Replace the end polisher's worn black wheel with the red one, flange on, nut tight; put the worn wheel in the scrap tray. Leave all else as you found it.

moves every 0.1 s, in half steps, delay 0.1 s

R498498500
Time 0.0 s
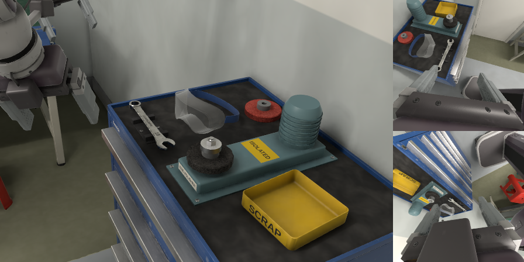C533 R452591395519590539402518505094e407484397 L433596499548573451420513441094e390487517

B500499503
L498498500 B500495512
R500500500 L498498500 B501489525
B502483537
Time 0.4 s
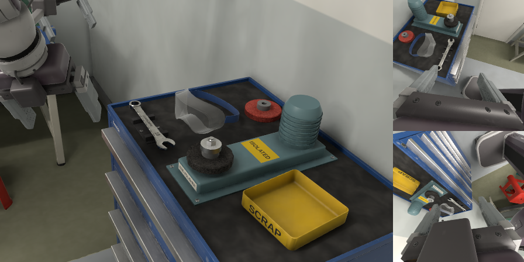C533 R454591396518590539402518502094e409484396 L432596500549573452422513438094e389487516

B502478548
B502474558
B503471566
B504469573
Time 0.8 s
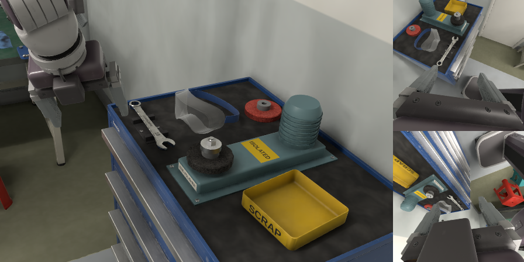C533 R466591401511590542403518486094e421485394 L427596500556573461433513427094e381487509

B504467577
B504465580
B504465580
B504466578
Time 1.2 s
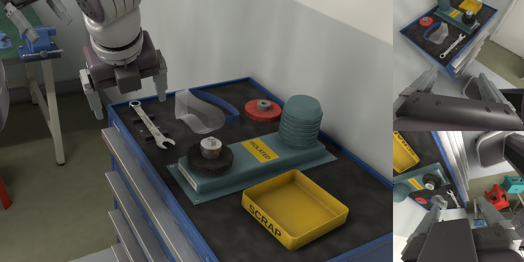C533 R478591410502590543408518467094e434485394 L420596499563573473449513415094e375487501

B504467574
B504470568
B503474560
B502478551
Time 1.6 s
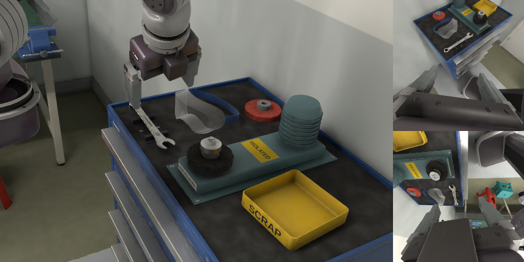C533 R491591423492590543418518446094e453485399 L414595496567573489470513405094e368487487

B501482541
B501487529
B501493516
hold
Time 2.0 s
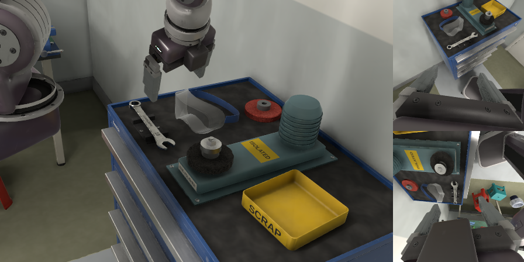C533 R494591429488590542423518439094e459484401 L412596495568573495479513403094e367487481

hold
hold
hold
hold
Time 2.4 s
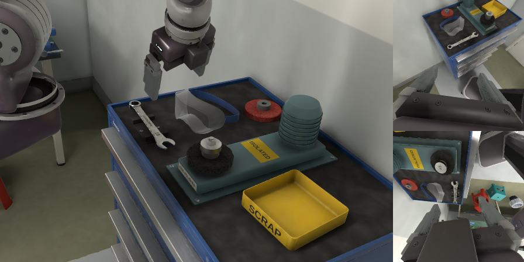C533 R494591430488590542423518439094e459485401 L411596496568573495479513403094e367487481

hold
R505502495498508500500 L514504496500506502460
R513504490496516501500 L529512494503514506460
R520506485494526501500 L547520489503524510463
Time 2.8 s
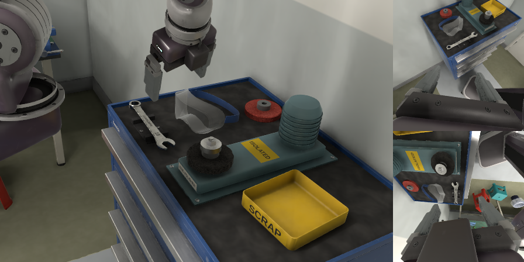C533 R495592428490591541420517443094e459485401 L414597495567574492474513404054e369488482

R527508480492532501500 L560524485504530512500
R529510478492536501500 L571526486506534513500
R531510477492538501500 L577530485506534515500
R529510476492538501500 L581532484508534515500
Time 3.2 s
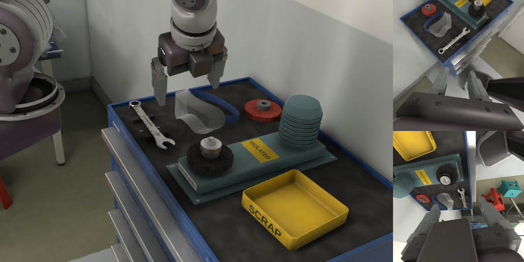C533 R501594424499593538408514464094e461485400 L428603492555581480451512413046e382491486

R529510476492538501500 L584532482508532515500
R529508476492538501500 L588534483508532515500
R531508475492538501500 L590536483508532515500
R530510473492538501500 L595536484508532515500
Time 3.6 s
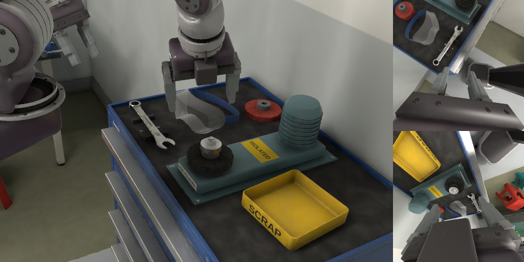C533 R508596419507595531401511490094e463485400 L446610488540588474431509428046e400497487

R528510474494538501500 L597536486510532515500
R528510474494538499500 L597536486510530515500
R528508474494538499500 L593538484508528515500
R528508474494538499500 L585550488508526515500
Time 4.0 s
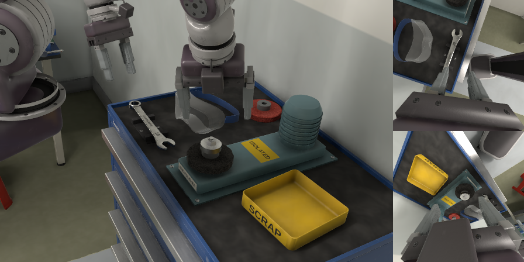C533 R514598414514596525402511514094e465486400 L464617485524593472417505444046e414504486

R526510474494538499500 L573562489508522513500
R528510474493538497500 L547566493505514507500
R528508474495538497500 L524562497
R526508474495538497500 L506544499
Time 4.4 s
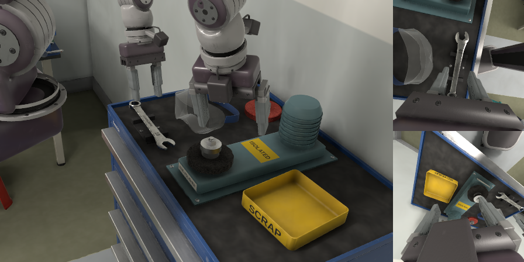C533 R522601408521597515411513544094e470487399 L478632482512596473410499456046e430523484

R526508472495538497500 L498524500
R528508472495538495500 L496508501
R528510472495538495500 L498502500
R525510474497534496500 L498500500
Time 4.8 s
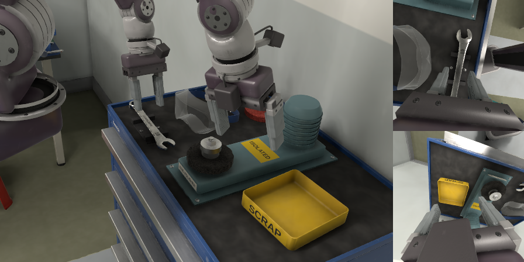C533 R528603402527596506427516566094e475489399 L478635482513596474410500456046e431526484

R521508479497528496500
R514504484497518496500
R505500491497512496500
hold
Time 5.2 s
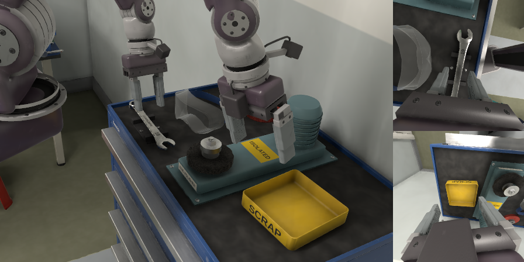C533 R532605399529596500438519576094e479490399 L479635482513596474410500456046e431526484

R498498498
hold
hold
hold
hold
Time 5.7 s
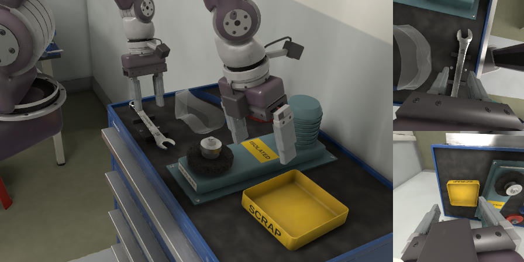C533 R532605399529596500438519576094e479490399 L479635482513596474410500456046e431526484

R494496499
R492494499 L494496499
hold
hold
hold
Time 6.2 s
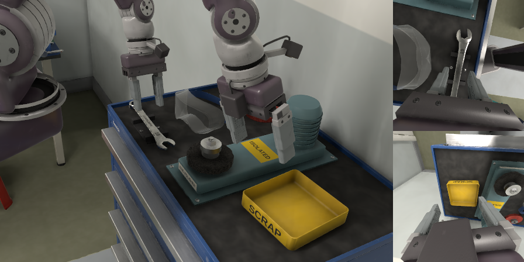C533 R531604398529596500438519576094e478490399 L478635482513596474410500456046e430525484

L497512496
L497528492500502500500
L495538493
L497538494
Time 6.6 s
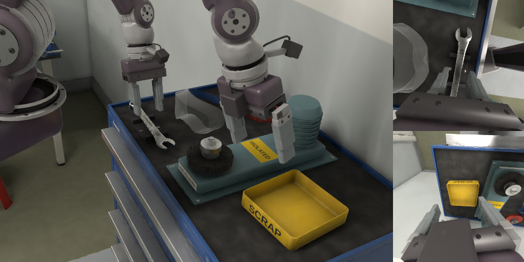C533 R531604398529596500438519576094e478490399 L478640481513596473410500456046e432529484

L495536497502500500500
L495530497
R496498499 L498520498
L498512500
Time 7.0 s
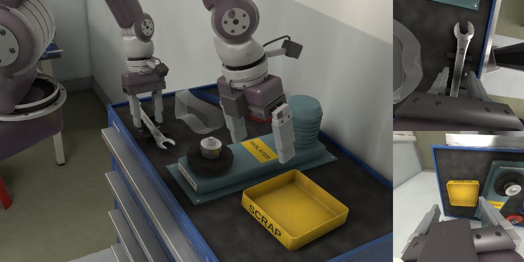C533 R531604398529596500438519576094e478490399 L478647481512596474410500456046e434534484

hold
hold
hold
L498498498500500500460
L498498498500500500460
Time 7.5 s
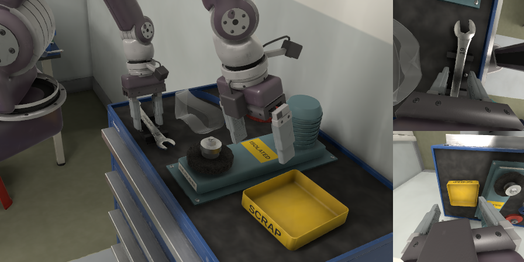C533 R531604398529596500438519576094e478490399 L478648481513596474410500456046e434535484

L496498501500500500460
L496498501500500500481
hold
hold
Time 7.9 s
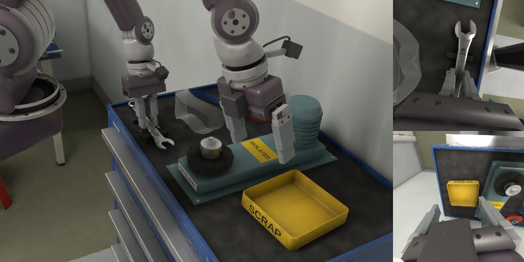C533 R531604398529596500438519576094e478490399 L478648481512596474410500456019e434535484

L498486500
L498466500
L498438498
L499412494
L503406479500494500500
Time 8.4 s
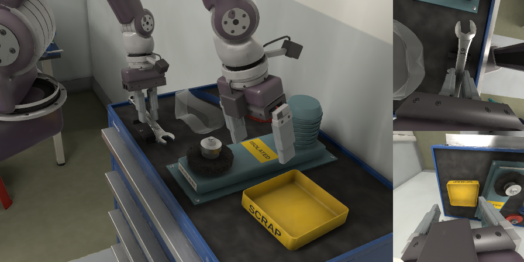C533 R531604399529596500438519576094e478490399 L478641481513596474410500456020e432530484

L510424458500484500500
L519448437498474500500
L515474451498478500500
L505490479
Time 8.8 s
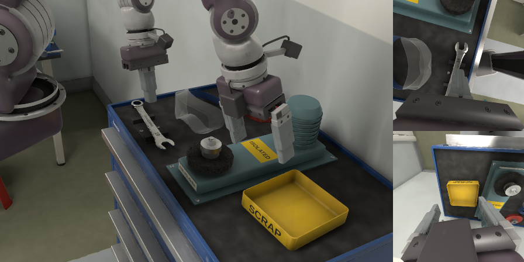C533 R531604398529596500438519576094e478490399 L481625471516596476417500445000e429517475

hold
hold
L492510513500508500540
L488522526500514500540
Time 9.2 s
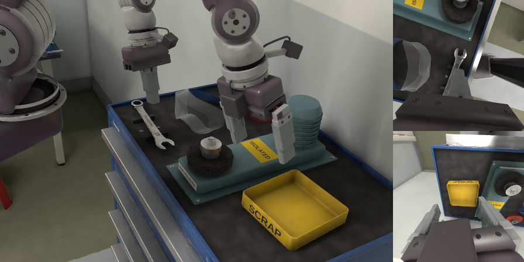C533 R531604399529596500438519576094e478490399 L481625471516596476417500444000e429517476

L485530535500518500537
L485530537500520500500
L486524530500516500500
L490514518500510498500
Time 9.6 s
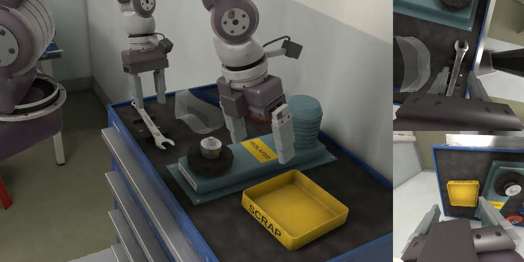C533 R531604398529596500438519576094e478490399 L479631478513596474411499455046e430523481

hold
hold
hold
hold
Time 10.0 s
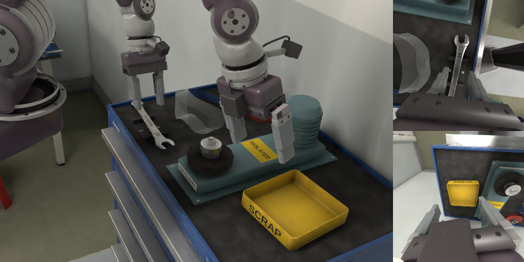C533 R531604398529596500438519576094e478490399 L479632479513596473409500458046e430523482

hold
L497516505500502500500
L497534507
L495546507500502500500
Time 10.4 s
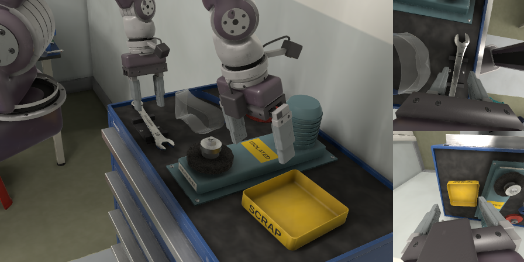C533 R531604398529596500438519576094e478490399 L479635480512596473409500459046e431524482

L497548507500502500500
L495544505
L496536501
L496526501
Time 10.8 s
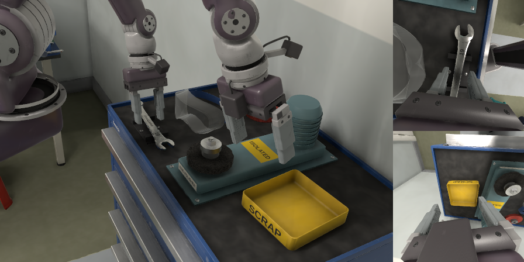C533 R531604398529596500438519576094e478490399 L479645481511596473409499459046e433533484

L496516501
hold
hold
hold
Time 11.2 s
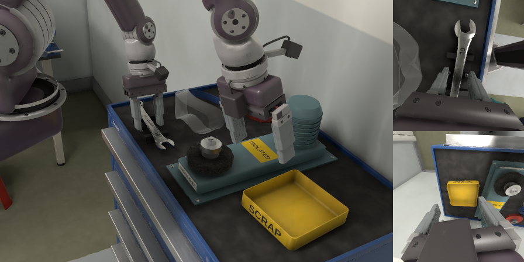C533 R531604398529596500438519576094e478490399 L478648481512596473409500459046e434536485

L498498498500500500460
L498498498500500500460
L498498500500500500460
L496498501500500500481
hold
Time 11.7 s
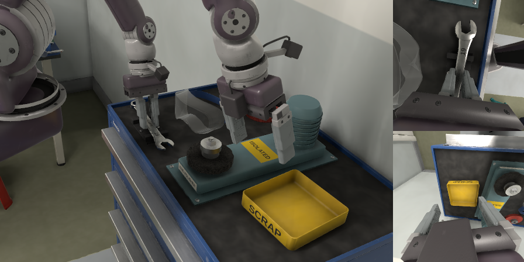C533 R531604398529596500438519576094e478490399 L479648481511596473409500459019e434536485

hold
L498486500
L498464500
L499434496
L499408490
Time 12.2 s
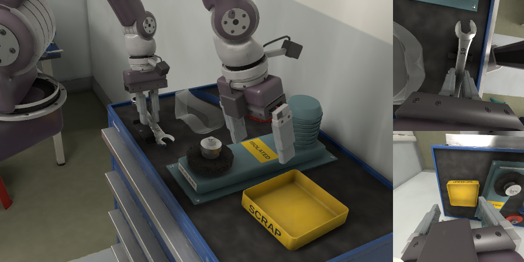C533 R531604399529596500438519576094e478490399 L479641481512596473409500459019e433530484

L503404477500494500500
L510424458500482500500
L517450439498470500500
L524468426498464500500
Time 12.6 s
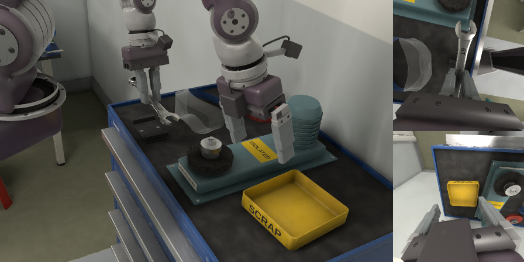C533 R531604398529596500438519576094e478490399 L481626473515596475414500448019e429518477

L528482427500468500500
L533492439500478498500
L532496457500488498500
L521500475
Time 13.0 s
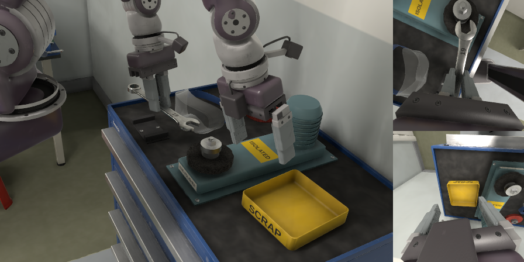C533 R531604398529596500438519576094e478490399 L488624460519596478425500434019e431517468

L510500488
hold
hold
hold
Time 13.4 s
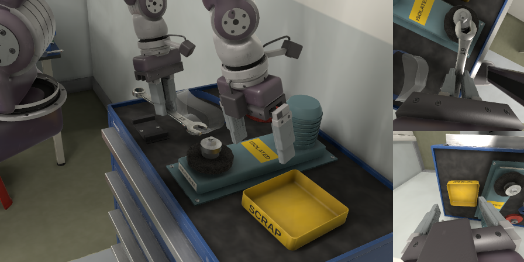C533 R531604398529596500438519576094e478490399 L489624459519596478425500434019e432518467

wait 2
L500510498
L505522495498500498500
L509522491
L515512490
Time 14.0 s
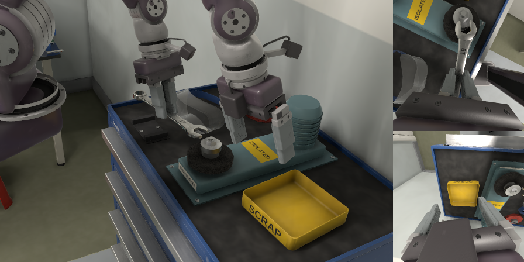C533 R531604398529596500438519576094e478490399 L491627458519596477425499434019e433522467

L516504487
L518500485
L516498487
L513496490
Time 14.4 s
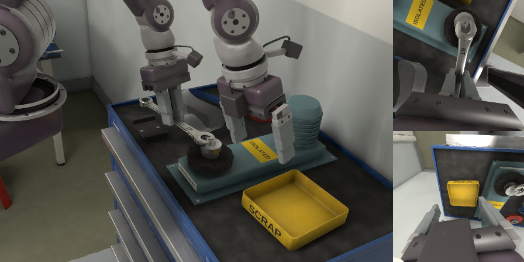C533 R531604398529596500438519576094e478490399 L495629455519596477425500434019e435525465

hold
hold
hold
R496498501500500500460 L491496495500494500500
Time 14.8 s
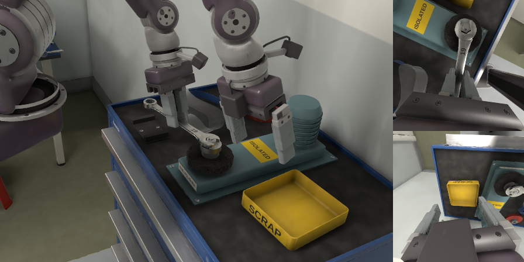C533 R531604398529596500438519576094e478490399 L496629454519595477425500434019e435525465

R496498499500500500460 L488496490500484500500
R498498498500500500462 L484498484500478500500
L480496477498470500500
L480496471498466500500
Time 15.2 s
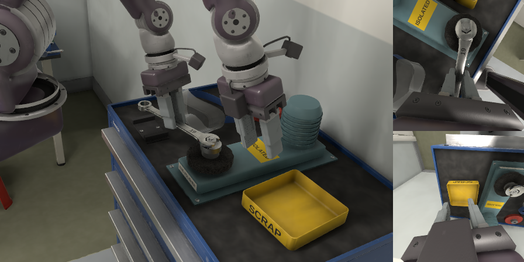C533 R532604398529596500438519576045e478490399 L494629452523596481435501424019e434522462

L479496469498462500500
L481496466496462501500
L483496464496462499500
L487496464498462498500
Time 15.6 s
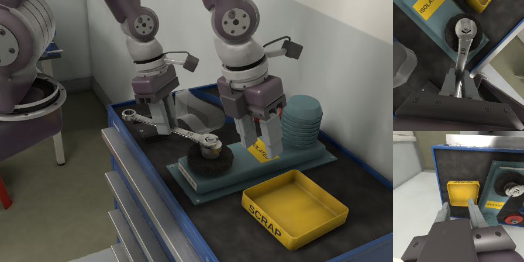C533 R531604398529596500438519576045e478490399 L490629446527596488458500409019e432519456

L487496466498464500500
L476496477498478500500
L460496490
L445492496
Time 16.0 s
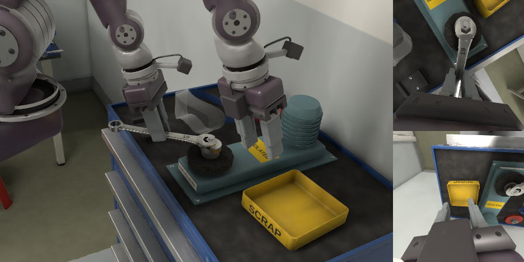C533 R532605398529596500438519576045e478490399 L486629442529596493475500403019e431517452

R493498505 L436490501
R486504518500496502500 L429486527
R479510537501492508500 L424484558
R469518563500486514500 L423484580
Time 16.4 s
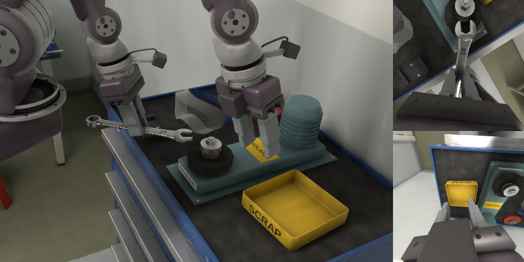C533 R530606402527596501436517575045e479490401 L472626447529595492474500403019e422511455

R462526582500482516500 L426486590
R457530591499478518500 L429486593
R455530593499476518500 L431486593
R455530592499476518500 L430486591
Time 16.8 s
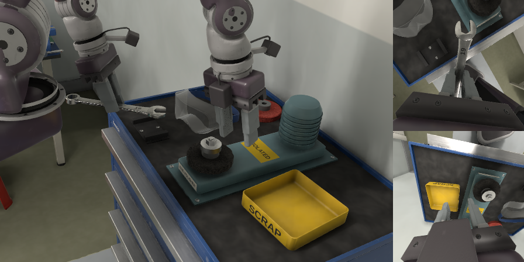C533 R523611417515599502425510566045e481492408 L459624463529595491474499403019e411509463

R456530587497478519500 L430486589
R462524574496480517500 L430486589
R468518557498484512500 L430486591
R477510538499490508500 L430486591
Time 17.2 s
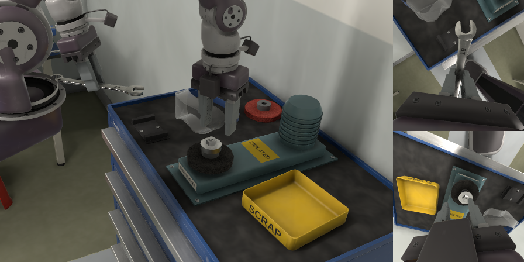C533 R515617435502600500415502553045e484498422 L445621484529595491474499404019e395506474

R487506520 L432486587
R495502509500498502500 L438488576
L450490562
L468492541
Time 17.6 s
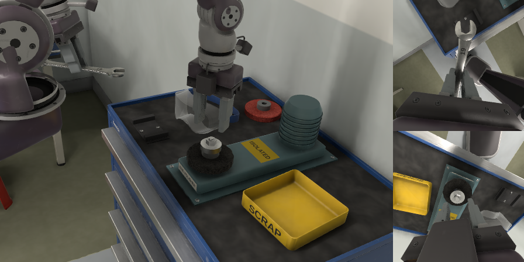C533 R513618438500600500414500550045e484499424 L433618500530595492474500403019e388505481

R498498498 L479494525500500502500
hold
hold
hold
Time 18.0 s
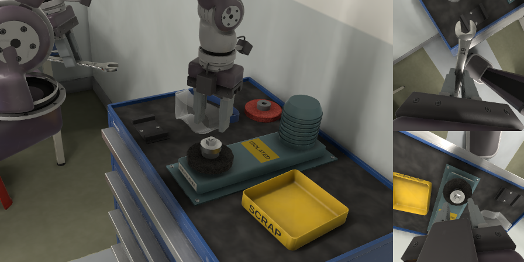C533 R513618438500600500414500550045e484499424 L431618503529595492474499404019e387505483

hold
hold
R500516498500498498487
R501534496
R501540496500498500500 L498498500
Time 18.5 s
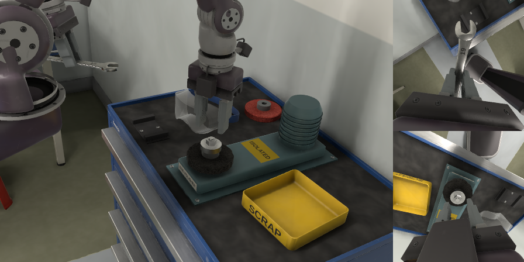C533 R513622438500600500413500550032e486502425 L431618503529595492474499404019e387505483

R499536496500498500500
R498528498
R498516498
R496506499
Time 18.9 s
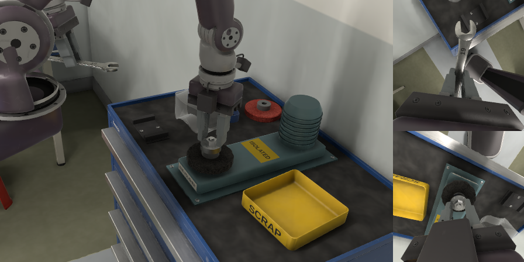C533 R514628438500600500413500549032e490506427 L431618504529595492474499403019e387505483

R498500498
hold
hold
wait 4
R500498498500500500468
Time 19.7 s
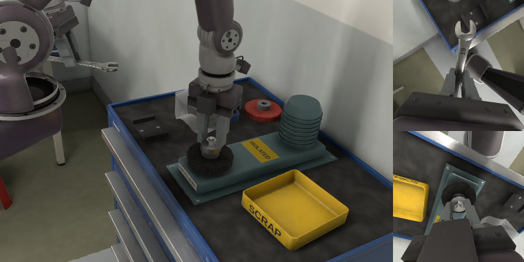C533 R514629437500600500413500549032e490506427 L431618504529595492474499404019e387505483

hold
hold
hold
R500498498500488498500
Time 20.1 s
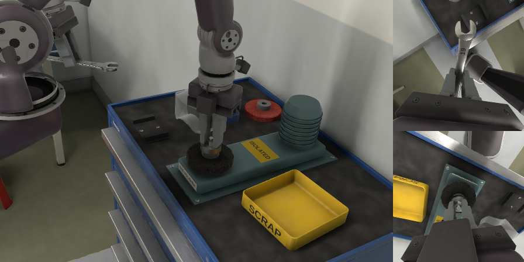C533 R514629437500600500413500549018e490507427 L430618504529595492474499403019e387505483

R500498498500464498500
R500498498500434500500
R500498498500410500500
R500498498500394500500
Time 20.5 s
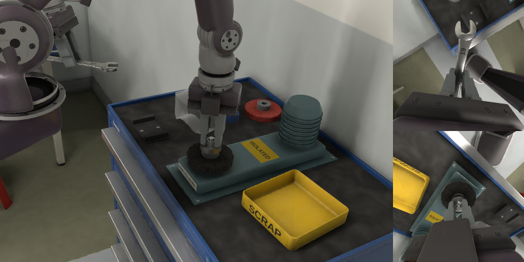C533 R514629437500600500400500509018e490507427 L431618504529595492474499404019e387505483

R500498498500390500500
R500498498500390500500
R500498498500390500500
R500498498500388500500
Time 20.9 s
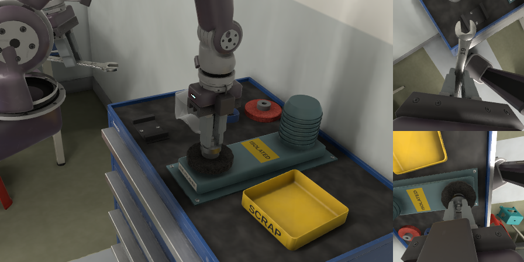C533 R514629437500600500424500435018e490507426 L431618504529595492474499404019e387505483

R500498498500388500500
R500498498500388500500
R500498498500390500500
R500498498500390500500
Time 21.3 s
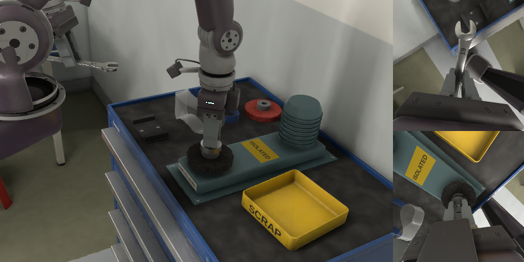C533 R514628438500600500494500400018e490507426 L431618504529595492474499404019e387505483

R500498498500390500500
R500498498500388500500
R500498498500388500500
R500498498500390500500
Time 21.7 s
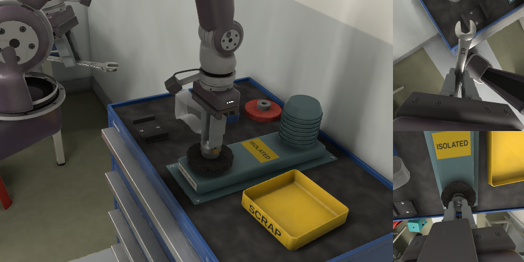C533 R514628438499600500568501427018e490507426 L431618504529595492474499404019e387505483

R500498498500390500500
R500498498500388498500
R500498498500388498500
R500498498500390500500
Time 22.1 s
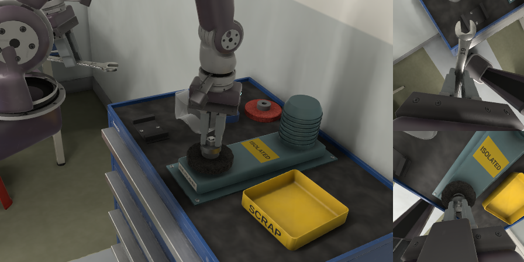C533 R514628438499600500600501498018e490507426 L431618504529595492474499404019e387505483

R500498498500390500500
R500498498500390498500
R500498498500390498500
R500498498500390500500
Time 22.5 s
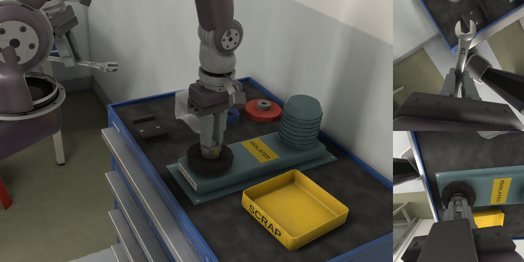C533 R514628438500600499578501562018e490507426 L431618504529595492474499404019e387505483

R500498498500388500500
R500498498500388500500
R500498498500390500500
R500498498500414500500
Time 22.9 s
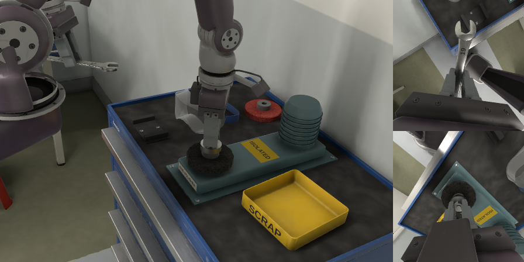C533 R514628438500600499499501600018e489507426 L431618504529595492474499404019e387505483

R500498498500456500500
hold
hold
R500498498500500498510
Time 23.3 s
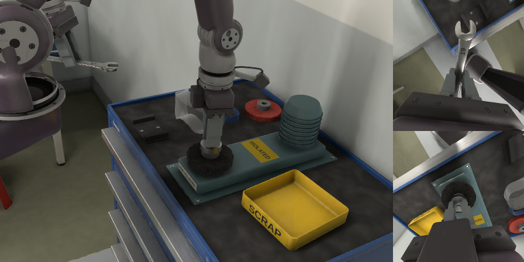C533 R514628438500600499480501598018e489507426 L431618504529595492474499403019e387505483

hold
hold
hold
R498498498500504500500
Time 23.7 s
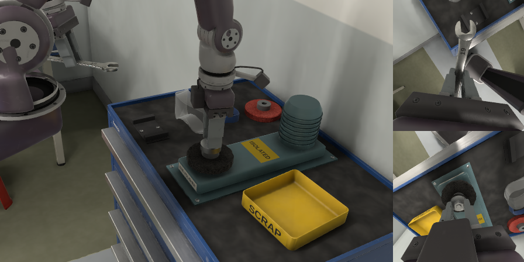C533 R514628437501600499480501598028e489507426 L431618504529595492474499404019e387505483

R496498499500526500500
R496498499500552500500
R498498498500580500500
R498498500502602500500
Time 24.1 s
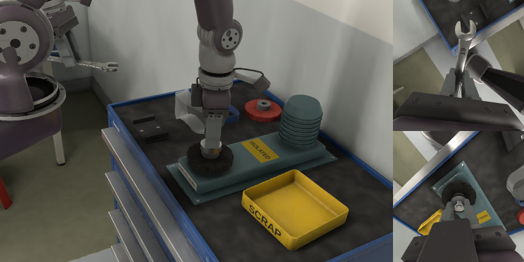C533 R514628437500600499514501599028e489507426 L431618504529595492474499404019e387505483

R498498500502612500500
R498498498500614500500
R498498498500616500500
R498498500500616500500
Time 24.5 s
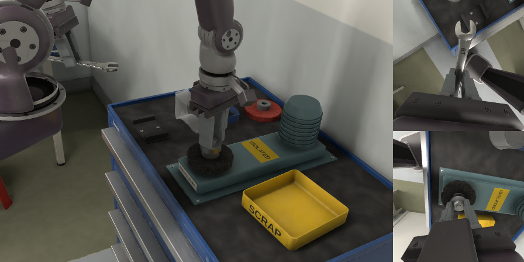C533 R514628437500600500582500557028e489507426 L431618504529595492474499404019e387505483

R498498500500616500500
R498498498500616500500
R498498498500616500500
R498498498500614500500
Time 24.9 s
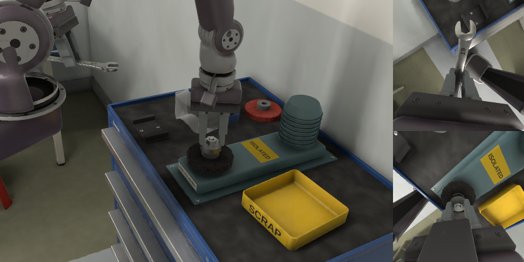C533 R514628437500600500597500477028e489507426 L431618504529595492474499404019e387505483

R498498500500614500500
R498498500502616500500
R498498498502616500500
R498498498500614500500
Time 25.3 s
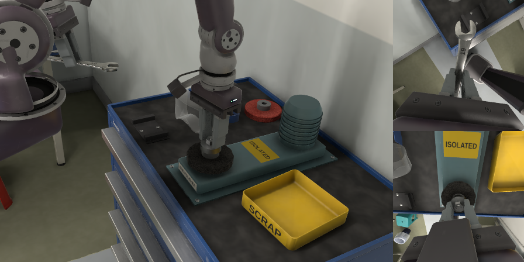C533 R514628437500600501548501412028e489507426 L431618504529595492474499404019e387505483

R498498498500614500500
R498498500500616500500
R498498498500616500500
R496498499500614500500
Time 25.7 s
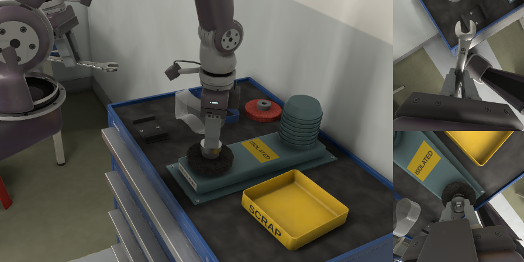C533 R514628437500600500467500405028e489507426 L431618504529595492474499403019e387505483

R498498498502616500500
R498498498502616500500
R498498498500616500500
R498498500500614500500
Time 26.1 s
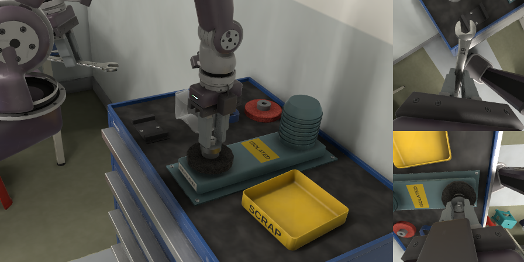C533 R514628437500600500412500452028e489507426 L431618504529595492474499404019e387505483

R498498500500614500500
R498498500500608500500
R498498498500570500500
hold
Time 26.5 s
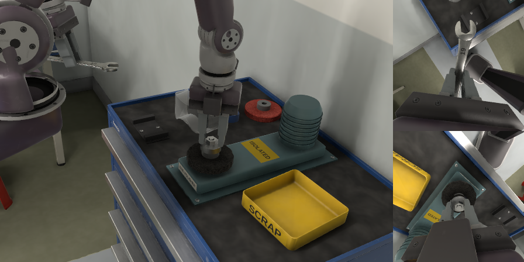C533 R514628437500600500404500527028e489507426 L431618504529595492474499404019e387505483

R498498498500504498500
hold
hold
R498498500500500500472
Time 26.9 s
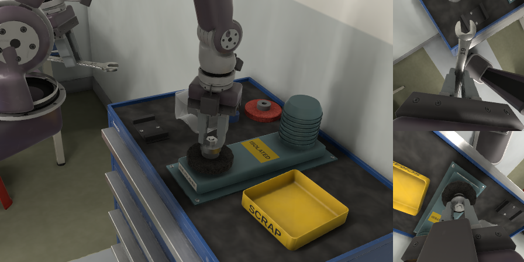C533 R514628437501600500405501532028e489507426 L431618503529595492474499404019e387505483

hold
hold
hold
R500498498500494500500
R500498498500474500500
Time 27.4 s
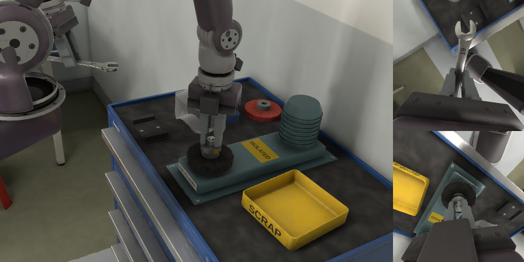C533 R514628437500600500405500532018e489507426 L431618504529595492474499404019e387505483

R500498498500450500500
R500498498502420500500
R500498498502398500500
R500498498500386500500
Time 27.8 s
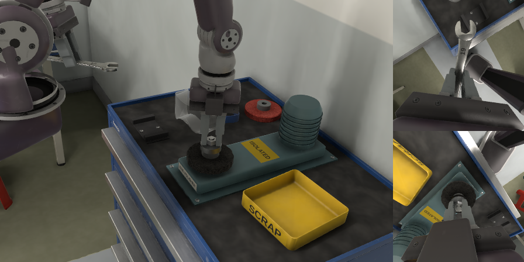C533 R514628437500600500401500489018e489507426 L431618504529595492474499404019e387505483

R500498498500384498500
R500498498500384498500
R500498498500384500500
R500498498500384500500
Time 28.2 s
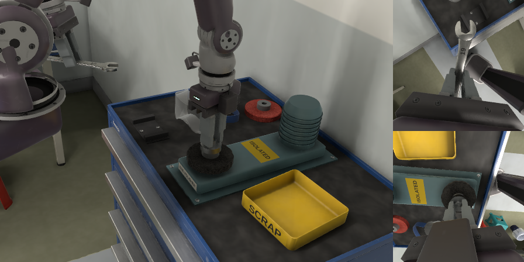C533 R514628437500600500442500419018e489507425 L431618504529595492474499404019e387505483

R500498498500384498500
R500498498500384498500
R500498498500384500500
R500498498500384500500
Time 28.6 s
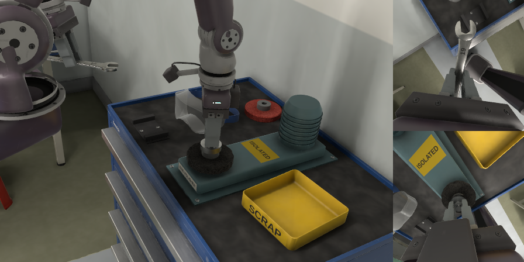C533 R514628438500600500521500402018e488507425 L431618504529595492474499404019e387505483

R500498498500384500500
R500498498500386500500
R500498498500386500500
R500498498500384498500
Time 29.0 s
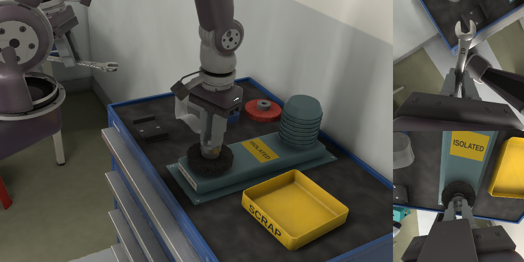C533 R514628438499600500581501441018e488507425 L430618504529595492474499404019e387505483

R500498498500384500500
R500498498500384500500
R500498498500386500500
R500498498500386500500
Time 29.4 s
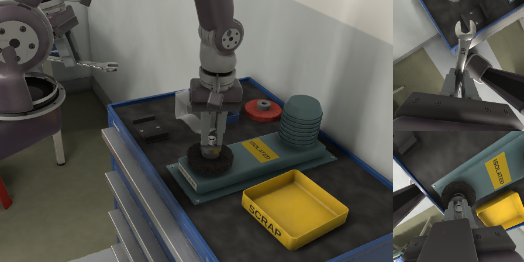C533 R514628438499600499595501531018e488507426 L430618504529595492474499404019e387505483

R500498498500384500500
R500498498500384500500
R500498498500384500500
R500498498500384500500
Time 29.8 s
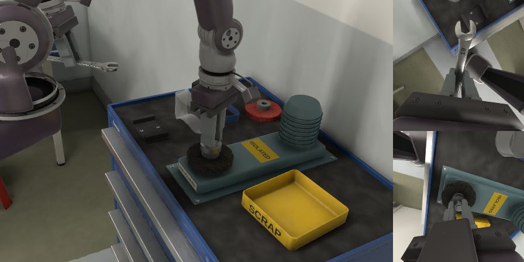C533 R514628438500600499550501587018e488507426 L430618504529595492474499404019e387505483

R500498498500392500500
R500498498500432500500
R500498498500474500500
hold
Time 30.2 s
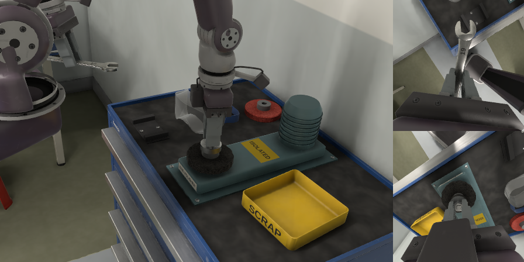C533 R514628437500600499480501598018e488507426 L431618504529595492474499404019e387505483

hold
R500498498500500500510
hold
hold
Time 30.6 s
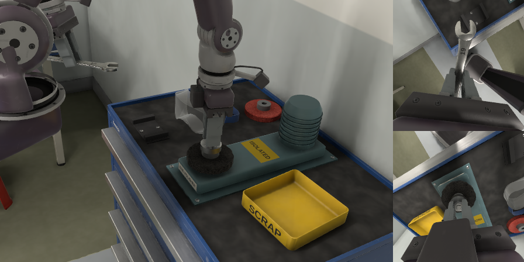C533 R514628438500600500479500598029e488507426 L431618504529595492474499404019e387505483

hold
R498498498500506500500
R498498498500526500500
R498498498500550500500
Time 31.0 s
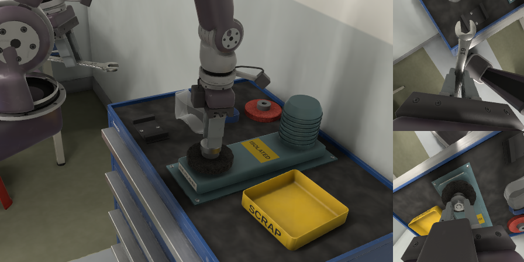C533 R514628437500600500483500599028e488507425 L431618504529595492474499404019e387505483

R496498499500580500500
R498498500500602500500
R498498500500614500500
R498498498500616500500
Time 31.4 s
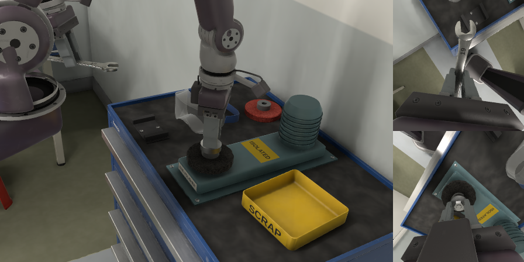C533 R514628437499600500543501590028e488507425 L431618504529595492474499404019e387505483

R498498498500616500500
R498498498500616500500
R496498499500614500500
R496498499500614500500
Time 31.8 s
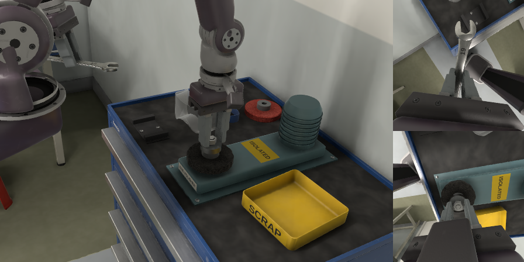C533 R514628437499600500596501528028e488507425 L431618504529595492474499404019e387505483

R498498500500616500500
R498498500500616500500
R498498498500614500500
R498498498500614500500
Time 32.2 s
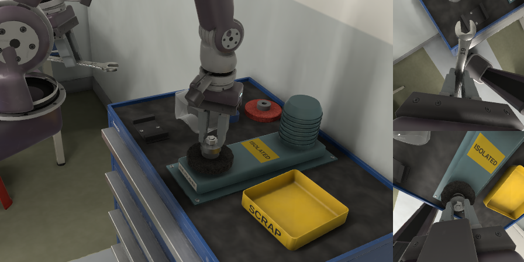C533 R514628437500600500586500448028e488507425 L431618504529595492474499404019e387505483

R498500498500616500500
R498500500500616500500
R496498499500616500500e507498503 Le500500498
R496498499502616500500
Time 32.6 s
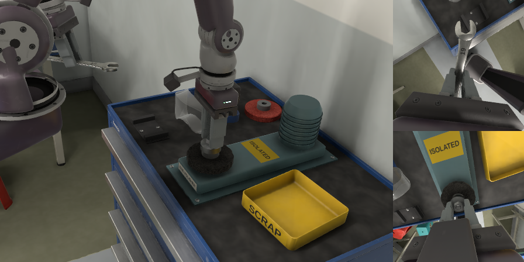C533 R514628437500600500519500402028e488507425 L431618503529595492474499403019e387505483

R498498500502614500500
R500498500500614500500
R500496500500616500500
R498498498500616500500
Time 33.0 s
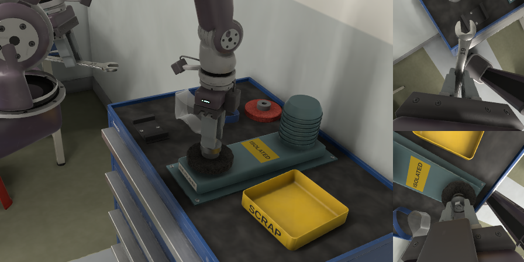C533 R514628437500600500440500420028e488507426 L431618504529595492474499403019e387505483

R498498498500616500500
R498498498500614500500
R498498498500614498500
R498498498500608498500
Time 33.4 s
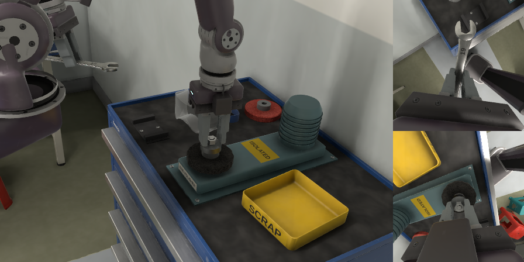C533 R514628437500600500400500491028e488507426 L431618504529595492474499404019e387505483

R498498500502570500500
hold
R498498498500504500500
hold
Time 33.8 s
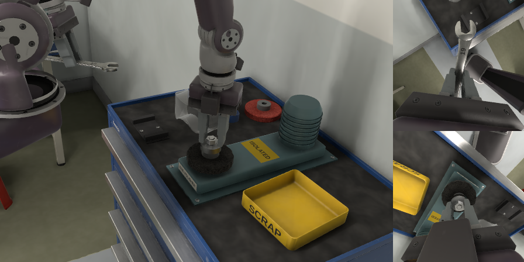C533 R514628437500600500405500532028e488507425 L431618504529595492474499404019e387505483

hold
R496498501500500500472
hold
hold
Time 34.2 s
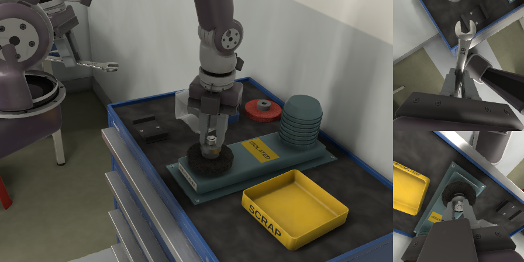C533 R514628437500600500405500532019e488507426 L431618504529595492474499403019e387505483

R500498498
R500498498500496498500
R500498498500474498500
R500498498500448500500
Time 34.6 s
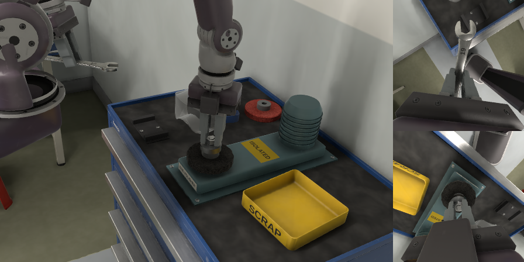C533 R514628437500600500403500525018e488507426 L431618504529595492474499404019e387505483

R500498498500420500500
R500498498500398498500
R500498498500386500500
R500498498500384500500
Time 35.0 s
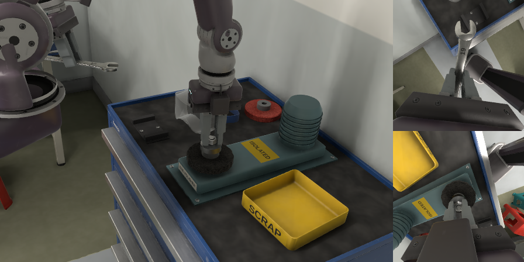C533 R514628437500600500409500459018e488507426 L431618504529595492474499404019e387505483

R500498498500384500500
R500498498500384500500
R500498498500386500500
R500498498500386500500
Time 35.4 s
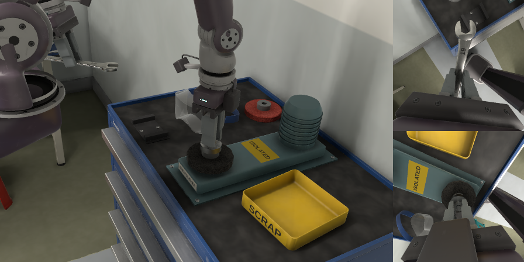C533 R514628437500600500470500405018e488507425 L431618504529595492474499404019e387505483

R500498498500384500500
R500498498500384500500
R500498498500384500500
R500498498500384500500
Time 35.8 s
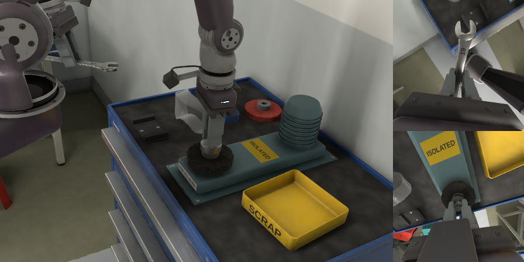C533 R514628438499600500550501414018e488507425 L431618504529595492474499404019e387505483

R500498498500384500500
R500498498500384500500
R500498498500384500500
R500498498500384500500
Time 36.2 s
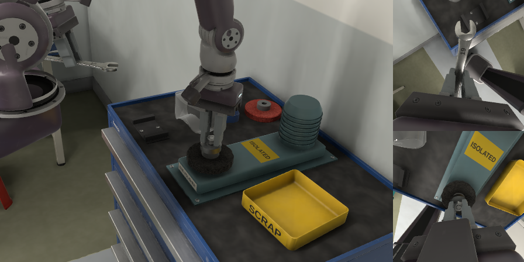C533 R514628438499600500595501470018e488507425 L431618504529595492474499404019e387505483

R500498498500386500500
R500498498500386500500
R500498498500384500500
R500498498500384500500
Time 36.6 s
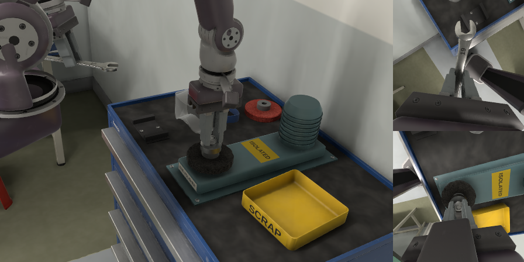C533 R514628438499600499581501559018e488507426 L431618504529595492474499404019e387505483

R500498498500384500500
R500498498500384500500
R500498498500384500500
R500498498500392500500
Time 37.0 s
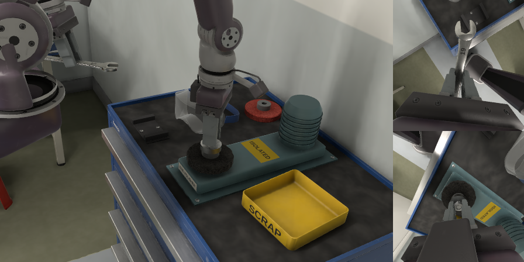C533 R514628438500600499511501599018e488507426 L431618504529595492474499404019e387505483

R500498498500432500500
R500498498500474500500
hold
hold
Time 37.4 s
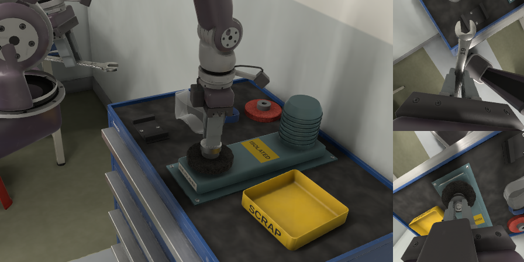C533 R514628437500600499480501598018e488507426 L431618504529595492474499404019e387505483

R500498498500500500510
hold
hold
hold
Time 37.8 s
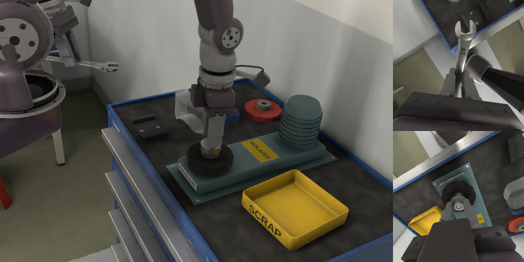C533 R514628437500600499480500598028e488507425 L431618504529595492474499404019e387505483

R498498498500504500500
R498498498500524500500
R498498498500550498500
R496498499500582498500
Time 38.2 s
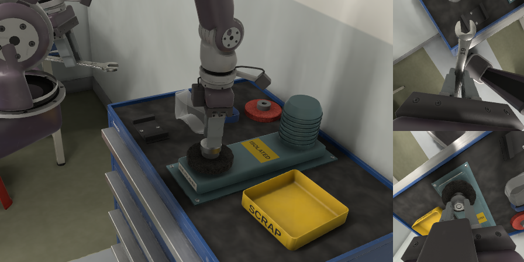C533 R514628437500600499497501600028e488507425 L431618504529595492474499404019e387505483

R496498499500604500500
R498498500500614500500
R498498500500614500500
R498498498500614500500
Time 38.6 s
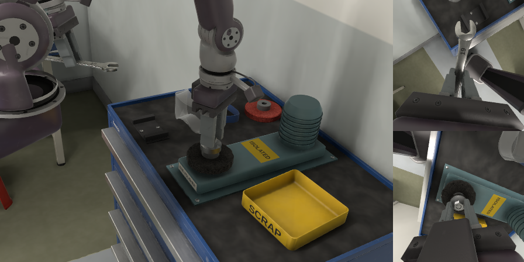C533 R514628437500600499569501573028e488507425 L431618504529595492474499404019e387505483

R498498498502616500500
R498498500502616500500
R498498500500616500500
R498498498500614500500
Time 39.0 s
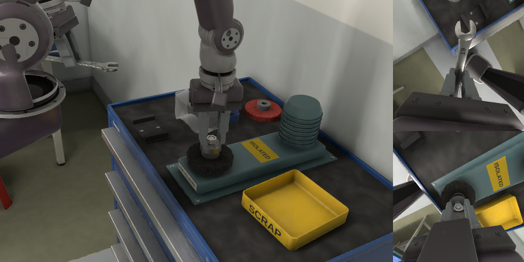C533 R514628437499600500600501498028e488507425 L431618503529595492474499404019e387505483

R498498498500614500500
R498498498500616500500
R498498500500616500500
R498498500500614500500
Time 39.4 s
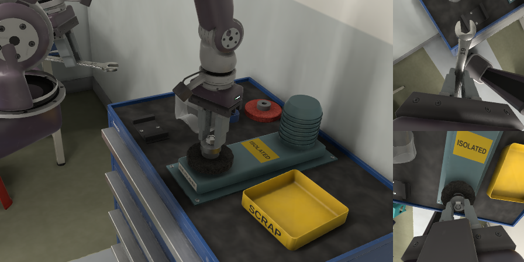C533 R514628437500600500573500431028e488507425 L431618504529595492474499404019e387505483

R498498498500614500500
R498498498502616500500
R498498498502616500500
R498498498500616500500
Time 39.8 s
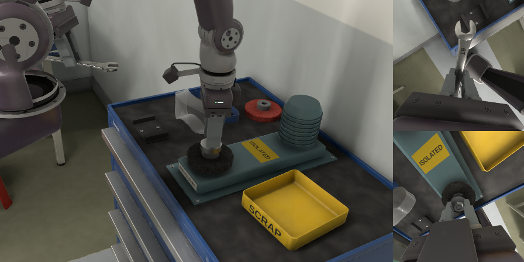C533 R514628437500600501488501401028e487507425 L431618504529595492474499404019e387505483

R498498498500616500500
R498498500500614500500
R496498501500614500500
R498498498500616500500
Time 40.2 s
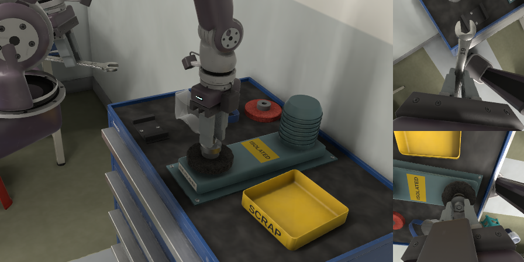C533 R514628437500600500418500442028e487507425 L431618504529595492474499404019e387505483

R498498498502616500500
R498498498502616500500
R498498498500608500500
R498498498500568500500
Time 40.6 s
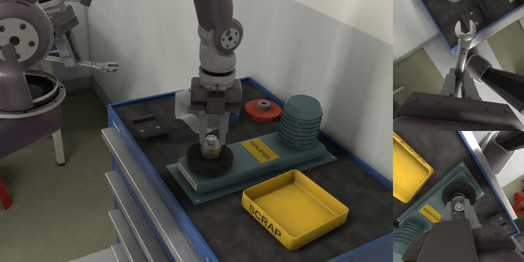C533 R514628437500600500402500521028e487507425 L431618503529595492474499404019e387505483

R498498500500526500500
hold
hold
R498498498500498498472
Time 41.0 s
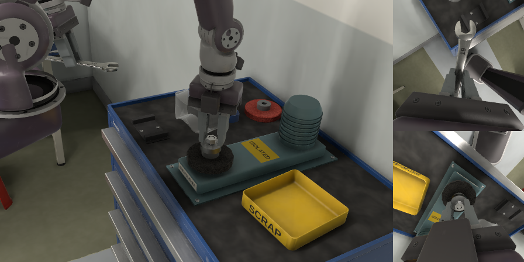C533 R514628437500600500405500532028e487507425 L431618504529595492474499404019e387505483

hold
R496498499500500500500
hold
R500498498500496500500
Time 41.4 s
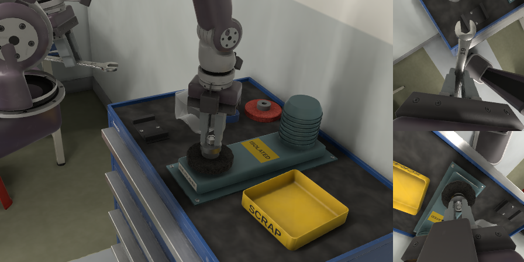C533 R514628437500600500405500532018e487507425 L431618504529595492474499403019e387505483

R500498498500476500500
R500498498500450500500
R500498498500426500500
R500496498500408500500
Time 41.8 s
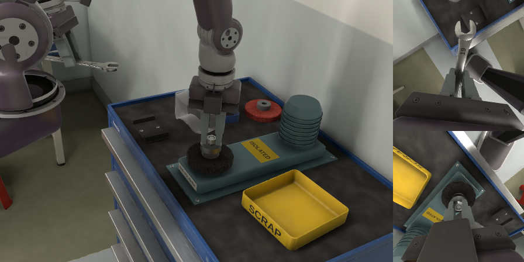C533 R514628437500600500400500508018e487507425 L431618504529595492474499404019e387505483

R500496498500400500500
R500496498500400500500
R500496498500400500500
R500496498500400500500
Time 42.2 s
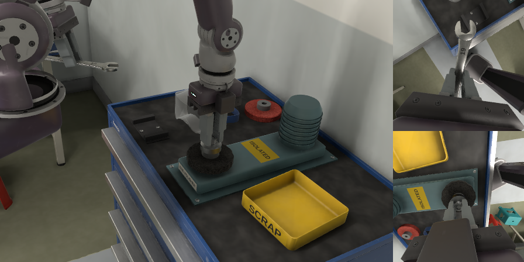C533 R514628437500600500424500435018e487507425 L431618504529595492474499404019e387505483

R500496498500400500500
R500494498500400500500
R500494498500398500500
R500494498500398500500
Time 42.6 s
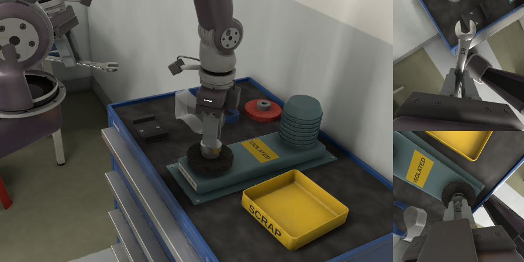C533 R514628437500600500486500401018e487507425 L431618504529595492474499404019e387505483

R500494498500400500500
R500494498500400500500
R500494498500400500500
R500494498500406500500
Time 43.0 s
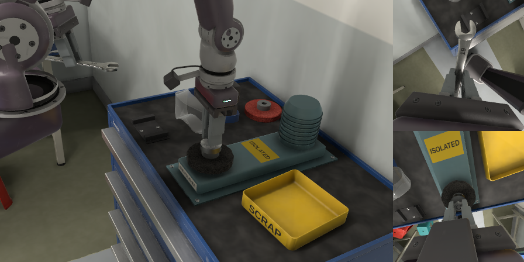C533 R514628438499600500547500412018e487507425 L431618504529595492474499403019e387505483

R498494498500438500500
hold
hold
hold
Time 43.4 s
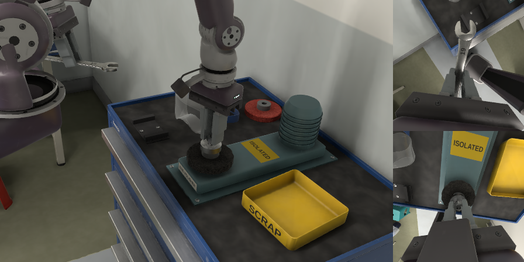C533 R514627437499600500575501434018e487507425 L431618504529595492474499404019e387505483

R498492498
R498484498
R498472498
R502464500
R515460508500508500500
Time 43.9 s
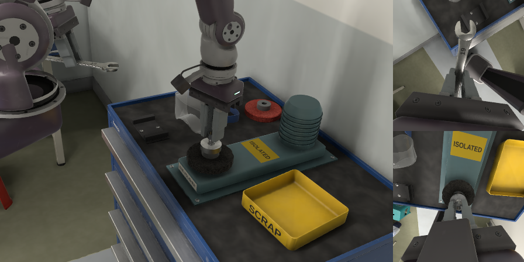C533 R514623437499600500575500434018e484503423 L431618504529595492474499404019e387505483

R533464519500516500500
R561480533500522500500
R579504541500524500500
R579534541502526500500
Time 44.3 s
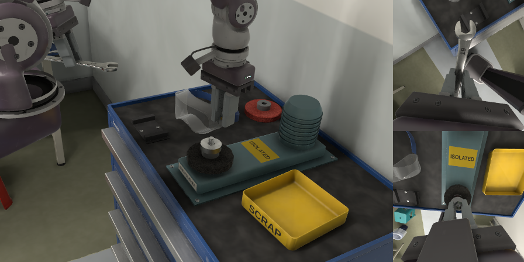C533 R523618442499600500567501425018e488506425 L430618503529595492474499403019e387505483

R565558533502528498500
R539578519502526498500
R513586506501522496500
R498574498501518496500
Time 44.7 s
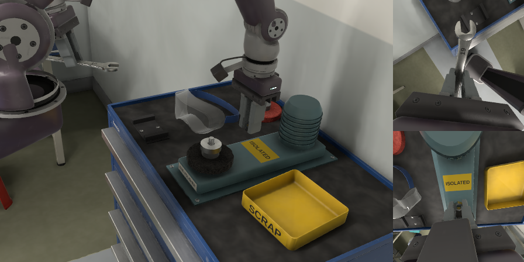C533 R535629448498600500553501415018e496517429 L431618504529595492474499403019e387505483

R494556499500512498500
R496536499
R498522498
hold
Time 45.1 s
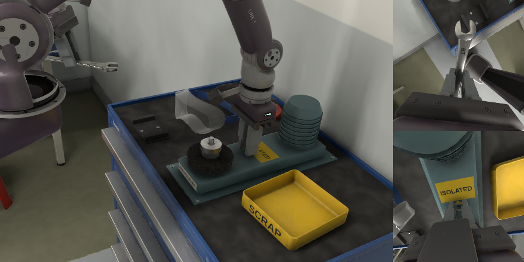C533 R535641448499600500545500411018e499527431 L431618503529595492474499403019e387505483

hold
hold
R496498501500500500540
R498498500500500500540
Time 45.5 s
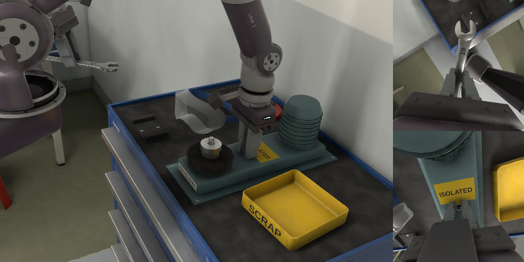C533 R535642448500600500545500411023e500528431 L431618503529595492474499404019e387505483

R498498498500500500539
R498498498
hold
hold
R498486500502500498500
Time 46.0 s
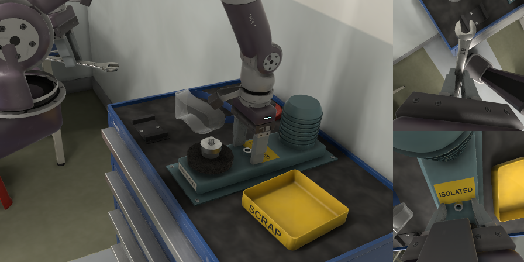C533 R535643448499600500545500411062e500528432 L431618503529595492474499404019e387505483

R498464500503500495500
R496436499505500491500
R491412495506500487500
R472410486508500483500
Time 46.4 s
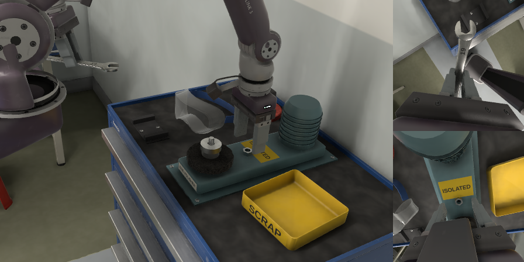C533 R535631448506600503545500411062e495517429 L431618504528595492474499404019e387505483

R443432470511500478500
R428462464513502478500
R435484467512502482500
R443496472508500485500
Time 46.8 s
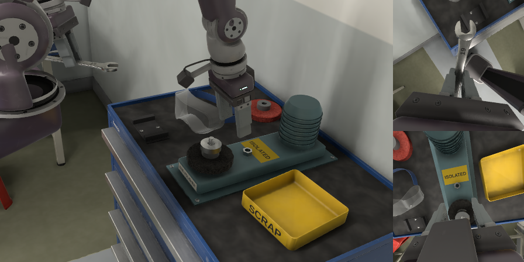C533 R524622443520597511545501410062e485505424 L430618503529595492474499404019e387505483

R452506473506500487500
R463526479505500491500
R476546487
R487542492
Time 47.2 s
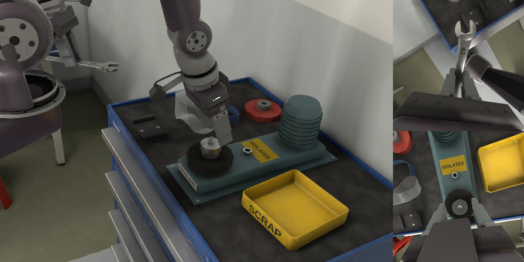C533 R516625438528595514544500410062e475506419 L431618504529595492474499404019e387505483

R495526497
R498512498
Re465522483
R498498498e461520481
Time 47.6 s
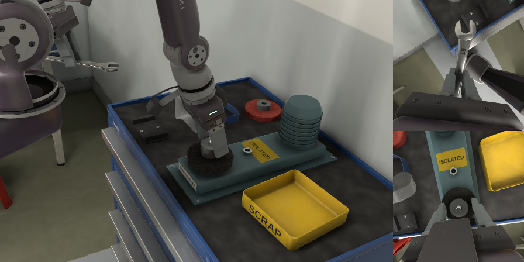C533 R515631438527595514545501411062e477511419 L431618504529595492474499404019e387505483

Re461520479
Re461520479
Re461520479
Re461520479
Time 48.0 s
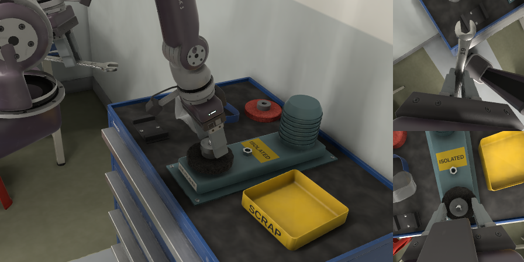C533 R515631438527595514545501411062e477511419 L431618503529595492474499404019e387505483

Re461520479
hold
hold
R498498498500502500460
R498496498500506500460
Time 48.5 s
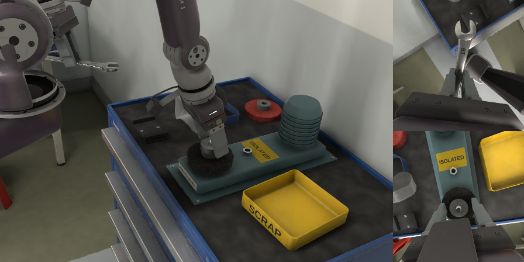C533 R515631438527595514545501410062e477511419 L431618504529595492474499404019e387505483

R498488500500504500460e498492500 Le500500498
R498480498500502500490e498482500 Le497500496
R498466498500500500490
R500456500500500500490
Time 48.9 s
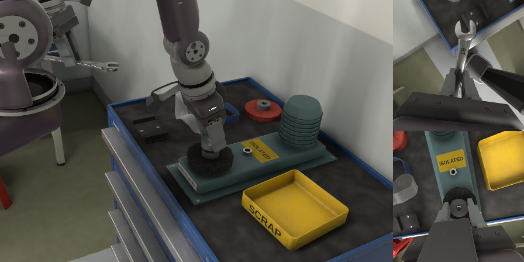C533 R515627438527595514542501409043e475508419 L431618504529595492474499403019e387505483

R515450508
R535454519
R561474531
R581494541
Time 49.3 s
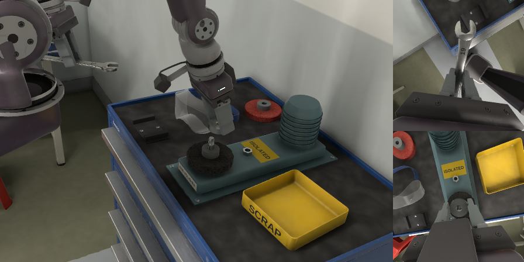C533 R522619442527595514542501409043e475504419 L430618503529595492474500403019e387505483

R590504546 L500498500
R590508546
R581526541
R565546533
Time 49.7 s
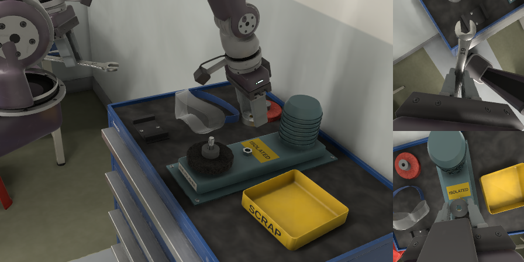C533 R541622451526596513542501409043e486513424 L431618504529595492474499403019e387505483

R539568521
R515578508
R502570500
R498550498
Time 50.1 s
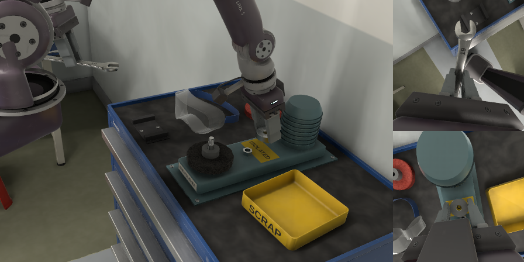C533 R547637454527595513542501409043e493526428 L431618504529595492474499403019e387505482

R496532499
R496518499
R496508499
hold
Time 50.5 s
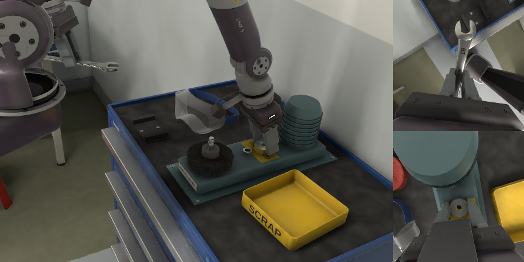C533 R547641454528595514542501409043e494529429 L431618504529595492474499404019e387505482

hold
R498498500
hold
hold
R498498498
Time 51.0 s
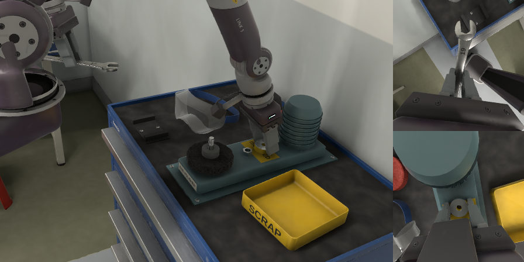C533 R547641454528595514542501409043e494529429 L431618504529595492474499404019e387505483

hold
R498498498500500500515
hold
hold
hold
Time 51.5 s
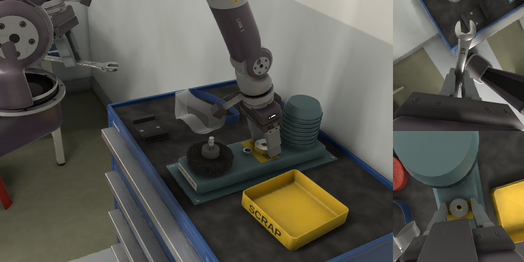C533 R547641454527595514542501409058e494530429 L431618504529595492474499404019e387505482

R498492498
R496472499
R493448497
R487420494
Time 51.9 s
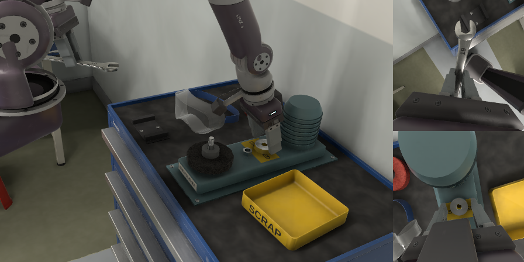C533 R546636454528595514542501409058e493525428 L431618504529595492474499404019e387505483

R474410486500500498500
R443428472
R415456458
R402480450
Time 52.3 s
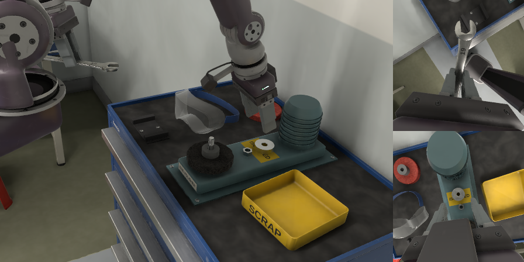C533 R536622449529595514542500409058e483511423 L431618504529595492474499404019e387505483

R399496448
R404514451498500500500
R419532459
R450552475
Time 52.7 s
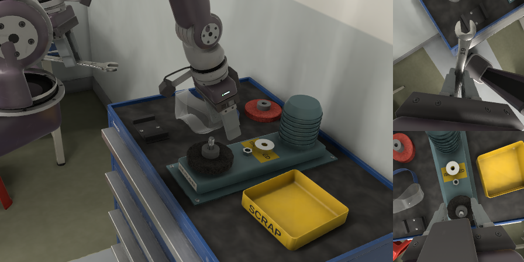C533 R517624439529595514543500410058e472508417 L431618504529595492474499404019e387505483

R478558489
R493544497
R498524500500500500500
R498508500
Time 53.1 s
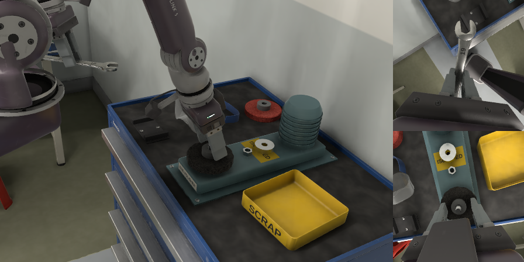C533 R515634438529595513542500409058e469518416 L431618504529595492474499403019e387505483

hold
hold
R498498498
hold
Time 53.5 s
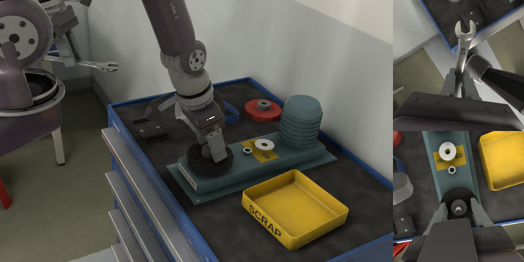C533 R515634438529595513542500409058e469518416 L431618504529595492474499404019e387505483

hold
R498498498500500500460
R498498498500500500460
R498498498500500500463
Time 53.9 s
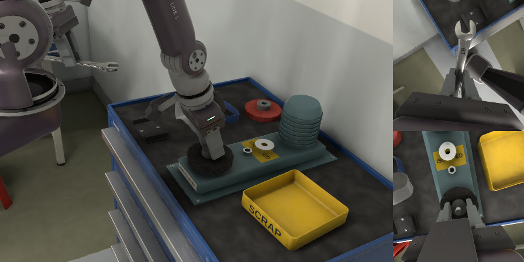C533 R515634438529595513542500409036e469518416 L431618504529595492474499404019e387505483

hold
R498496498
R498486498
R498474498e500476500 Le500500498
R498458498
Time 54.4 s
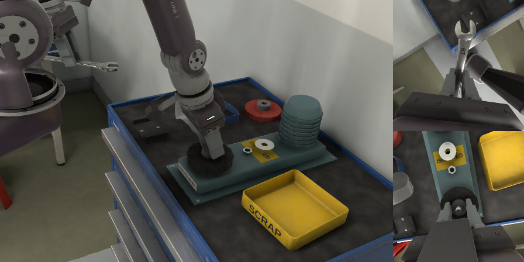C533 R515632438529595513542500409036e469515416 L431618504529595492474499403019e387505483

R498444498
R498436498
R505434495500502500500
R526444482500510500500
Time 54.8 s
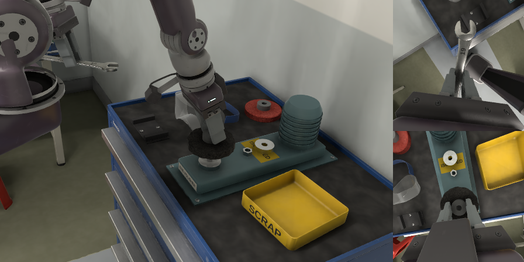C533 R515621438529595513542500409036e467504415 L431618504529595492474499404019e387505482

R551460464500516500500
R572484451500522500500
R587504443500524498500
R590512438500526498500
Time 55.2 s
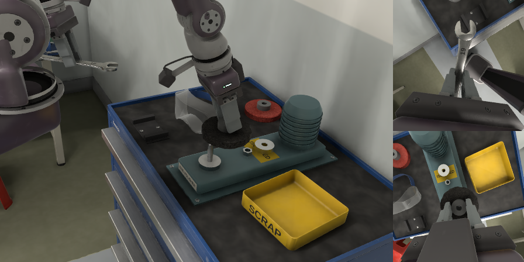C533 R526615431530595510531500405036e473504412 L430618504529595492474499404019e387505482

R590512436500524498500
R588512437500522498500
R586520439500520498500
R577538446498516498500
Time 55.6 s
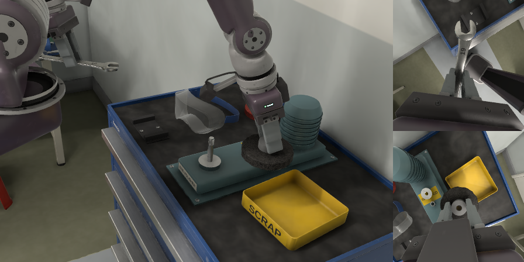C533 R545618418531595505515501401036e485511408 L431618504529595492474499403019e387505482

R562554457498512498500
R538558472500508498500
R516552487
R501534496499502496500
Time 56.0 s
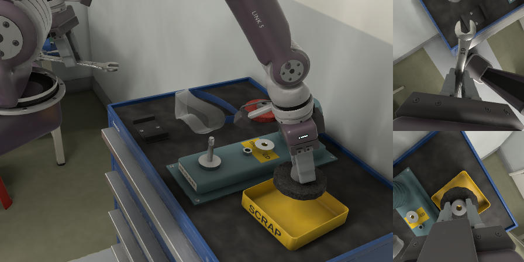C533 R557629411531595502507500400036e495522406 L431618504529595492474499403019e387505482

R498518498
R496506501
hold
hold
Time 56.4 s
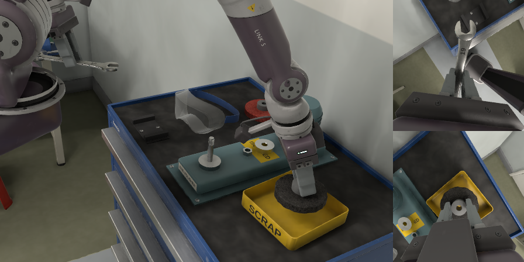C533 R557633410532595502507500400036e496524406 L431618504529595492474499403019e387505482

R498518498 Le497506494
R496536499
R496546499
R498540500500500500500
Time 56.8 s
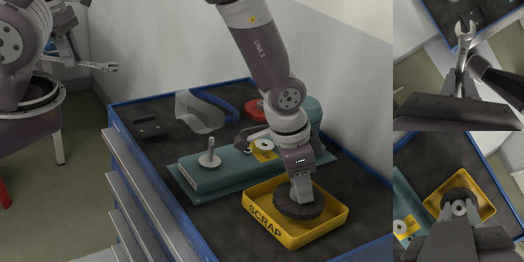C533 R557640410532595502507500400036e497529406 L431618503529595492474499404019e386506482

R496532501
R496518501
hold
hold
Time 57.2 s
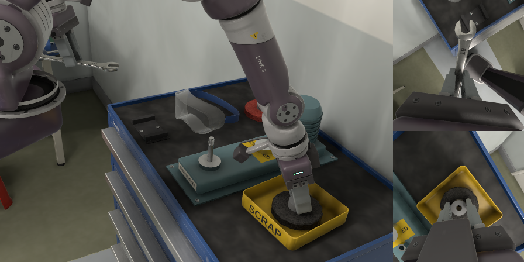C533 R557644410532595502507500400036e499533406 L431618504529595492474499404019e386506482

hold
hold
R498498500500500500500
hold
hold
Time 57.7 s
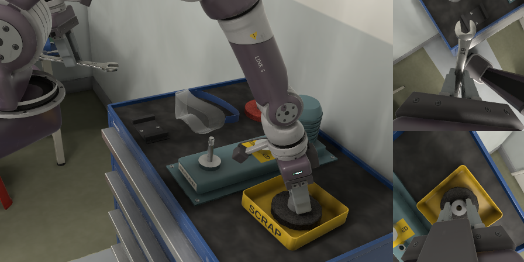C533 R557644411532595502507500400036e499533406 L431618504529595492474499404019e386506482

R498498498
R496496499
hold
R498496500
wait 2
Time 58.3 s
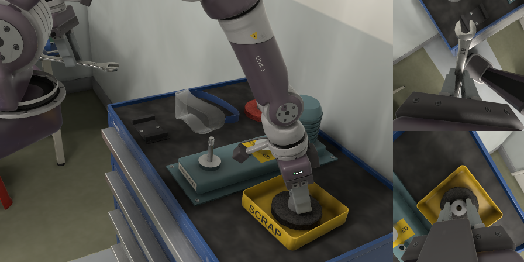C533 R557644411532595502507500400036e499533406 L431618503529595492474499404019e386506482

hold
R498498498500500500522
hold
hold
hold
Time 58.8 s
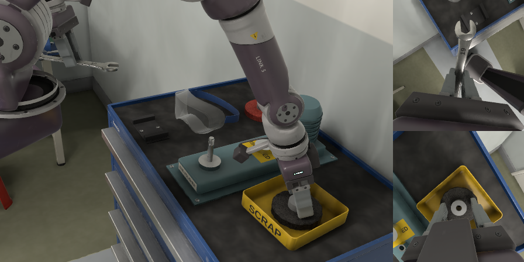C533 R557644410532595502507500400058e499533406 L431618503529595492474499404019e386506482

R496490501
R494474501
R494450501
R493424507500498500500
R487408520500494500500
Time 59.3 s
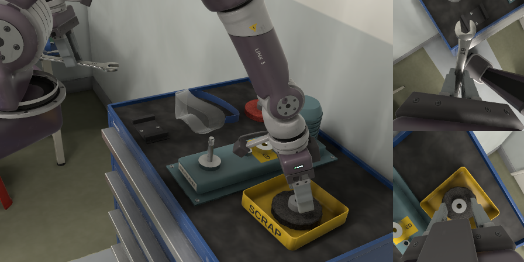C533 R557639411532595502507500400058e497529406 L431618504529595492474499404019e386506482

R476412544500488500500
R465428568500482502500
R458448587500478502500
R458462597500476500500
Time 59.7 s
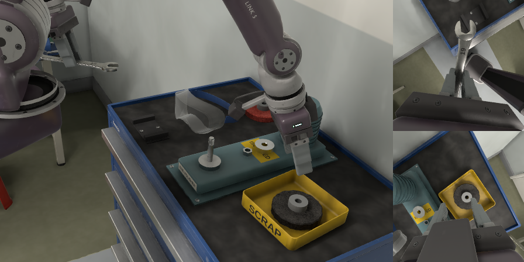C533 R552621421532595505516500401058e487514411 L431618503529595492474499403019e386506482

R458472601500474500500
R462478603500472502500
R471484607502472502500
R482492610502474500500
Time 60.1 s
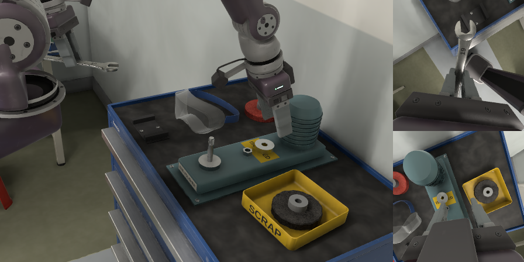C533 R545616439531595509532499405058e483511418 L431618504529595492474499404019e386506482

R492498612502474498500
R502504613504474497500
R510510610506476497500
R516514607506480497500
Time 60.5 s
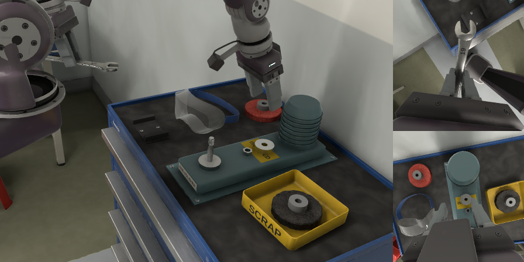C533 R545616465529594516551499414058e484516430 L431618504529595492474499404019e386506482

R522518606503482495500
R526520605503484495500
R525524603505484495500
R523532600505486495500
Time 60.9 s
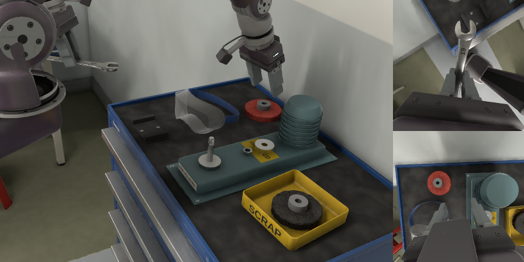C533 R550620487529593522561499421058e489528442 L431618504529595492474500403019e386506482

R516546593504488497500
R510556579504492497500
R504556558
R499546536
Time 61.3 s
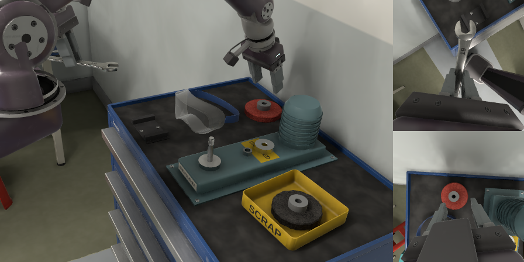C533 R554630505528593525566500425058e491546451 L431618504529595492474499403019e386506482

R497530521
R497516508
R498506502
hold
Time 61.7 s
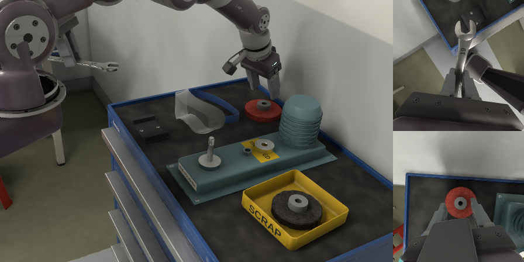C533 R554636509529592526567500425058e491552452 L431618504529595492474499404019e386506482

hold
hold
hold
R500514498
R504530497500502500500
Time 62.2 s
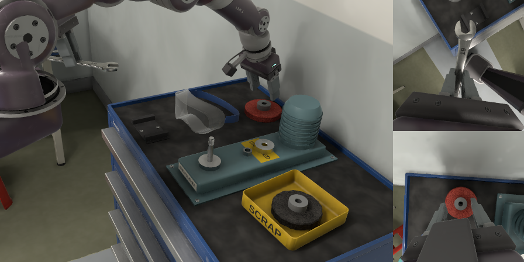C533 R554637509529592526567500425058e492553452 L431618504529595492474499404019e386506482

R504538497
R502534498
R500524498
R498514498
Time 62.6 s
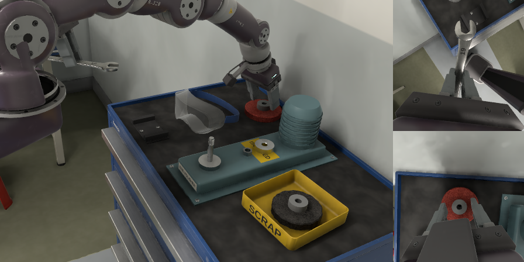C533 R555645509529592525566500425058e492561453 L431618504529595492474499404019e386506482

R498504498
hold
hold
R498498498500500500460
R498498498500500500460
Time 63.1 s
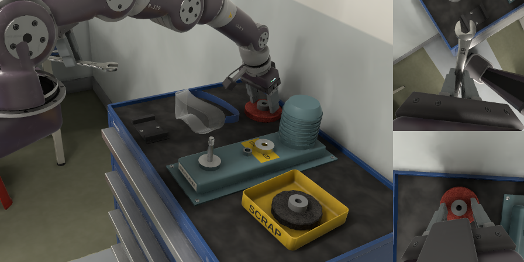C533 R555646509529592526566500425058e492562453 L431618504529595492474499404019e386506482

R498498498500500500460
R498498498500500500490
R498494498500500500490
R498476498500500500490
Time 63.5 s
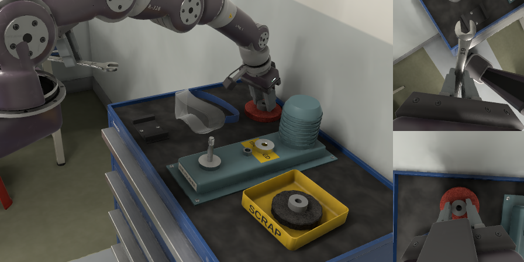C533 R555646509529592526566500425036e492562453 L431618504529595492474499404019e386506482

R498452498
R497422496
R493404491
R484398476
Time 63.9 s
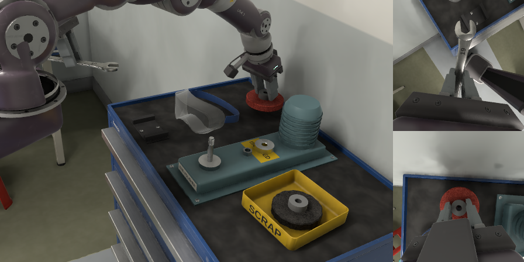C533 R555632509529592526566500425036e492549452 L431618504529595492474499404019e386506482

R476408457498502500500
R462432435498506500500
R453458416500508500500
R448478405500508502500
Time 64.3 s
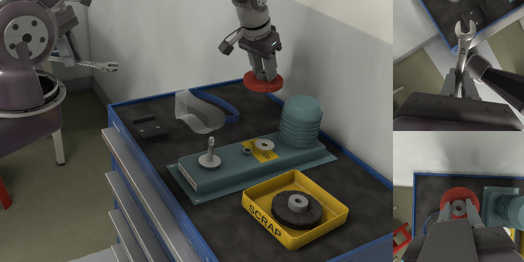C533 R548618497531592525564500423036e486527444 L431618504529595491474499404019e386506482

R445488403498506502500e466440448
R445492403498508502500e464448451
R445492403498510502500e462452451
R445490403498510500500e464456451
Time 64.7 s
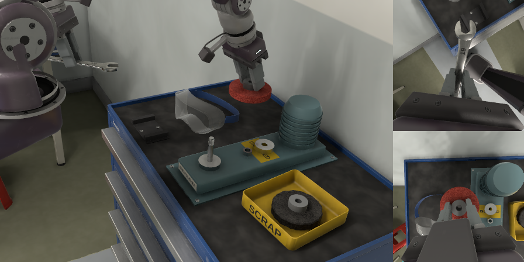C533 R537616477532592523559500419036e479515433 L431618504529595492474499404019e386506482

R445492403498510500500e462460449
R445492401498512500500
R445494401498514502500
R445500403498514502500
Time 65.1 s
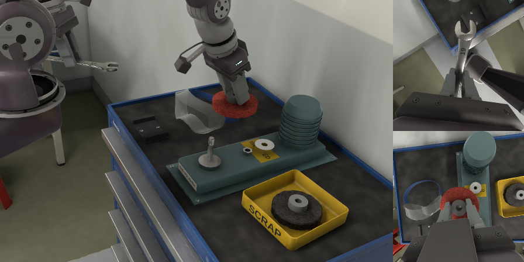C533 R525615457534592520552500415036e470507422 L431618504529595491474499404019e386506482

R448506407498514500500
R456508420500514500500
R464508435500512500500
R478506457498510500500
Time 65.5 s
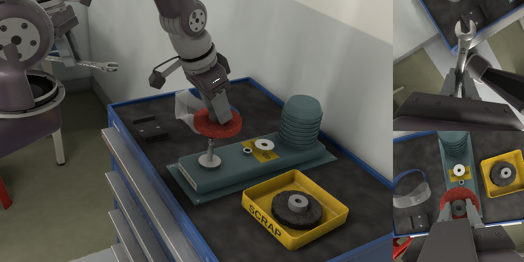C533 R516617441535592518544500410036e463505413 L431618504529595492474499404019e386506482

R488504475
R494500489
hold
hold
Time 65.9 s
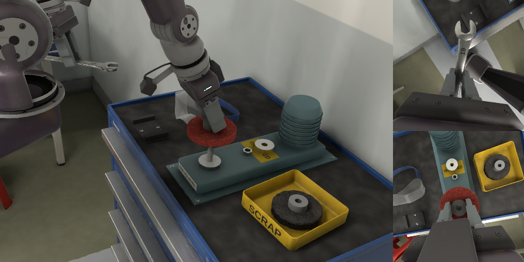C533 R515617438535592516542499409036e460506411 L431618504529595492474499404019e386506482

hold
hold
R498498498e511492504 Le500502500
hold
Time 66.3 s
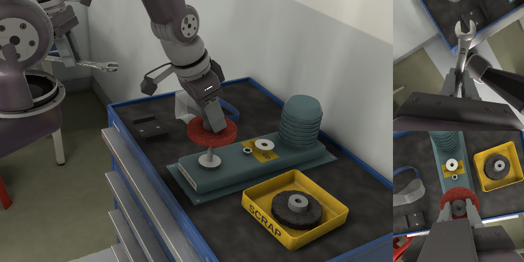C533 R515617438536592516542499409036e461506412 L431618504529595492474499404019e386506482

hold
hold
hold
hold
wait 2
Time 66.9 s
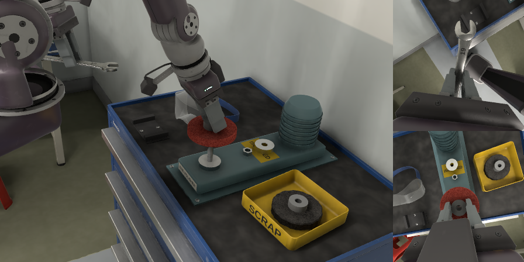C533 R515617438535592516542499409036e461505412 L431618504529595492474499404019e386506482

R500498498
Re515490508
R498502500
R496508501
R498512500e502512502
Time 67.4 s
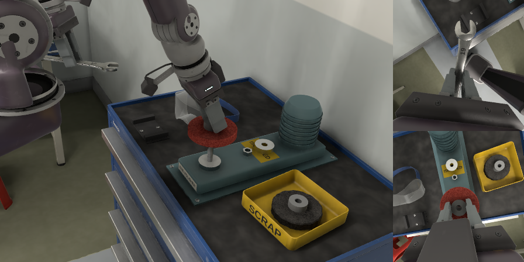C533 R515618438535592516542499409036e461506412 L431618504529595492474499404019e386506482

R498514498e505514503
R498516498e511512506
R498520498e511514504
R498528498e505526503 Le498498498
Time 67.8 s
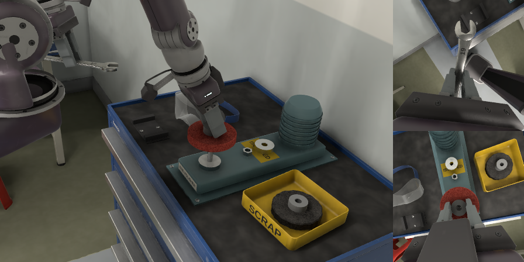C533 R515621438535592516542500409036e463509413 L431618504529595492474499404019e386506482

R498534498
R498536498
R498536498
R500530498
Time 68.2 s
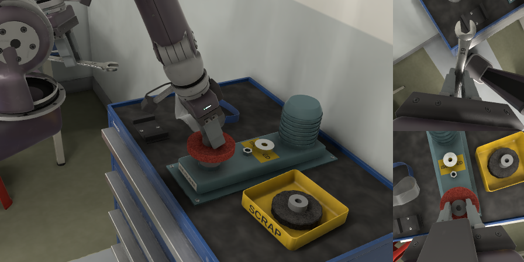C533 R515629438535592516542500409036e463517413 L431618504529595492474499404019e386506482

R500520498e508518503
R500512498e509510505 Le500498500
R500508500e507504503
Re504500501
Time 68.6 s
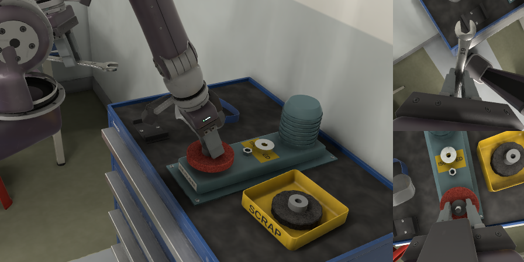C533 R515634438535593516542500409036e464520414 L431618504529595492474499403019e386506482

hold
hold
hold
R498498498502500498526
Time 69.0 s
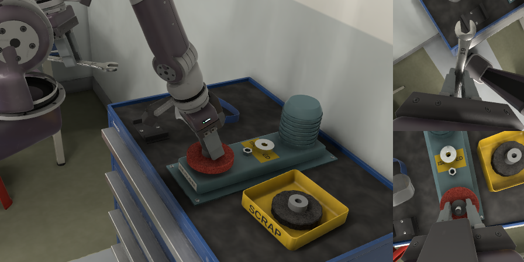C533 R515634438535593516542500409036e465520414 L431618504529595492474499404019e386506482

hold
R498498498
hold
R498492498498500500500
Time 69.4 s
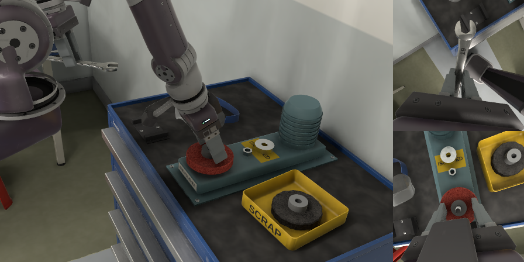C533 R515634438535592516542500409062e464520413 L431618504529595492474499404019e386506482

R498476498492500501500
R500462498488502504500
R502458498487502508500
R502462498485500510500
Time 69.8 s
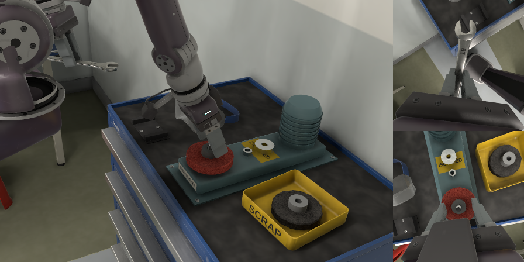C533 R515629438534593511541496409062e470510419 L431618504529595492474499404019e386506482

R506466501485500510500
R533482515493500509500
R561496531499498504500
R568506535502496502500
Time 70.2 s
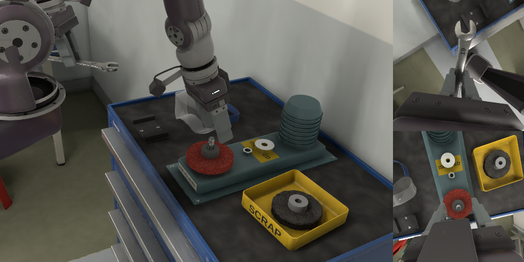C533 R520623440527596505542492410062e484503427 L431618504529595492474499404019e386506482

R559508530504496499500
R552506527504498499500
R546506524504498499500
R540510522504498501500e525526504 Le502500502
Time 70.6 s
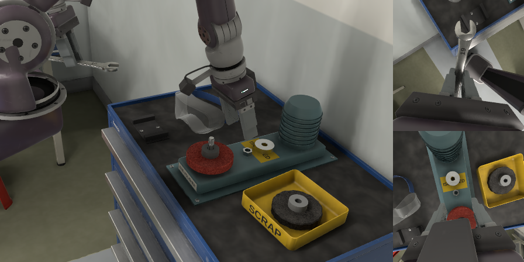C533 R532625446527596507544494410062e492507430 L431618504529595492474499403019e386505482

R540510522504498501500
R538512525506498501500
R540508526508498501500
R535522521507498503500
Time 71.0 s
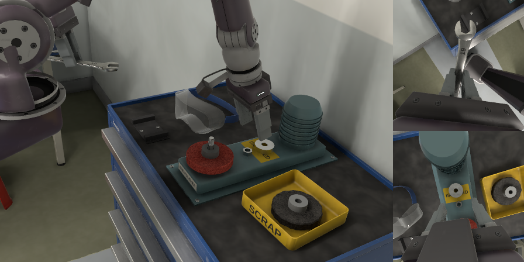C533 R539628450527596509545496411062e495511430 L431618504529595492474500403019e386506482

R529520516
R518512510504500501500
R507504503
hold
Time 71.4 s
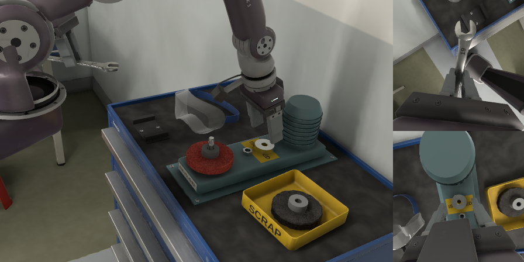C533 R546632454525596513545500411062e499517431 L431618504529595492474499404019e386506482

hold
hold
R498498500
hold
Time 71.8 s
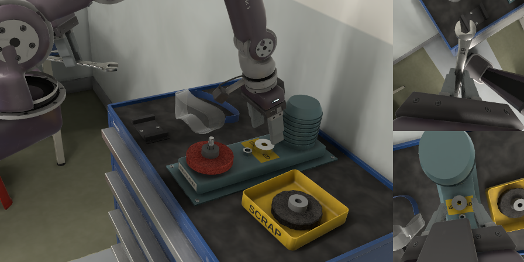C533 R546632454525596513545500411062e499517431 L431618504529595492474499404019e386506482

hold
hold
R498514500
R500528500500502498500
R500536500
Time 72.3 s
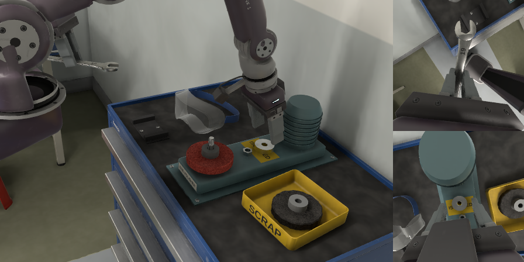C533 R546633454525596513545500411062e500518431 L431618504529595492474499404019e386506482

R500532500
R500524500
R498514498
R498504498
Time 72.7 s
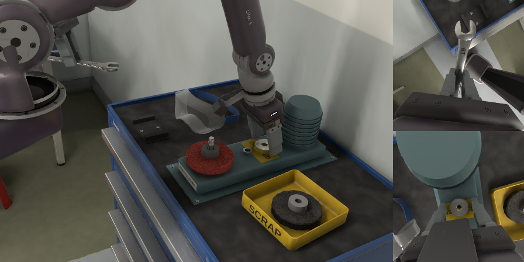C533 R547641454526596513544500410062e502524433 L431618504529595492474499404019e386506482

hold
hold
R498498498500500500460
R498498498500500500460
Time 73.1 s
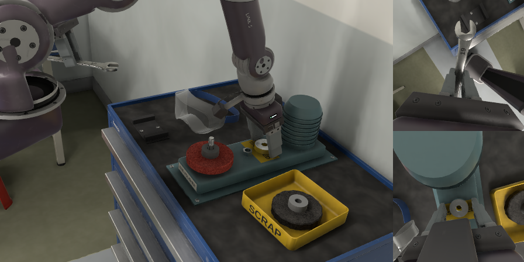C533 R547641454526596513544500410057e502525433 L431618504529595492474499404019e386506482

R498498498500500500460
R498498498500500500490
R498494498500500500490
R498478498500500500490
R496458501
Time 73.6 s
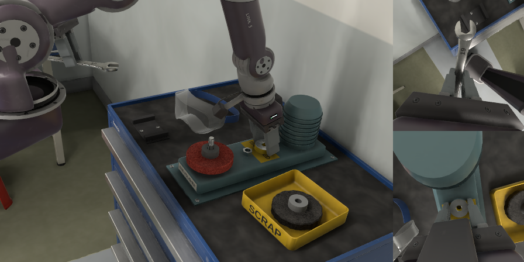C533 R547641454526596513544500410043e502525433 L431618504529595492474499404019e386506482

R494434499
R487418494
R467418483
R445432472
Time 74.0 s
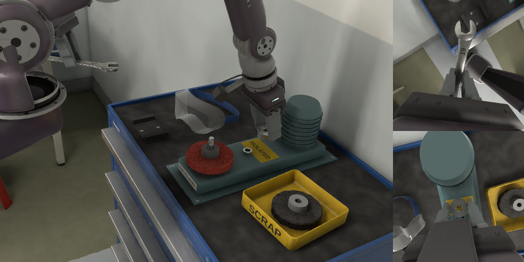C533 R545627453526596513544500410043e495511429 L431618504529595492474499404019e386506482

R426462462
R417486460
R430498466
R450502475
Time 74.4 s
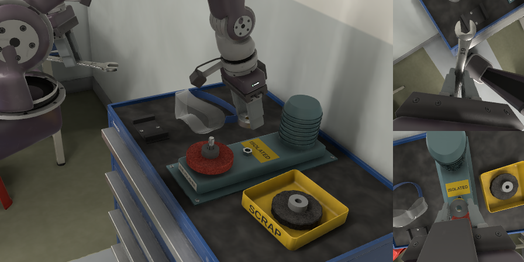C533 R530620446526596513544500410043e489502426 L431618503529595492474499404019e386506482

R461504479
R463504481
R461502479
R456502476
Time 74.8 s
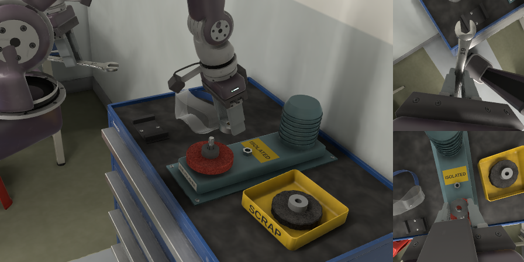C533 R522621442526596513544500410043e487500425 L431618504529595492474499404019e386506482

R458500478
R469500484
R480500491
hold
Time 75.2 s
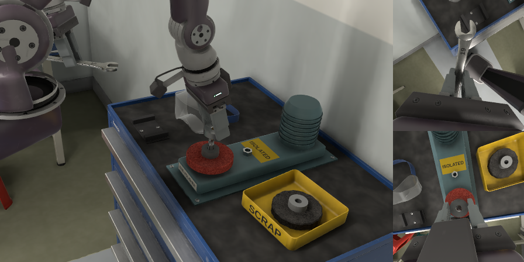C533 R515622438526596513544500410043e486499425 L431618503529595492474499404019e386506482

hold
hold
hold
hold
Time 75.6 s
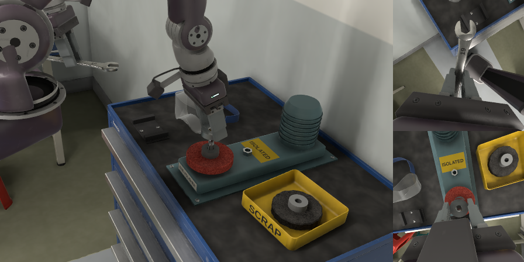C533 R515622438526596513544500410043e486499425 L431618504529595492474499404019e386506482

R498502498
R498506500
R498512500
R498514500
R498516498
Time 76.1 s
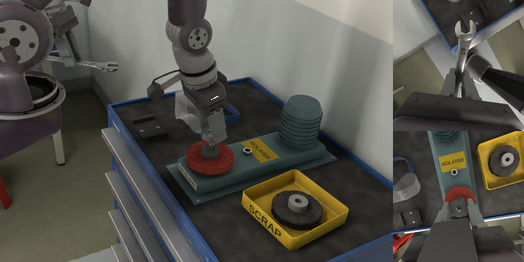C533 R515624438526596513544500410043e488501426 L431618504529595492474499404019e386506482

R496518499
R498520498
R498520498
R498516498
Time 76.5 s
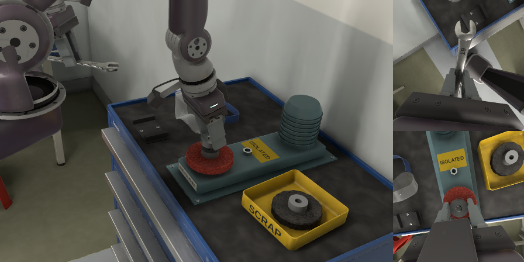C533 R515629438526596513544500410043e491505427 L431618504529595492474499404019e386506482

R496512499
R496506499
hold
hold
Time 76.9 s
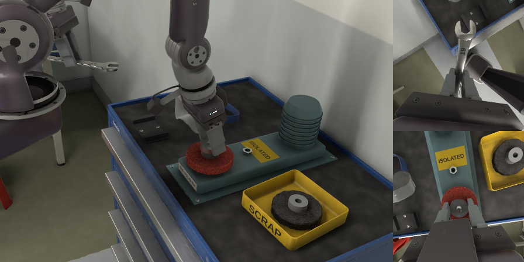C533 R515631438526596513544500410043e492507428 L431618504529595492474499404019e386506482

R498500498500500500511
hold
hold
hold
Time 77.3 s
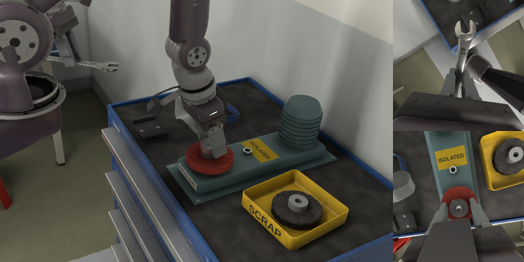C533 R515631438526596513544500410054e492507428 L431618504529595492474499404019e386506482

R498488500
R498470500498500500500
R507456505497500505500
R526450512496500511500
R548458525494500515500
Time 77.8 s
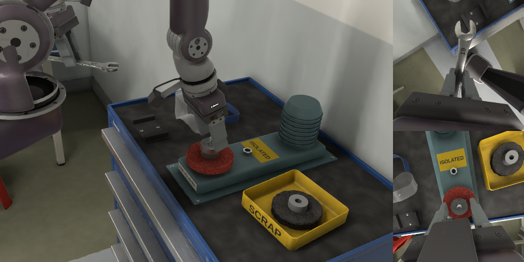C533 R516625439524597511544500410054e488501426 L431618504529595492474499404019e386506482

R568476535492500517500
R572500536490500518500
R567520533489500520500
R548534523488498518500
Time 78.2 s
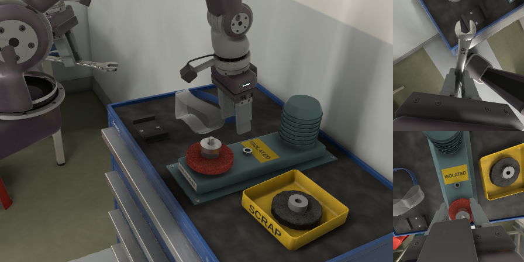C533 R530622446511599505544500410054e493507428 L431618504529595492474499403019e386506482

R522540511492498513500
R504536501495500509500
R496524499
R496512499500500502500
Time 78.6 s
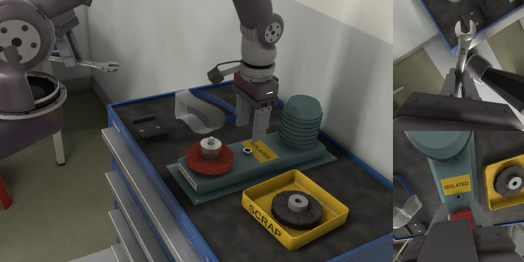C533 R535630448501600500545499411054e498516431 L431618504529595492474499404019e386506482

hold
hold
hold
hold
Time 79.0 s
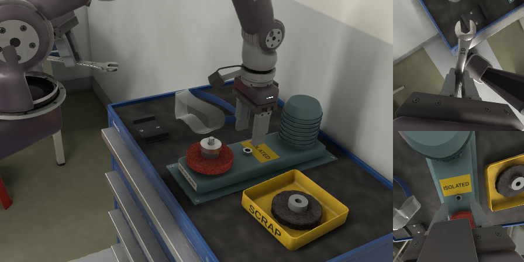C533 R535631448500600500545500411054e499517431 L431618504529595492474499404019e386506482

hold
R496516499500498500480
R498534498
R498544498
R498540498
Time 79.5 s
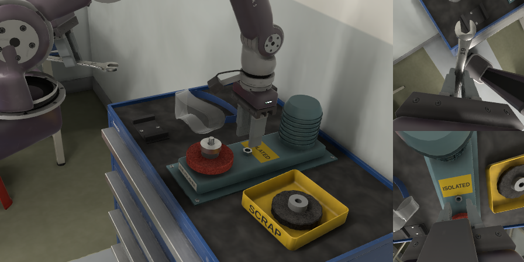C533 R535636448500600500546500411034e501521432 L431618504529595492474499404019e386506482

R498530500
R498518500
R496508499
hold
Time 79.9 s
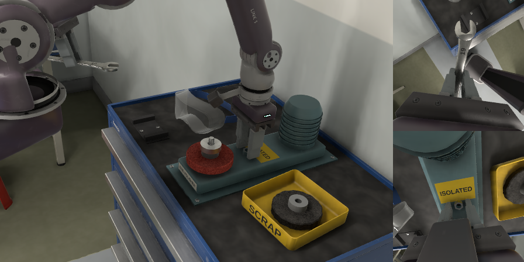C533 R535642448500600500546500411034e502525433 L431618504529595492474499404019e386506482

hold
hold
R500496500500500500466
hold
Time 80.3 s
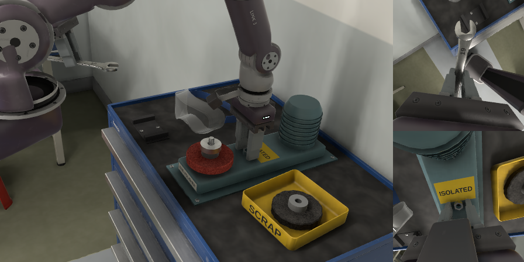C533 R535642448500600500546500411033e502525433 L431618504529595492474499404019e386506482

hold
R496498499
R496492499500494498500
R498480500500488498500
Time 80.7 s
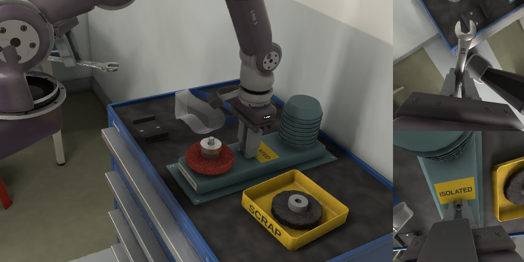C533 R535642448500600500546500411018e502525433 L431618504529595492474499404019e386506482

R498464500500478500500
R498448498500470500500
R495442497500464500500
R493442497500462500500
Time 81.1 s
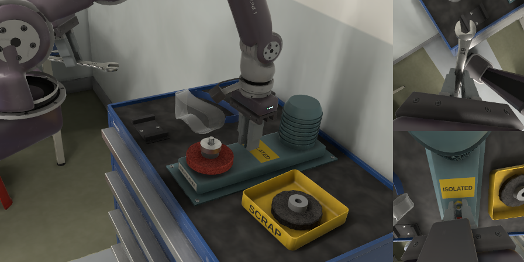C533 R535634448501600500561500421018e499517431 L431618504529595492474499404019e386506482

R489448496498462500500
R485454494498462500500
R476464489500460500500
R469474484500460500500
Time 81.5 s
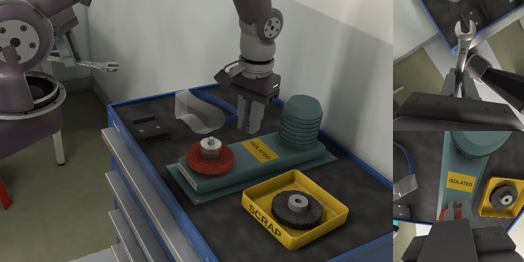C533 R533624447501600500581499441018e494510429 L431618504529595492474499404019e386506482

R463484481500462500500
R456492478500462502500
R450500475500462502500
R448506473498462500500
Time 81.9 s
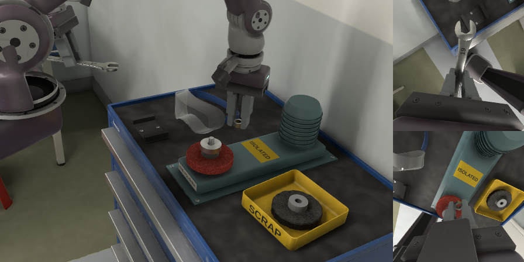C533 R525622443501600501594500466018e491505427 L431618504529595492474499404019e386506482

R450506475498464500500
R456506478500470500500
R467504483500478500500
R480502489500486500500
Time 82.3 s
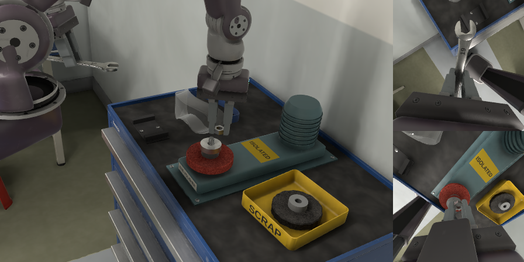C533 R517623439501600500599499488018e489503426 L431618504529595492474499404019e386506482

R489500494
R493498497500498500500
hold
hold
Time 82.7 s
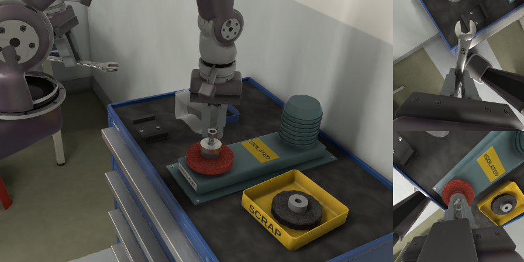C533 R514623437501600500600499495018e489502426 L431618504529595492474499404019e386506482

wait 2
R498500500
R498504500
R496508499
R496510499
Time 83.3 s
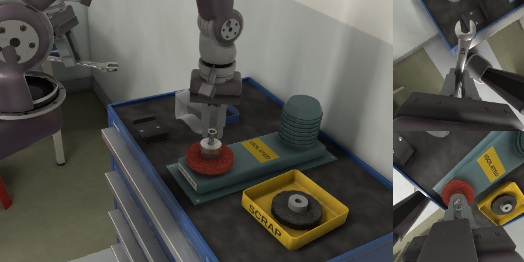C533 R514624438501600500600499495018e489503426 L431618504529595492474499404019e386506482

R498510498
R498510498
R498510498
R498510500
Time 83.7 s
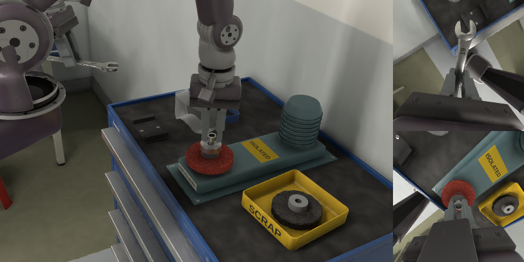C533 R514627437500600500600500495018e491505427 L431618504529595492474499404019e386506482

R498510500
R498498500
hold
hold
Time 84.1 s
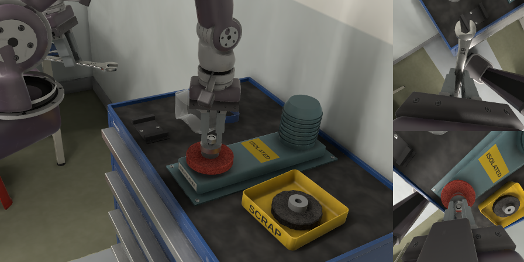C533 R514627437501600500600499495018e491505427 L431618503529595492474499404019e386506482

hold
hold
hold
R498498500500524500500
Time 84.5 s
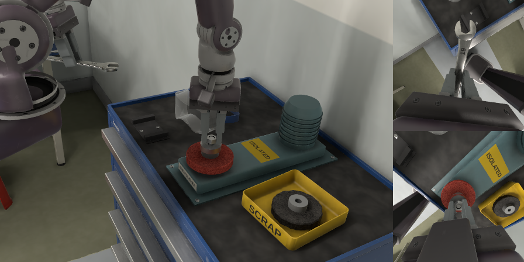C533 R514627437501600500600499495018e491505427 L431618503529595492474499404019e386506482

R498498500500552500500
R498498500500582500500
R498498500500602500500
R498498500500612500500
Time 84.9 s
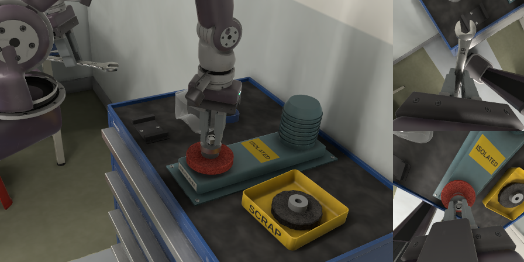C533 R514627437501600500592500462018e491505427 L431618504529595492474499404019e386506482

R498498500500614500500
R498498500500614500500
R498498500502614500500
R498498500502614500500
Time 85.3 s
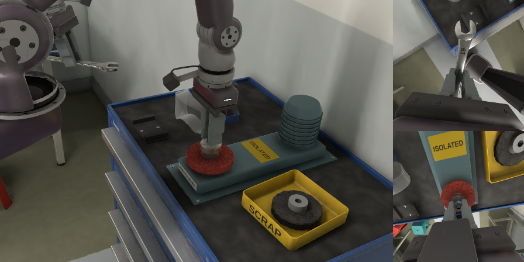C533 R514627437500600499526499403018e490505427 L431618504529595492474499404019e386506482

R498498500500614500500
R498498500500614500500
R498498500500614500500
R498498500500614500500
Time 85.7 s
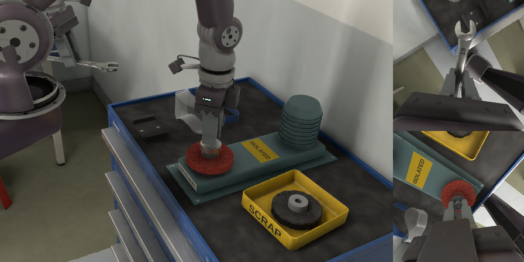C533 R514627438500600499447499416018e490505427 L431618504529595492474499404019e386506482

R498498500500614500500
R498498500500614498500
R498498500500614498500
R498498498500614500500
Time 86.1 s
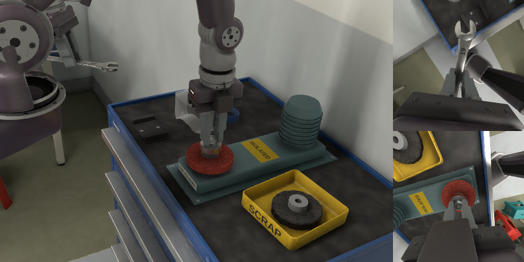C533 R514627438499600499402499482018e490505427 L431618504529595492474499404019e386506482

R498498498502614500500
R498498498500612500500
R498498498500606500500
R498498498500568500500
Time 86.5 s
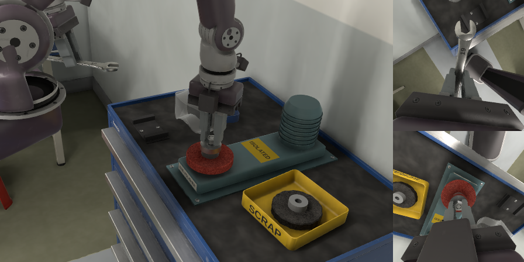C533 R514627438499600500420499559018e491505427 L431618504529595492474499404019e386506482

R498498500500526500500
hold
hold
R496498501500500500510
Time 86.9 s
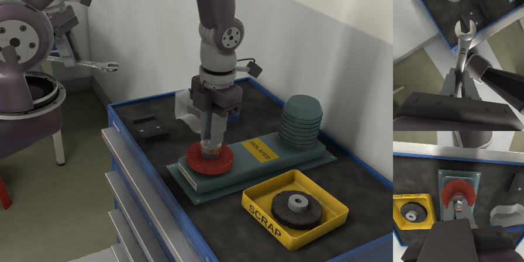C533 R514627438499600500434499575018e491505427 L431618503529595492474499404019e386506482

hold
hold
R498498498
R498498498500496500500
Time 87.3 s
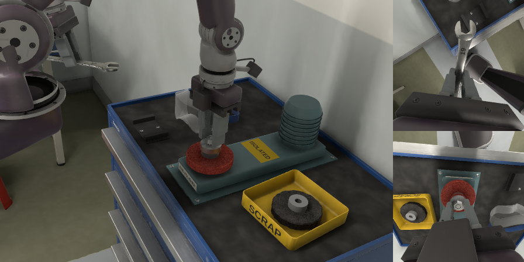C533 R514627438499600500434499575028e490505427 L431618504529595492474499404019e386506482

R498498498500476500500
R498498498500450500500
R498498498500420500500
R498498498500396500500
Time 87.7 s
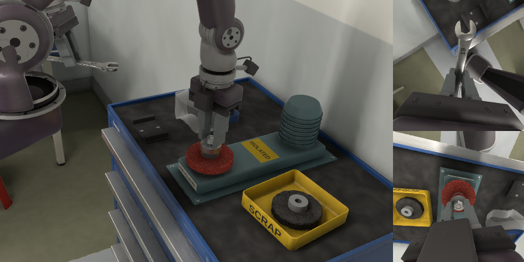C533 R514627438499600500417499556028e490505427 L431618504529595492474499404019e386506482

R498498498500386500500
R498498498500384500500
R498498498502386500500
R498498498502386500500
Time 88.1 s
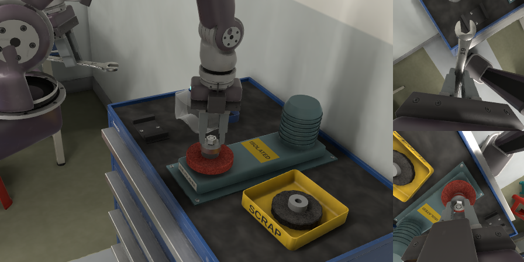C533 R514627438499600499402499478028e490506427 L431618504529595492474499404019e386506482

R498498498500384500500
R498498498500384500500
R498498500500384500500
R498498500500386498500
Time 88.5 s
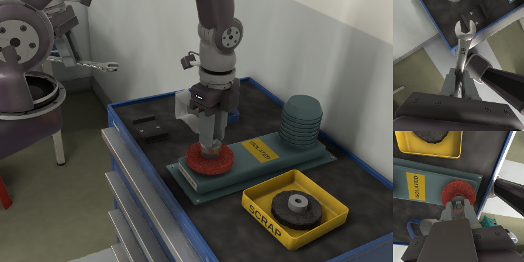C533 R514627437500600499442499419028e490505427 L431618504529595492474499404019e386506482

R498498498500386498500
R498498498500384500500
R498498498500384500500
R498498498500386500500
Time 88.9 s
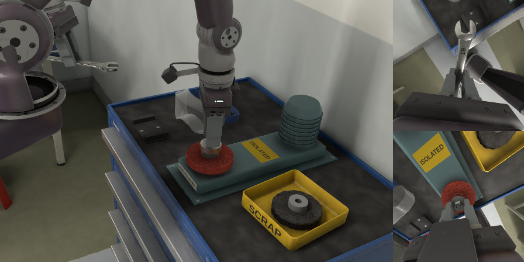C533 R514627438501600500532500405028e490505427 L431618504529595492474499404019e386506482

R498498498498386500500
R498498498498384500500
R498498500500384500500
R498498500500384500500
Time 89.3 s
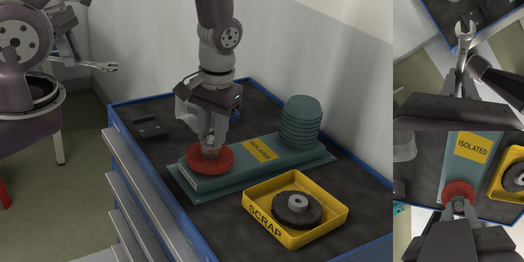C533 R514628437500600500587500450028e490505427 L431618504529595492474499404019e386506482

R498498498500386498500
R498498498500386500500
R498498498500384500500
R498498498500384500500
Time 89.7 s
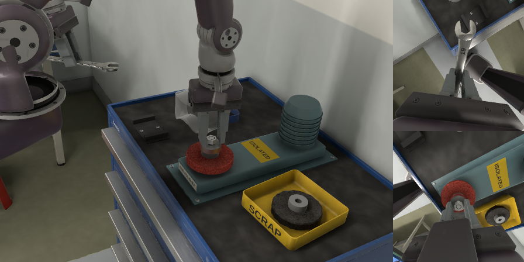C533 R514627438500600500591500540028e490506426 L431618504529595492474499404019e386506482

R498498498500384500500
R498498498500392500500
R498498498500432500500
R498498498502474500500
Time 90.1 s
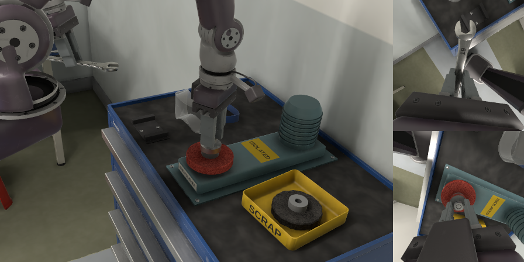C533 R514628437499600500542500591028e490506426 L431618504529595492474499404019e386506482

hold
Re507494507
hold
hold
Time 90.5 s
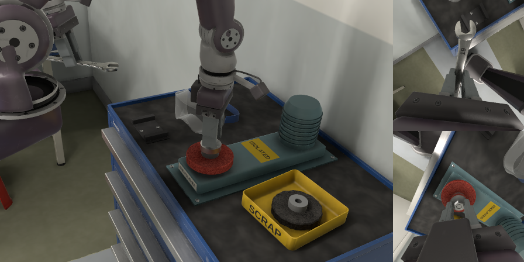C533 R514628437499600501532499595028e490506426 L431618504529595492474499404019e386506482

R498498500500500500472
hold
hold
hold
R498498498500504500500
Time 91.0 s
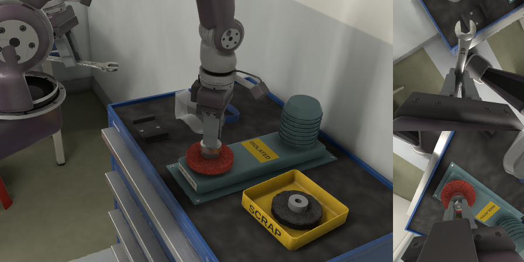C533 R514628437499600501532499595018e490506426 L431618504529595492474499404019e386506482

R498498498500524500500
R498498498500550500500
R498498498500578500500
R498498498500596500500
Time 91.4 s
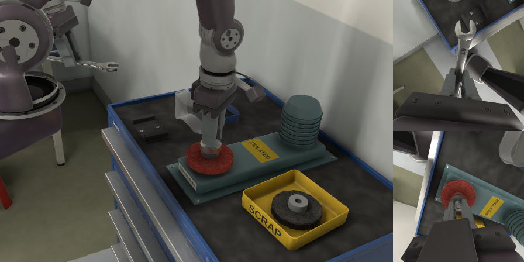C533 R514628437500600501561499579018e490506426 L431618504529595492474499404019e386506482

R498498498500604500500
R498498500500606500500
R498498500500606500500
R498498500500606500500
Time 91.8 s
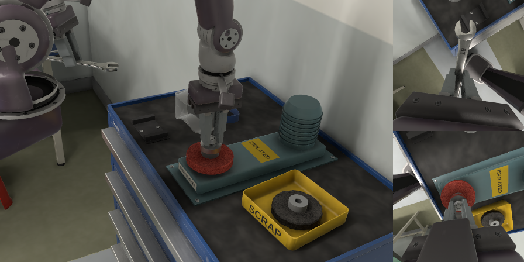C533 R514628437500600501599499515018e490506426 L431618503529595492474499404019e386506482

R498498500500606500500
R500498500500606500500
R500498500500606500500
R500498500500608500500
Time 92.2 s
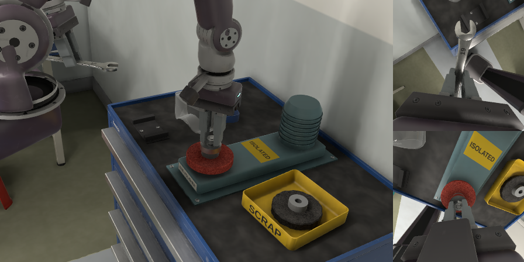C533 R514628437501600500587499450018e490506426 L431618504529595492474499404019e386506482

R500498500500608500500
R500498498500606500500
R500498498502606500500
R500498498500606500500
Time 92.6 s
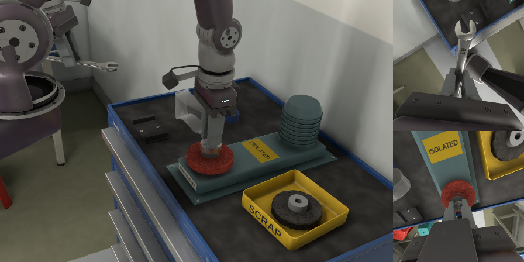C533 R513628437500600499528499404018e489506427 L431618504529595492474499404019e386506482

R500498498500606500500
R500498498500606498500
R500498498500608498500
R500498498500606500500
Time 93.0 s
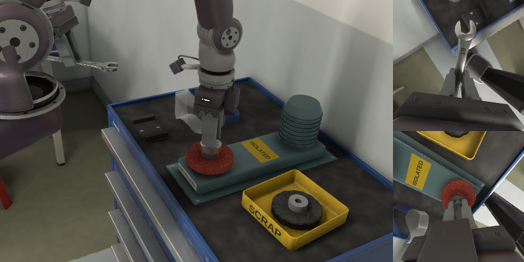C533 R514628438500600499444499417018e489506427 L431618504529595492474499404019e386506482

R499498496500606500500
R499498496500606498500
R499498496500606498500
R499498496500606500500
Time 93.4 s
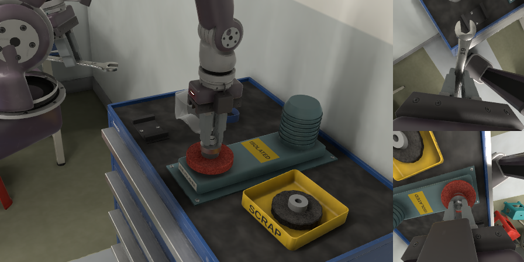C533 R514628438499600499402499479018e489506426 L431618504529595492474499404019e386506482

R499498496500608500500
R497498496500606500500
R497498496500606500500
R497498496500600500500
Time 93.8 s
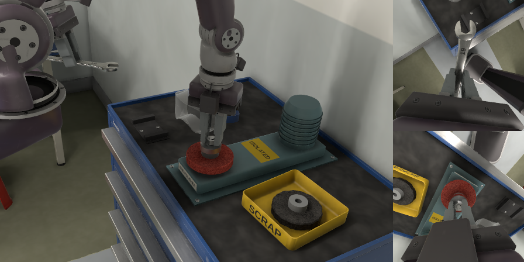C533 R514628438499600500415499553018e489506426 L431618504529595492474499404019e386506482

R497498496500564500500
R497498496500524500500
hold
hold
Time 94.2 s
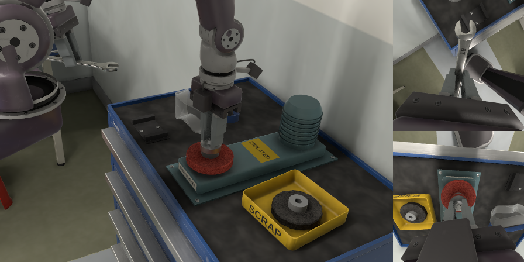C533 R514628438499600500434499575018e489506426 L431618504529595492474499404019e386506482

R497498496500500500510
hold
hold
hold
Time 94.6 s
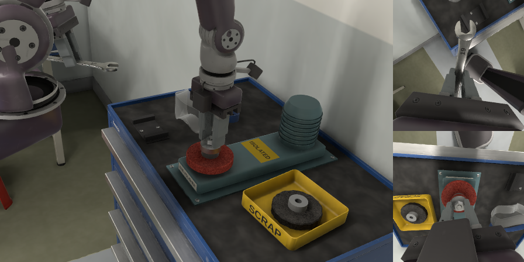C533 R514628437499600500434499575028e489506426 L431618503529595492474499404019e386506482

R498498500500486500500
R498498500500462500500
R498498500500432500500
R498498498500406498500
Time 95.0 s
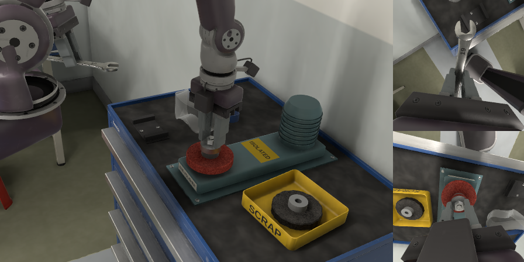C533 R514628437499600500422499562028e489506426 L431618504529595492474499404019e386506482

R498498498500392498500
R496498499500386500500
R498498498500384500500
R498498498500384500500
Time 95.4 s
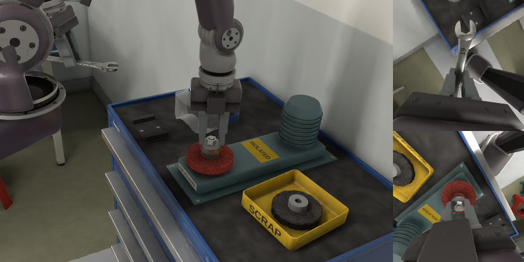C533 R514628437500600500402500478028e489506426 L431618504529595492474499404019e386506482

R498498498500386500500
R498498500500386500500
R498498500500384500500
R498498498500384500500
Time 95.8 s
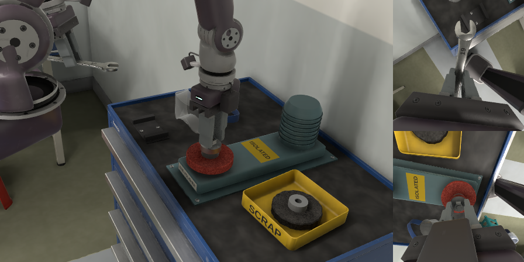C533 R514628437500600500441500419028e489506426 L431618504529595492474499404019e386506482

R498498498500384500500
R498498498500386500500
R498498498500386500500
R498498498500384500500
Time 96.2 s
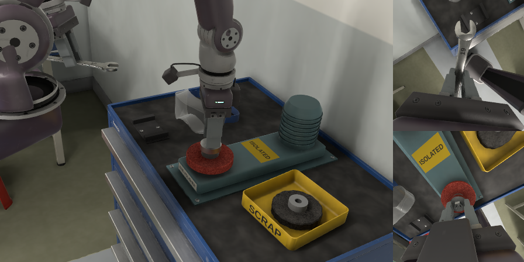C533 R514628437500600500521500402028e489506426 L431618504529595492474499404019e386506482

R498498500500384498500
R498498500500386498500
R496498499500386500500
R498498498498384500500
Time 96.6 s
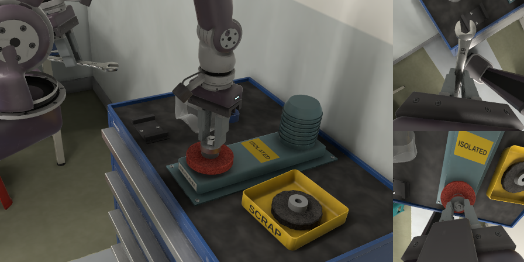C533 R514628437501600501591500459028e489506426 L431618504529595492474499404019e386506482

R498498498500384500500
R498498498500384500500
R498498498500386498500
R498498500500386498500
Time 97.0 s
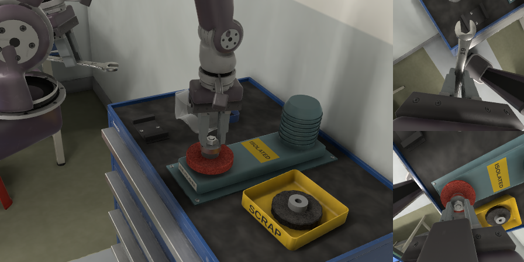C533 R514628437500600501595500531028e489507425 L431618504529595492474499404019e386506482

R498498500500384500500
R498498498500384500500
R498498498500410500500
R498498500500454500500
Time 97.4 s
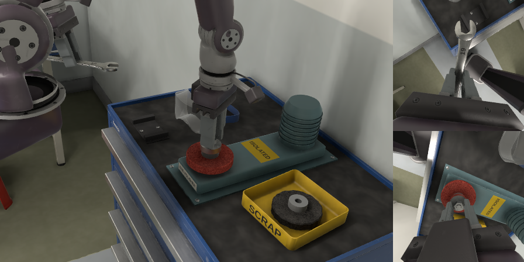C533 R514628437499600500537500593028e489507425 L431618504529595492474499404019e386506482

hold
hold
hold
R498498498500500500472
hold
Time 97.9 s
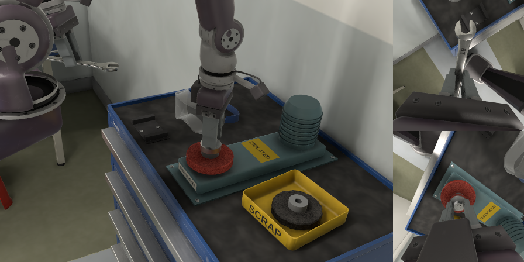C533 R514628438499600500532500595028e489507426 L431618504529595492474499404019e386506482

hold
hold
R498498498500514498500
R498498498500538498500
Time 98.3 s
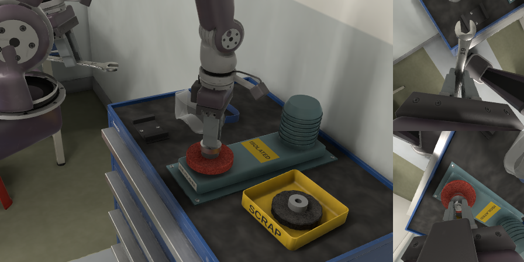C533 R514628437500600500535500594018e489507426 L431618504529595492474499404019e386506482

R498498498500566500500
R498498498502592500500
R498498498500608500500
R498498498500614500500
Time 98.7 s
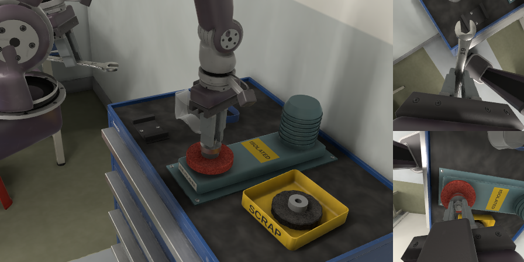C533 R514628437500600500582500557018e488507425 L431618504529595492474499404019e386506482

R498498500500616500500
R498498500500616500500
R498498500500616500500
R500498500500614500500
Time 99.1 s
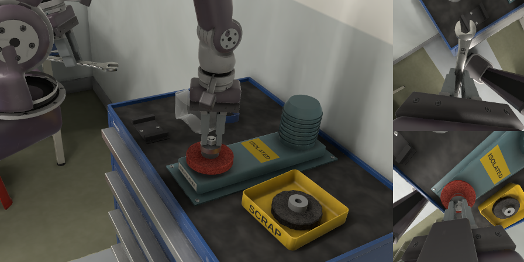C533 R514628437500600500597500477018e488507426 L431618503529595492474499404019e386506482

R500498498502614500500
R500498498502616500500
R500498498500616500500
R500498498500616500500
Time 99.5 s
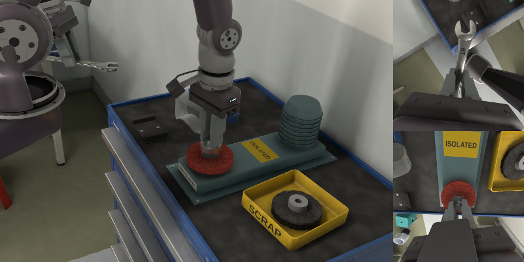C533 R514628437500600500548500412018e488507426 L431618504529595492474499404019e386506482

R500498498500616500500
R500498498500616500500
R500498498500616500500
R500498498500614500500
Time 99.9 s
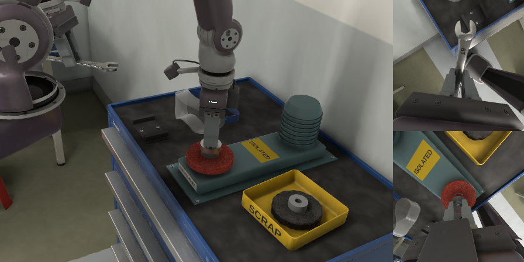C533 R514628438500600499477499403018e488507426 L430618504529595492474499404019e386506482

R500498498500614500500
R500498498500616500500
R499498496500616500500
R499498496500616500500
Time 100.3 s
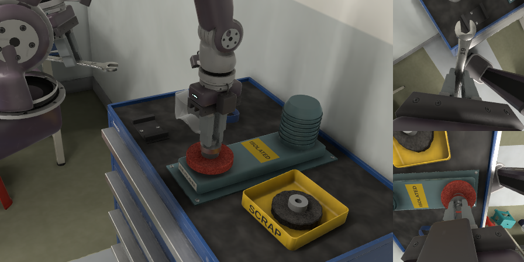C533 R514628438499600500408499461018e488507426 L431618504529595492474499404019e386506482

R499498496500616500500
R499498496500616500500
R497498496500614500500
R497498496500614500500
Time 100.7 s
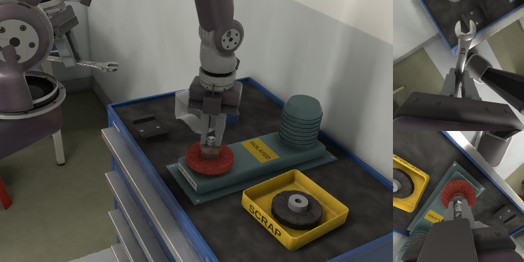C533 R514628438499600500409499542018e488507425 L431618504529595492474499404019e386506482

R497498496498590500500
R497498496498548500500
R497496496500514500500
hold
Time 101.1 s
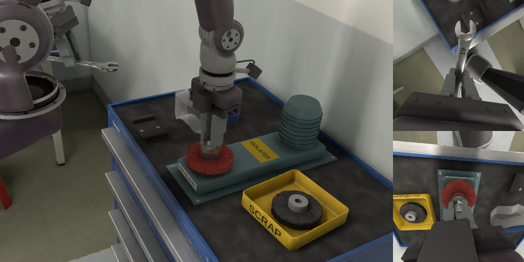C533 R514628438499600500434499575018e488507425 L431618504529595492474499404019e386506482

hold
hold
R497496496500498500510
hold
R498498498
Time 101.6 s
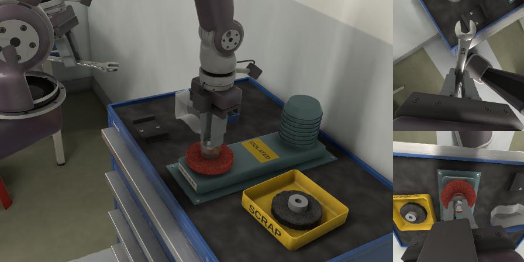C533 R514628437499600500434499575028e488507425 L431618504529595492474499404019e386506482

hold
R498498500500486500500
R498498500500464500500
R498498498500434500500
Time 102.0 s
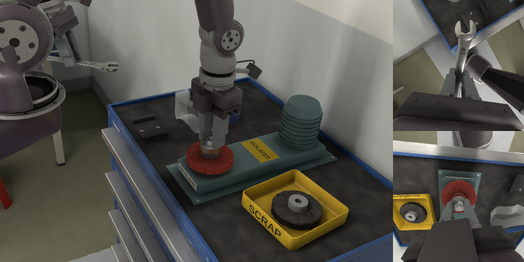C533 R514628437499600500429499570028e488507425 L431618504529595492474499404019e386506482

R498498498500408500500
R498498498500392500500
R498498498500386498500
R498498498500384498500
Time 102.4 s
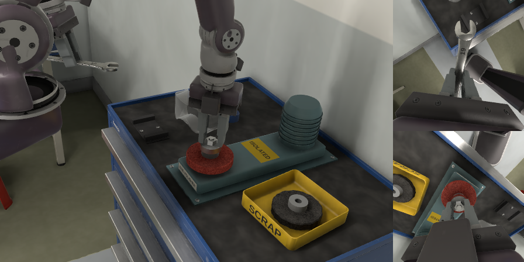C533 R514628437499600500401499510028e488507425 L431618504529595492474499404019e386506482

R496498499500384500500
R496498499500384500500
R498498498500386500500
R498498498500386500500
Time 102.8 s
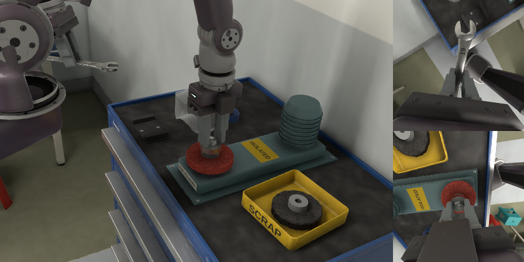C533 R514628437500600500426500433028e488507425 L431618504529595492474499404019e386506482

R498498500500384500500
R498498500500384500500
R498498500498384500500
R498498498498386500500
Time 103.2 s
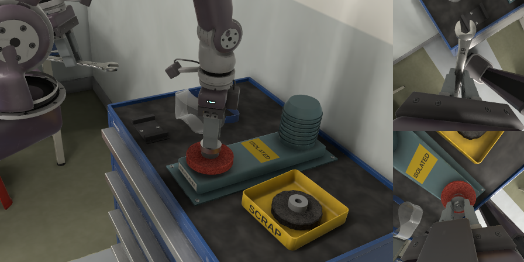C533 R514628437500600500500500400028e488507426 L431618504529595492474499404019e386506482

R498498498500386500500e507498503 Le500502500
R498498498500386500500
R498498498500384500500
R498500500500384500500
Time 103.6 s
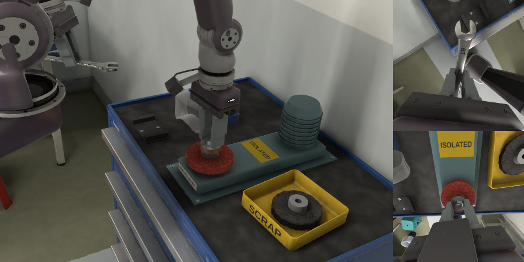C533 R514628437500600500574500433028e488507426 L431618504529595492474499404019e386506482

R498498500500384500500
R498498498500384500500
R498498498502384500500
R498498498502386500500
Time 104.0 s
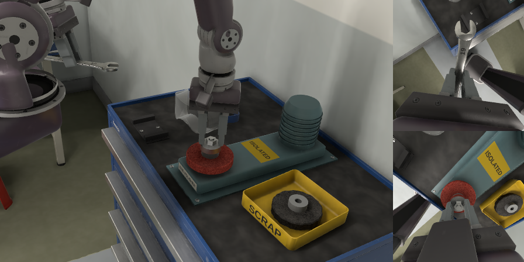C533 R514628437500600500599500510028e489507425 L431618504529595492474499404019e386506482

R498498498500386498500
R498498500500384498500
R498498500500384500500
R498498498500410500500
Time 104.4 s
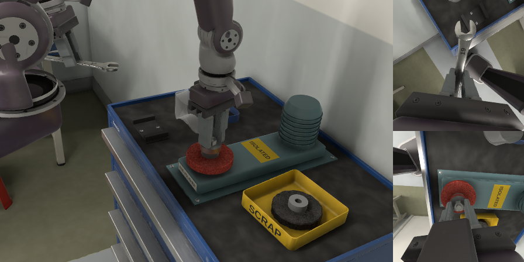C533 R514628438500600501559500581028e489507425 L431618504529595492474499404019e386506482

R498498498500454500500
hold
hold
R498498498500500498472
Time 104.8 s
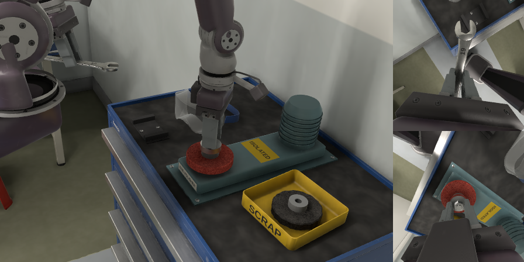C533 R514628437499600500532500595028e489507425 L431618504529595492474499404019e386506482

hold
hold
hold
R498498498500506500500
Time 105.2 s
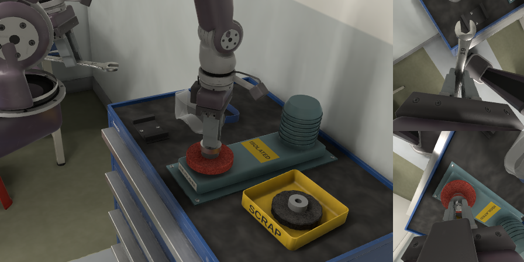C533 R514628437500600500531500595018e488507425 L431618504529595492474499404019e386506482

R498498498500526500500
R498498498500550500500
R498498498500578500500
R498498498500598500500
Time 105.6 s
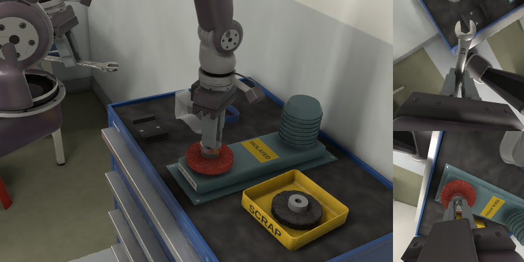C533 R514628437500600500561500579018e488507425 L431618504529595492474499404019e386506482

R498498498502608500500
R498498498502610500500
R498498500500610500500
R498498500500610500500
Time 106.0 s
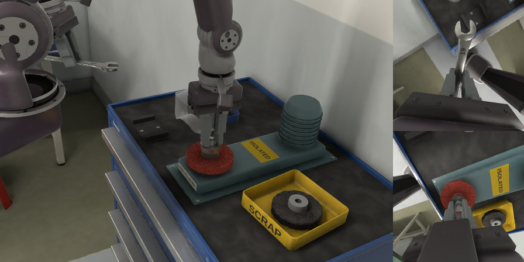C533 R514628437500600500599500512018e488507426 L431618504529595492474499404019e386506482

R498498500500610500500
R500498500500610500500
R500498498502610500500
R500498498502612500500
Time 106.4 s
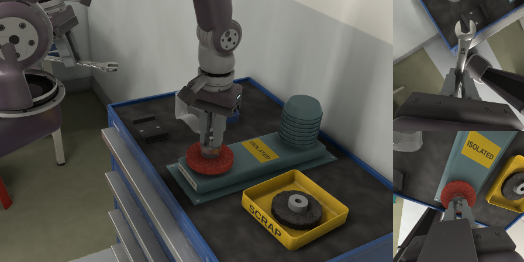C533 R514628437500600500584500446018e488507426 L431618504529595492474499404019e386506482

R500498498500612500500
R500498498500610500500
R500498498500610500500
R500498498500610500500
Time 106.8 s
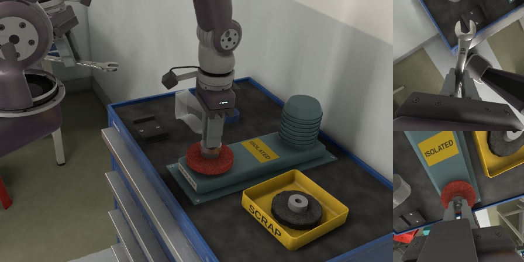C533 R513628437500600499509499400018e488507426 L431618504529595492474499404019e386506482

R500498498500610500500
R500498498500610500500
R500498498500610498500
R500498498500606498500
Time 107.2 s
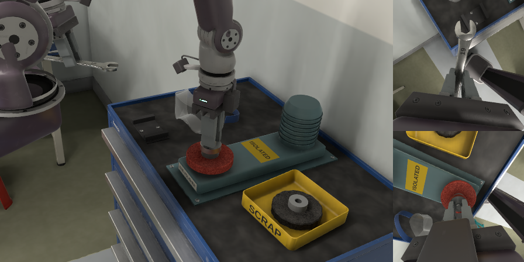C533 R514629438500600499435499424018e488508426 L431618504529595492474499404019e386506482

R499498496500582500500
R499498496500556500500
R499498496500542500500
R499496496500538500500
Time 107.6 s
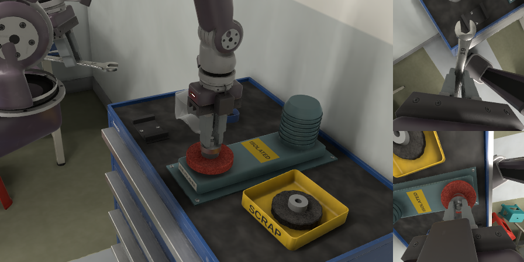C533 R514629438499600499407499462018e488508426 L431618504529595492474499404019e386506482

R499496496500538498500
R499496496500538498500
R497496496500540500500
R498498498500488500500
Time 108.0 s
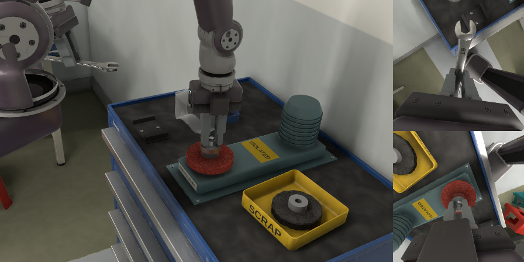C533 R514629437500600500401500487019e488508426 L431618504529595492474499404019e386506482

hold
hold
hold
hold
R498498498500498500540 L512500484500502500500
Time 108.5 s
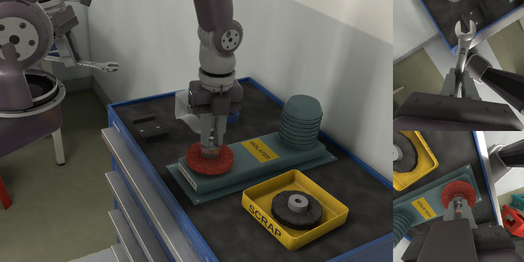C533 R514629437500600500403500477018e488508426 L431618504529595492474499404019e386506482

R498494498500498500540e498500500 L528502468500506500500e524496497
R498476498500498500540 L545504449500508500500e535500489
R501456496500500500513 L557504437500510498500
R508440475503500495500 L564504428500512498500
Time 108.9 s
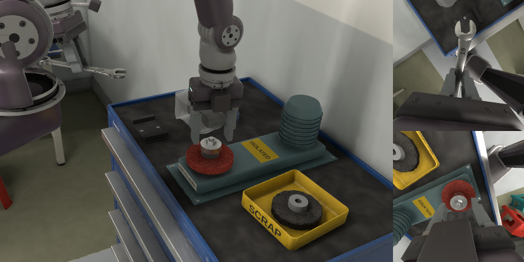C533 R514624437500600499403500476070e486504424 L439619494527596490469499405019e392506479

R519434449505498491500 L568504423500514498500
R529444425504496485500 L570504423500514498500
R537458410501496482500 L572506423499512496500
R540468403499496480500 L572506423498512498500
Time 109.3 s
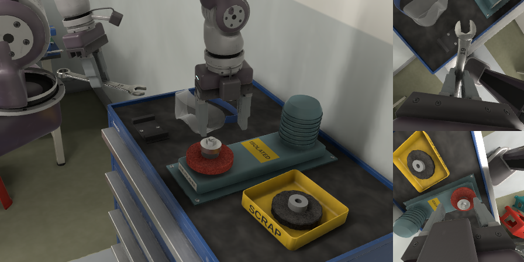C533 R520613423509600503404510474070e481496413 L454621479527596488460500408019e403508473

R542470401499496480500 L572506425498514498500
R542470401495496481500 L570506425500514498500
R538470401493496479500 L568504425499514496500
R532472414491496481500 L568504427499512496500
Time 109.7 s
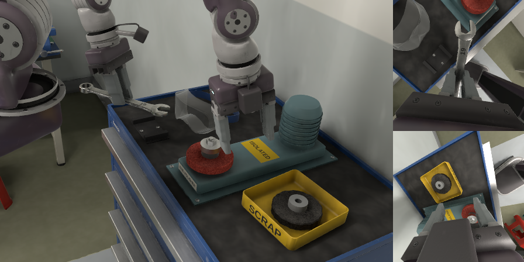C533 R529607404523597502407523471070e478492402 L468623463525596486451500413019e414512466

R524476432492496485500 L567504434498512498500
R516486455 L559506449
R508492475495498495500 L550504468500504498500
R502494488 L534502483
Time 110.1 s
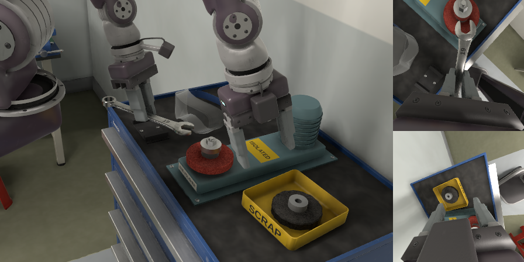C533 R533604393530595499410528468070e476491397 L481625452524596484447499415019e423517461

L519498493
L508496497
hold
hold
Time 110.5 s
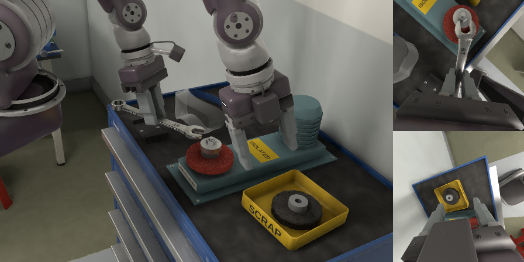C533 R533604393531595498410528468070e476491397 L484625451525595484446500416019e424518460

hold
hold
Re492508499 L502510502
L506520501500502500500
L512518498
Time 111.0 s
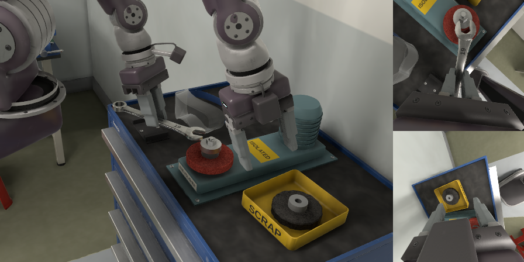C533 R533604393531595498410528468070e475492397 L485628451525596484446500416019e425521460

L519504495
L519502493500500500500
L521498493
L515498494
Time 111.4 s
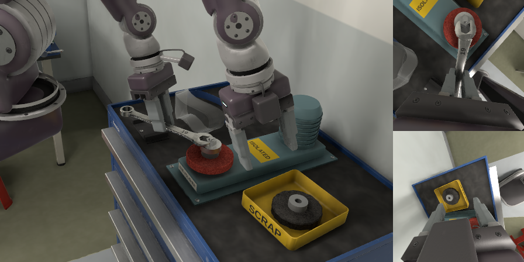C533 R533604393531595498410528467070e475492397 L490629450524596484446499416019e428524460

L511496494
L506496497
hold
hold
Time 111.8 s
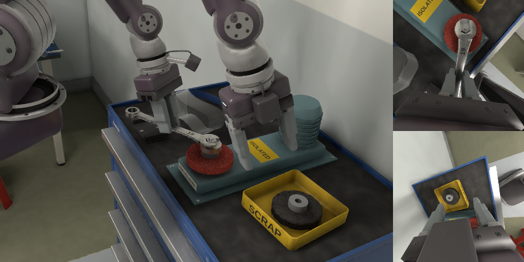C533 R533604393531595498410528467070e475492397 L492629449524596484446499416019e429525459

hold
L501498508500510500500
L506498515500522500500
L509498519500526500500
L511498519500526500500
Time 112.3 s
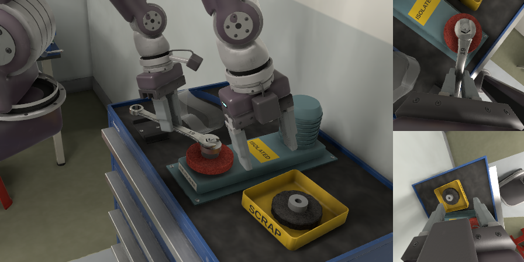C533 R533604393531595498410528467070e475492397 L493629451522596481438499422019e430526461

L511498519500526498500
L513498520502526498500
L515498520502528498500
L515498518502526500500
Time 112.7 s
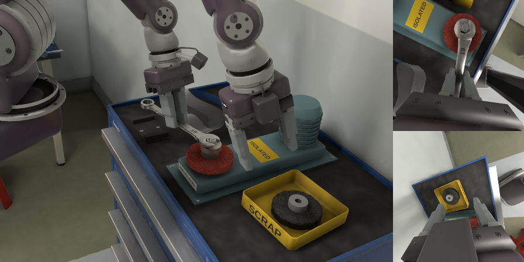C533 R533604392531595498410528468070e475492397 L496629454518595476423498436019e432531465

L510498513502518500500
hold
hold
hold
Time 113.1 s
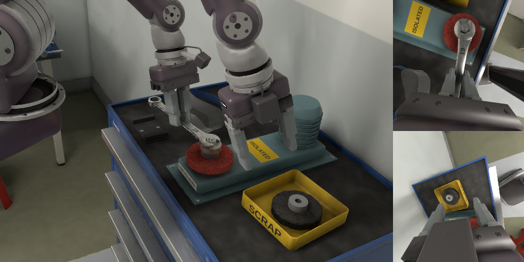C533 R533604392531595498410528468070e475492397 L498629455516595475419498441019e433533466

L503498508502510498500
L508498511502514498500
hold
hold
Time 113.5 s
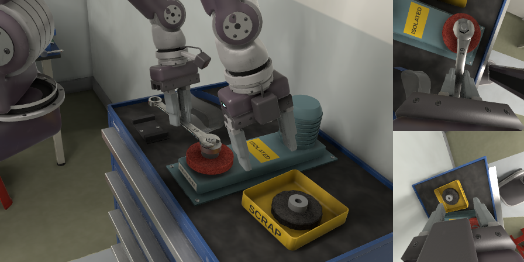C533 R533604392531595498410529468070e475492397 L498629455515595474418498443020e434533467

hold
hold
L499498504502496498500
L490498499502486498500
L477498507502488498500
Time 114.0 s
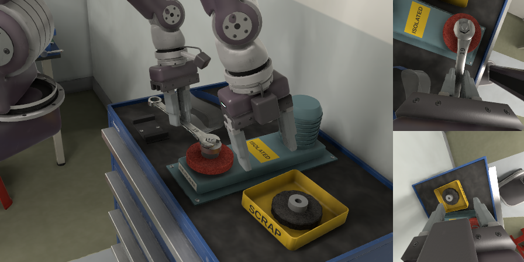C533 R533604393531595498410528468070e475492397 L497629455517595476420499440019e433532466

L464496517
L455492527
L450492534
L449500550500506502500
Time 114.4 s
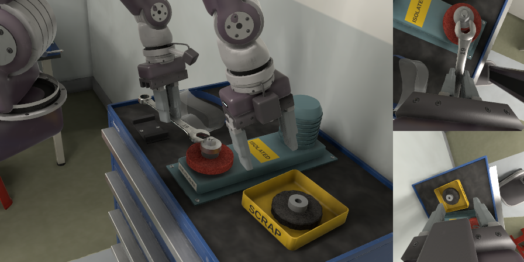C533 R533604393531595498410528467070e475492397 L489628461519595477422500437019e429526468

L449510564500516502500
L452522576500526502500
L457534577500530500500
L469550561500522500500
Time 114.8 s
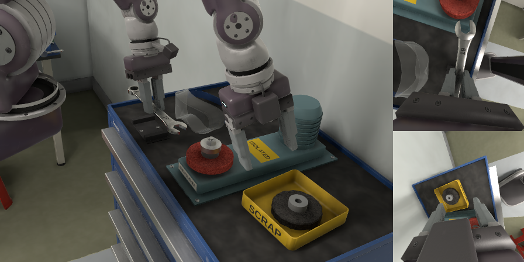C533 R533604393531595498410528467070e475492397 L480633475514595473413499451019e426528478

L479564539502512500500
L488560518502506500500
L495546505
L496530499
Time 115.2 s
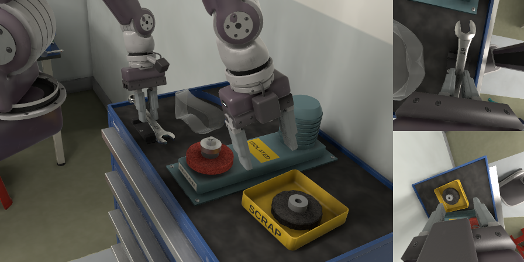C533 R533604393531595498410528467070e475492397 L478645481512596473410499457019e428538483

L496518499
hold
L498500500
hold
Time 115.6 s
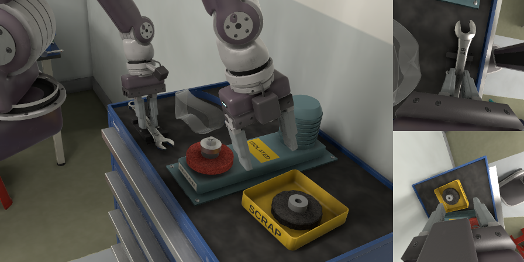C533 R533604393531595498410528468070e475492397 L478648481512596473410499457019e428540483

hold
L498500500500500500540
L498500500500500500540
L498500500500500500533
hold
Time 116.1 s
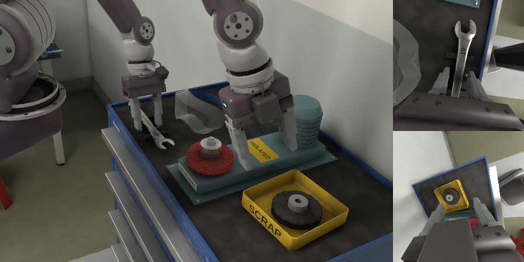C533 R533604393531595498410528468070e475492397 L478648481512596473410499457059e429540483

L496486499
L496468499
L496444499
L496420499
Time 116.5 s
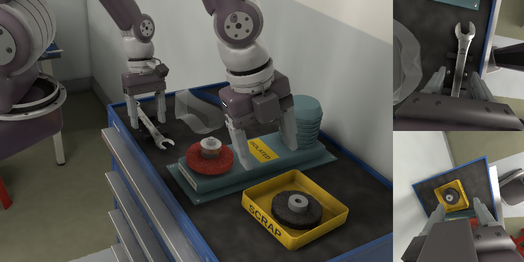C533 R533604393531595498410528467070e475492397 L478644481512596473410499457060e427535482

L491406495
L485400494
L480410491
L480428491
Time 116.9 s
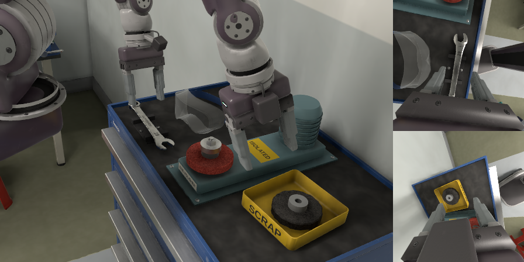C533 R533604393531595498410528468070e475492397 L477627480513596473410500457060e423523481

L483450492
L489468496
L493482497
hold
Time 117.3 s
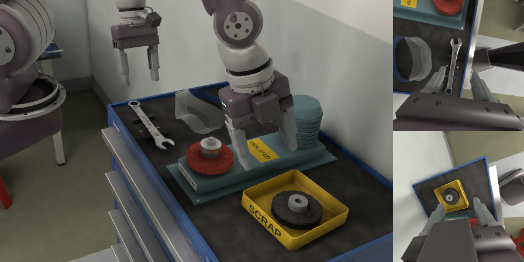C533 R533604393531595498410528468070e475492397 L474616478512596473410499457060e418514478

hold
L498498500
hold
hold
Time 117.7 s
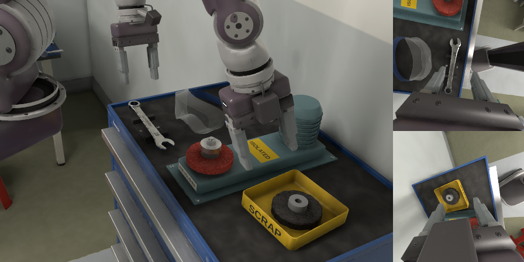C533 R533604393531595498410528467070e475492397 L474615478512596473410499457060e418514478

hold
hold
hold
hold
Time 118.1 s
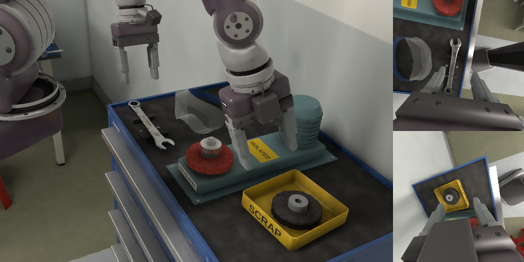C533 R533604393531595498410528467070e475492397 L474615478512596473410499457060e418514478

done
